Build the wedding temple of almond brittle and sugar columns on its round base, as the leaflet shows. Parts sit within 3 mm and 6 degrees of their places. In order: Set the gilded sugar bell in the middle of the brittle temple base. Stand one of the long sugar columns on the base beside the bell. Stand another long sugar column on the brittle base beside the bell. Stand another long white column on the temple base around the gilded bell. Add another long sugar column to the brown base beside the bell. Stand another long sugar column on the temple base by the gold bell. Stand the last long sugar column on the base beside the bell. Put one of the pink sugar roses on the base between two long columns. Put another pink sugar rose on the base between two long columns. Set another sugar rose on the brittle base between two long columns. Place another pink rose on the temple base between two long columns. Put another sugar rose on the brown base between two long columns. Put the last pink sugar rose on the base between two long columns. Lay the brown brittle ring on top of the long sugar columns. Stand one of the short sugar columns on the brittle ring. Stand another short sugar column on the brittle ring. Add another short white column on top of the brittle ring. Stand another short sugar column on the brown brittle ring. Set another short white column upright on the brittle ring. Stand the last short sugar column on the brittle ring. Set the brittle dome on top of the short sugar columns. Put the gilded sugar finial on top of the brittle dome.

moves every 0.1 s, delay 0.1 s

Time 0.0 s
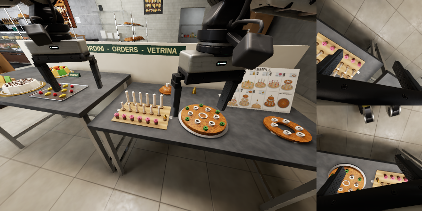C535 R525541301500600500402500482110e595499292 L439538327500600500402500481110e401496267

hold
B500500497
B499500490
B497500480
L501500500 B495500470
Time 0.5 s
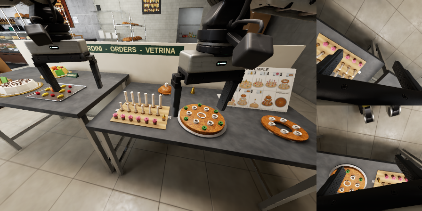C535 R525541301500600500402500482110e595499293 L439538327500600500402500481110e401496266

B494500460
R501500500 B493500452
R501500500 B492501444
L501500500 B491501437
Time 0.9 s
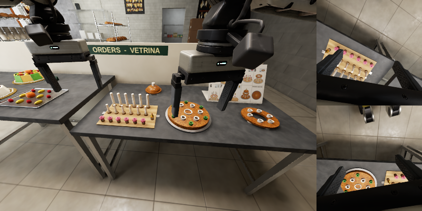C535 R525541301500600500402500482110e594499294 L439538327500600500402500481110e400496265

B490501431
B489500426
B489500422
B488501420
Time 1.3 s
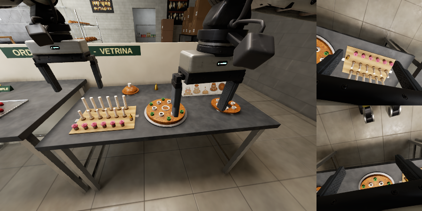C535 R525541301500600500402500482110e593499295 L439538327500600500402500481110e400496264

B488501419
R500500499 L500499500 B488501420
B489501422
B489501424
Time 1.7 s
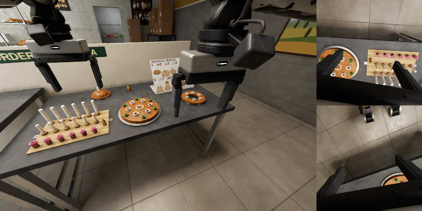C535 R525541301500600500402500482110e593499295 L440538327500600500402500481110e400496265

B490501428
B490501434
B491500441
B493500448
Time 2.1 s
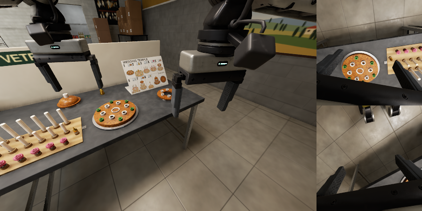C535 R525541301500600500402500482110e594499294 L440538327500600500402500481110e400496265

L499501500 B494500456
R499500501 L499501500 B495500465
B496500474
B498500484
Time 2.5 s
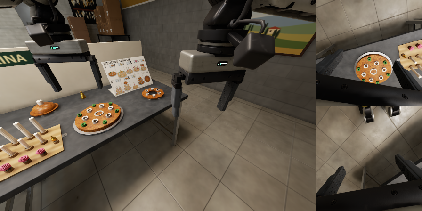C535 R525541301500600500402500482110e595499293 L439538327500600500402500481110e401496266

R499500500 L498500500 B500500494
B506500500
B517500501
B528500500
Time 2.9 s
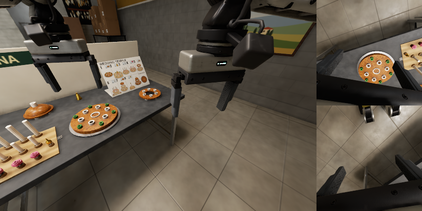C535 R525541301500600500402500482110e595499292 L439538327500600500402500481110e401496267

B539500500
B548500500
B555500500
B560500500
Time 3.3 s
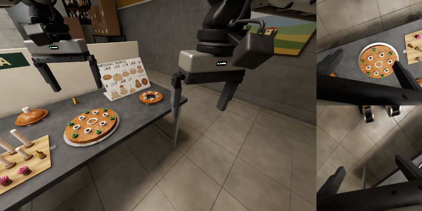C535 R525541301500600500402500482110e596499289 L439538327500600500402500481110e402496264

B564500500
B567500500
B567500500
B565500500
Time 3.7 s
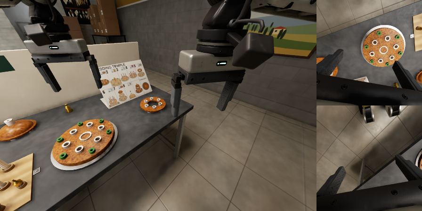C535 R525541301500600500402500482110e596499288 L439538327500600500402500481110e402496263

R500500500 B560500500
B554500500
B547500500
B539500500
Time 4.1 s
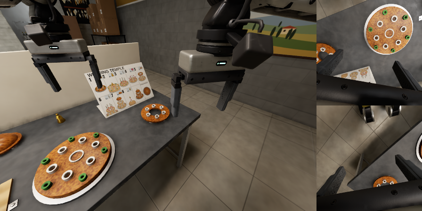C535 R525541301500600500402500482110e595499292 L439538327500600500402500481110e401496266

B529500500
B518500500
B507500501
B503500507
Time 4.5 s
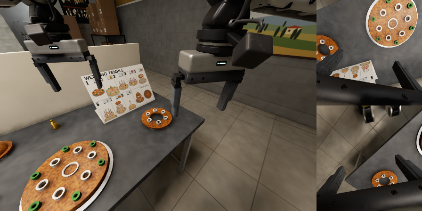C535 R525541301500600500402500482110e596499291 L439538327500600500402500481110e401496266

B504500517
B508501529
L499501500 B511501541
R499500500 B514501552
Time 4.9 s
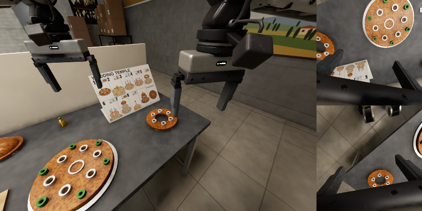C535 R525541301500600500402500482110e597499290 L439538327500600500402500481110e402496268

R499500500 L499500500 B517500561
L499500500 B519501568
B520501573
R499500500 B521502576
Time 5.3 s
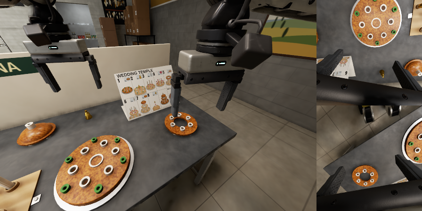C535 R525541301500600500402500482110e597499288 L439538326500600500402500481110e402496268

B521501577
B520501576
L500500500 B519501573
B518502568
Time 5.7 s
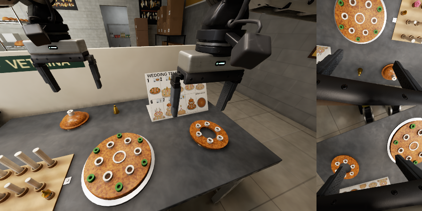C535 R525541301500600500402500482110e597499288 L439538326500600500402500481110e402496268

B516501561
B514501552
B511500541
L501500500 B508500530
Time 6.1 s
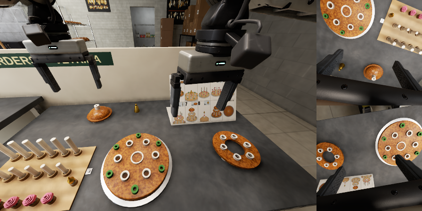C535 R525541301500600500402500482110e596499290 L439538326500600500402500481110e402496267

R501500499 B505500518
R502500499 L502500500
hold
hold
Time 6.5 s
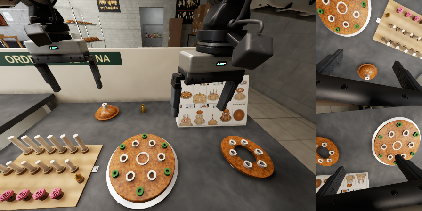C535 R525541301500600500402500482110e595499292 L439538327500600500402500481110e401496266

hold
hold
R496501509503499501460 L495505493500497500460
R491504520506498501460 L489510484500494500460
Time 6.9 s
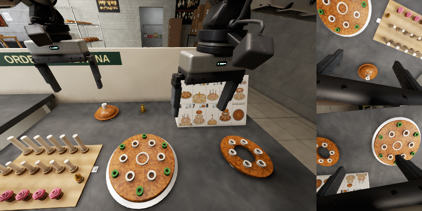C535 R525541301500600501402500482107e596499292 L439538326500600500402500481109e401496267

R484511532509496502460 L481516476500491500460
R480518540511495503466 L477521470500488500466
R479522543513495503500e488506512 L475523466500486500500
R479523544514495503500e487505511 L474523464500486500500
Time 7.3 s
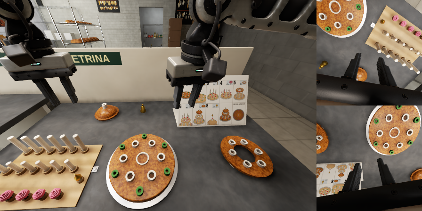C535 R518547316496599514403500476036e592501296 L431546315500600500406500466036e391499258

R478524544514495504500 L474523465500486500500
R478524544513495504500 L474523465499486500500
R479525544513495505500 L474524465499487500500
R478524544513495505500 L474524465499487500500e482524462
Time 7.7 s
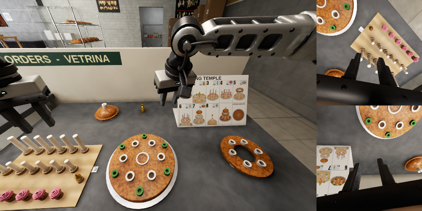C535 R509557335490594532405500469036e586505302 L419556300500600500415500447036e379507243

R478524543513495505500 L475523466499486500500
R478524543513495505500 L476521468500487500500
R478525543513495506500e486517511 L481517474500490500500
R478525543513495506500 L487511482499493500500
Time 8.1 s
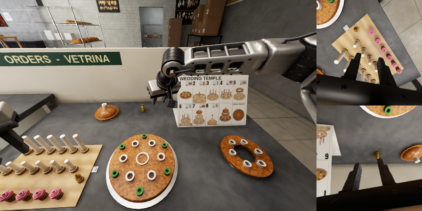C535 R500568354480585548408500462036e581512307 L409566286500600501427501432036e372520226

R479524543512495506500 L493506491
R479525543512495506500
R479525542512495506500
R479525541512495506500
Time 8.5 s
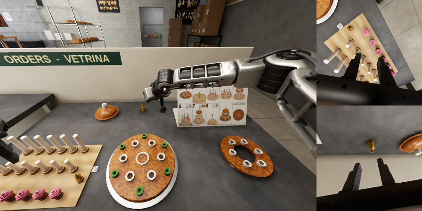C535 R491578372470574560411500455036e574521312 L406568282500600500430500429036e371525220

R479525540512495507500
R480525536510496507500
R485522527508497505500
R491517518506498503500
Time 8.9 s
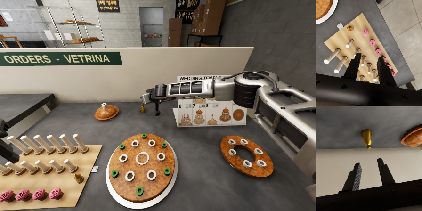C535 R482589388460561568414500449036e565533315 L406568282500600500430500429036e371525220

R496509509
hold
hold
hold
R495508506
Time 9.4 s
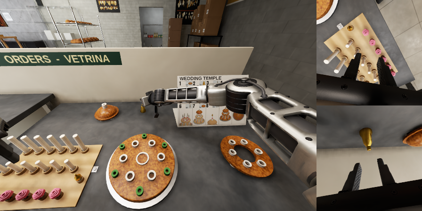C535 R481592392458557570414500448036e561538316 L406568282500600500430500429036e371525221

R489515513
R487521517 L500500500
R488522518
R490521517
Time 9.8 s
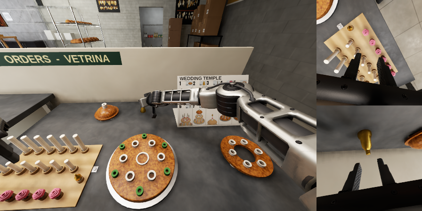C535 R477598396458558570414500448036e554542316 L406568282500600500430500429036e371525220

R492518514
R495510509
hold
hold
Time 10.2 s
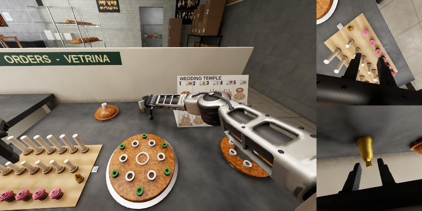C535 R474605402458557570414500448036e542548314 L406568282500600500430500429036e371525220

hold
hold
R500500500500500500473
hold
hold
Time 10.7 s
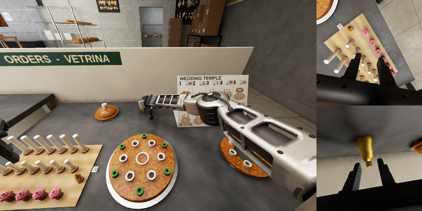C535 R474605402458557570414500448027e542548314 L406568282500600500430500429036e371525220

hold
R500500499
R501492494500498500497
R501482487500497500500
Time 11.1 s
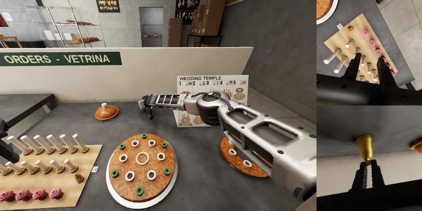C535 R474605402458557570414500448011e542548314 L406568282500600500430500429036e371525221

R503478474500494500500
R504481459500490500500
R506484450500487500500
R505486445500486500500
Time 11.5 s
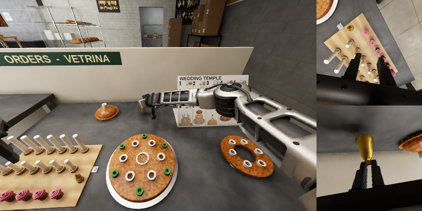C535 R475597391452557566419501441011e557541316 L406568282500600500430500429036e371525220

R505490443499486500500
R506492443499486500500
R506493443500485500500e532490492
R506493442500485500500
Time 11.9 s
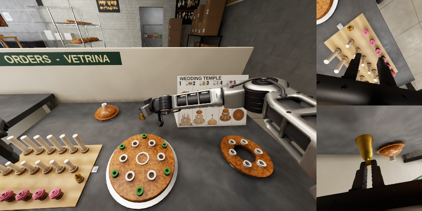C535 R477592367439558555433500426011e574537313 L406568282500600500430500429036e371525220

R506494441500485500500
R507495441500485500500
R507497441499486500500
R506498442499486500500
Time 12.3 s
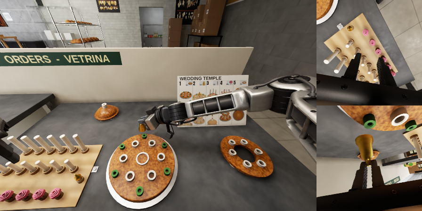C535 R480589342429557541451501413011e586534309 L406568282500600500430500429036e371525220

R506501442500485500500
R507504444500486500500
R506509456500489500500e513514492
R504514471499493500500e508519494
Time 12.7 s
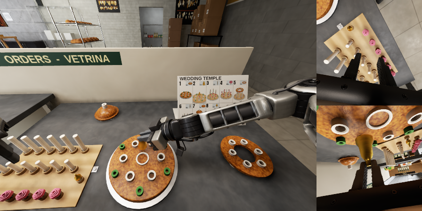C535 R483589318422557525469500405011e594535305 L406568282500600500430500429036e371525220

R501511486499496500500e505513497
Re502505499
hold
R500500500
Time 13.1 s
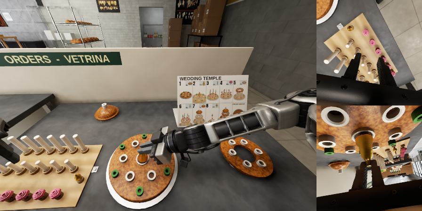C535 R483593310420557519476500403011e596541303 L406568282500600500430500429036e371525220

hold
R499503500
R498506501
R499507501
R500507501e501513497
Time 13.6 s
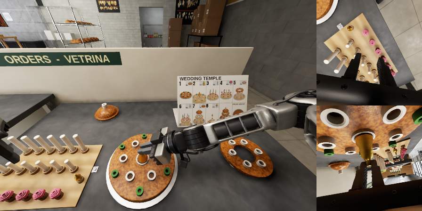C535 R483595310420558519476500403011e595542303 L406568282500600500430500429036e371525220

R500505501e502511497
R501503500500500500514e501503499
R500501500
hold
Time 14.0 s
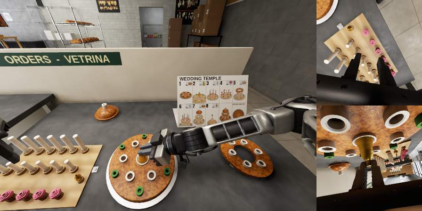C535 R483597310420557519476500403022e596545302 L406568282500600500430500429036e371525221

hold
hold
R503492500500501499500
R506483501500502499500
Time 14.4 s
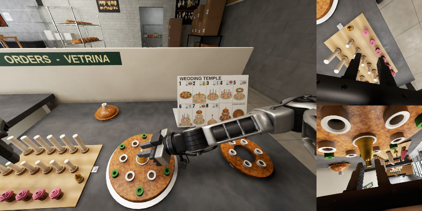C535 R483597310421558519476500403025e596545302 L406568282500600500430500429036e371525220

R518481504499506496500
R532484506498511492500
R540487507497514490500
R542489508496515490500
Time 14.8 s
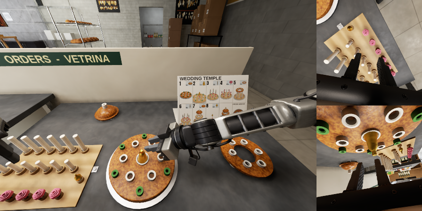C535 R493589312428564527465500406025e601537299 L406568282500600500430500429036e371525220

R543491508495516490500
R543492508494516490500
R543492507493515490500
R544492508493515490500
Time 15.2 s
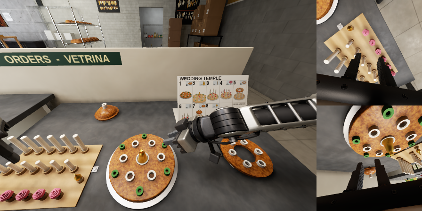C535 R512585315446576536444500417025e611531290 L406568282500600500430500429036e371525220

R544492507493515491500e517492475
R544492506493516491500
R544492505492516492500
R543492506492515492500
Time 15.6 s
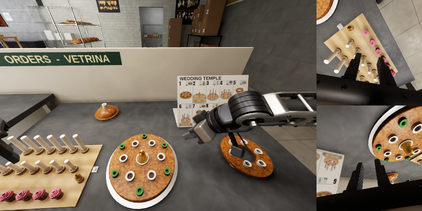C535 R531581317465586538427500432025e618528279 L406568282500600500430500429036e371525220

R543492506491515493500 L501499506
R543491505491516493500 L502498515
R543492505490516494500 L505503526
R543492505490515494500 L506510535
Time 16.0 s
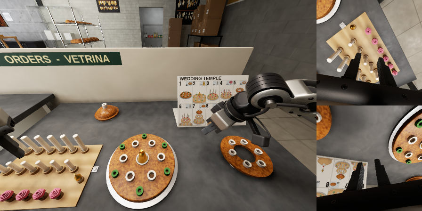C535 R551577319483594530412499453025e624530268 L407568289500600499430500429036e372521226

R543492505490515495500 L507515541e509480537
R542492504490516496500 L508518543501499500500
R542493503489516496500 L508520543
R541494503489515496500 L507521542
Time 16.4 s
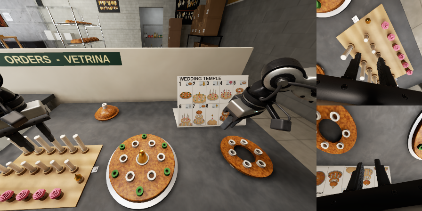C535 R568574320494598519404499472025e625532264 L410575304500600499431500428036e375515239

R540495504489514497500 L507521540
R539496503490514498500 L507521537
R532498502492512499500 L505520529e514502527
R523502501494509499500 L503517518
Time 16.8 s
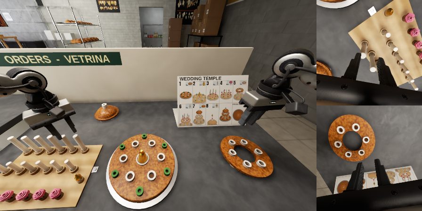C535 R585572322499600504400499493025e626533262 L413584321500600499430500428036e382515255

R512503501496505499500 L501510508
R504501501 L500504503
hold
R500500500
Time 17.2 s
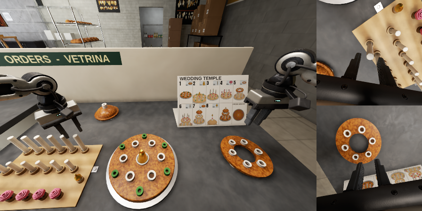C535 R589572322500600499400500499025e626533262 L414588324500600500430500428036e385516260

hold
L500507499
L499516499
L499521499
L499520499
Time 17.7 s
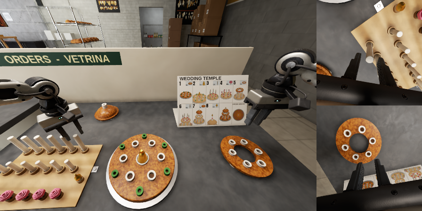C535 R589573322500600500400500499025e626533262 L414593324500600500431500428036e384518261

L500514499
hold
hold
L500499500500500500478
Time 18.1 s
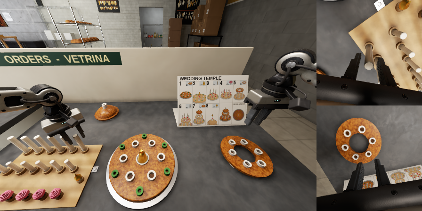C535 R589573322500600500400500499025e626533262 L414597324500600500430500428036e384519261

hold
hold
hold
hold
L500492500500500500496
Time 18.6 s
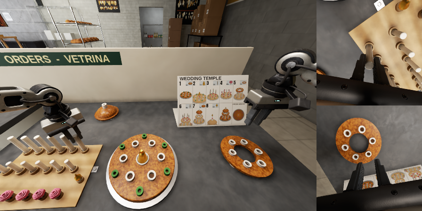C535 R589573322500600500400500499025e626533262 L413597324500600500430500428017e384519261

L501482500
L512476498
L526476496
L539478494e512483509
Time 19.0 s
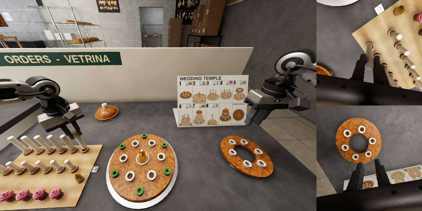C535 R589573322500600500400500499025e626533262 L417589323500600500430500428017e384517261

L546480494
L549482493
L550483493
L550483492
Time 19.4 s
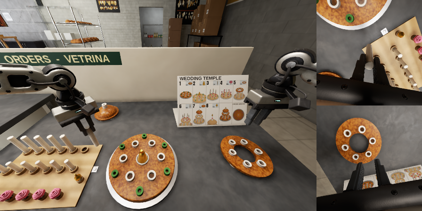C535 R589572322500600500400500499025e626533262 L437580320500600500430500428017e390510265

L550484492e525484517
L550485493e528483517
L550484493
L550486493
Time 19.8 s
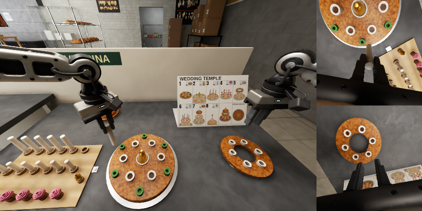C535 R589573322500600500400500499025e626533262 L458574317500600500430500428017e401504273

L550487493
L551490493
L552493492e540491514
L552501492e542494513
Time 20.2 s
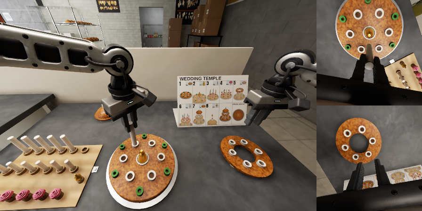C535 R589573322500600500400500499025e626533262 L481569313500600500431500428017e416500280

L550508493
L541521494
L532533496
L519534497
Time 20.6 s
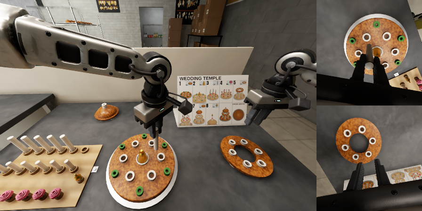C535 R589572322500600500400500499025e626533262 L502577310500600500430500428017e436502287

L508528499
L502516500
L500506500
hold
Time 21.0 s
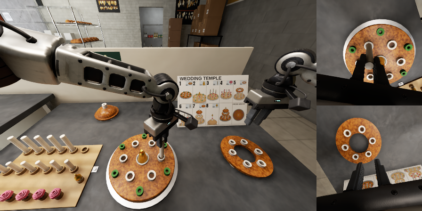C535 R589572322500600500400500499025e626533262 L504585310500600500431500428017e439505289

hold
L498505501
L497511502
L498513502
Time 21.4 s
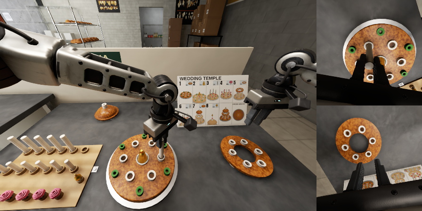C535 R589573322500600500400500499025e626533262 L503586310500600500430500428017e439506289

L500512501
L500508500
L500502500500500501514
hold
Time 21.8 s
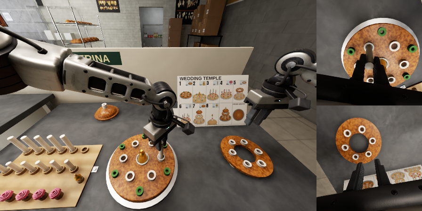C535 R589573322500600500400500499025e626533262 L503590310500600500431500428023e439508290

L500500500500500500500
hold
L500498500
L500489500e500492497
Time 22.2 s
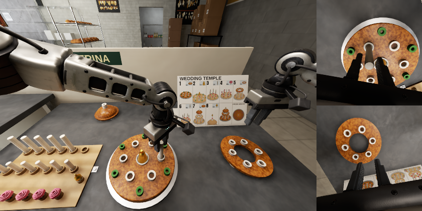C535 R589573322500600500400500499025e626533262 L503590310500600500431500428031e439508290

L499479501500500500505e497487494
L491473501
L480473502
L465480504
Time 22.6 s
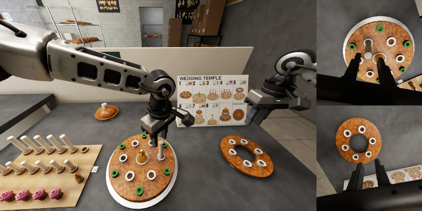C535 R589572322500600500400500499025e626533262 L499580311500600500431500428036e434502287

L453490506
L446499507
L445503507e458501484
L446504506
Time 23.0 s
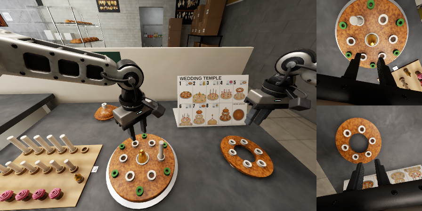C535 R589572322500600500400500499025e626533262 L480577313500600500431500428036e421502283

L446504507
L446505507
L446504507
L446504507e470507477
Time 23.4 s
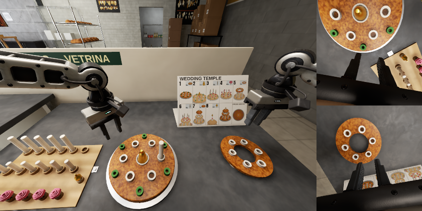C535 R589573322500600500400500499025e626533262 L457579316500600500430500428036e403505275

L446504507e474506477
L446504507
L446505507
L446506506
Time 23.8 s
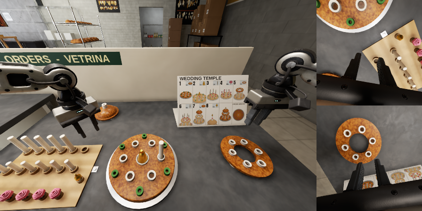C535 R589573322500600500400500499025e626533262 L433581320500600500430500428036e391508265

L447506506
L448507507e488508486
L450508507
L461509505
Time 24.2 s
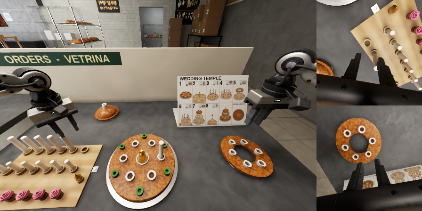C535 R589573322500600500400500499025e626533262 L410584322500600500431500428036e384514258

L474510503
L488506502
hold
L500500500
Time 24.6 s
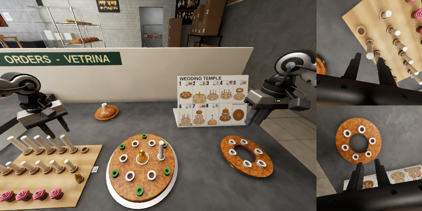C535 R589573322500600500400500499025e626533262 L401587324500600500430500428036e382517256

hold
L500502500
L500509500
L500518499
L500522499e497515501
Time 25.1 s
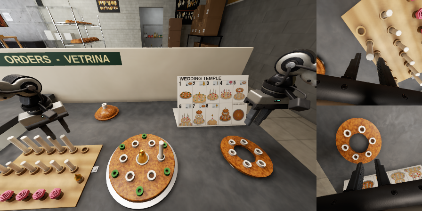C535 R589573322500600500400500499025e626533262 L400590324500600500431500428036e382517256

L500520499
L500512499
hold
hold
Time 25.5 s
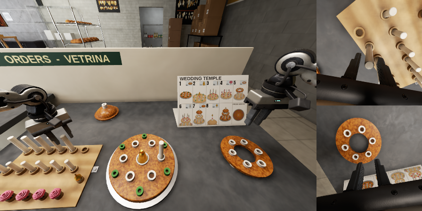C535 R589573322500600500400500499025e626533262 L401597323500600500431500428036e381522257

L500500500500500500478
hold
hold
hold
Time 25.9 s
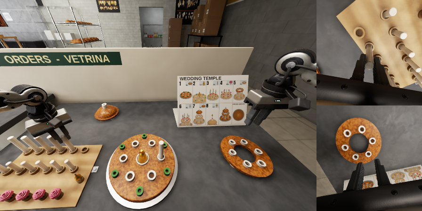C535 R589573322500600500400500499025e626533262 L401597323500600500431500428017e381522257

L500498500
L500489500500500500496
L503480500
L517478501
L533481501
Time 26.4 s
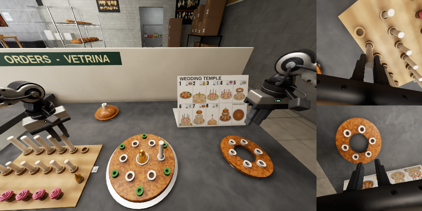C535 R589573322500600500400500499025e626533262 L401592323500600500431500428017e381521256

L545486502
L551489502e516487519
L553492502e519487522
L554493502e521489523
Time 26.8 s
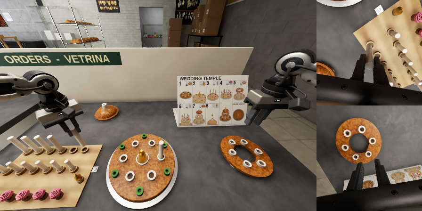C535 R589573322500600500400500499025e626533262 L419586324500600500431500428017e386516262

L554494503e524490524
L553493503
L553493502
L553494502
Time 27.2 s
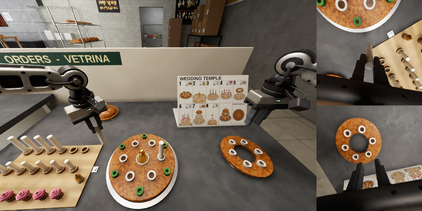C535 R589573322500600500400500499025e626533262 L442583325500600500431500428017e396511272

L554495503
L553496503
L553497502e538495519
L553498502
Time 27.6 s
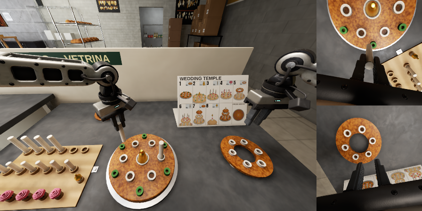C535 R589573322500600500400500499025e626533262 L465581326499600500431499428017e410510282

L552501502
L549505502
L537510502
L522512501
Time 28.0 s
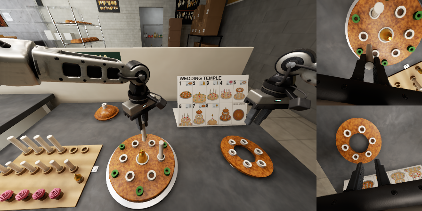C535 R589572322500600500400500499025e626533262 L488581326500600499431499428017e428510289

L509509501
hold
hold
hold
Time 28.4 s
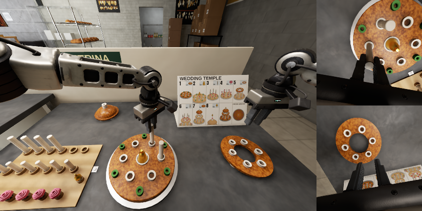C535 R589572322500600500400500499025e626533262 L494585327500600500431500428017e433512291

L499505500
L498511501
L499513501
L500511500
L500507500
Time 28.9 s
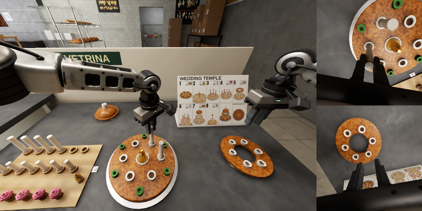C535 R589572322500600500400500499025e626533262 L493589327500600500431500428017e433515292

L500503500500500500514
hold
hold
hold
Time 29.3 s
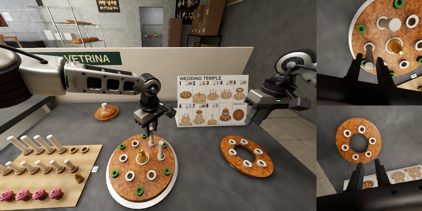C535 R589572322500600500400500499025e626533262 L493590327500600500431500428031e433515292

L500498500
L500489500
L498479500500500500505e498485495
L490472500e490482492
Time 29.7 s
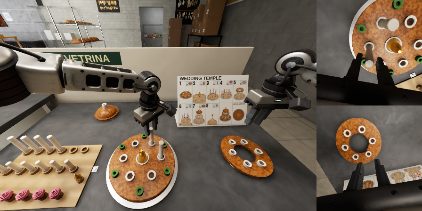C535 R589572322500600500400500499025e626533262 L493587327500600500431500428031e433514292

L479472499
L463481498
L451491498
L445499498
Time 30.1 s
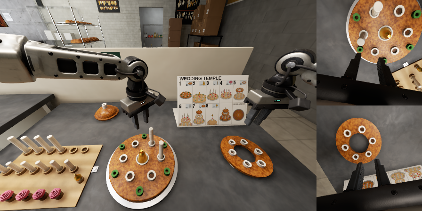C535 R589573322500600500400500499025e626533262 L481577326500600500431500428036e425508288

L444502498
L444504498e462502479
L445504498e465502477
L445504498e467504476
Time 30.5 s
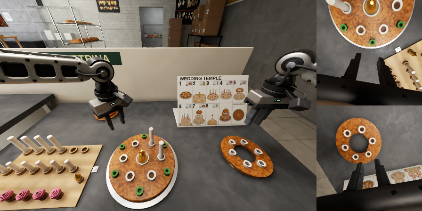C535 R589573322500600500400500499025e626533262 L457578326500600500431500428036e407509279

L445504498
L445504498
L444505498
L445505498
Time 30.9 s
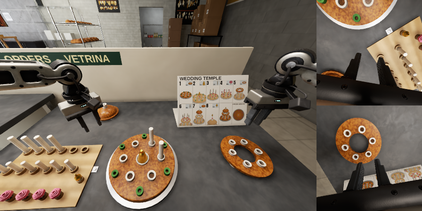C535 R589572322500600500400500499025e626533262 L433580325500600500431500428036e393512269

L445505498e481507477
L445505498e484506479
L445505498
L446507498
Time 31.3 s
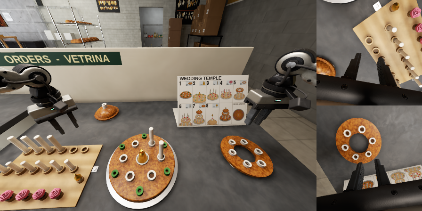C535 R589572322500600500400500499025e626533262 L409582324500600500431500428036e384516259

L449509498
L461510498
L474510499
L487506500
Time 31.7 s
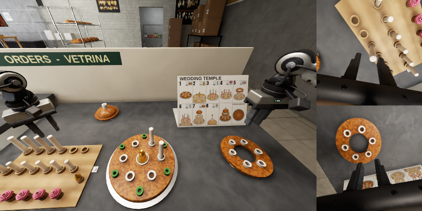C535 R589573322500600500400500499025e626533262 L389587323500600500431500428036e379521253

L495502500
hold
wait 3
L501499501
hold
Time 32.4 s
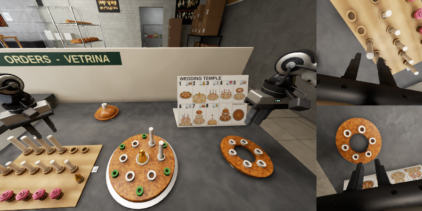C535 R589573322500600500400500499025e626533262 L387587323500600500431500428036e379521253

hold
L501500500
hold
hold
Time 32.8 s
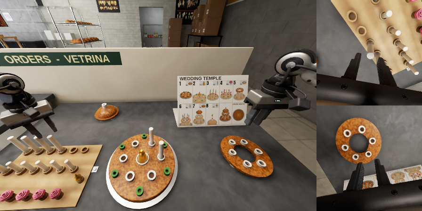C535 R589573322500600500400500499025e626533262 L388587324500600500431500428036e379521253

L499510498
L499519497
L499523497
L500520499e500504501
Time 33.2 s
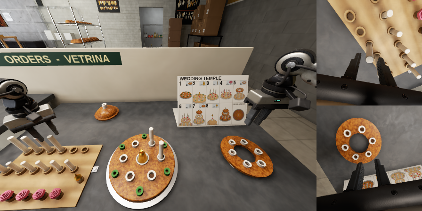C535 R589573322500600500400500499025e626533262 L388592323500600500431500428036e379523253

L500512500e501501502
hold
L500500500
hold
L500500500500500500478
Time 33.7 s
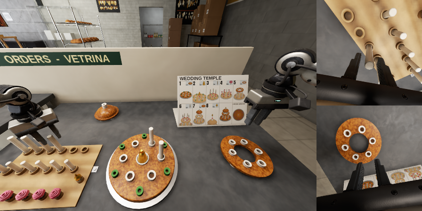C535 R589572322500600500400500499025e626533262 L388596323500600500431500428036e379524254

hold
hold
hold
L500495500
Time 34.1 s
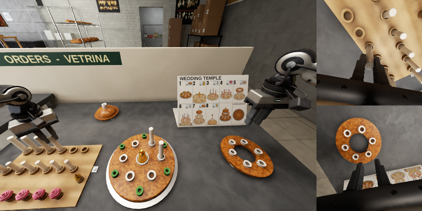C535 R589572322500600500400500499025e626533262 L388596323500600500431500428017e379524254

L500485500500500500496
L508479498
L522480494
L535485490
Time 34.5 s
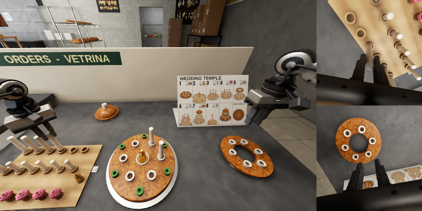C535 R589572322500600500400500499025e626533262 L390590322500600500431500428017e379522253

L544489488
L548492487e504489503
L550492487
L550493486
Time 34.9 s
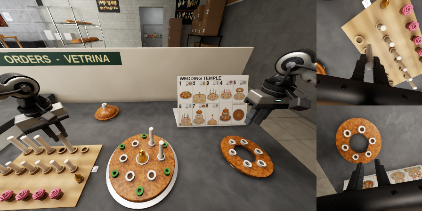C535 R589572322500600500400500499025e626533262 L409586317499600500431500428017e379518252

L549495486
L549495487
L550495487e514488517
L550495487e517488520
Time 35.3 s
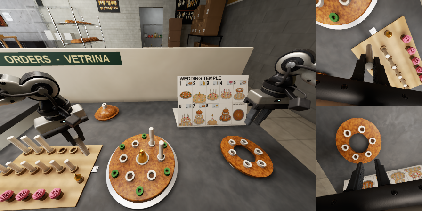C535 R589573322500600500400500499025e626533262 L431583311499600500431499428017e383514257

L549495487e519488521
L549496486e522488522
L550495487e525488523
L550496487e529489524
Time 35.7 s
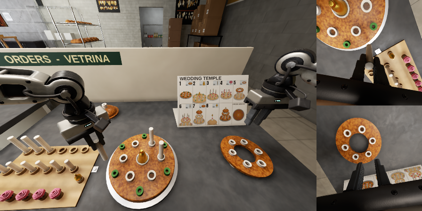C535 R589573322500600500400500499025e626533262 L452581305499600500431499428017e392509266

L550497487e532490524
L549498487e535491523
L549499486e538492522
L549501487e539493520
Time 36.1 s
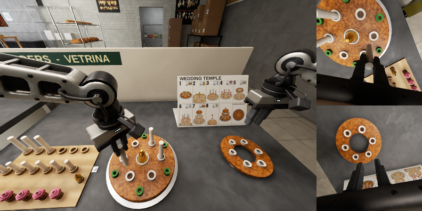C535 R589573322500600500400500499025e626533262 L474580299499600500431499428017e406504277

L547504487
L539508489
L526511493
L514510497
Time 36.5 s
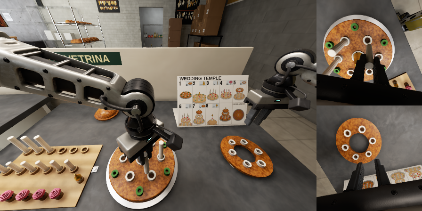C535 R589573322500600500400500499025e626533262 L492583293499600500431499428017e423503285

L506505499
L501501500
hold
hold
hold
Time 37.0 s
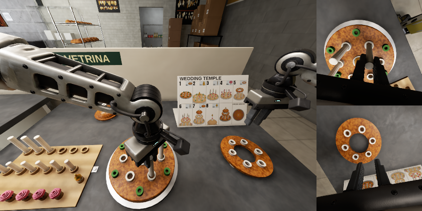C535 R589573322500600500400500499025e626533262 L494584293500600500431500428017e427504286

hold
L499500500
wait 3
L500505500
L500511500
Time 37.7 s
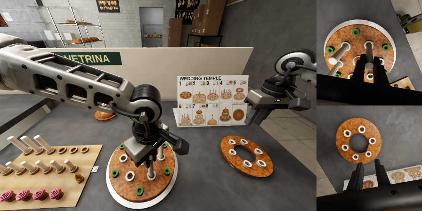C535 R589573322500600500400500499025e626533262 L494585293500600500431500428017e427504286

L500514500
L500512500
L500507500
L500502500500500500514
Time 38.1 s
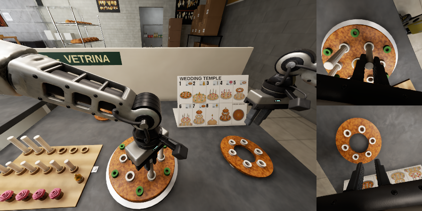C535 R589573322500600500400500499025e626533262 L494590293500600500431500428017e428507288

hold
hold
L500500500
L500498500
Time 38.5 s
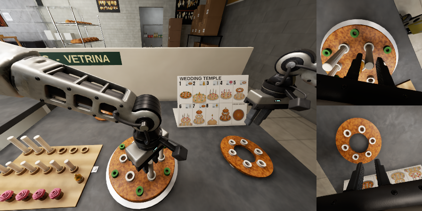C535 R589573322500600500400500499025e626533262 L494590293500600500431500428031e428507288

L500490500
L499480500500500500505
L492474502
L483473505
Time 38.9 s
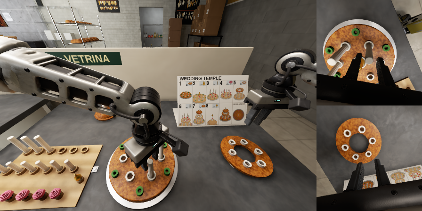C535 R589573322500600500400500499025e626533262 L494584293500600500431500428036e427505287

L468480508e468491483
L455489511
L449497512
L448501513
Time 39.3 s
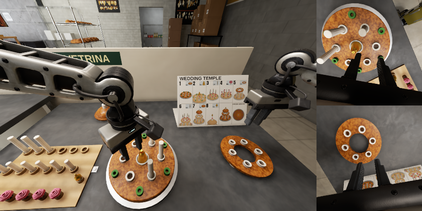C535 R589573322500600500400500499025e626533262 L478577297500600500431500428036e414502280

L448503513
L448503512e465509474
L448504512e469508473
L449503513
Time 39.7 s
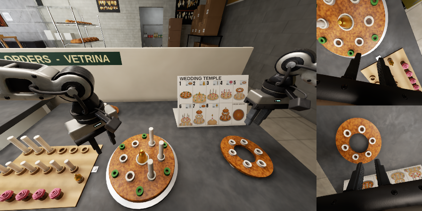C535 R589572322500600500400500499025e626533262 L456578303500600500431500428036e396507270

L449503513
L449504513
L449504513
L448504513e486508480
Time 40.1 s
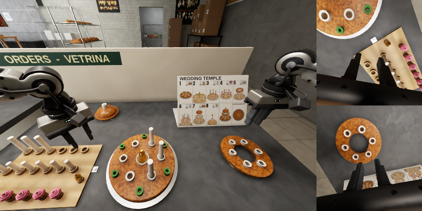C535 R589573322500600500400500499025e626533262 L434580308500600500431500428036e385512259

L448503513
L449503513
L449504512
L449505513
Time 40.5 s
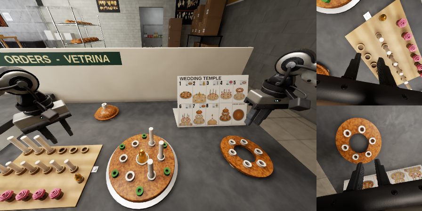C535 R589573322500600500400500499025e626533262 L408581315500600499431500428036e378517250

L449505513
L449505513
L450506512e500504502
L454508511e502503506
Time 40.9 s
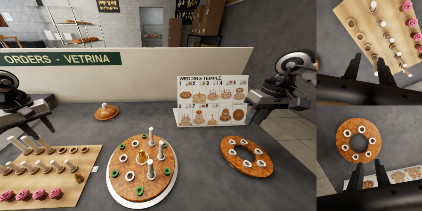C535 R589573322500600500400500499025e626533262 L389583320500600499431500428036e377520249

L464509509
L476509507
L488505504
hold
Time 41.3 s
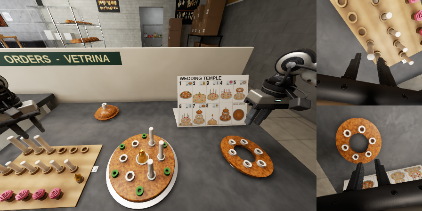C535 R589572322500600500400500499025e626533262 L375587323500600499431500428036e378522252

hold
hold
hold
hold
L500509498
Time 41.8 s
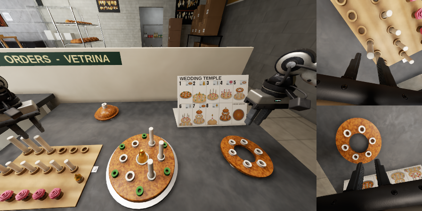C535 R589572322500600500400500499025e626533262 L375587323500600500431500428036e378522252

L500518497
L499522497
L500520499
L500512500
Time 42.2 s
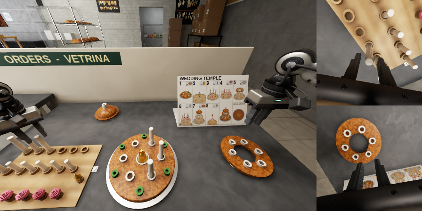C535 R589572322500600500400500499025e626533262 L375595322500600500431500428036e378525252

hold
L500500500
L500500500500500500478
hold
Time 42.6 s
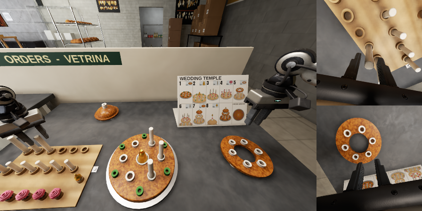C535 R589572322500600500400500499025e626533262 L375596322500600500431500428036e378526252

hold
hold
L500498500
L500489500500500500496
L503480500
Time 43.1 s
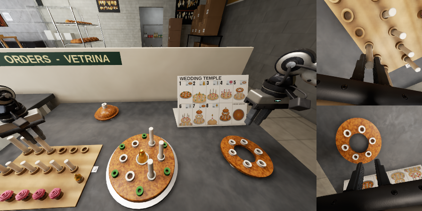C535 R589572322500600500400500499025e626533262 L375596322500600500431500428017e378526252

L519479501
L537483502e503488502
L550488503e505488506
L554491503e506491508
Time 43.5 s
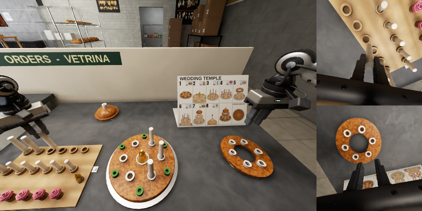C535 R589573322500600500400500499025e626533262 L388587323499600500431499428017e379521252

L555494503e508492512
L556495502e511491516
L556496502e513491518
L556496502e516490521
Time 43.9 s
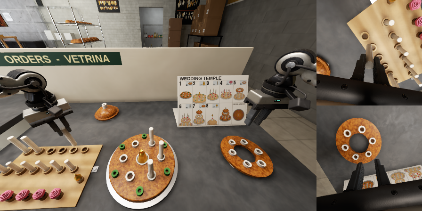C535 R589573322500600500400500499025e626533262 L409585324499600500431499428017e382518257

L556496503
L556496503
L556497503
L556497503
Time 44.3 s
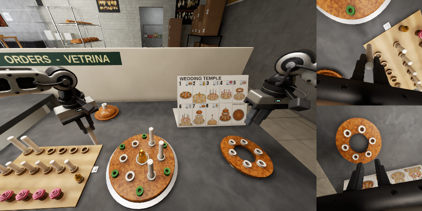C535 R589573322500600500400500499025e626533262 L437583325499600500431499428017e393514270

L556497502e530493525
L555498502e533493524
L554499503e535495523
L552501503
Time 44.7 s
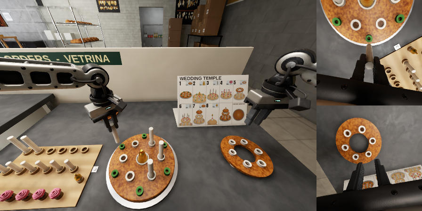C535 R589572322500600500400500499025e626533262 L458582326500600500431499428017e403511278

L541504502
L528507501
L514505501
hold
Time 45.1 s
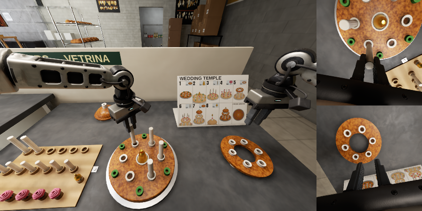C535 R589572322500600500400500499025e626533262 L474584326500600499431499428017e416512286

hold
hold
L499505500
L498511500
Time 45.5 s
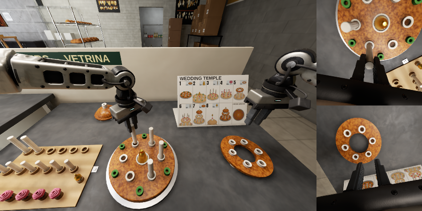C535 R589572322500600500400500499025e626533262 L474585326500600500431500428017e417512286

L498513500
L499512500
L500507499
L500502500500500500514
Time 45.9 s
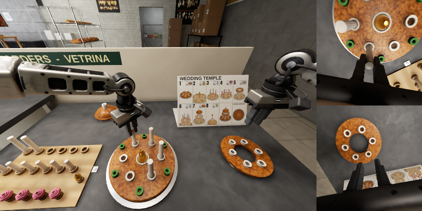C535 R589572322500600500400500499025e626533262 L474590326500600499431500428017e417514287

L500500500
hold
hold
L500498500
L500490500
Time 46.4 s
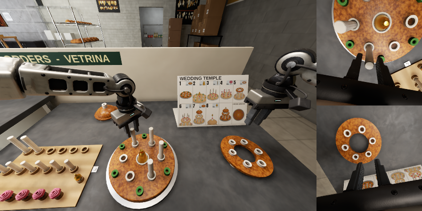C535 R589572322500600500400500499025e626533262 L474590326500600499431500428031e417515287

L499480500500500500505
L492473500
L482473500
L466480499e476489483
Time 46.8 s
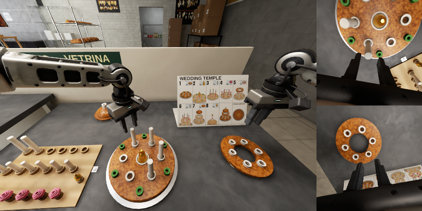C535 R589572322500600500400500499025e626533262 L471581326500600500431500428036e415512285

L453490498e468495479
L447497498e465501477
L447502498e467504476
L447504498
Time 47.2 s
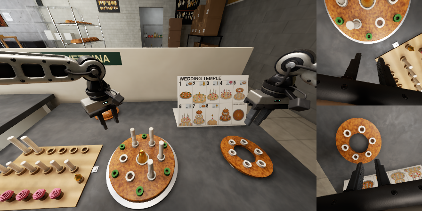C535 R589573322500600500400500499025e626533262 L451577326500600500431500428036e403510277

L447504498
L446504498
L447504498
L447504498
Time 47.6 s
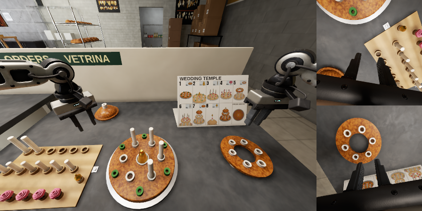C535 R589573322500600500400500499025e626533262 L428579325500600500431500428036e390513267

L447503498e484506479
L447503498e487505481
L447503499e489505483
L447505498
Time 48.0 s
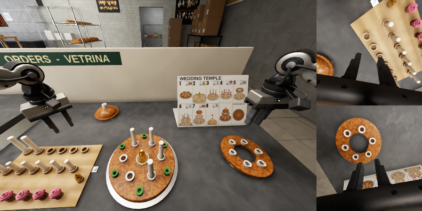C535 R589572322500600500400500499025e626533262 L405580324500600500431500428036e383516257

L447505498
L447506498
L448505499
L449507499
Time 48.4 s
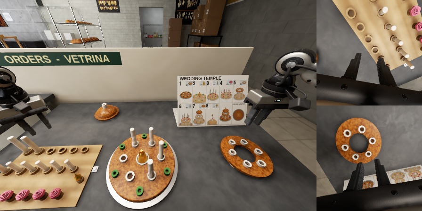C535 R589573322500600500400500499025e626533262 L382583324500600499431500428036e379520252

L452508498
L462509498
L475509499
L488506500
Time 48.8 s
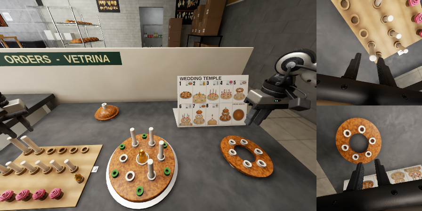C535 R589573322500600500400500499025e626533262 L362587323500600499431500428036e379524253

hold
hold
hold
hold
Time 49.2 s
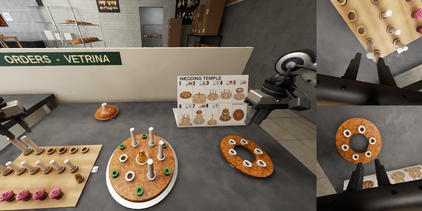C535 R589573322500600500400500499025e626533262 L361587323500600499431500428036e379525253

hold
L500509499
L501518497
L500522497e499505500
L500520499e500505501
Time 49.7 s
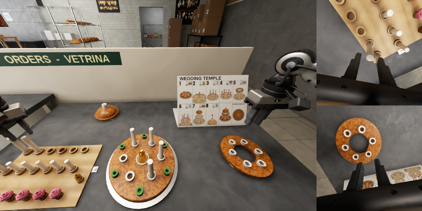C535 R589573322500600500400500499025e626533262 L362592322500600499431500428036e378526253

L500512500e500504502
Le500501500
L500500500
hold
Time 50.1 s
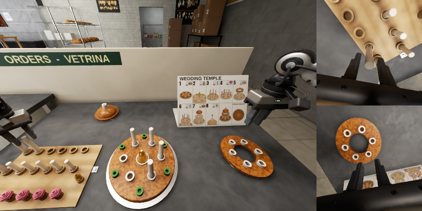C535 R589573322500600500400500499025e626533262 L362597322500600499431500428036e378527253

L500500500500500500478
hold
hold
hold
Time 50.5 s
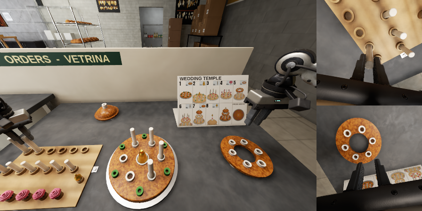C535 R589573322500600500400500499025e626533262 L362596322500600500431500428017e378527253

L500498500
L500490500500500500496
L501480500
L509472498
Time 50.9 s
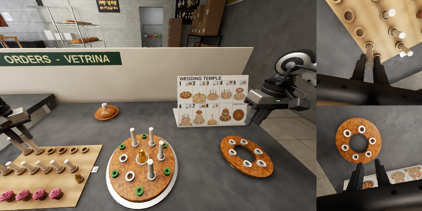C535 R589573322500600500400500499025e626533262 L362594322500600500431500428017e378527253

L520469495
L533473491
L543479489
L547485488e497492487
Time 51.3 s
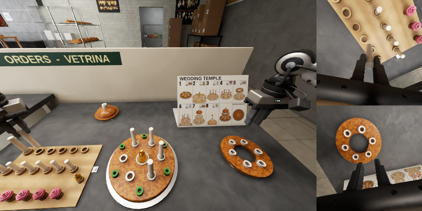C535 R589573322500600500400500499025e626533262 L372582319499600500431500428017e377522248

L549489488e499491491
L550492487
L550493487
L550495487
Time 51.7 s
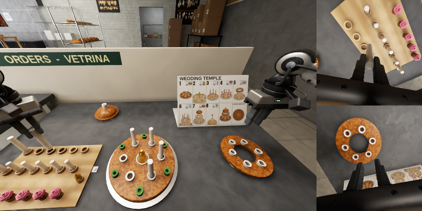C535 R589572322500600500400500499025e626533262 L393577314499600500431499428017e376519244

L551496488
L551497488e506489509
L550497488
L550497487
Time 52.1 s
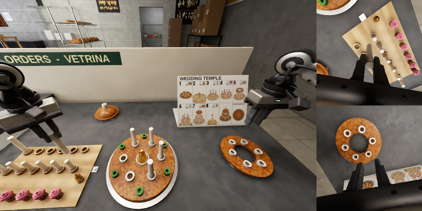C535 R589572322500600500400500499025e626533262 L418575307499600500431499428017e378514248

L550497487
L550498488
L550499488e517486523
L550500487e521485525
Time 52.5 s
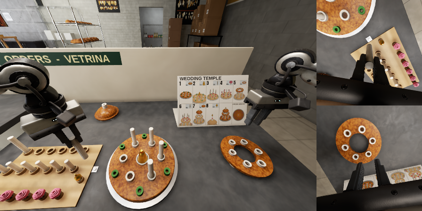C535 R589573322500600500400500499025e626533262 L440574302500600500431499428017e385510257

L550501487e524486526
L550504488
L550506488
L547511488
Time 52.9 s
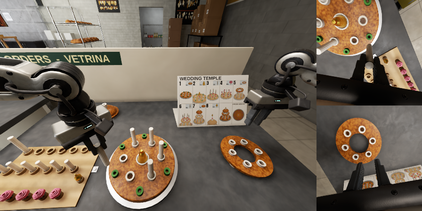C535 R589573322500600500400500499025e626533262 L459575297499600500431499428017e393505266

L542516489
L529519493e525500520
L515518497
L505511499
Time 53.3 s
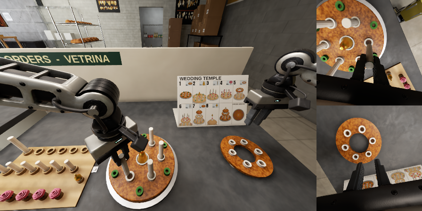C535 R589573322500600500400500499025e626533262 L474582293500600499431499428017e407504277

L501504500
hold
hold
L500505500
L500511500
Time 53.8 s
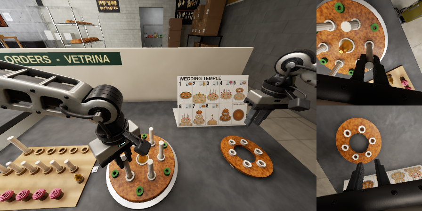C535 R589573322500600500400500499025e626533262 L475585293500600499431500428017e408505279

L501513500
L500512500
L500507500
L500503500501500500514
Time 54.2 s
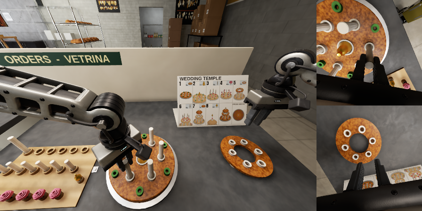C535 R589573322500600500400500499025e626533262 L475590293500600499431500428017e409508280

hold
hold
L500500500
L500498500
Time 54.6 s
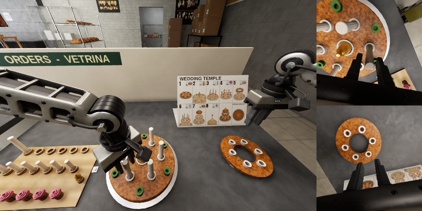C535 R589573322500600500400500499025e626533262 L475590293500600500431500428031e409508281

L500489500
L498479501500500500505
L488474503
L476476505
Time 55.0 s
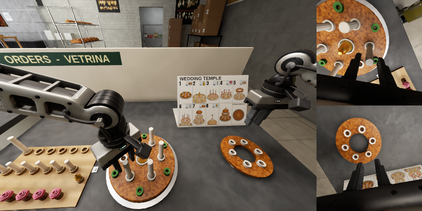C535 R589573322500600500400500499025e626533262 L475586293500600500431500428036e408506279

L461483509
L451490511e464505469
L446495512e466508467
L446497513e469511467
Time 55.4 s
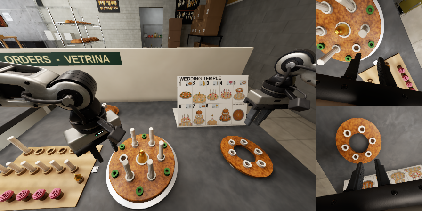C535 R589573322500600500400500499025e626533262 L459578296500600500431500428036e395506268

L446499513e473513469
L446500512e477513471
L446500512e481513473
L446501513e485513477
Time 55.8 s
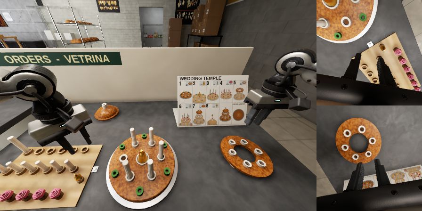C535 R589573322500600500400500499025e626533262 L436577302500600500431500428036e383511254

L446502513e488512480
L446502512e491510484
L446502512e493509487
L446502513e495507490
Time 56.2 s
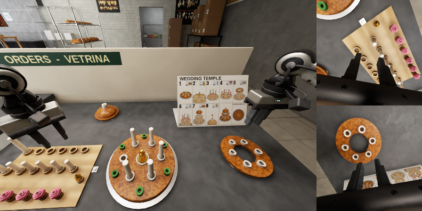C535 R589573322500600500400500499025e626533262 L413578307500600500431500428036e377517245

L447502513
L447502513
L447503513
L446504513
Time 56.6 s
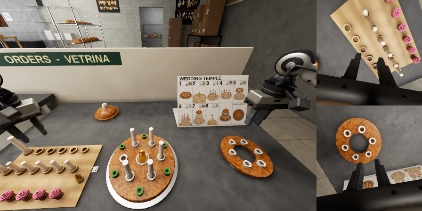C535 R589573322500600500400500499025e626533262 L389579313500600500431500428036e375520242

L446505513
L447506513
L449509513
L452511512
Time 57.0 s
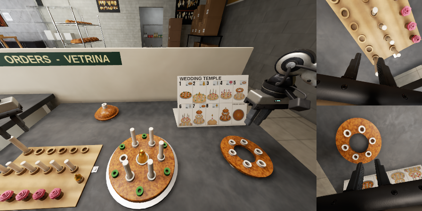C535 R589573322500600500400500499025e626533262 L366581319500600500431500428036e376522247

L464514510
L478515507
L490509504
L497503502
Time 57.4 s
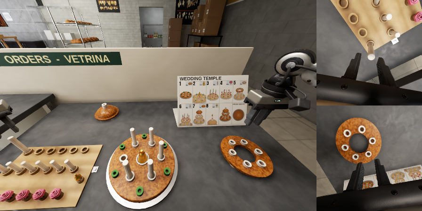C535 R589573322500600500400500499025e626533262 L349587322500600500431500428036e381527258

hold
hold
hold
hold
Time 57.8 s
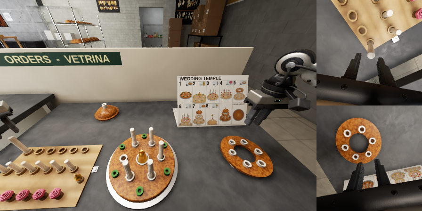C535 R589573322500600500400500499025e626533262 L349587323500600500431500428036e381527258

L500509498
L500518496
L499522497
L500520499e500505504
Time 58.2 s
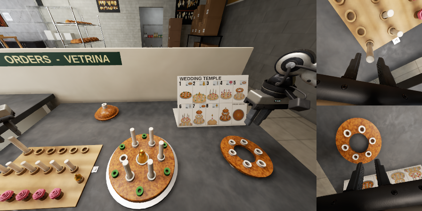C535 R589573322500600500400500499025e626533262 L349592322500600500431500428036e380528257

L500512500
L500504500500500500500
hold
hold
L500500500500500500478
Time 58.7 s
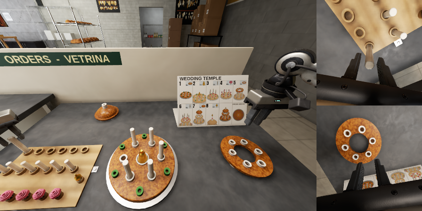C535 R589573322500600500400500499025e626533262 L349596322500600500431500428036e380530258

hold
hold
hold
L500498500
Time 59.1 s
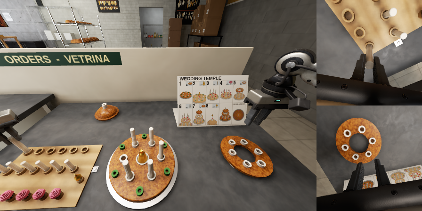C535 R589573322500600500400500499025e626533262 L349596322500600500431500428017e380530258

L500489500500500500496
L503481500
L517480498
L533484496
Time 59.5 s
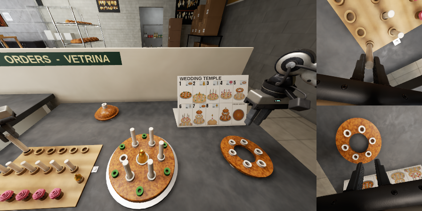C535 R589573322500600500400500499025e626533262 L350591322500600500431500428017e380528257

L544488496
L550491495
L553494495
L553495495e499492493
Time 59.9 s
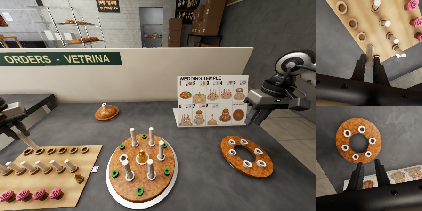C535 R589573322500600500400500499025e626533262 L369586319499600500431500428017e377523249

L553496495
L554496495
L553497494
L553497495
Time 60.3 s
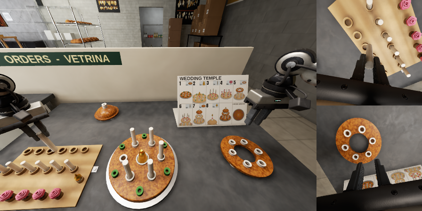C535 R589572322500600500400500499025e626533262 L395584317499600500431500428017e377520247

L553497495e508490514
L553497495
L553497495
L553497495
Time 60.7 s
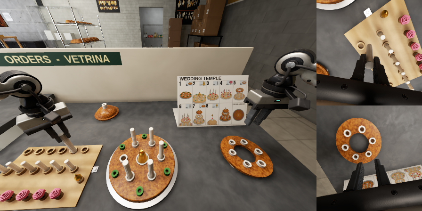C535 R589573322500600500400500499025e626533262 L415583315499600500431500428017e379517252

L553498494
L553498494e520489525
L553499495e523487526
L553499495
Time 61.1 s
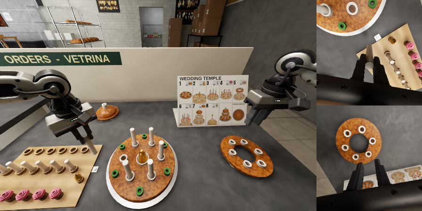C535 R589573322500600500400500499025e626533262 L438582312499600500431500428017e387513262

L552500495
L548502495
L538504496
L526506498
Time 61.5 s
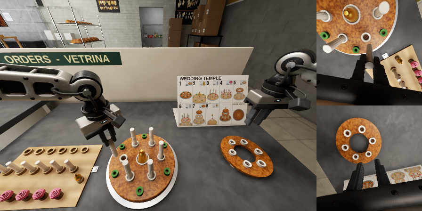C535 R589573322500600500400500499025e626533262 L460583310499600500431500428017e398510273

L513504499
hold
hold
hold
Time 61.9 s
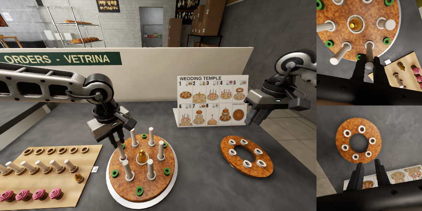C535 R589573322500600500400500499025e626533262 L465584309500600500431500428017e403510277

L499506501
L499511500e502502502
L499513500
L500512500
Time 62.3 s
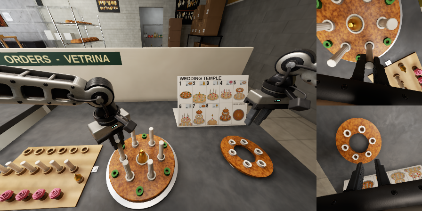C535 R589573322500600500400500499025e626533262 L465587309500600500431500428017e403510278

L500508500
L500503500500500500514
hold
hold
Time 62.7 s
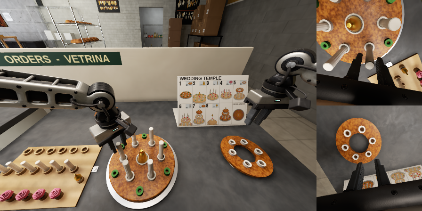C535 R589572322500600500400500499025e626533262 L465590309500600500431500428031e404512279

hold
L500498500
L500489500
L499479500500500500512
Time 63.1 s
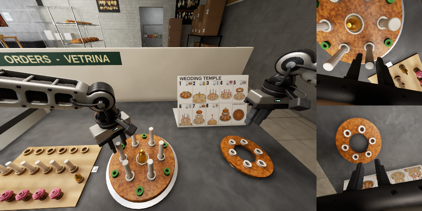C535 R589572322500600500400500499025e626533262 L465589309500600500431500428031e404512278

L495472497
L487471493
L474484485
L462501479e468502469
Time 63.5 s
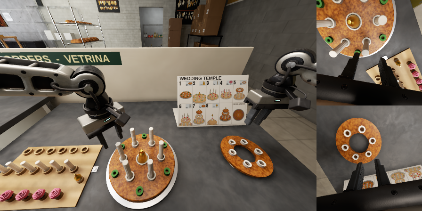C535 R589573322500600500400500499025e626533262 L461578307500600500431500428043e400507274

L456514476e465509465
L457520476e466516464
L459523477e470519464
L459525477e473521462
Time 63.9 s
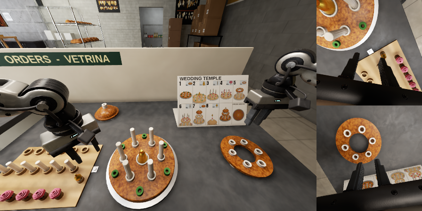C535 R589573322500600500400500499025e626533262 L442584297500600500431501428043e386511259

L459526477e477521460
L460526478e480527459
L462527479e482531456
L465527480e487530458
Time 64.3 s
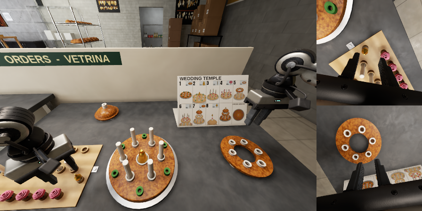C535 R589573322500600500400500499025e626533262 L425596287500600500431500428043e375522242

L474524485e492522468
L483518491
L492510496
hold
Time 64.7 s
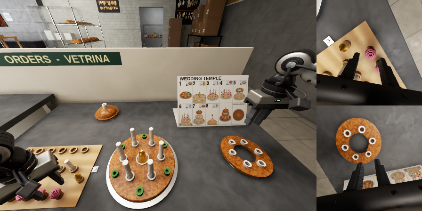C535 R589573322500600500400500499025e626533262 L415605282500600500431500428043e371531228

L500500500
L500500500
L500501500
L501505499
L502510499
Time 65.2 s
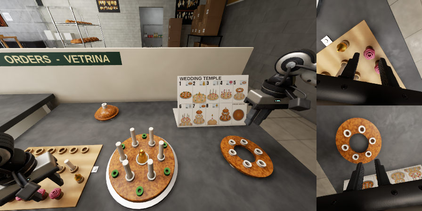C535 R589573322500600500400500499025e626533262 L414606282500600500431500428043e371532227

L502512499
L501511500
L500507499
hold
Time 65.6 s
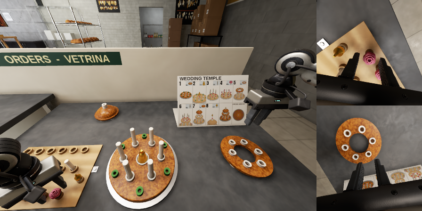C535 R589573322500600500400500499025e626533262 L415610281500600500431500428043e371532229

L500500500
L500500500500500500479
hold
hold
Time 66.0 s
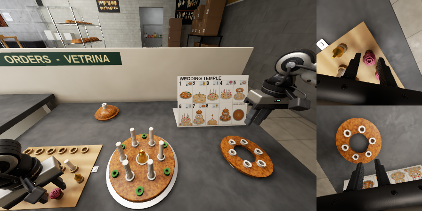C535 R589573322500600500400500499025e626533262 L415611281500600500431500428025e371533229

hold
L500498500
L500489500500500500495
L501478501
L504467502
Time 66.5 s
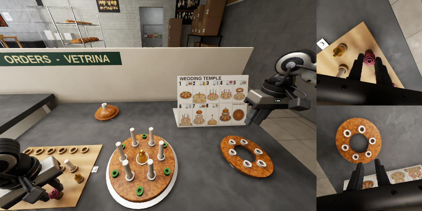C535 R589573322500600500400500499025e626533262 L415609281500600500431500428025e371532228

L508459504
L518456508
L528459513
L536465517e512472542
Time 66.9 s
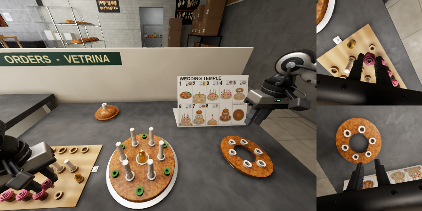C535 R589573322500600500400500499025e626533262 L421590284500600500431500428025e372526234

L541471520e517469546
L544477522
L546482522
L548486522
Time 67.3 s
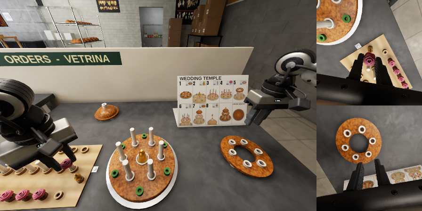C535 R589572322500600500400500499025e626533262 L436579291499600500431499428025e378516249

L548489523
L549491523e538485541
L549493523e541487537
L549493523e543491534
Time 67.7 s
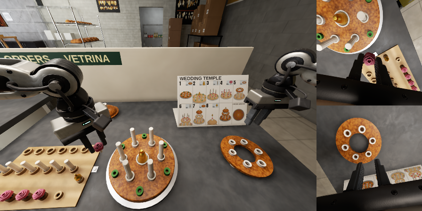C535 R589572322500600500400500499025e626533262 L457574301500600499431499428025e394509269

L549495523e544495531
L549498523e546498528
L549501523e547501524
L548507523
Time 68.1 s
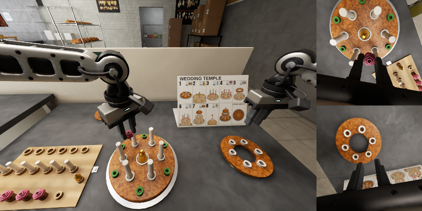C535 R589573322500600500400500499025e626533262 L479572311500600499431499428025e413507282

L546513522
L542523521
L537532519
L527541514
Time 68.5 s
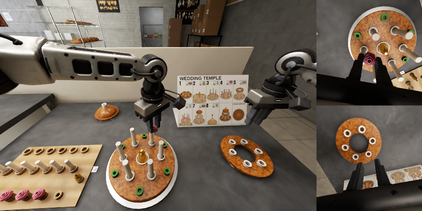C535 R589572322500600500400500499025e626533262 L499577320500600499431499428025e434511291

L518545509
L508540506
L503529503
L500515501
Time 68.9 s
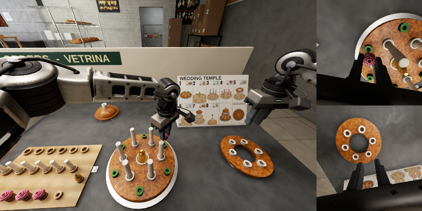C535 R589572322500600500400500499025e626533262 L508594324500600500431500428025e445522294

L500505500
hold
hold
L499506500
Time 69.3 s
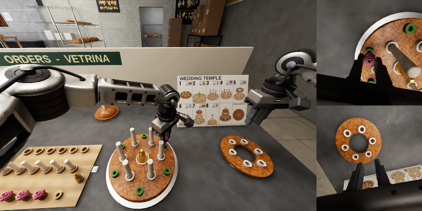C535 R589572322500600500400500499025e626533262 L508598324500600500431500428025e445524295

L499511500
L499513500
L499511500
L500507500
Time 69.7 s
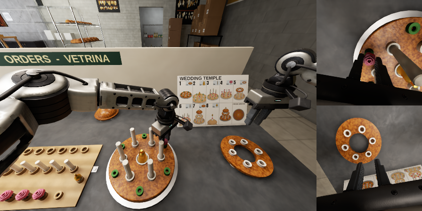C535 R589572322500600500400500499025e626533262 L508603324500600500431500428025e445526295

L500503500500500500514
hold
hold
hold
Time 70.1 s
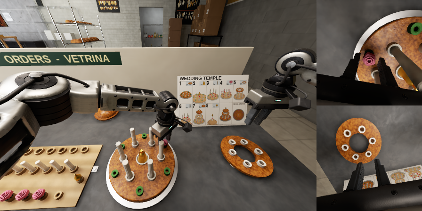C535 R589572322500600500400500499025e626533262 L508604324500600500431500428039e445528295

L500498500
L500489500
L499478500500500500504e498484498
L497465499
L494455497
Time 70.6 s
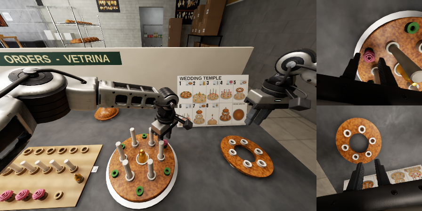C535 R589572322500600500400500499025e626533262 L508599324500600500431500428043e445524295

L487452494
L479455491
L470463488
L462472485
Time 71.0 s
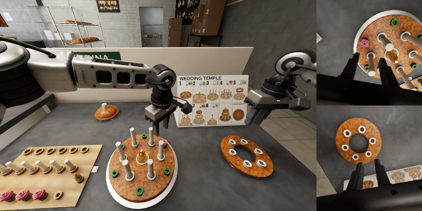C535 R589573322500600500400500499025e626533262 L502580322500600500431500428043e437513292

L457482482
L454491481e455491481
L452500481e455496479
L452506481e455501477
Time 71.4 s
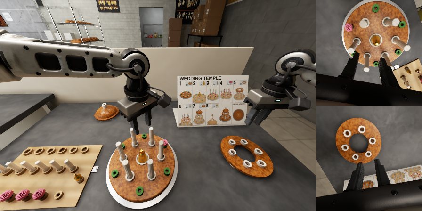C535 R589573322500600500400500499025e626533262 L484571315500600500431501428043e419507285

L452511480e457505475
L453513480
L454515481
L455517482
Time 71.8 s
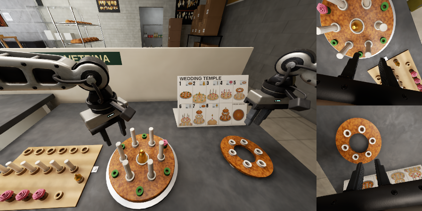C535 R589573322500600500400500499025e626533262 L463575306500600500431501428043e399509274

L454518482
L454517481e468514462
L455517481e472514460
L455517482e475517458
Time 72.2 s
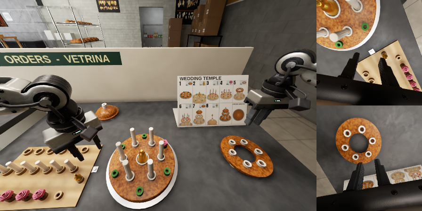C535 R589573322500600500400500499025e626533262 L441583297500600500431500428043e381517254

L455518481e478519456
L455519481
L456520482
L456521482
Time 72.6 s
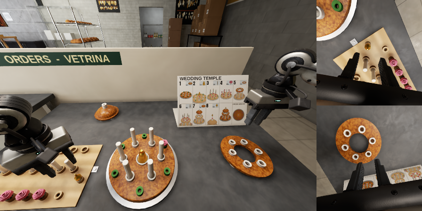C535 R589572322500600500400500499025e626533262 L424590290500600500431500428043e374524240

L458523483
L462524484
L473522489
L484518494
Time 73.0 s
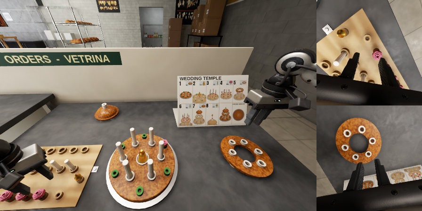C535 R589573322500600500400500499025e626533262 L406600283500600500431500428043e370533221

L493511497
hold
hold
hold
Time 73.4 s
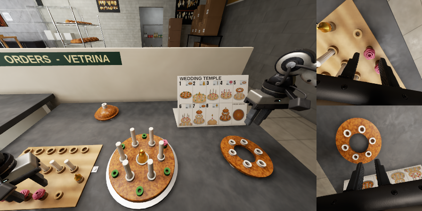C535 R589573322500600500400500499025e626533262 L401605281500600500431500428043e370534218

hold
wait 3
L501505500
L502510499
L501512498
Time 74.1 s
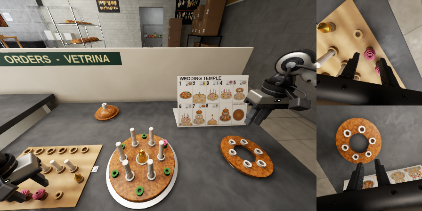C535 R589573322500600500400500499025e626533262 L402607281500600500431500428043e370534218

L501511499
hold
L500502500
hold
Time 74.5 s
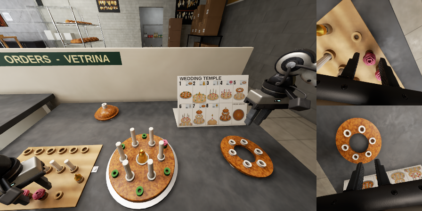C535 R589573322500600500400500499025e626533262 L402610281500600500431500428043e370535219

L500500500500500500479
L500500500
hold
hold
L500494500
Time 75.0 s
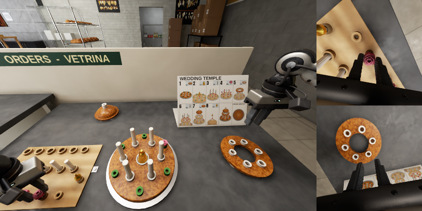C535 R589573322500600500400500499025e626533262 L402610281500600500431500428026e370535219

L500484500500500500495
L508476502
L523473504
L537474506
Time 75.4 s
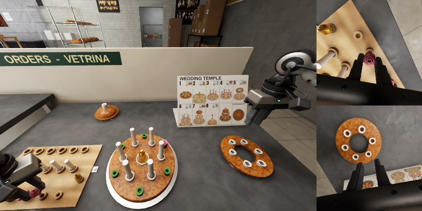C535 R589572322500600500400500499025e626533262 L405603281500600500431500428025e370533221

L545475507
L549476507e507479544
L550477507e510476546
L550478508e515477548
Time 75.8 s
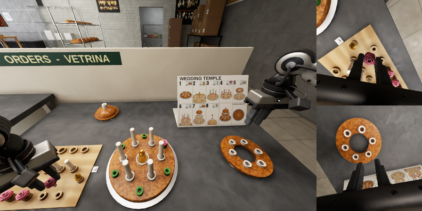C535 R589572322500600500400500499025e626533262 L422593284500600500431500428025e372528233

L550478508e520477548
L550478508e525476547
L550479508e529477545
L550479508e534478542
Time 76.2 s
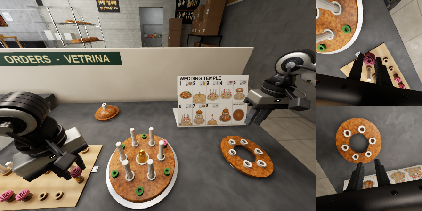C535 R589573322500600500400500499025e626533262 L443584287499600500431500428025e380517254

L550479508e537479538
L551480508e540480535
L551482508e543483532
L552486508e546486529
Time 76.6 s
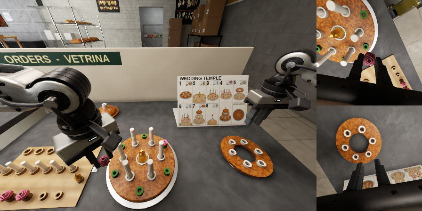C535 R589573322500600500400500499025e626533262 L465575290500600500431500428025e397508271

L553490508e548489526
L553497508
L553506508
L548518507
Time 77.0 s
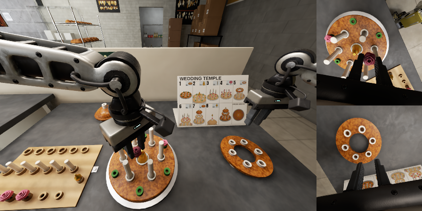C535 R589573322500600500400500499025e626533262 L488570293500600500431499428025e418503283

L540532506
L530542505
L519549504e525522511
L510546502
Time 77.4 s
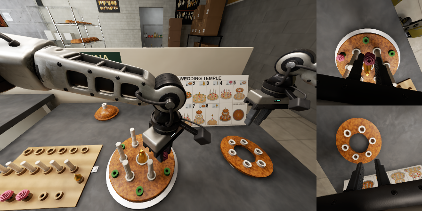C535 R589573322500600500400500499025e626533262 L506582296500600499431499428025e437510291

L503536501
L500522500
L500509500
hold
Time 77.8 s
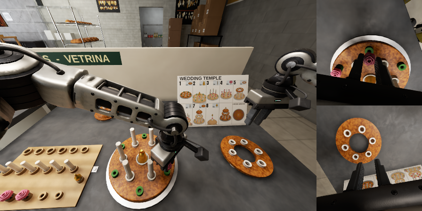C535 R589572322500600500400500499025e626533262 L509598296500600500431500428025e442517293

hold
L499506500
L499511500
L500513500
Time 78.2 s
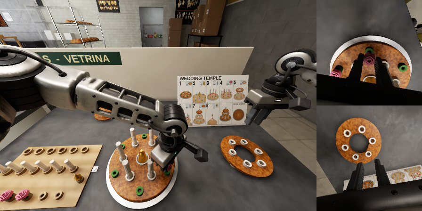C535 R589572322500600500400500499025e626533262 L509599296500600500431500428025e442517293

L500512500
L499508501
L500503500500500500514
L500501500
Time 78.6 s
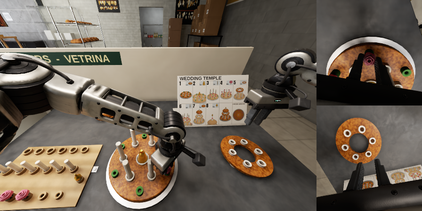C535 R589572322500600500400500499025e626533262 L509604296500600500431500428025e443520294

hold
hold
L500498500
L500489500
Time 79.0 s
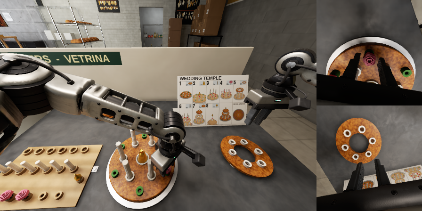C535 R589572322500600500400500499025e626533262 L509604296500600500431500428039e443520294

L499477500500500500504
L498464500
L497454500
L493450499
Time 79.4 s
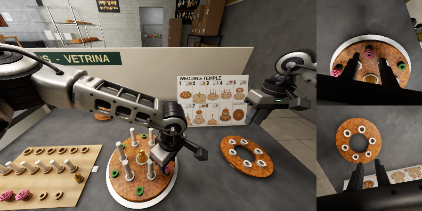C535 R589572322500600500400500499025e626533262 L508595296500600500431500428043e440515293

L489450498
L480453497e477475486
L471460496
L461474495
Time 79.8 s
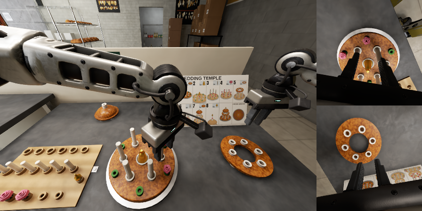C535 R589572322500600500400500499025e626533262 L503573296500600500431500428043e433505288

L453490494
L450504494
L450513494
L451517493e457510477
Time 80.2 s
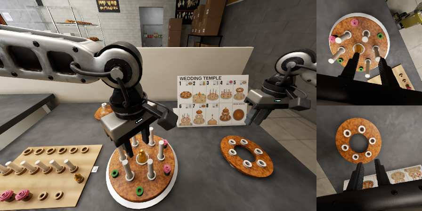C535 R589572322500600500400500499025e626533262 L484567293500600500431500428043e413503281

L451518493
L451518493
L451518493
L451517494
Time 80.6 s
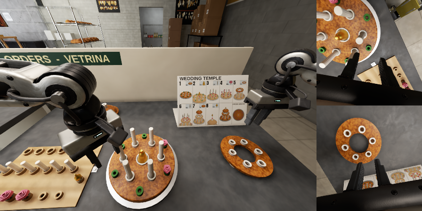C535 R589573322500600500400500499025e626533262 L460576290501600500431500428043e390512266

L451517494
L451518493e471518457
L451518493e475519455
L451517494e479520454
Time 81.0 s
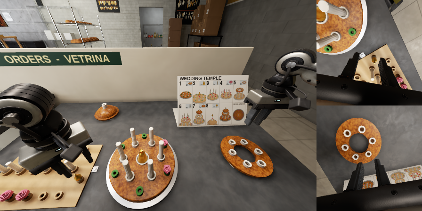C535 R589573322500600500400500499025e626533262 L441583288500600500431500428043e379519252

L451518493e485520456
L451518494
L451518494
L451519493
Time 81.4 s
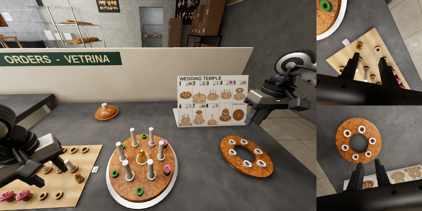C535 R589573322500600500400500499025e626533262 L420591285500600500431500428043e372528232

L452519494
L454520494
L457520494
L466518495
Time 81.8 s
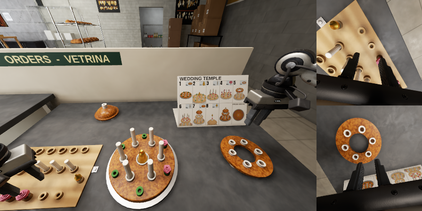C535 R589573322500600500400500499025e626533262 L399599283500600500431500428043e371534217

L478514497
L489508499
hold
hold
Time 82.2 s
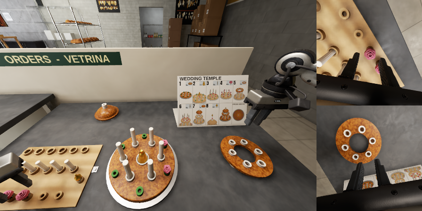C535 R589573322500600500400500499025e626533262 L389605281500600500430500428043e371536213

hold
L502505499
L503510498
L502512498
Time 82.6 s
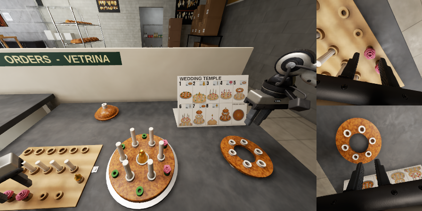C535 R589573322500600500400500499025e626533262 L389606281500600500431500428043e371536213

L501511499
L500507500
hold
hold
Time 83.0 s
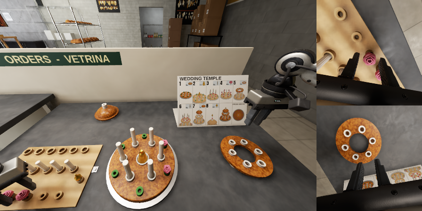C535 R589573322500600500400500499025e626533262 L389611280500600500431500428043e371536213

L500500500500500500479
hold
hold
hold
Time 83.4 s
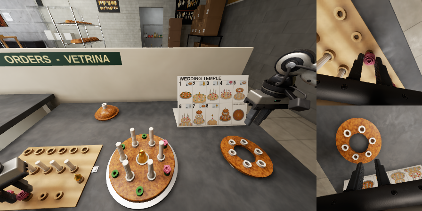C535 R589573322500600500400500499025e626533262 L389611280500600500431500428026e371536213

L500498500
L500489500500500500495
L503479502
L515476509
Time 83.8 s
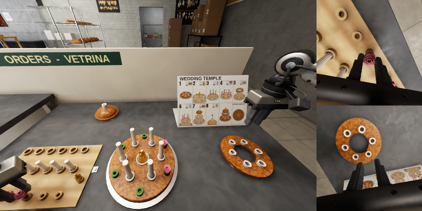C535 R589573322500600500400500499025e626533262 L389607280500600500431500428025e371536213

L528476518
L538478524e499485537
L542479526e502481544
L544481527
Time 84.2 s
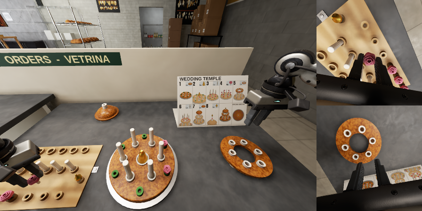C535 R589573322500600500400500499025e626533262 L402598288500600500431500428025e370533222

L545482527
L545482528
L545483528
L545483528e522482546
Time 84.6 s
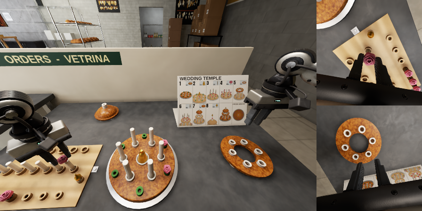C535 R589572322500600500400500499025e626533262 L422589300499600500431499428025e375525243

L545483527e526482544
L545483528e528485541
L545483528e532486539
L544484528
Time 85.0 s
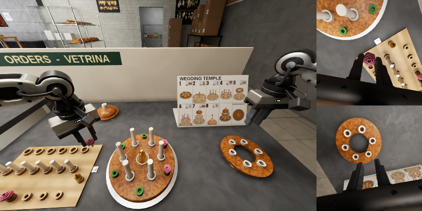C535 R589573322500600500400500499025e626533262 L441582312500600499431499428025e386517263

L544483528
L545483527
L545485527
L545490528
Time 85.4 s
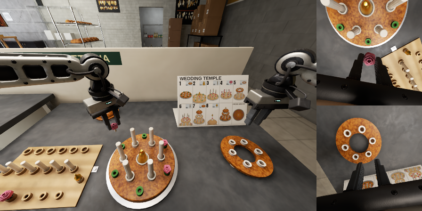C535 R589572322500600500400500499025e626533262 L461574324500600499431499428025e402513278

L545499528
L539516524
L531534520e534517517
L520546514
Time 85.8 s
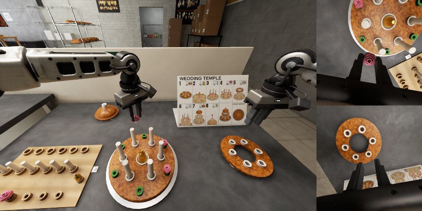C535 R589572322500600500400500499025e626533262 L480580336500600499431499428025e425517291

L511549508
L504542503
L501530501
L500515500
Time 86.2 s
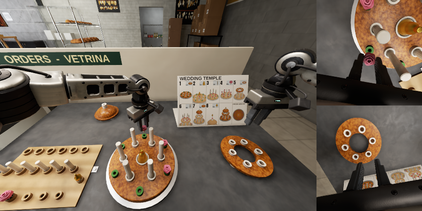C535 R589572322500600500400500499025e626533262 L484596338500600500431500428025e429525293

L499505500
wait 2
L500500500
hold
L500503500
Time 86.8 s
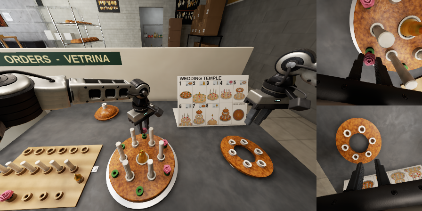C535 R589572322500600500400500499025e626533262 L484599338500600500431500428025e429527293

L499508499
L499512499
L499513500
L500510500
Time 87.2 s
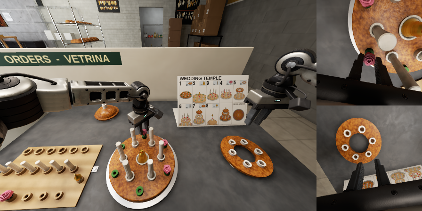C535 R589572322500600500400500499025e626533262 L483602337500600500431500428025e429528294

hold
L500501500500500500514
hold
hold
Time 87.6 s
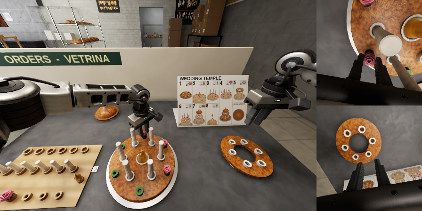C535 R589572322500600500400500499025e626533262 L483604337500600500431500428037e429530294

L500499500
L500493500
L500482500
L499468500500500500504
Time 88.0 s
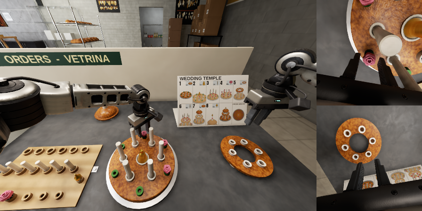C535 R589572322500600500400500499025e626533262 L483603337500600500431500428039e429529294

L498455499
L496448498
L492447496e491470491
L482456490
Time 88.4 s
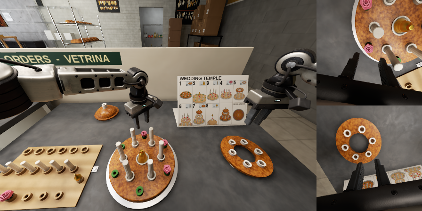C535 R589572322500600500400500499025e626533262 L482585337500600500431500428043e427520292

L469473483
L459492478
L454506476
L453514475
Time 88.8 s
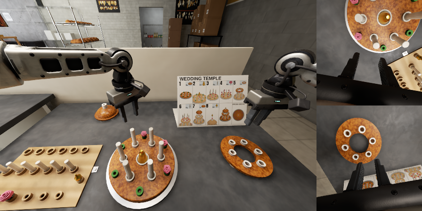C535 R589573322500600500400500499025e626533262 L470573331500600500431500428043e414513285

L453515475
L453515475e461506469
L452515475e464505466
L453514475
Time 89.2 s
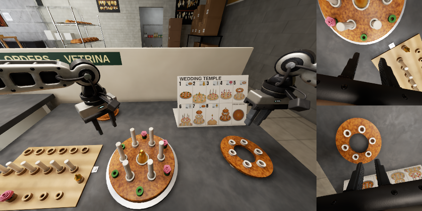C535 R589573322500600500400500499025e626533262 L450579320500600500431500428043e395515273

L453514474
L453515474
L453515475
L453514475
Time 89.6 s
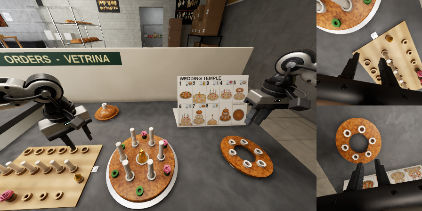C535 R589573322500600500400500499025e626533262 L429585309500600500431500428043e381520256

L453514475
L452515475
L453515475
L453514474
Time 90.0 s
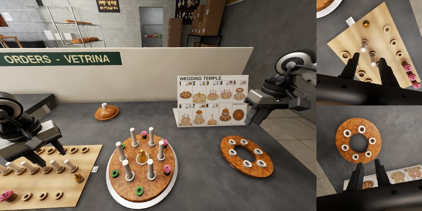C535 R589573322500600500400500499025e626533262 L408592298500600500431500428043e372528236

L453514474
L453515475
L454516476
L462516480
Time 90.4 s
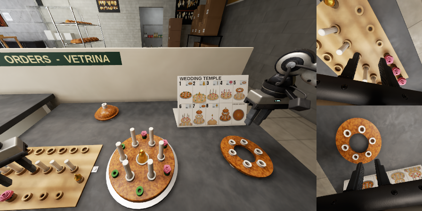C535 R589573322500600500400500499025e626533262 L388598287500600500431500428043e370534218

L475517487
L487514493
L495507497
hold
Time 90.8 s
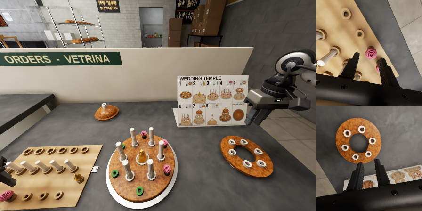C535 R589573322500600500400500499025e626533262 L376605281500600500430500428043e371536210

hold
L501505499
L502510498
L501512498
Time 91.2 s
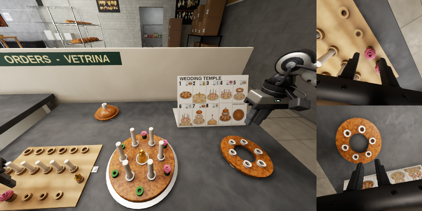C535 R589573322500600500400500499025e626533262 L376606280500600500431500428043e371536210

L501511500
L500507500
hold
hold
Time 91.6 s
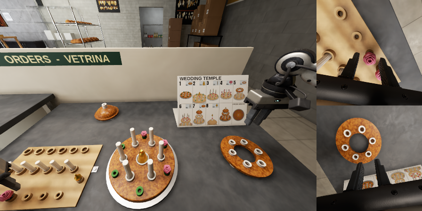C535 R589573322500600500400500499025e626533262 L376610280500600500431500428043e371537211

L500500500500500500479
hold
hold
hold
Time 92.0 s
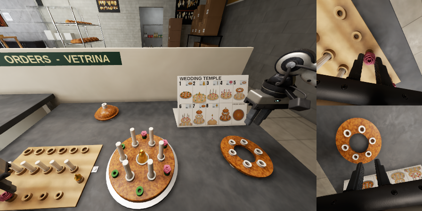C535 R589573322500600500400500499025e626533262 L376611280500600500431500428026e371537211

L500498500
L500490500500500500495
L503481500
L515477500
L530478501
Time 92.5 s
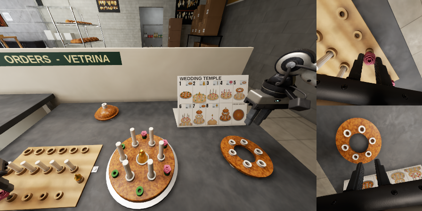C535 R589573322500600500400500499025e626533262 L376606280500600500431500428025e371537210

L541481501
L547483501
L550484502
L550485502
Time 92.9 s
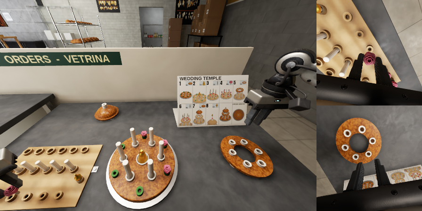C535 R589573322500600500400500499025e626533262 L393598280499600500431500428025e371536212

Re500500501 L550487501e499487527
L550487501e501483534
L551486501e502481537
L551487501
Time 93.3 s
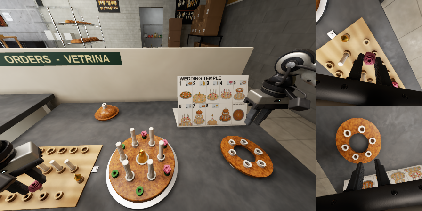C535 R589572322500600500400500499025e626533262 L417591281499600500431499428025e371528229

L551487502
L551488502
L551488501
L551487501e527476549
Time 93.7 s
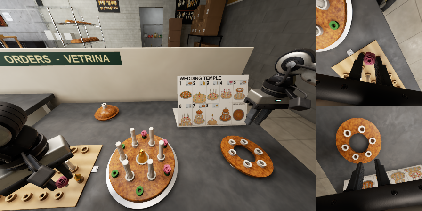C535 R589572322500600500400500499025e626533262 L436586281499600500431499428025e375522245

L551487502e533475548
L551487502e537478545
L551489502e541483542
L551494502e544486538
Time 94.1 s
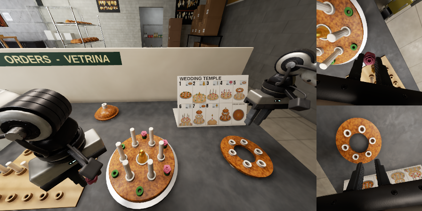C535 R589573322500600500400500499025e626533262 L459580281499600500431499428025e390512266

L549506502e546494536
L544519501e544503533
L532533501e535513527
L519541501
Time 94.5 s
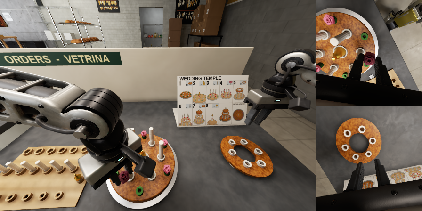C535 R589573322500600500400500499025e626533262 L479583282499600499431499428025e410509282

L509537501
L503527500
L500514500
hold
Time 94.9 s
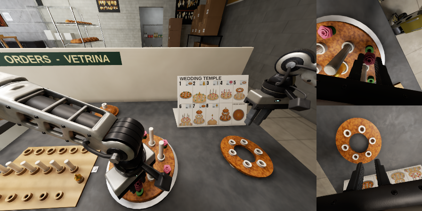C535 R589573322500600500400500499025e626533262 L485598282500600500431499428025e418517288

hold
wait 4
L499500500
hold
hold
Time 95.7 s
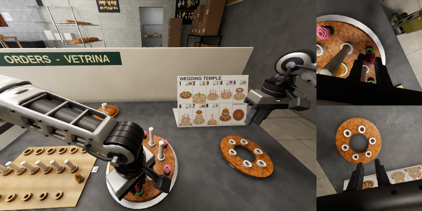C535 R589573322500600500400500499025e626533262 L485599282500600500431500428025e418518288

hold
L501506499
L501511499
L501513500
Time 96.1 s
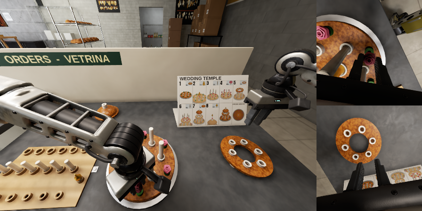C535 R589573322500600500400500499025e626533262 L485600281500600500431500428025e418518288

L500512501
L500508500
L500503500500500500514
hold
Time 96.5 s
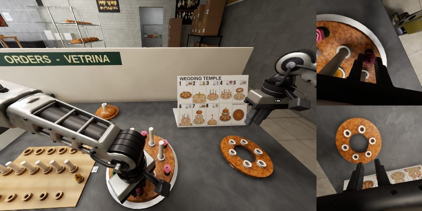C535 R589573322500600500400500499025e626533262 L485604282500600500431500428025e419521289

hold
hold
L500497500
L500487500
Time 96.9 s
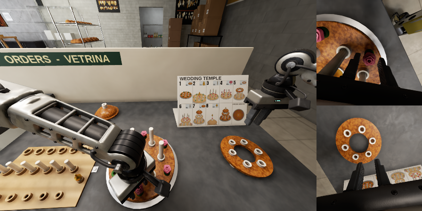C535 R589573322500600500400500499025e626533262 L485604282500600500431499428039e419521290

L499475500500500500504
L494463500
L486455500
L473458499
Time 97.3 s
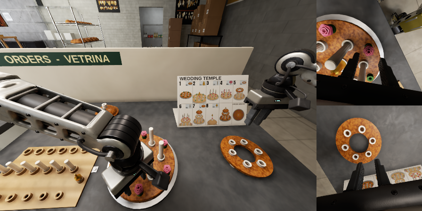C535 R589573322500600500400500499025e626533262 L483592282500600500431500428043e416516287

L460468499e456484466
L451483499500500500500
L447496499
L445505499
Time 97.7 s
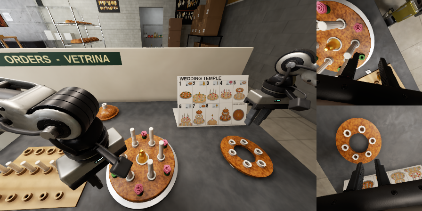C535 R589573322500600500400500499025e626533262 L465580281500600500431500428043e398510273

L444509499
L445511499
L445511499e471520446
L444510499e477519444
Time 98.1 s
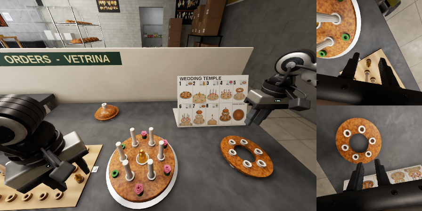C535 R589573322500600500400500499025e626533262 L442584281501600500431500428043e379519252

L445510499
L445510500
L444510500
L444511500
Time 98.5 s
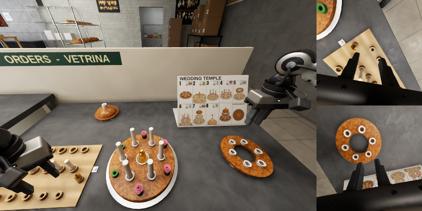C535 R589573322500600500400500499025e626533262 L415588281501600500431501428043e371530224

L444512499
L444512499
L445512499
L445513500
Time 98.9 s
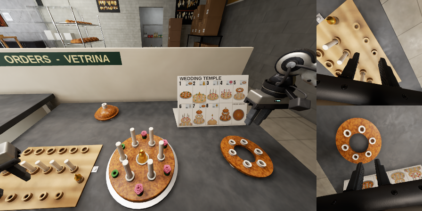C535 R589572322500600500400500499025e626533262 L394593280501600500431500428043e371535213

L446514500
L448516500
L452518500
L464519500
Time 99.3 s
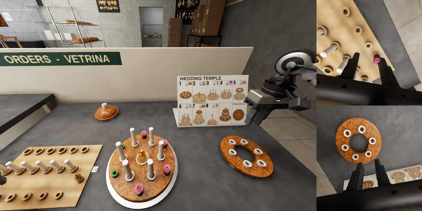C535 R589572322500600500400500499025e626533262 L371599280501600500431500428043e371537209

L477518500
L490511500
L497503501
L500500501
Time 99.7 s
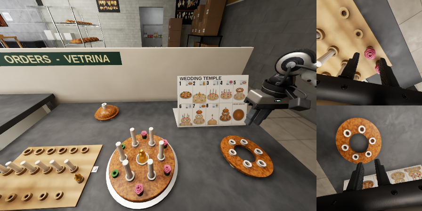C535 R589572322500600500400500499025e626533262 L363605280500600500431500428043e371536210

hold
hold
hold
L501500500
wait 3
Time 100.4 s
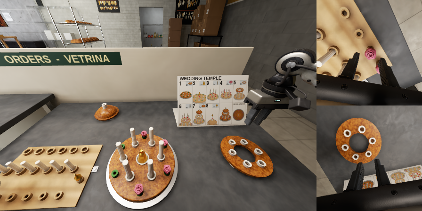C535 R589572322500600500400500499025e626533262 L363605280500600500431500428043e371536210

L501505498
L501510497
L500512497
L500511499
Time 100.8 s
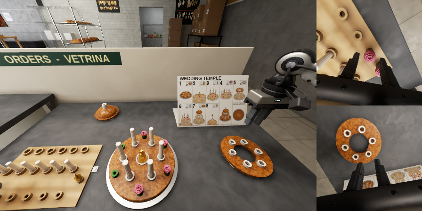C535 R589572322500600500400500499025e626533262 L363608280500600500431500428043e371537210

L500507500
hold
L500500500
L500500500500500500479
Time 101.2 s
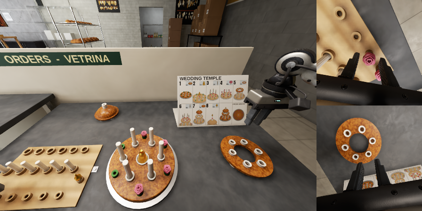C535 R589572322500600500400500499025e626533262 L363611279500600500431500428043e371537210

hold
hold
hold
L500498500500500500495
L500490500
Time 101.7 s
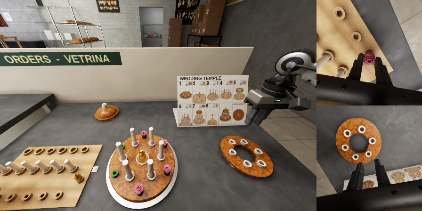C535 R589572322500600500400500499025e626533262 L363610279500600500431500428025e371537210

L502480501
L509472504
L518469508
L530473514
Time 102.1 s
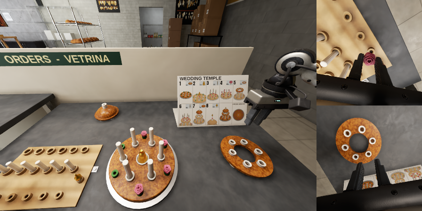C535 R589572322500600500400500499025e626533262 L366601281500600500431500428025e371536209

L540479519
L545484521
Re500500501 L546489521e498487528
L546492521
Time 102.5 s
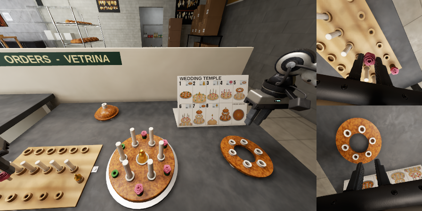C535 R589572322500600500400500499025e626533262 L383593288500600500431499428025e371534216

L546493522
L548496522
L548496522
L547496522e510485541
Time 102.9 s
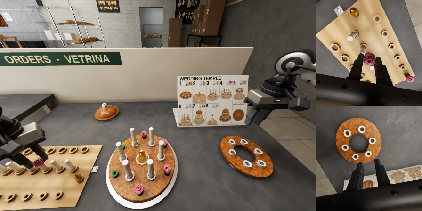C535 R589573322500600500400500499025e626533262 L403590298499600500431499428025e371528231

L547497521e514484542
L547497522
L547498522
L547499522
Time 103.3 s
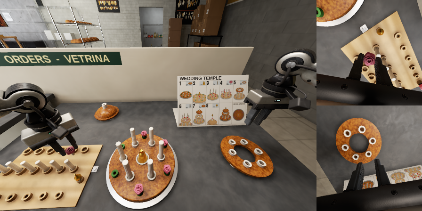C535 R589572322500600500400500499025e626533262 L424588307499600500431499428025e378522250

L547501522
L547503522e530496540
L547506521e532497537
L544511520e533502534
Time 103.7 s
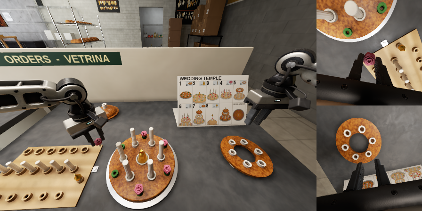C535 R589573322500600500400500499025e626533262 L445590316500600499431499428025e390520268

L539516518e531507529
L527519513e524509521
L514519506
L505512502
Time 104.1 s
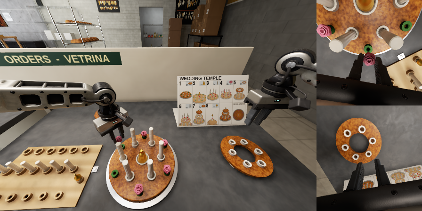C535 R589573322500600500400500499025e626533262 L459597323500600499431499428025e403522281

L501504501
hold
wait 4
L499499499
hold
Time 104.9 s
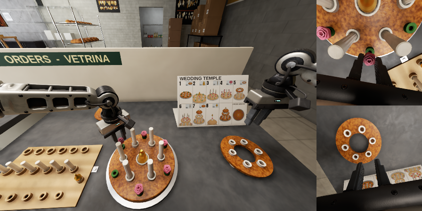C535 R589572322500600500400500499025e626533262 L460599323500600500431500428025e404523282

hold
hold
L500506500
L500512500
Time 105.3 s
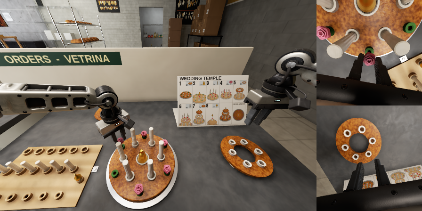C535 R589572322500600500400500499025e626533262 L460599323500600500431500428025e404523282

L500514500
L500512500
L500508500
L500503500500500500514
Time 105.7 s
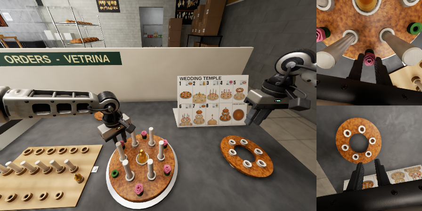C535 R589572322500600500400500499025e626533262 L459604323500600500431500428025e404526283

hold
hold
hold
L500498499
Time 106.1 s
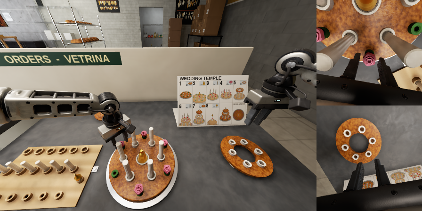C535 R589573322500600500400500499025e626533262 L460604323500600500431500428039e404526283

L498490499
L493481497500500500504
L477481491
L462485486
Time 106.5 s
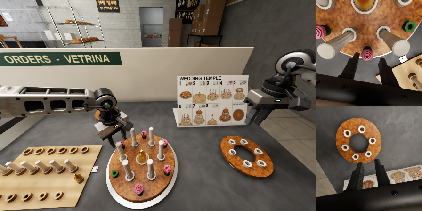C535 R589573322500600500400500499025e626533262 L457599322500600500430500428043e402524281

L453491482
L451495481e466498463
L451498480e469499461
L451498481e472502460
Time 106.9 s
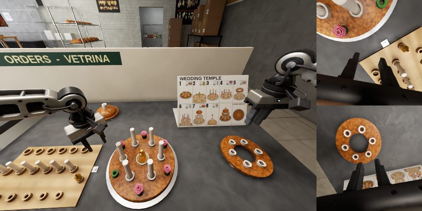C535 R589573322500600500400500499025e626533262 L437596314500600500431500428043e388523268

L451500481e475505459
L451501480e479507459
L451501480e482507458
L451501481
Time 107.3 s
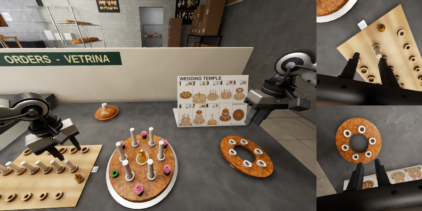C535 R589573322500600500400500499025e626533262 L416596306500600500431500428043e377524250

L451502481
L451503481
L450502481
L451502481
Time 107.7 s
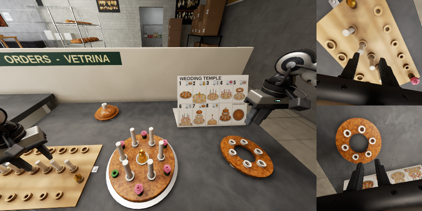C535 R589572322500600500400500499025e626533262 L394596298500600500431500428043e372529232

L451503481
L451504481
L451505481
L452507480
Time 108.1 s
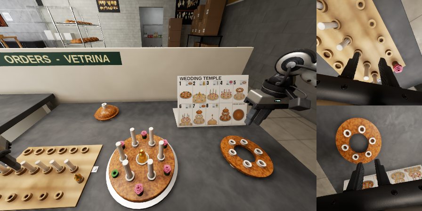C535 R589572322500600500400500499025e626533262 L373598289500600500431500428043e370533219

L453510481
L456511483
L468513488
L480514493
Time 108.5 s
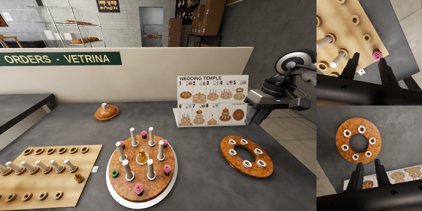C535 R589572322500600500400500499025e626533262 L352603281500600500431500428043e371536213

L491510497
hold
hold
hold
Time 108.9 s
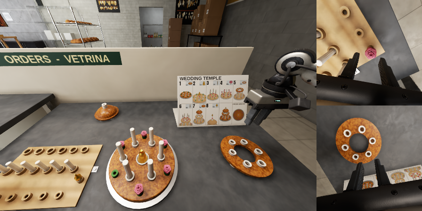C535 R589572322500600500400500499025e626533262 L350605280500600500431500428043e371536213

L500500500
L500501499
L501504497
L502508495
L501512496
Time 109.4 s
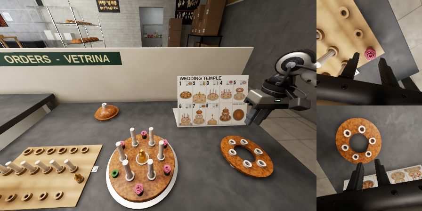C535 R589572322500600500400500499025e626533262 L350606280500600500431500428043e371536213

L500512498
L500507500
hold
hold
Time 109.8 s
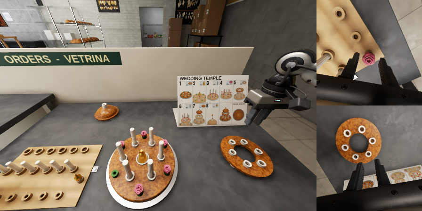C535 R589572322500600500400500499025e626533262 L350610279500600500431500428043e371536213

L500500500500500500479
hold
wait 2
L500499500
L500490501500500500495
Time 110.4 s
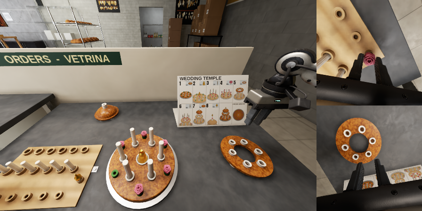C535 R589572322500600500400500499025e626533262 L350610279500600500431500428026e371536213

L503481501
L516480502
L530483505
L541487506
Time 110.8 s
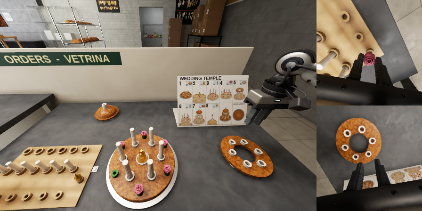C535 R589572322500600500400500499025e626533262 L353604279500600500431500428025e371536211

L547490507
L550493508
L551494508
L551494508
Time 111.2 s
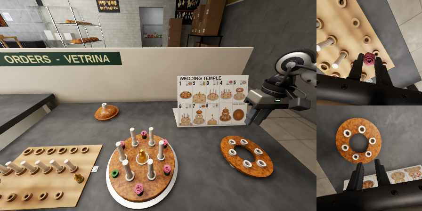C535 R589572322500600500400500499025e626533262 L372600282499600500431499428025e371536211

L551494508
Re499500500 L551495507e499490522
L551495508
L550494509
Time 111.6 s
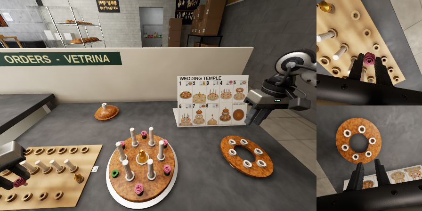C535 R589572322500600500400500499025e626533262 L395597285500600499430499428025e370534218

L551496507
L551496507
L551496508e509485543
L551497508e514485547
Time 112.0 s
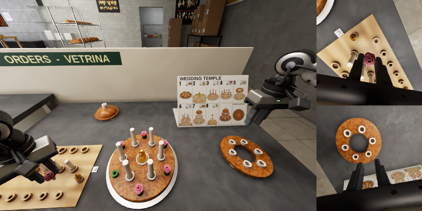C535 R589573322500600500400500499025e626533262 L417595289499600500431499428025e372528234

L551497508e518487548
L551498508e522489548
L551500508e527490548
L550503508
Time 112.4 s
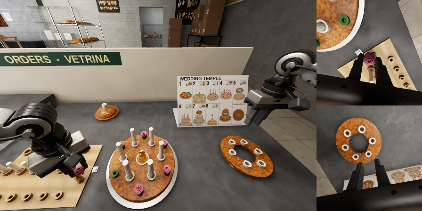C535 R589573322500600500400500499025e626533262 L439594292499600500431499428025e380522255

L546506508
L534509505
L521511503
L509508501
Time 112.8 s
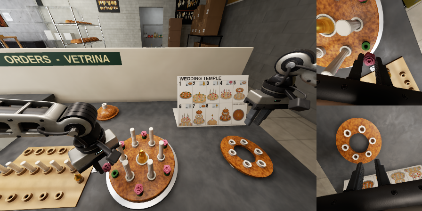C535 R589573322500600500400500499025e626533262 L458597295499600499431499428025e393521272

L502503501
hold
hold
L500506500
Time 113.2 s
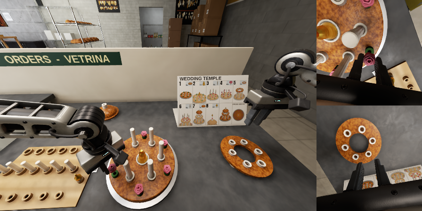C535 R589573322500600500400500499025e626533262 L460599295500600500431500428025e395523275

L500511499
L500514499
L500512499
L500507500
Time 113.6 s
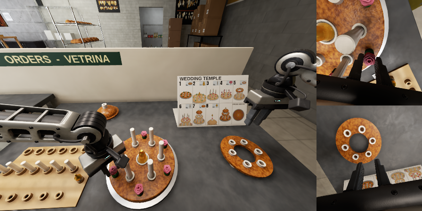C535 R589573322500600500400500499025e626533262 L460603295500600500431500428025e395525275

L500502500500500500514
hold
hold
L500500500
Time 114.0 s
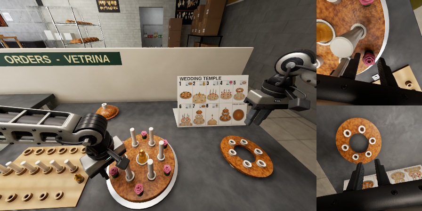C535 R589573322500600500400500499025e626533262 L460604295500600499431500428039e395526276

L499498500
L497490500
L493480499
L480474495
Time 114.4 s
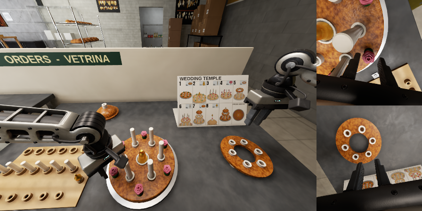C535 R589573322500600500400500499025e626533262 L459601295500600500431500428039e394525275

R499500499500500500540 L466472492
R494499495500500500540 L457472490
R490502491500500500535 L455474489e471494451
R488518489 L455475489e474497449
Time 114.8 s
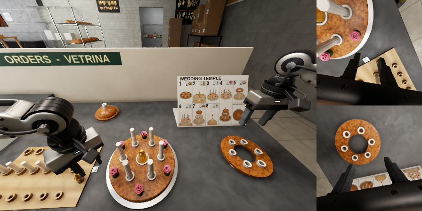C535 R588573321500600500400500499077e626533262 L444589291500600500431500428039e384521261

R488536489 L454475489
R491547491 L454476489
R494551495 L454477489
R497551498 L454479490
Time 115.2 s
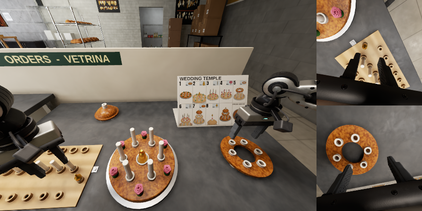C535 R583591316500600499400500499077e627535259 L422578286501600500430500428039e372523234

R499548499 L455481490500501501500
R500538499 L464489492
R500526499 L475497495
R500513501 L486501498
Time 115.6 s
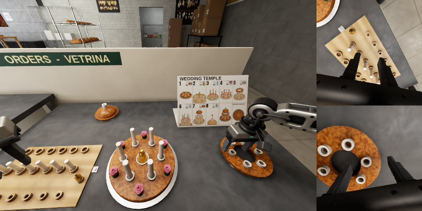C535 R583607316500600499400500499077e626536261 L408572283500600500430500429039e371528223

R500504500
R500500500
hold
hold
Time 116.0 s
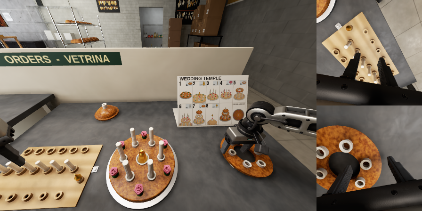C535 R583609316500600500400500499077e626536261 L406573282500600500430500429039e371529220

hold
R500509502
R500518504
R500521503500499500500 L500500500
R500519501
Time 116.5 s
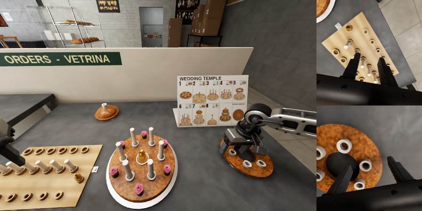C535 R583613317500600500400500499077e626537263 L406573282500600500430500429039e371529221

R500512500
hold
hold
R500500500500500500472
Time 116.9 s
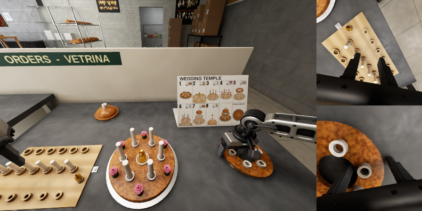C535 R583618317500600500400500498077e625538265 L406573282500600500430500429039e371529221

hold
hold
hold
R499498500
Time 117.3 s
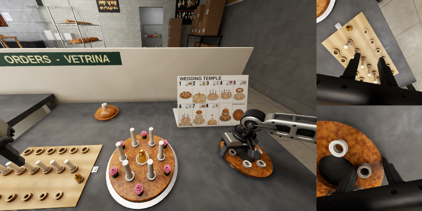C535 R583618317500600500400500498054e625538265 L406573282500600500430500429039e371529221

R495491500500501500494
R488482500500502500500
R475476500500503499500
R463472500500504499500
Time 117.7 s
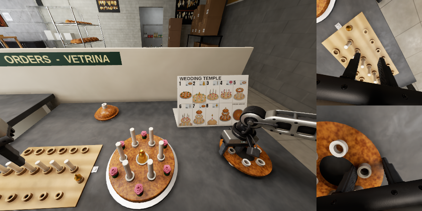C535 R579614317499600500400499500053e625537265 L406573282500600500430500429039e371529221

R456472500500505499500e488494528 L500500500e500501500
R455473500500506500500e485492532 Le501498500
R454474500500506500500e481491534
R454475500500506500500
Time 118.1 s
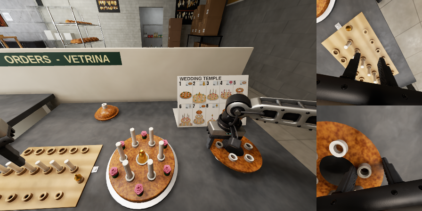C535 R560602317500600500400500509053e620535276 L406573282500600500430500429039e371529221

R454475500500506500500
R454475500500506500500
R454475500500506499500
R453476500500505499500
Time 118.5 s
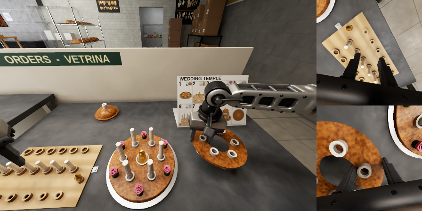C535 R540591317500600500402500518053e610532291 L406573282500600500430500429039e371529220

R453476500500505500500e462484529
R454476500500506500500e461482525
R454476500500506500500
R453476500500506500500
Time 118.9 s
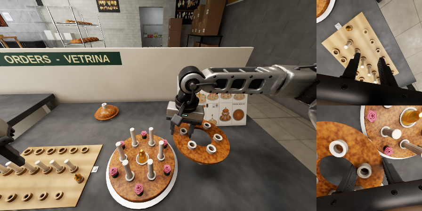C535 R520581318500600500404500527053e593525304 L406572282500600500430500429039e371529220

R452478500500506500500
R452479500501506500500
R451482500500506500500
R450485500500506500500
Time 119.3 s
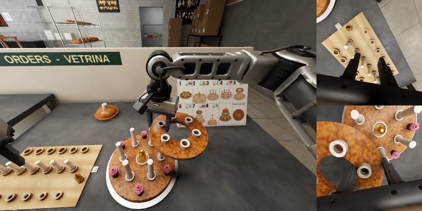C535 R499572318500600500407500536053e573520312 L406572282500600500430500429039e371529220

R449490500500506500500e449491503
R450496499500507500500e450492499
R456511499500506500500
R465524500500504500500
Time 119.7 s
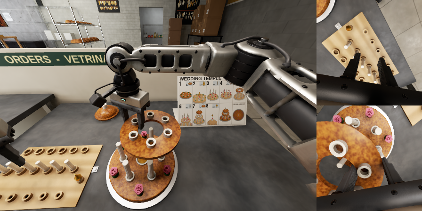C535 R477569318500600500411500545053e552516314 L406573282500600500430500429039e371528221

R480528501500502500500
R492524501
R499514500500501499500
R501504500
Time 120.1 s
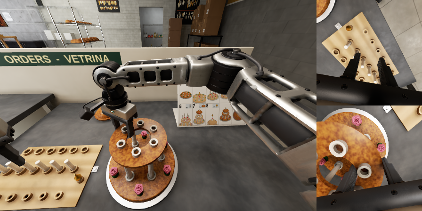C535 R469580318499600500412499548053e541521314 L406572282500600500430500429039e371528220

hold
hold
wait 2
R501503500
R502508500
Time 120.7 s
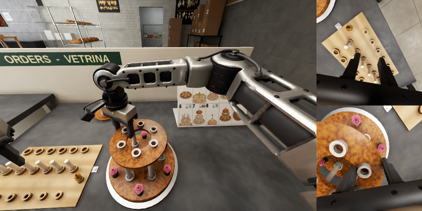C535 R469580318500600500412500548053e541522314 L406572282500600500430500429039e371529220

R502510500
R501508500
R500505500
R500502500500500500514
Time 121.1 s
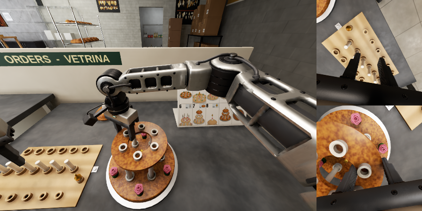C535 R470584318500600500412500548053e542524314 L406572282500600500430500429039e371529220

hold
hold
hold
R500498500
R500490500
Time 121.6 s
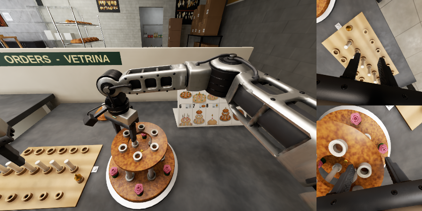C535 R470585318500600500412500548067e542524314 L406572282500600500430500429039e371529220

R501481500
R510478500
R522480499
R536486498500499500500
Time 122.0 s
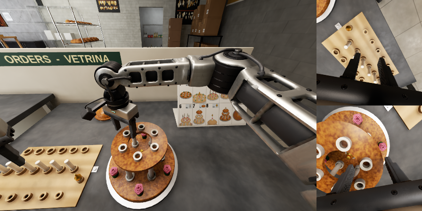C535 R472578318500600500413500548067e544521314 L406572282500600500430500429039e371529221

R546491498
R551494498
R551495498499499499500
R551496498499498499500
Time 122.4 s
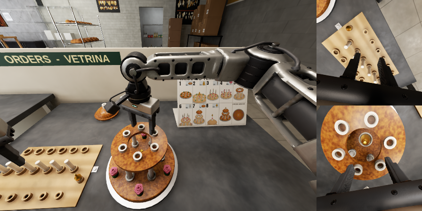C535 R490573317500600500412499548067e562518314 L406572282500600500430500429039e371529220

R552496498500498500500e550499486
R552497498e550499482
R551497497500499499500
R551497498
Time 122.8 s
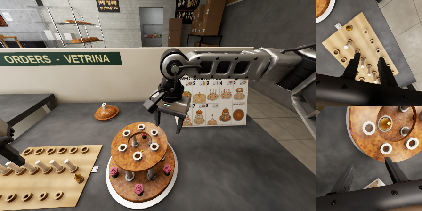C535 R515572316499600500411499546067e589519305 L406572282500600500430500429039e371529220

R552498498499499500500 L500501501500500500493
R552498498499498500500 L503503508
R551498498 L507508517
R551499498500499499500 L510521526
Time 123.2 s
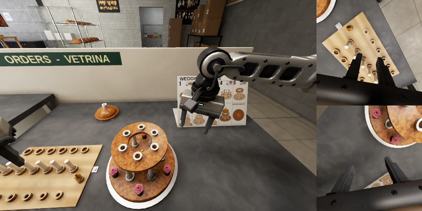C535 R534571315499600500410499544067e604522296 L406573284500600500430500429032e371528222

R552500498500499499500 L512534532500499500500
R550501498500499499500 L513541533
R547502498 L512541530
R536505498500499500500 L509534522
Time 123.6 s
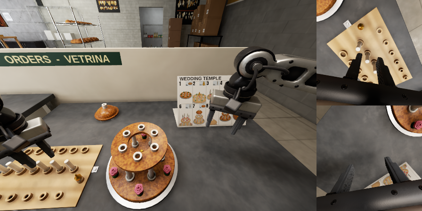C535 R557571314500600500409500542067e618528278 L411586296500600499430499428032e373525236

R524506499 L505526513
R512504500 L502515506
R504502500500500499500
hold
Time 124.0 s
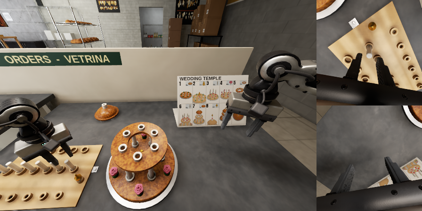C535 R568572313499600500409499541067e624531268 L414597303500600500430499428032e375527245

hold
L500509500
L500518499e501501503
L500521498
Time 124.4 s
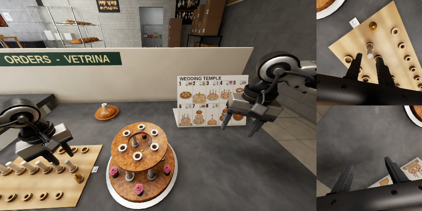C535 R568573313500600500409500541067e623531269 L414599303500600500431500428032e375528245

L500518499
L500512499
hold
hold
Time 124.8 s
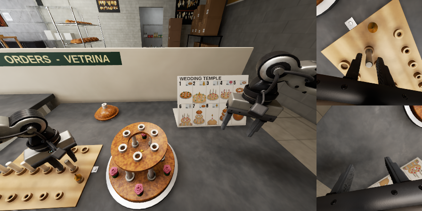C535 R568573313500600500409500541067e624531269 L414606302500600500431500428032e375529246

L501500500500500500478
hold
L500500500
hold
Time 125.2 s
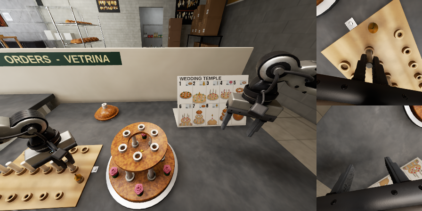C535 R568573313500600500409500541067e623531269 L414606302500600500431500428013e375529246

L500498500
L500489500500500500497
L500478500500500500497
L503468501500500500497
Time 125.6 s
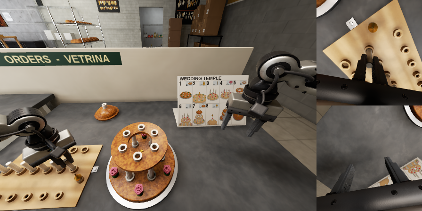C535 R568573313500600500409500541067e624531269 L414603302500600500431500428013e375529246

L507460502500500500497
L515456503500500500497
L524455504500500500497
L532459506500500500497e512478520
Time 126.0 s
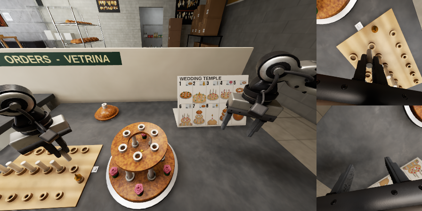C535 R568573313500600500409500541067e624531269 L419586303500600500431500428013e375524245

L538465508499500500497e517475526
L543471509499500500497
L546475509500500500497
L548479509500500500497
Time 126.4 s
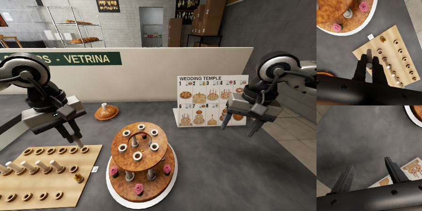C535 R568573313500600500409500541067e623531269 L439570307499600500431499428013e385512259

L549482509500500499497
L550485510500500499497e533483529
L550486510500500500497e537483528
L551487510501500500497e539486526
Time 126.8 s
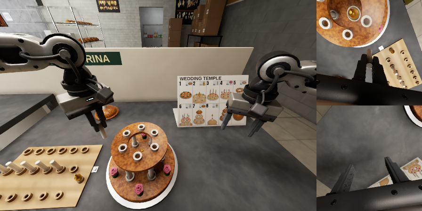C535 R568573313500600500409500541067e624531269 L458563310500600499430499428013e396507269

L551488510501500499497e540489524
L551490510500500499497e542492522
L551493509500500500497e544494520
L550500509500500500497e545498518
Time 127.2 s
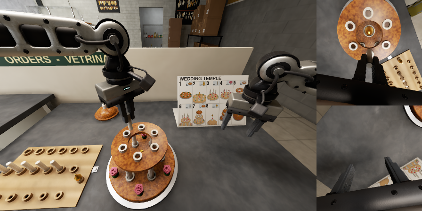C535 R568573313500600500409500541067e624531269 L480559314500600500431499428013e414502280

L546507509500500499497
L531515506500500499497
L516518503501500500497
L505512501501500500506
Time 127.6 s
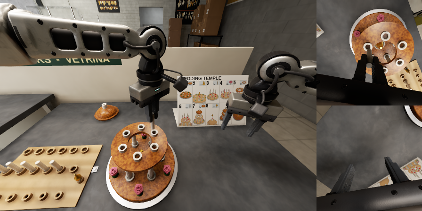C535 R568573313500600500409500541067e623531269 L496563317500600499431499428013e430503287

L501505500
hold
hold
L499504501
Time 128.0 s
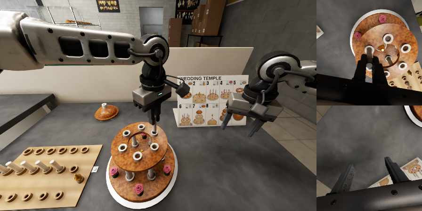C535 R568573313500600500409500541067e623531269 L497565317500600500431500428013e432504288

L499509501
L499512500
L499512500
hold
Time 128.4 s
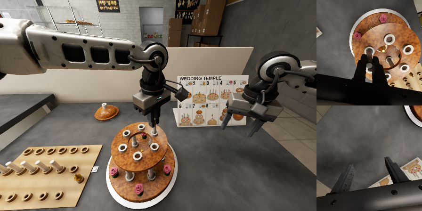C535 R568573313500600500409500541067e623531269 L497569317500600500431500428013e432506288

L500502500500500500514
hold
hold
hold
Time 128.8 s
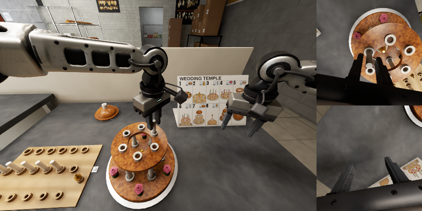C535 R568573313500600500409500541067e623531269 L497570318500600500431500428027e431506288

L500498500
L500490500
L499480500500500500505
L490476498
L479478497
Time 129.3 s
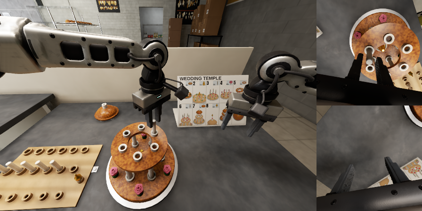C535 R568573313500600500409500541067e623531269 L496564317500600500431500428032e430504287

L464491494
L453506492e457501485
L448516492e454506482
L449519492e456510481
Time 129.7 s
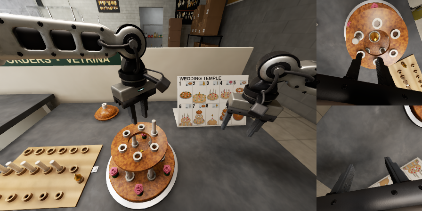C535 R568573313500600500409500541067e624532269 L480563315500600500431500428032e413504281

L450520492e458513479
L450519492e461513477
L450520492e463514474
L450520492e466516473
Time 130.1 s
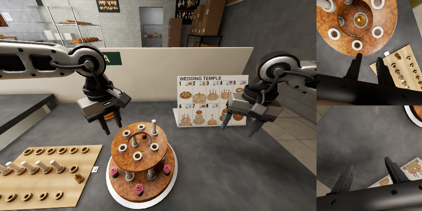C535 R568573313500600500409500541067e624531269 L460570312500600500431500428032e400508274

L450520492e468515470
L450519492
L450520492
L450521492
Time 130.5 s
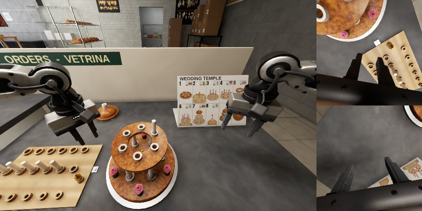C535 R568573313500600500409500541067e624531269 L439578309500600500431500428032e385515261

L451521492
L451521492
L452522492
L455522492e490510473
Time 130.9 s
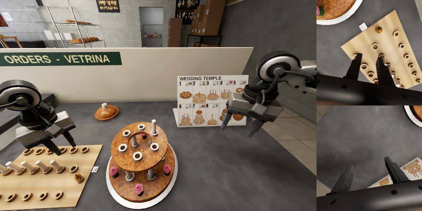C535 R568573313500600500409500541067e624531269 L417588305500600500431500428032e376523247

L466520494
L478516497
L489510498
hold
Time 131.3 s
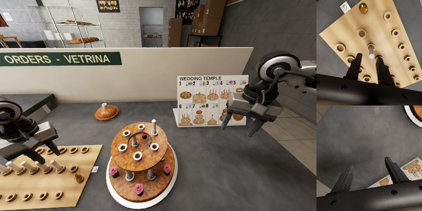C535 R568573313500600500409500541067e624531269 L401597302500600500431500428032e373527238

hold
hold
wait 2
L501500501
hold
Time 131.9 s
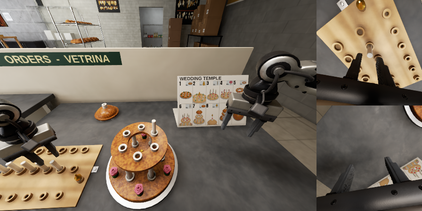C535 R568573313500600500409500541067e623531269 L401597303500600500431500428032e373527238

hold
hold
L500509498
L500518497
L500522497
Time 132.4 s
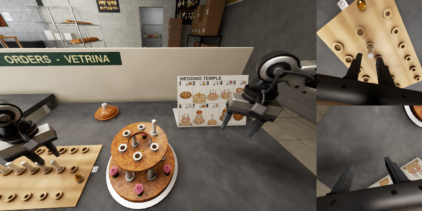C535 R568573313500600500409500541067e623531269 L401598303500600500431500428032e373528238

L500520499
L500512500
hold
hold
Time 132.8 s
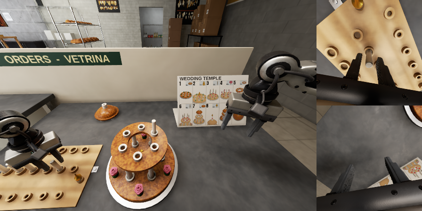C535 R568573313500600500409500541067e624531269 L401606302500600500431500428032e373530239

L500500500500500500478
hold
hold
hold
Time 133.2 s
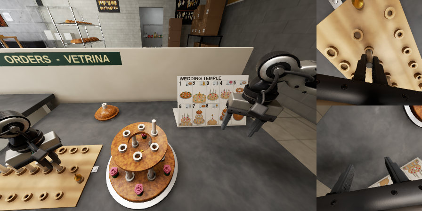C535 R568573313500600500409500541067e623531269 L401606302500600500431500428013e373530239

L500498500
L500489500500500500497
L502479500500500500497
L513473500500500500506
L526471501
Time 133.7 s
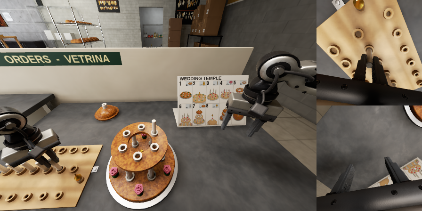C535 R568573313500600500409500541067e624531269 L402602302500600500431500428013e373529238

L536470501
L542470501e507483518
L545471500e510481522
L545472500e513481525
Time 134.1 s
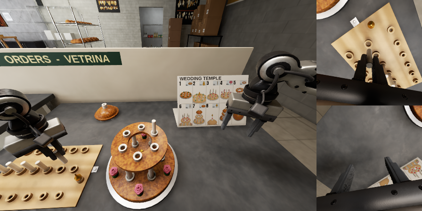C535 R568573313500600500409500541067e624531269 L416589302500600500431500428013e375524244

L545472501e515481526
L545472501e518480527
L546473500e521479527
L546473500e524479526
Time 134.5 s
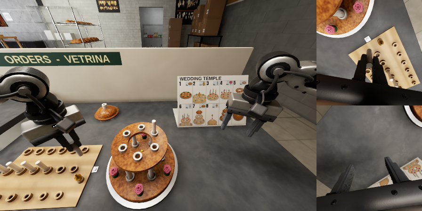C535 R568573313500600500409500541067e624531269 L435577302499600500431500428013e382515255

L545473501e527479525
L545473501e529479524
L546474501e532479523
L547476501e534481522
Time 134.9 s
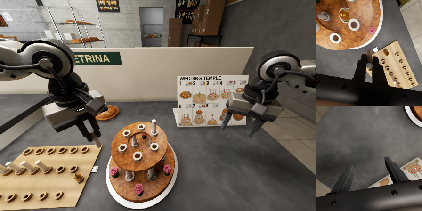C535 R568573313500600500409500541067e623531269 L455565302499600500431499428013e393506266

L548478501e537482520
L549480501e539484519
L550485501e542487518
L550493501e543491517
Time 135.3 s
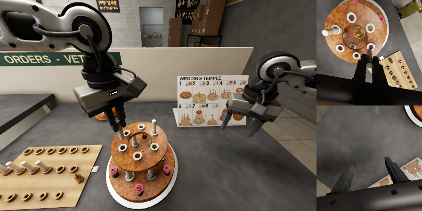C535 R568573313500600500409500541067e623531269 L476555302499600500431499428013e410498275

L545510501e538499517
L536524501e531506516
L521529500e518510512
L508525500e506509507
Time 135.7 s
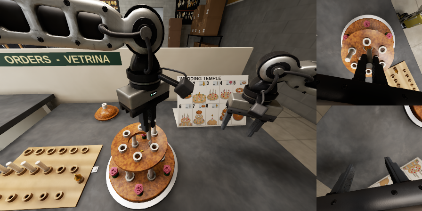C535 R568573313500600500409500541067e623531269 L495558302499600500431499428013e427497282

L501514500
L500505500
hold
hold
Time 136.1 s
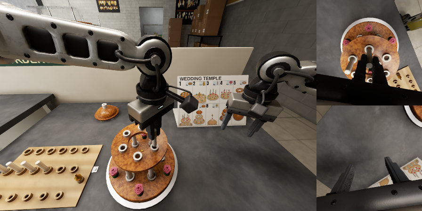C535 R568573313500600500409500541067e624531269 L498565302500600500431500428013e429499284

L499505500
L499510500
L500512500
L500511500
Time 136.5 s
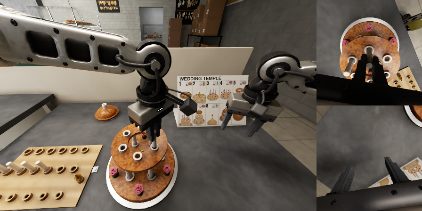C535 R568573313500600500409500541067e624531269 L497567302500600500431500428013e429500285

L500507500
L500502500500500500514
hold
hold
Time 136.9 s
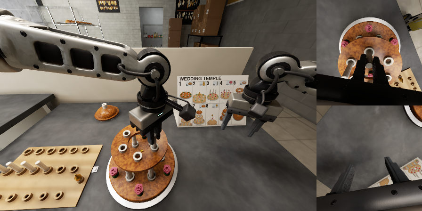C535 R568573313500600500409500541067e624531269 L497570302500600500431500428027e429501286

hold
L500498500
L500489500
L498480500500500500505
L489476500
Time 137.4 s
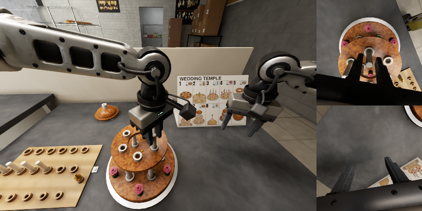C535 R568573313500600500409500541067e623531269 L497568302500600500431500428027e429501285

L478478500
L463490500
L453503500e458504483
L448513499e456508481
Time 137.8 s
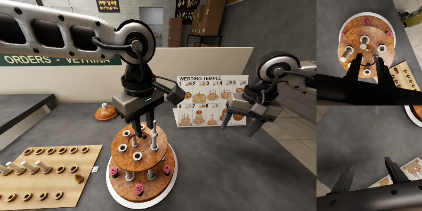C535 R568573313500600500409500541067e623531269 L488560303500600500431500428032e420498281

L448516499e457511479
L448518499
L449518500
L449518500
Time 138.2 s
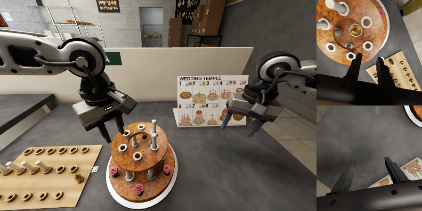C535 R568573313500600500409500541067e624531269 L466566302500600500431500428032e401503272

L449518500
L448517499e470517469
L448518499e474515468
L449518500
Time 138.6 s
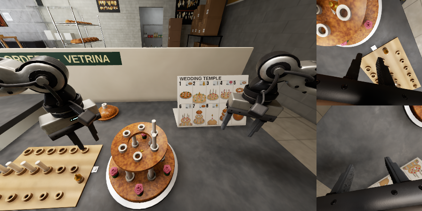C535 R568573313500600500409500541067e624531269 L443574302500600500431500428032e386512260

L449518500
L449518500
L449518500
L449519499
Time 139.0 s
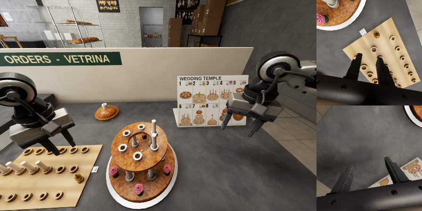C535 R568573313500600500409500541067e624531269 L418583302500600500431500428032e375522243

L450520499
L451520500e494509480
L454520500
L465518500
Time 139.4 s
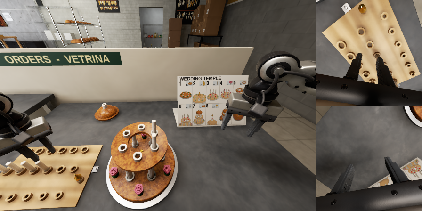C535 R568573313500600500409500541067e624531269 L399591302500600500431500428032e373526236

L477516500
L489509500
hold
L500499500
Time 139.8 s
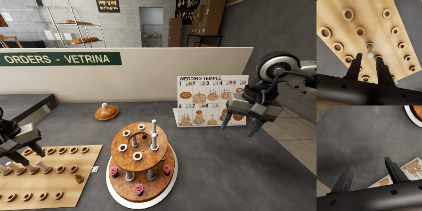C535 R568573313500600500409500541067e624531269 L388597302500600500431500428032e372528233

hold
L500501500
L501509500
L501518499
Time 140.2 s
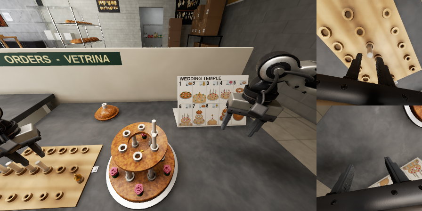C535 R568573313500600500409500541067e623531269 L388597302500600500431500428032e372529233

L501521499
L501519498
L501512499
L500504500
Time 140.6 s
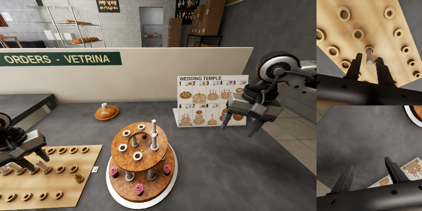C535 R568573313500600500409500541067e624531269 L388606302500600500431500428032e372531235

hold
L500499500500500500478
hold
L500500500
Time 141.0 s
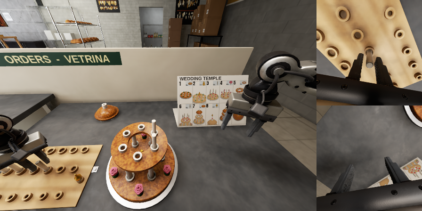C535 R568573313500600500409500541067e623531269 L388606302500600500431500428013e372531235

hold
L500498500500500500497
L500489500500500500497
L502479501500500500506
L513471503
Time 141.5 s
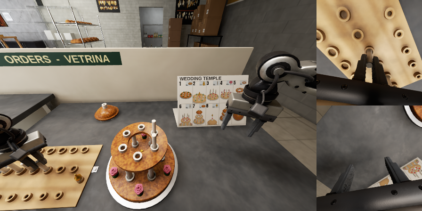C535 R568573313500600500409500541067e624531269 L388604302500600500431500428013e372530234

L525467506
L537468510e505484517
L544471511e507482522
L547474512e510482527
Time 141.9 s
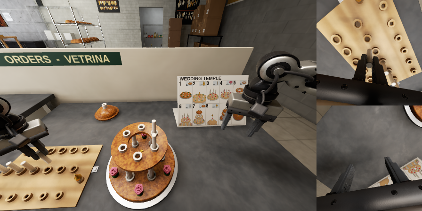C535 R568573313500600500409500541067e624531269 L401590305499600500431500428013e374524240

L548476512e513483530
L549477512e515482530
L549478512
L549478513
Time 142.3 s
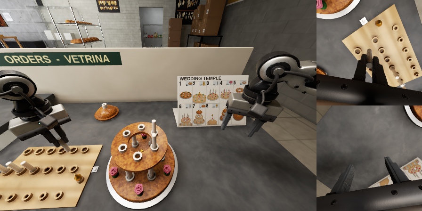C535 R568573313500600500409500541067e624531269 L419580309499600500431499428013e378518250

L549479513
L550479512e528482531
L550479512e531481529
L550480513e533484528
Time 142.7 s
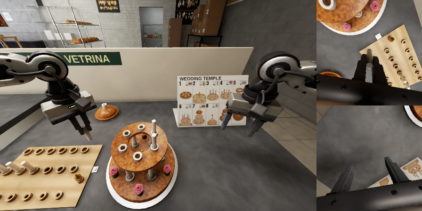C535 R568573313500600500409500541067e624531269 L441571314499600500431499428013e389511264

L550481513e536486527
L551483513e538488525
L552485513e541491524
L551491512e542494522
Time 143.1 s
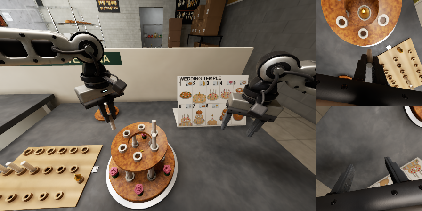C535 R568573313500600500409500541067e623531269 L463563320499600500431499428013e405504276

L548499512e541498519
L535509509
L519515505
L507511502
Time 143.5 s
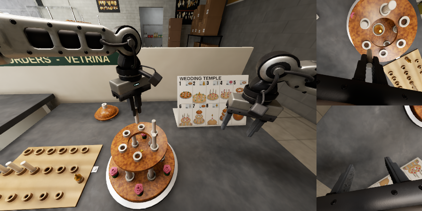C535 R568573313500600500409500541067e623531269 L482562324499600499431499428013e422503285

hold
hold
L499500500
hold
hold
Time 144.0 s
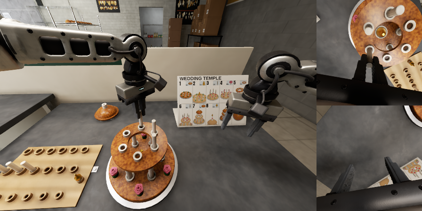C535 R568573313500600500409500541067e624531269 L484565325500600500431500428013e424504286

hold
L499500499
hold
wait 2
L500506501
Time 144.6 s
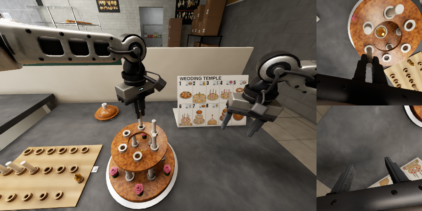C535 R568573313500600500409500541067e623531269 L484565324500600500431500428013e424504286

L500511501
L500513500
L500511500
L500507500
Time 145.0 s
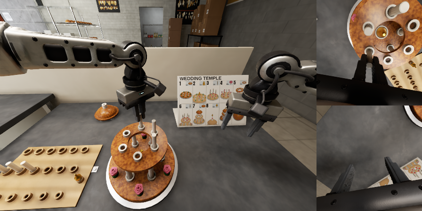C535 R568573313500600500409500541067e623531269 L484569325500600500431500428013e423506286

L500502500500500500514
hold
hold
hold
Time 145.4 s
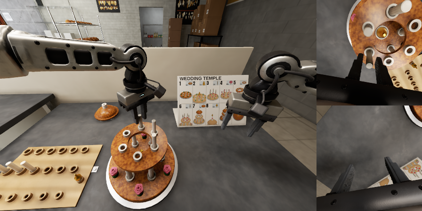C535 R568573313500600500409500541067e623531269 L484570325500600500430500428027e423507287

L500498500
L500489500
L498480500500500500505
L490476498
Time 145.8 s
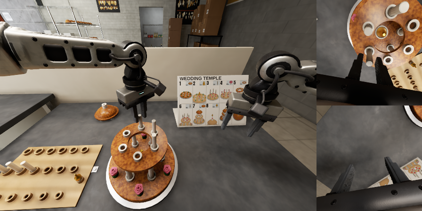C535 R568573313500600500409500541067e623531269 L484566325500600500431500428031e423505286

L478478495
L463490492
L452503490e460501480
L448513489e458505477
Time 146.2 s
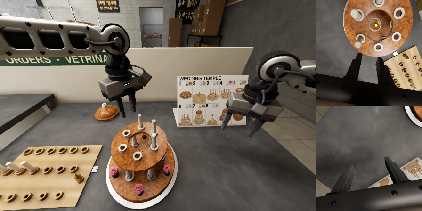C535 R568573313500600500409500541067e623531269 L472561322500600500430500428032e415503282

L449516489e459509476
L449518489e461513475
L449518489e464514473
L449518489e467515471
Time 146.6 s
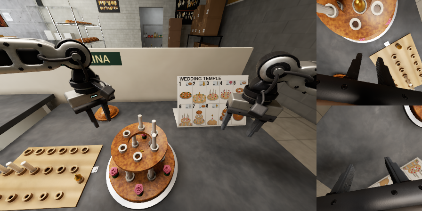C535 R568573313500600500409500541067e624531269 L449568318500600500430500428032e398507271

L450517489e470515470
L449518489e473515469
L449518489e476516469
L450518489e478516467
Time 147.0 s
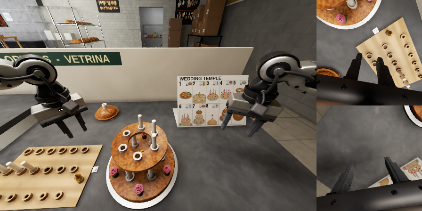C535 R568573313500600500409500541067e624531269 L427575313500600500430500428032e384514258

L450518489e482516469
L449518489e485515470
L449518489
L450518490
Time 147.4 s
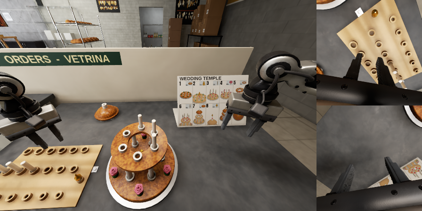C535 R568573313500600500409500541067e624531269 L405583308500600500430500428032e376521245

L450520490
L451521490
L454520490
L465518492
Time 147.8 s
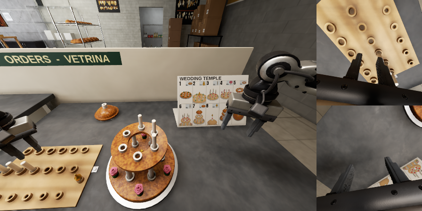C535 R568573313500600500409500541067e624531269 L384592304500600500430500428032e372527235

L477515495
L489509498
hold
hold
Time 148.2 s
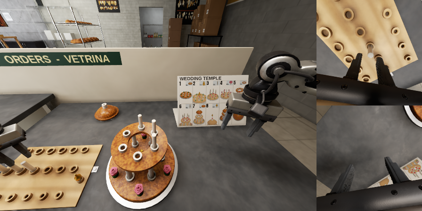C535 R568573313500600500409500541067e624531269 L375597302500600500430500428032e371530231

hold
hold
hold
L501499501
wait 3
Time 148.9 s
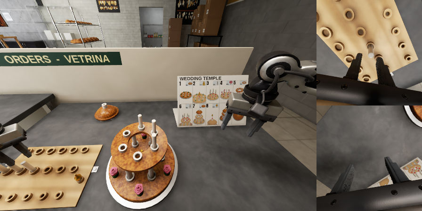C535 R568573313500600500409500541067e623531269 L375597302500600500430500428032e371530231

L500509498
L500519495
L500523496e500502500
L499520498e500501502
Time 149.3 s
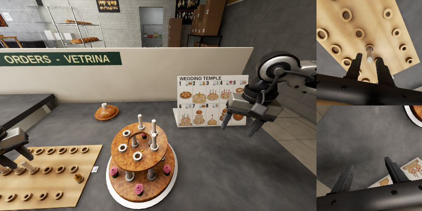C535 R568573313500600500409500541067e624531269 L375602301500600500430500428032e371531231

L500512500e501499503
Re500499500 Le501499501
L500499501
hold
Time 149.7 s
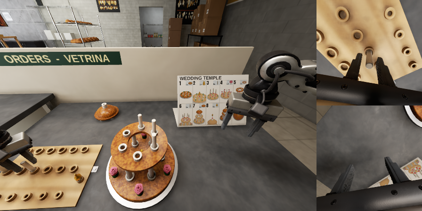C535 R568573313500600500409500541067e623531269 L375606301500600500430500428032e371531232

hold
L500500500500500500478
hold
hold
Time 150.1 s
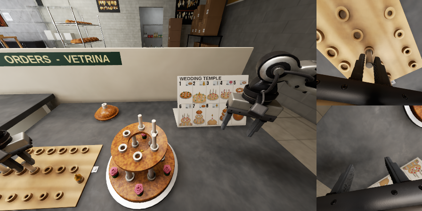C535 R568573313500600500409500541067e624531269 L375606301500600500430500428013e371531232

hold
L500498500
L500490500500500500497
L503480500500500500497
L516475499500500500506
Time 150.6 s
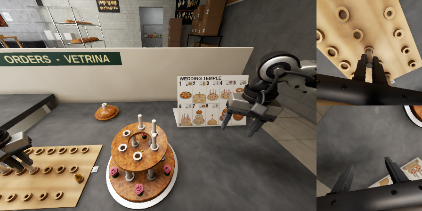C535 R568573313500600500409500541067e624531269 L375605301500600500431500428013e371530232

L530473499
L540474498
L546476497
L549478497
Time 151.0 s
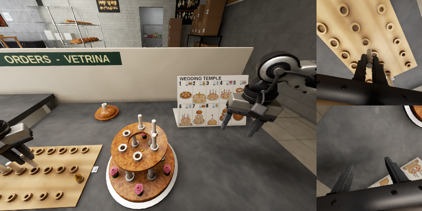C535 R568573313500600500409500541067e624531269 L389592300499600500431500428013e371528231

L550478498
L550478498e505486518
L550479497e507484521
L550480497e509482523
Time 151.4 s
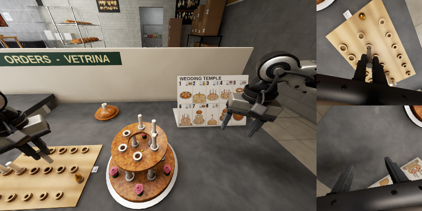C535 R568573313500600500409500541067e624531269 L408584299499600500431500428013e373524237

L550480498e512482527
L550479498e514481528
L550479497e518479529
L550480497e522477530
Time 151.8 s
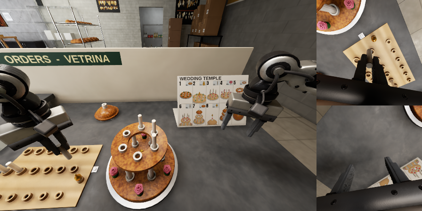C535 R568573313500600500409500541067e623531269 L430575298499600500431499428013e378516248

L551481498e525477530
L551482498e529478530
L551483498e532479529
L551484498e535480527
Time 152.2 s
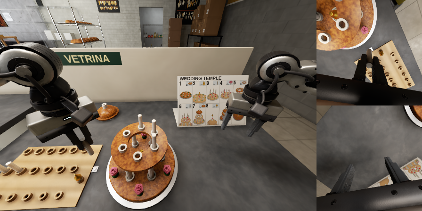C535 R568573313500600500409500541067e623531269 L452566296499600500431499428013e390506261

L552486497e538482526
L552492497e540486525
L549498498e540490523
L535508498e529497517
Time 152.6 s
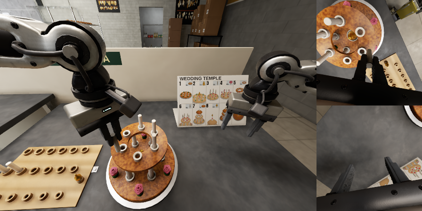C535 R568573313500600500409500541067e623531269 L474561295499600500431499428013e406498273

L519514499e516502511
L507511500
L502504500
hold
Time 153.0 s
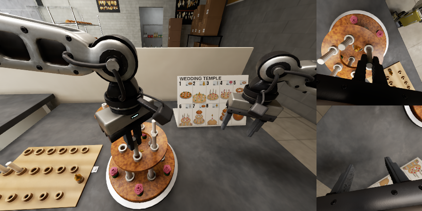C535 R568573313500600500409500541067e624531269 L485565294500600500431499428013e416498278

hold
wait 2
L499500500
hold
hold
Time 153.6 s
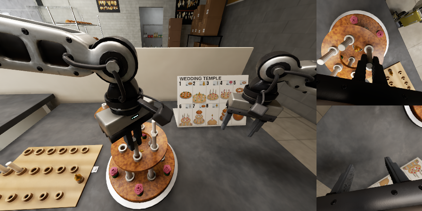C535 R568573313500600500409500541067e624531269 L484565294500600500431500428013e415498278

hold
L500505500
L501510501
L501513500
L500511500
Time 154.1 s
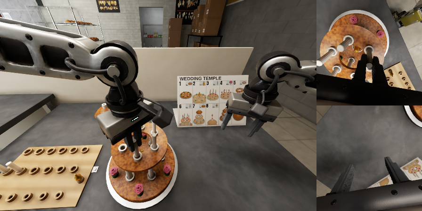C535 R568573313500600500409500541067e624531269 L485567295500600500431500428013e416499279

L500506500
L500502500500500500514
hold
hold
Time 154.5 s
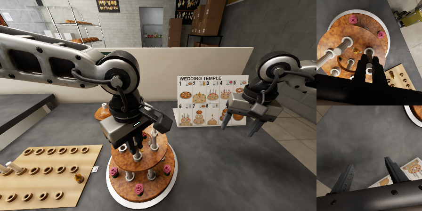C535 R568573313500600500409500541067e624531269 L485570295500600500430500428022e416500280

hold
L500498500
L500489500
L498480500500500499505
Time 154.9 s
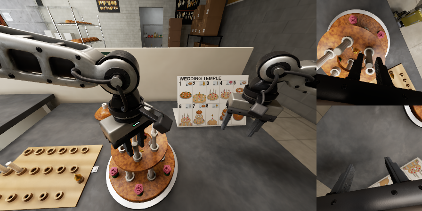C535 R568573313500600500409500541067e624531268 L485569295500600500430499428027e416500280

L489476501
L478478501500500500500
L463489502e470500480
L452502502e461508476
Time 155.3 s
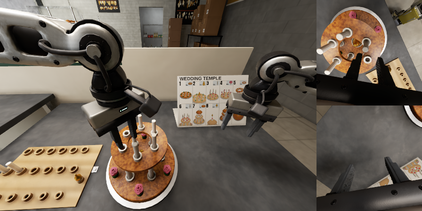C535 R568573313500600500409500541067e623531268 L478560295500600500430500428032e411498276

L447511503e459516474
L447515503e461520473
L448516502e464521471
L448516502e468521470
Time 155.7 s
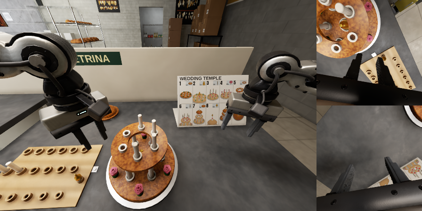C535 R568573313500600500409500541067e624531268 L455565296501600500431500428032e393503264

L447516503e472521469
L448516503
L448516503
L448516503
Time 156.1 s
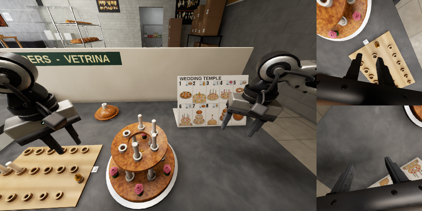C535 R568573313500600500409500541067e624531268 L433572298501600500430500428032e380513251

L448516503
L448516503
L448516502e492513476
L448516502e494510478
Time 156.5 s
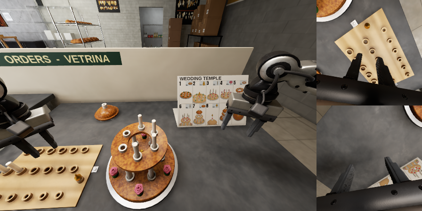C535 R568573313500600500409500541067e624531269 L410579299501600500430500428032e374522238

L448516503
L448517503
L449517503
L449518503
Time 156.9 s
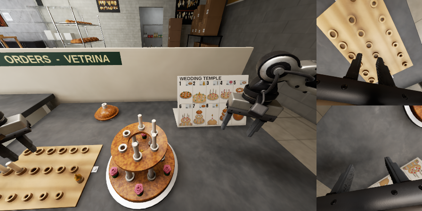C535 R568573313500600500409500541067e624531269 L387586300501600500431500428032e371527231

L450519503
L454519503
L464517502
L476514502
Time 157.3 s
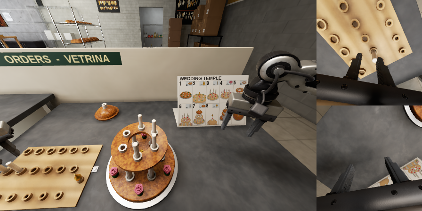C535 R568573313500600500409500541067e624531269 L366594301501600500431500428032e371530230

L489508501
hold
hold
hold
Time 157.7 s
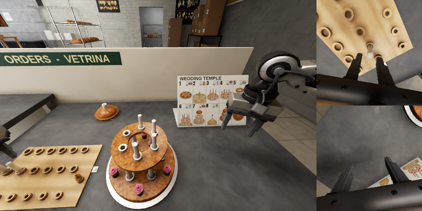C535 R568573313500600500409500541067e624531269 L362597302500600500430500428032e371530231

L500500501
L500505500e500498501
L501513497e500500500
L501519497e500502500
L501521498
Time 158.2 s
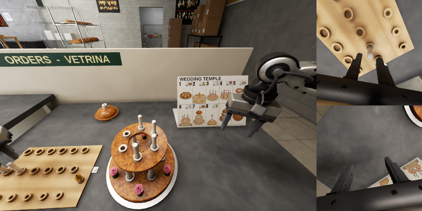C535 R568573313500600500409500541067e624531269 L362600301500600500430500428032e371531231

L500516500
L500508500
hold
hold
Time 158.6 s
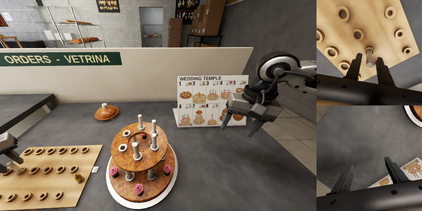C535 R568573313500600500409500541067e624531268 L362607301500600500431500428032e371532232

L500500500500500500478
hold
hold
hold
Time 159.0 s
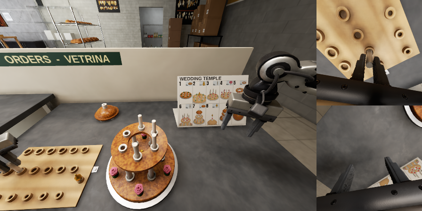C535 R568573313500600500409500541067e624531269 L362607301500600500431500428013e371532232

L500498500
L500489500500500500497
L502479500500500500497
L513472502500500500506
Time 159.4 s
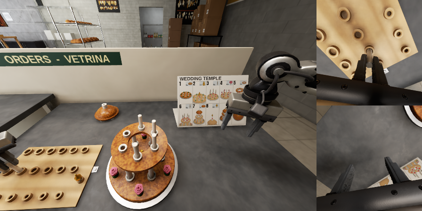C535 R568573313500600500409500541067e624531268 L362603301500600500430500428013e371531232

L525471504
L537472506
L544475507
L548478508e503488512
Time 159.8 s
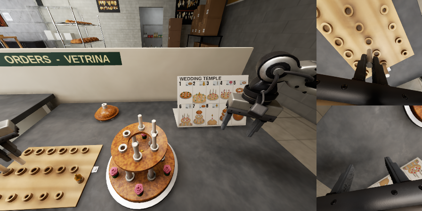C535 R568573313500600500409500541067e624531269 L375591303500600500430500428013e371529231

L549480508
L550481507
L550482507
L550482508
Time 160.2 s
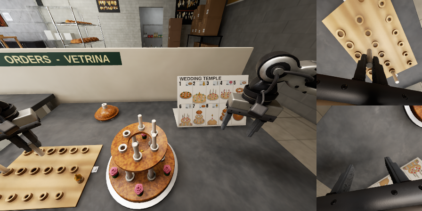C535 R568573313500600500409500541067e624531269 L396583306500600500431500428013e373524237

L550482509
L550483508e513483527
L550484508e516481528
L551484508e519482530
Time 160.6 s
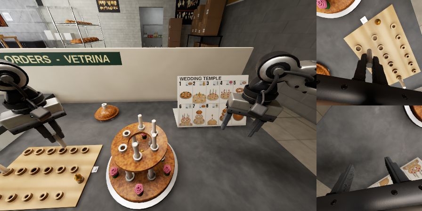C535 R568573313500600500409500541067e624531269 L418575309500600500431500428013e377518248

L551484508e521483530
L551484508e524484530
L551485508e527485530
L551486508e530485529
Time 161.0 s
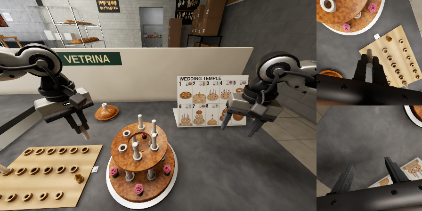C535 R568573313500600500409500541067e624531269 L440568312500600500430500428013e387510261

L551487508e533486528
L550490508e534489526
L548494508e535492524
L537501506
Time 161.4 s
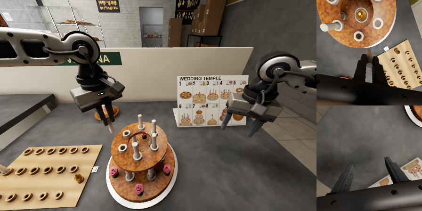C535 R568573313500600500409500541067e623531269 L462563316500600500430499428013e401504273

L524507504
L511506502
L503503500
hold
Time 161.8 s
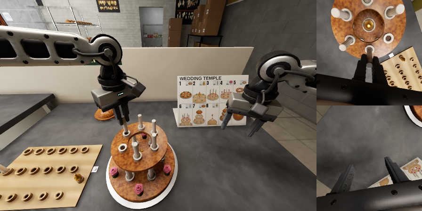C535 R568573313500600500409500541067e623531269 L471565317500600500430500428013e410504279

hold
L499505500
L499510500
L499512500
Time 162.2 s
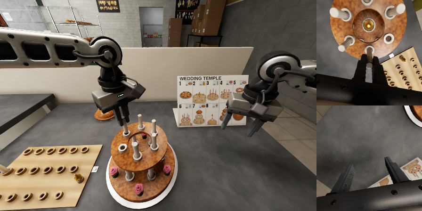C535 R568573313500600500409500541067e623531269 L471566317500600500430500428013e410504279

L499511500
L499507500
L500502500500500500514
hold
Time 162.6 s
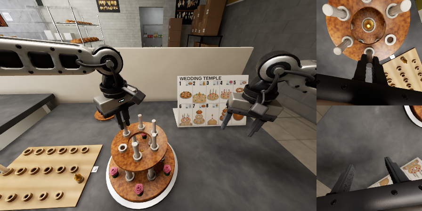C535 R568573313500600500409500541067e624531269 L471570317500600500430500428026e410506280

L500500500
hold
L500498500
L500489500
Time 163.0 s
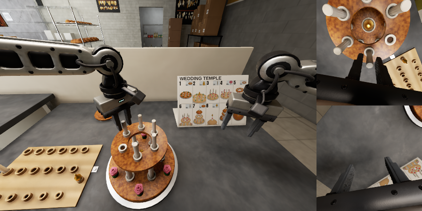C535 R568573313500600500409500541067e624531269 L471570317500600500430500428027e410506280

L498480500500500500505
L489476499
L478478497
L463489495e474497479
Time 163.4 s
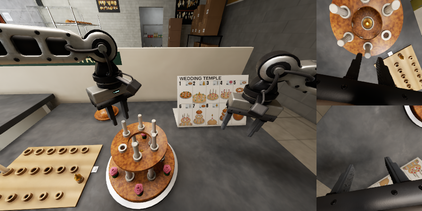C535 R568573313500600500409500541067e623531269 L468561317500600500431500428032e408504278

L452502493e467504475
L448511493e464511473
L447515493e466515472
L448516493
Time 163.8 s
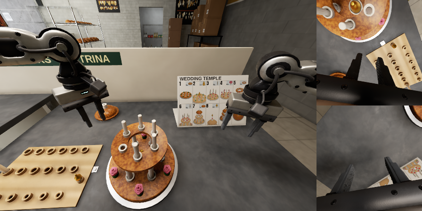C535 R568573313500600500409500541067e624531269 L447563314500600500430500428032e395506268

L448516493
L448516493
L448516493
L448516493e482514471
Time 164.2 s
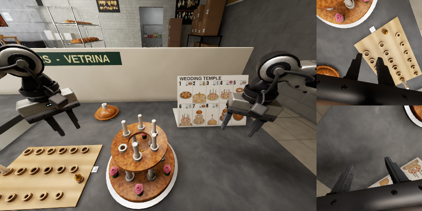C535 R568573313500600500409500541067e624531268 L425570311501600500430500428032e382513255

L449516494e485513472
L449515494e488513474
L448516493
L448516493
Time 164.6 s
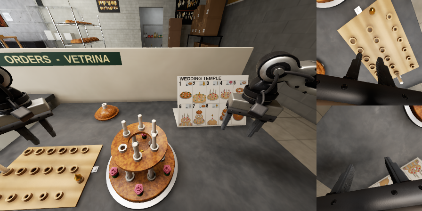C535 R568573313500600500409500541067e624531268 L399577308500600500430500428032e374521240

L449517493
L449517493
L449517493
L449517493
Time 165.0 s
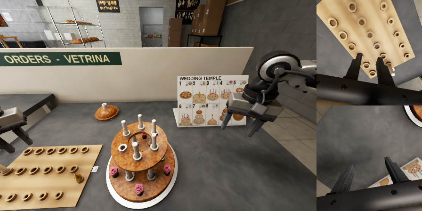C535 R568573313500600500409500541067e624531269 L380584305500600500430500428032e372526235

L449518494e499504495
L450518494e500501500
L454518495
L464517496
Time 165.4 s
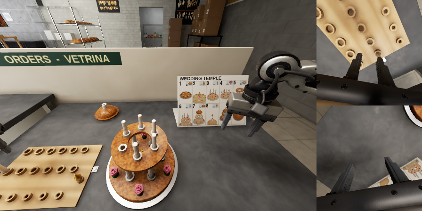C535 R568573313500600500409500541067e624531269 L358592303500600500431500428032e372528233

L476515497
L488508499
hold
hold
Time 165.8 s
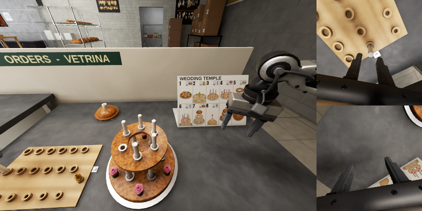C535 R568573313500600500409500541067e624531269 L349597302500600500430500428032e372530235

L501500500
L501502499
L501509497
L502517495
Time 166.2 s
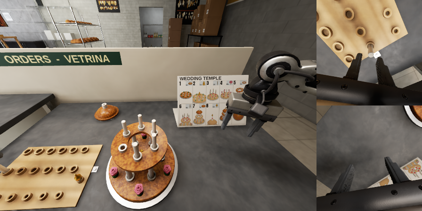C535 R568573313500600500409500541067e623531269 L349598301500600500430500428032e372530234

L502521497
L501521499
L500513500
hold
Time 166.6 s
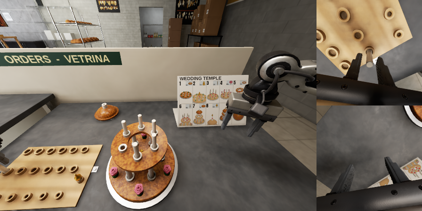C535 R568573313500600500409500541067e624531269 L350606300500600499431500428032e372532234

hold
L500500500500500500478
L500500500
hold
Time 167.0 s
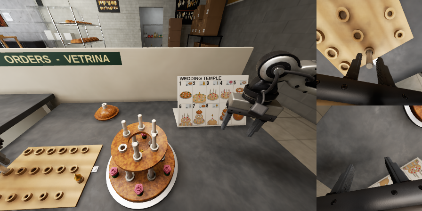C535 R568573313500600500409500541067e624531269 L350606300500600500431500428013e372532235

hold
L500498500
L500490500500500500497
L502480500500500500497
L515476501500500500506
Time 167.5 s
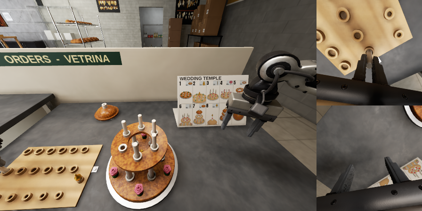C535 R568573313500600500409500541067e624531269 L350605300500600500430500428013e372532234

L530476501
L542478501
L547480500
L549481501
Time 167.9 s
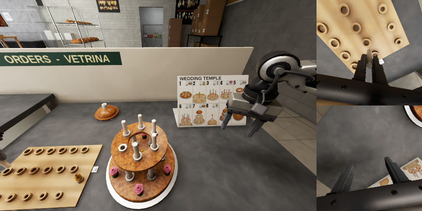C535 R568573313500600500409500541067e623531269 L361595300500600500430500428013e371530230

L550482501e501491501
L551482501e501492504
L551482501e502491509
L550484501
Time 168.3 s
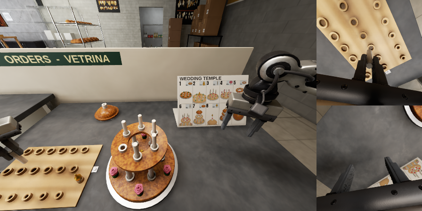C535 R568573313500600500409500541067e623531269 L383586301499600500431500428013e371528230

L550484501
L551484501
L551483501
L551483502
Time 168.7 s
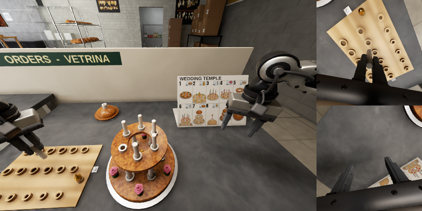C535 R568573313500600500409500541067e624531269 L405579301500600500430499428013e373523236

L550484502e512481527
L551484501e515479528
L551484501e517481529
L551485501e521482531
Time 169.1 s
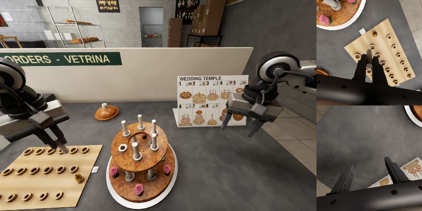C535 R568573313500600500409500541067e624531269 L427572301500600500431499428013e378516248

L551486501e524481531
L551486501e528481531
L551487501e531482530
L551490501e534484529
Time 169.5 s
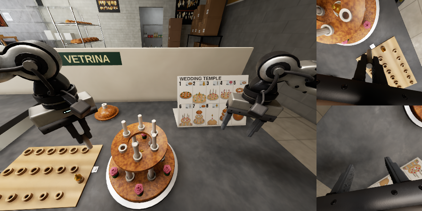C535 R568573313500600500409500541067e624531269 L449566301500600499431499428013e389507262

L549494501e534487526
L537501501
L524507501
L511506501
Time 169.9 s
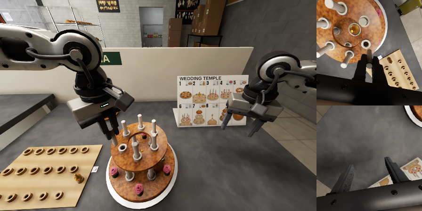C535 R568573313500600500409500541067e623531269 L470564302500600499431499428013e405502274

L503502500
hold
hold
L499505500
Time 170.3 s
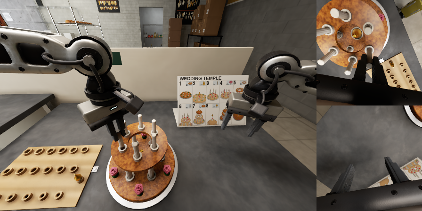C535 R568573313500600500409500541067e624531269 L472565302500600500431500428013e405502275

L500510500
L500512500
L500511500
L499507500
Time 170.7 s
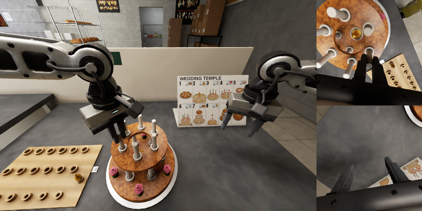C535 R568573313500600500409500541067e624531269 L472568302500600499430500428013e405503276

L500502500501500500514
L500500500
L500500500500500500500
hold
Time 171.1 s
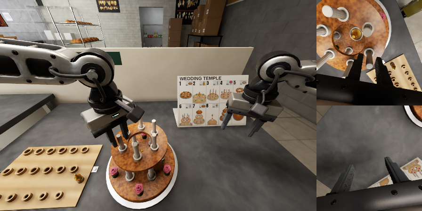C535 R568573313500600500409500541067e624531269 L472570302500600500430500428027e405504276

L500498500
L500490500
L499480501500500500525
L495473507501501501500
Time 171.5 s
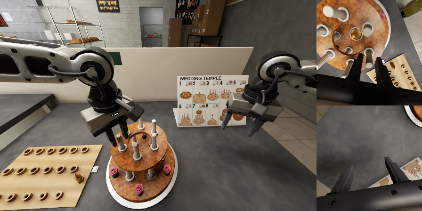C535 R568573313500600500409500541067e624531269 L472568302500600500430500428027e405504275

L490472515503503503500
L480483528506505506500e501492496
L472496539508507508500e499497498
L468506545509508508500e498504501
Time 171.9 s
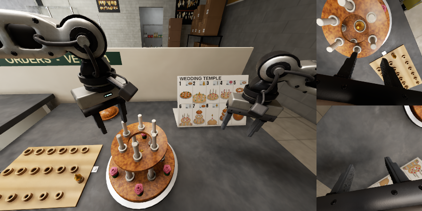C535 R568573313500600500409500541067e623531269 L467558308496600505427500431052e405500273

L468511545510509508500
L469514545510508508500
L469516544510508508500
L470518544510508507500
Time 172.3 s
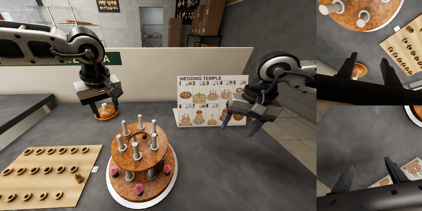C535 R568573313500600500409500541067e624531269 L453562328486597519420500440052e404503274

L470518544511508506500
L470518544511508506500e496512503
L471518544511508506500e498512504
L472518544511508506500
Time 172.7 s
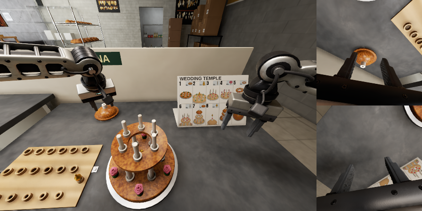C535 R568573313500600500409500541067e624531269 L440570347480591535413500450052e402509276

L472519543512508505500
L472520543512509505500
L473520543512508505500
L474521542511508504500
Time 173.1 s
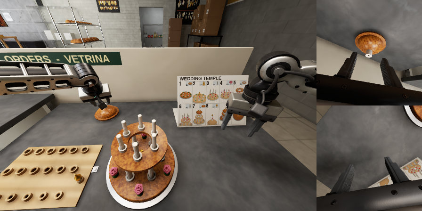C535 R568573313500600500409500541067e624531269 L428577366478582552408500461052e401516278

L476520539510508503500
L481518529509506502500
L489515519506504501500
L495509510503502501500
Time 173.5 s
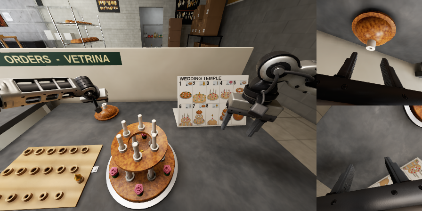C535 R568573313500600500409500541067e624531268 L418586381480573566404500471052e402526281

hold
L501501500
hold
L500502500
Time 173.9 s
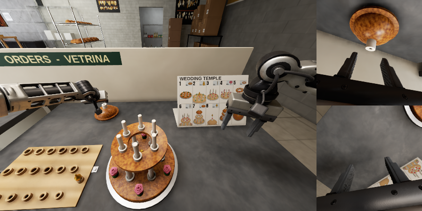C535 R568573313500600500409500541067e624531269 L416588384480571568404500473052e403528282

L497506504
L495512509
L495517512
L495519514
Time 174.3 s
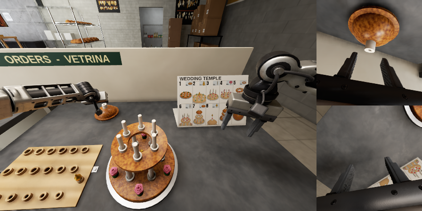C535 R568573313500600500409500541067e624531269 L415591386480571568404499473052e404530283

L496519515
L496519515
L496517514
L497514511
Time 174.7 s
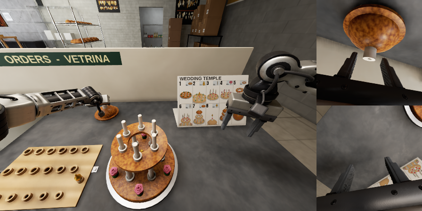C535 R568573313500600500409500541067e624531269 L413599392480571568404500473052e411538287

L498508506
hold
hold
L500500500500500500474
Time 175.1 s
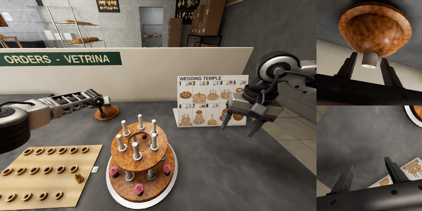C535 R568573313500600500409500541067e624531269 L412603395481571568404500473052e416543289

hold
L500500500
hold
L501498499
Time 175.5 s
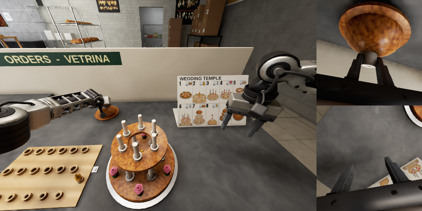C535 R568573313500600500409500541067e624531269 L412603395480571568404500473030e416543289

L504490496500501500495
L508479491501502500500
L516468482501505500500
L523463473500507500500
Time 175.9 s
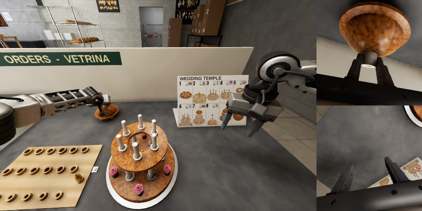C535 R568573313500600500409500541067e624531268 L415597392482571569403500475029e412538288

L527462469500509500500
L529463468500509500500e478467480
L530463467500509499500
L530463467500509500500
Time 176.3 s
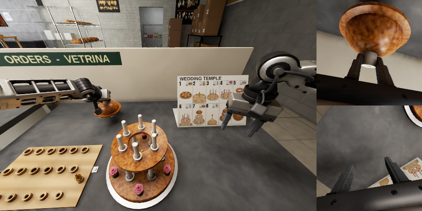C535 R568573313500600500409500541067e624531268 L427582379491570570401500487029e401524280

L530464467500509500500
L531464467500509500500
L531464466500510500500
L531464466500510500500
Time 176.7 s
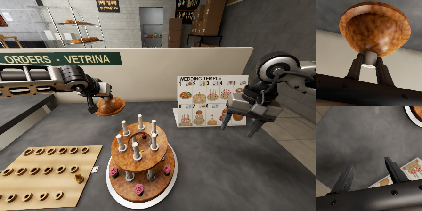C535 R568573313500600500409500541067e624531268 L439566364500570571400500501029e394514272

L530464466499509500500
L531464466500509500500e498480485
L531464466500510499500e499480485
L531465466500510500500
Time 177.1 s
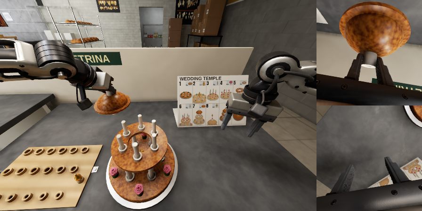C535 R568573313500600500409500541067e624531268 L452551349510571570401500514029e392506265

L532466465500510500500
L533468464500510500500
L533470463500510500500
L534474461500511500500
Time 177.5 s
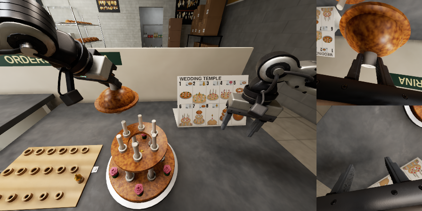C535 R568573313500600500409500541067e624531268 L465537334520571568404500528029e392499260

L536481460500511500500e507485493
L537491460500511499500e509486495
L532512465500510499500e507493502
L523530474500507500500e505500508
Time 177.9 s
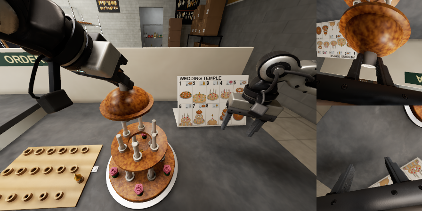C535 R568573313500600500409500541067e623531269 L480531316531571564410500543029e395492257

L513534485500504500500e504505511
L505527494499502500500e501507509
L501515498e500504505
hold
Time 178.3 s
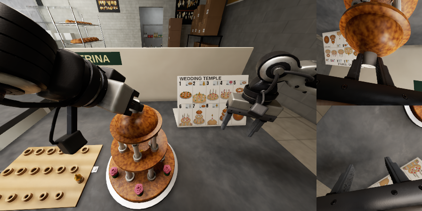C535 R568573313500600500409500541067e624531268 L485544311534571562412500548029e397494260

hold
hold
L500504500
L500508500
L500510500
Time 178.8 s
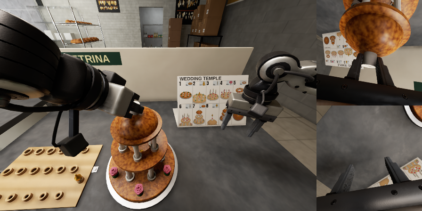C535 R568573313500600500409500541067e624531269 L485546311534571562412500548029e397494261

L500509500
L500506500
L499502500500500500514
hold
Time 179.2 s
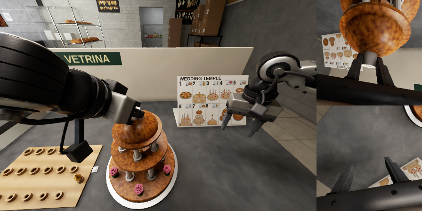C535 R568573313500600500409500541067e624531268 L485549311534571562412500548029e397496263

L500501500
hold
L500498500
L500489500
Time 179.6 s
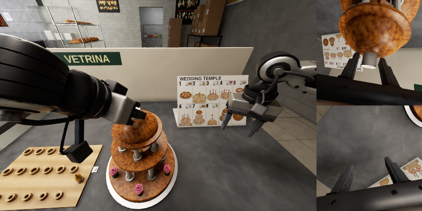C535 R568573313500600500409500541067e624531269 L485550311534571562412500548043e397496263

L499480500500499500495
L494476499499497501500
L487477497496493502500e499488485
L481487495494489502500e500489486
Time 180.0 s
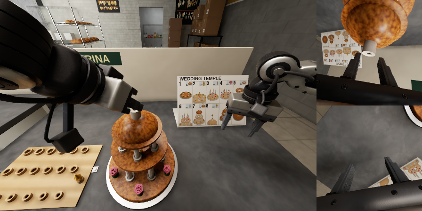C535 R568573313500600500409500541067e624531269 L483541310531572562411500545038e397494260

L476499494492486503500
L473509494491484503500
L473512494491484503500
L474515493491484502500
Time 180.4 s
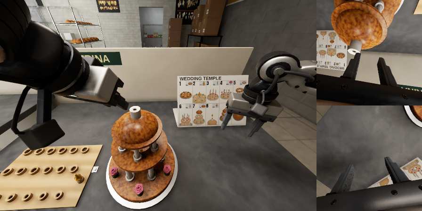C535 R568573313500600500409500541067e624531269 L473541308515580558403500525038e396490255

L475516493490484501500
L475517493490484501500e497501497
L474518493490484501500e496502496
L475519492491484500500e494505497
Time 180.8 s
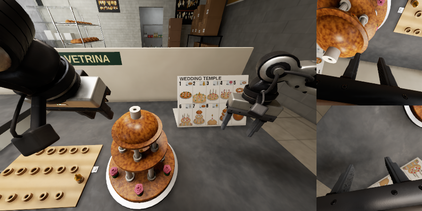C535 R568573313500600500409500541067e624531268 L462548305501588547400500501038e394491254

L475519492491485499500e492508497
L475519492490485499500
L476520492490484498500
L476520492491484498500
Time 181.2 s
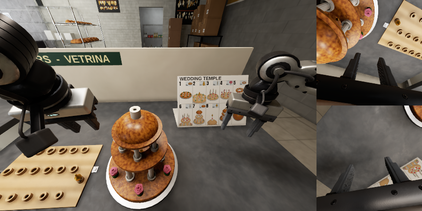C535 R568573313500600500409500541067e624531269 L451557302493594533402500478038e391494252

L476521492491484498500
L477523492491485497500
L477525492492485496500
L477528492492484495500e487517491
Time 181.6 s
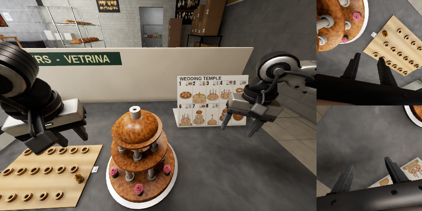C535 R568573313500600500409500541067e623531268 L440567298491598518410500456038e386501251

L478532492492484495500e488517491
L478538492493485495500e488521492
L480543493494486495500e486529493
L484546494495488496500e488532497
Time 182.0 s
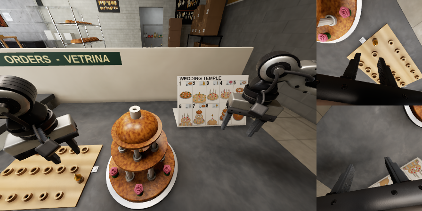C535 R568573313500600500409500541067e623531268 L431582295496600505423500436038e380509247

L488546496496492497500e491532500
L493537498498496498500e494525500
L497527499499498499500
L500514500
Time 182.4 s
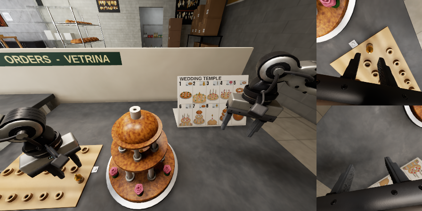C535 R568573313500600500409500541067e624531269 L426600293500600499430500428038e376523247

hold
hold
hold
L500511499
L501522499
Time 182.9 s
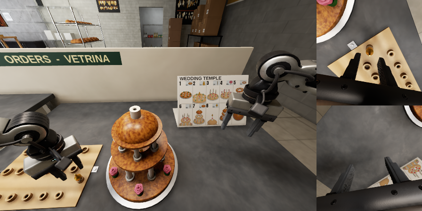C535 R568572313500600500409500541067e624531269 L426602293500600499430499428038e376523247

L501526498
L501523499e498516502
L500514499
L500505500
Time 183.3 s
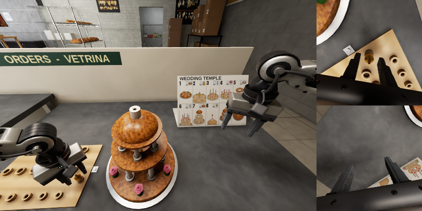C535 R568572313500600500409500541067e623531269 L427612293500600499430499428038e376529250

hold
hold
L500500500500500500478
hold
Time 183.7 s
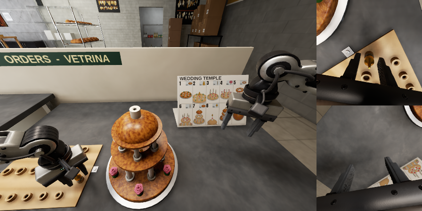C535 R568572313500600500409500541067e624531269 L427613293500600499430499428038e376529250

hold
hold
L500498500
L500490500500500500496
L500479500
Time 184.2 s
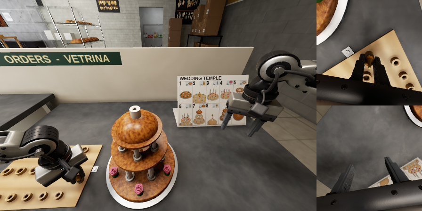C535 R568572313500600500409500541067e624531269 L427612293500600499430499428019e376529249

L501468500
L502461500
L505455502500500500500
L510452503e503480500
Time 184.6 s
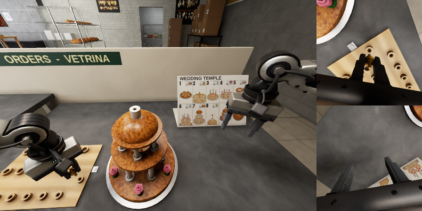C535 R568572313500600500409500541067e624531269 L427600293500600500430500428019e376525246

L514451504e507476506
L518452505
L523455507
L527458508
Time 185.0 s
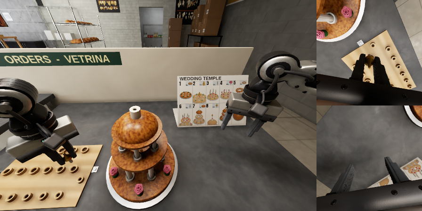C535 R568573313500600500409500541067e623531269 L433579294500600500430500428019e378516248

L530460510
L533462511
L536466511e527474523
L538468511e530474522
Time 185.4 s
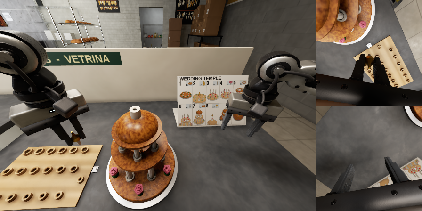C535 R568573313500600500409500541067e624531269 L448559299500600500430500428019e390504260

L539469512e533477521
L540470512e534480520
L540470512e536481519
L540471512e537482517
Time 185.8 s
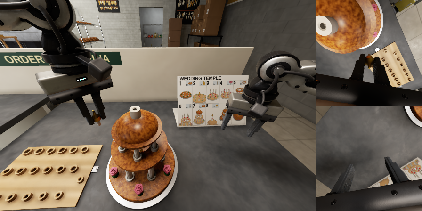C535 R568573313500600500409500541067e623531269 L463547303500600500430499428019e401496267

L540474512e539485515
L539480512
L529494509
L517507505
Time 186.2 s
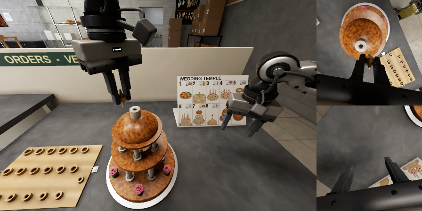C535 R568573313500600500409500541067e623531269 L482536309500600499430499428019e420490275

L506509502
L501505501
hold
hold
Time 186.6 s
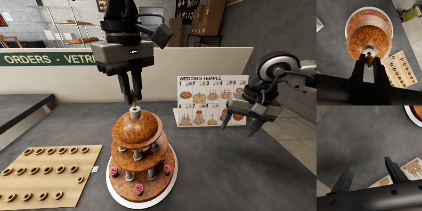C535 R568573313500600500409500541067e624531269 L485538310500600500430500428019e421490276

L500505500
L500510500
L499513500
L499512500
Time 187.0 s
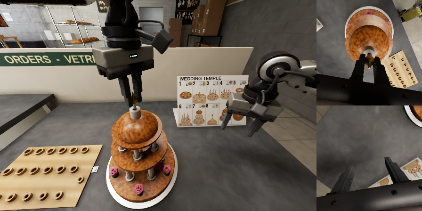C535 R568573313500600500409500541067e624531269 L484541310500600500430500428019e420492277

L500508500
L500503501500500500514
L500500500
hold
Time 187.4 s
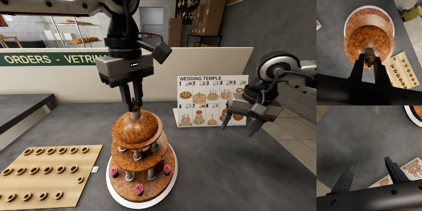C535 R568573313500600500409500541067e624531269 L484544310500600500430500428033e420493277

hold
L500498500
L500490500
L500480500
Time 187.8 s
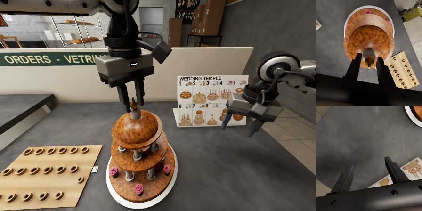C535 R568573313500600500409500541067e624531269 L484543310500600500430500428033e420492277

L497474499
L492473497e498489490
L476480492e482492484
L460489486e466499480
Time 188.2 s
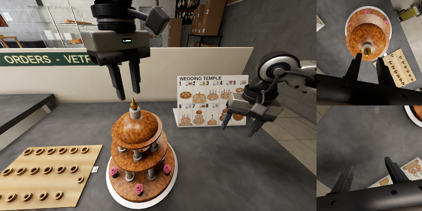C535 R568573313500600500409500541067e623531268 L481533309500600500430500428033e420489274

L452497483e458506477
L451501482e458510475
L451504483e460513473
L451506483e462515472
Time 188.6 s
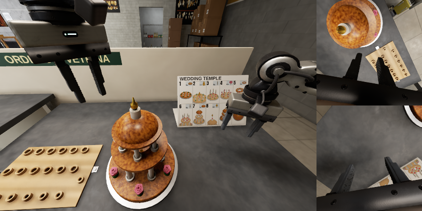C535 R568573313500600500409500541067e623531268 L461531302500600500430500428033e404491265

L451508482e464518471
L451508482e467520469
L451508483e470522468
L452508483e473523467
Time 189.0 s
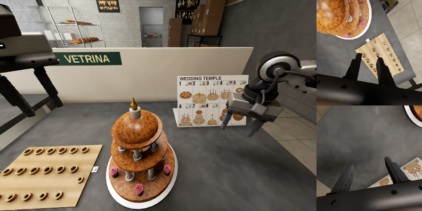C535 R568573313500600500409500541067e624531269 L440535294500600500430500428033e388498252

L452509483e476524467
L452509483
L453510483
L457512484
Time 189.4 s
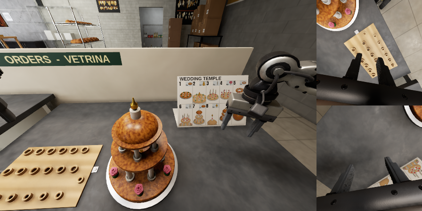C535 R568573313500600500409500541067e624531269 L419539287500600500430500428033e377510237

L467513488
L478512493
L489507497
hold
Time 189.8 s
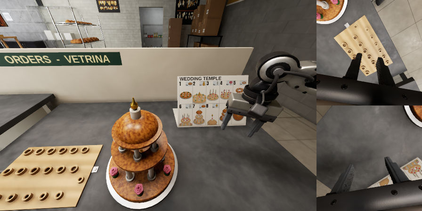C535 R568573313500600500409500541067e624531268 L406544282500600500430500428033e372519227

hold
hold
hold
hold
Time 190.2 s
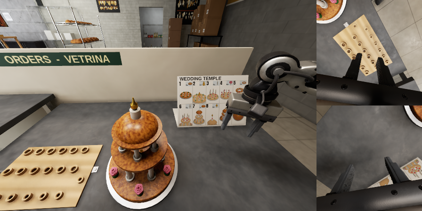C535 R568573313500600500409500541067e624531268 L406544282500600500430500428033e372520226

hold
hold
hold
hold
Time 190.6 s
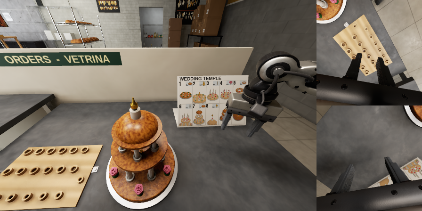C535 R568573313500600500409500541067e624531269 L406544282500600500430500428033e372520226

hold
hold
hold
hold
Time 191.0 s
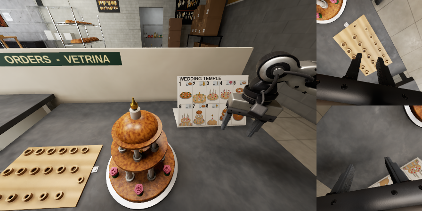C535 R568573313500600500409500541067e624531269 L406544282500600500430500428033e372520226

done
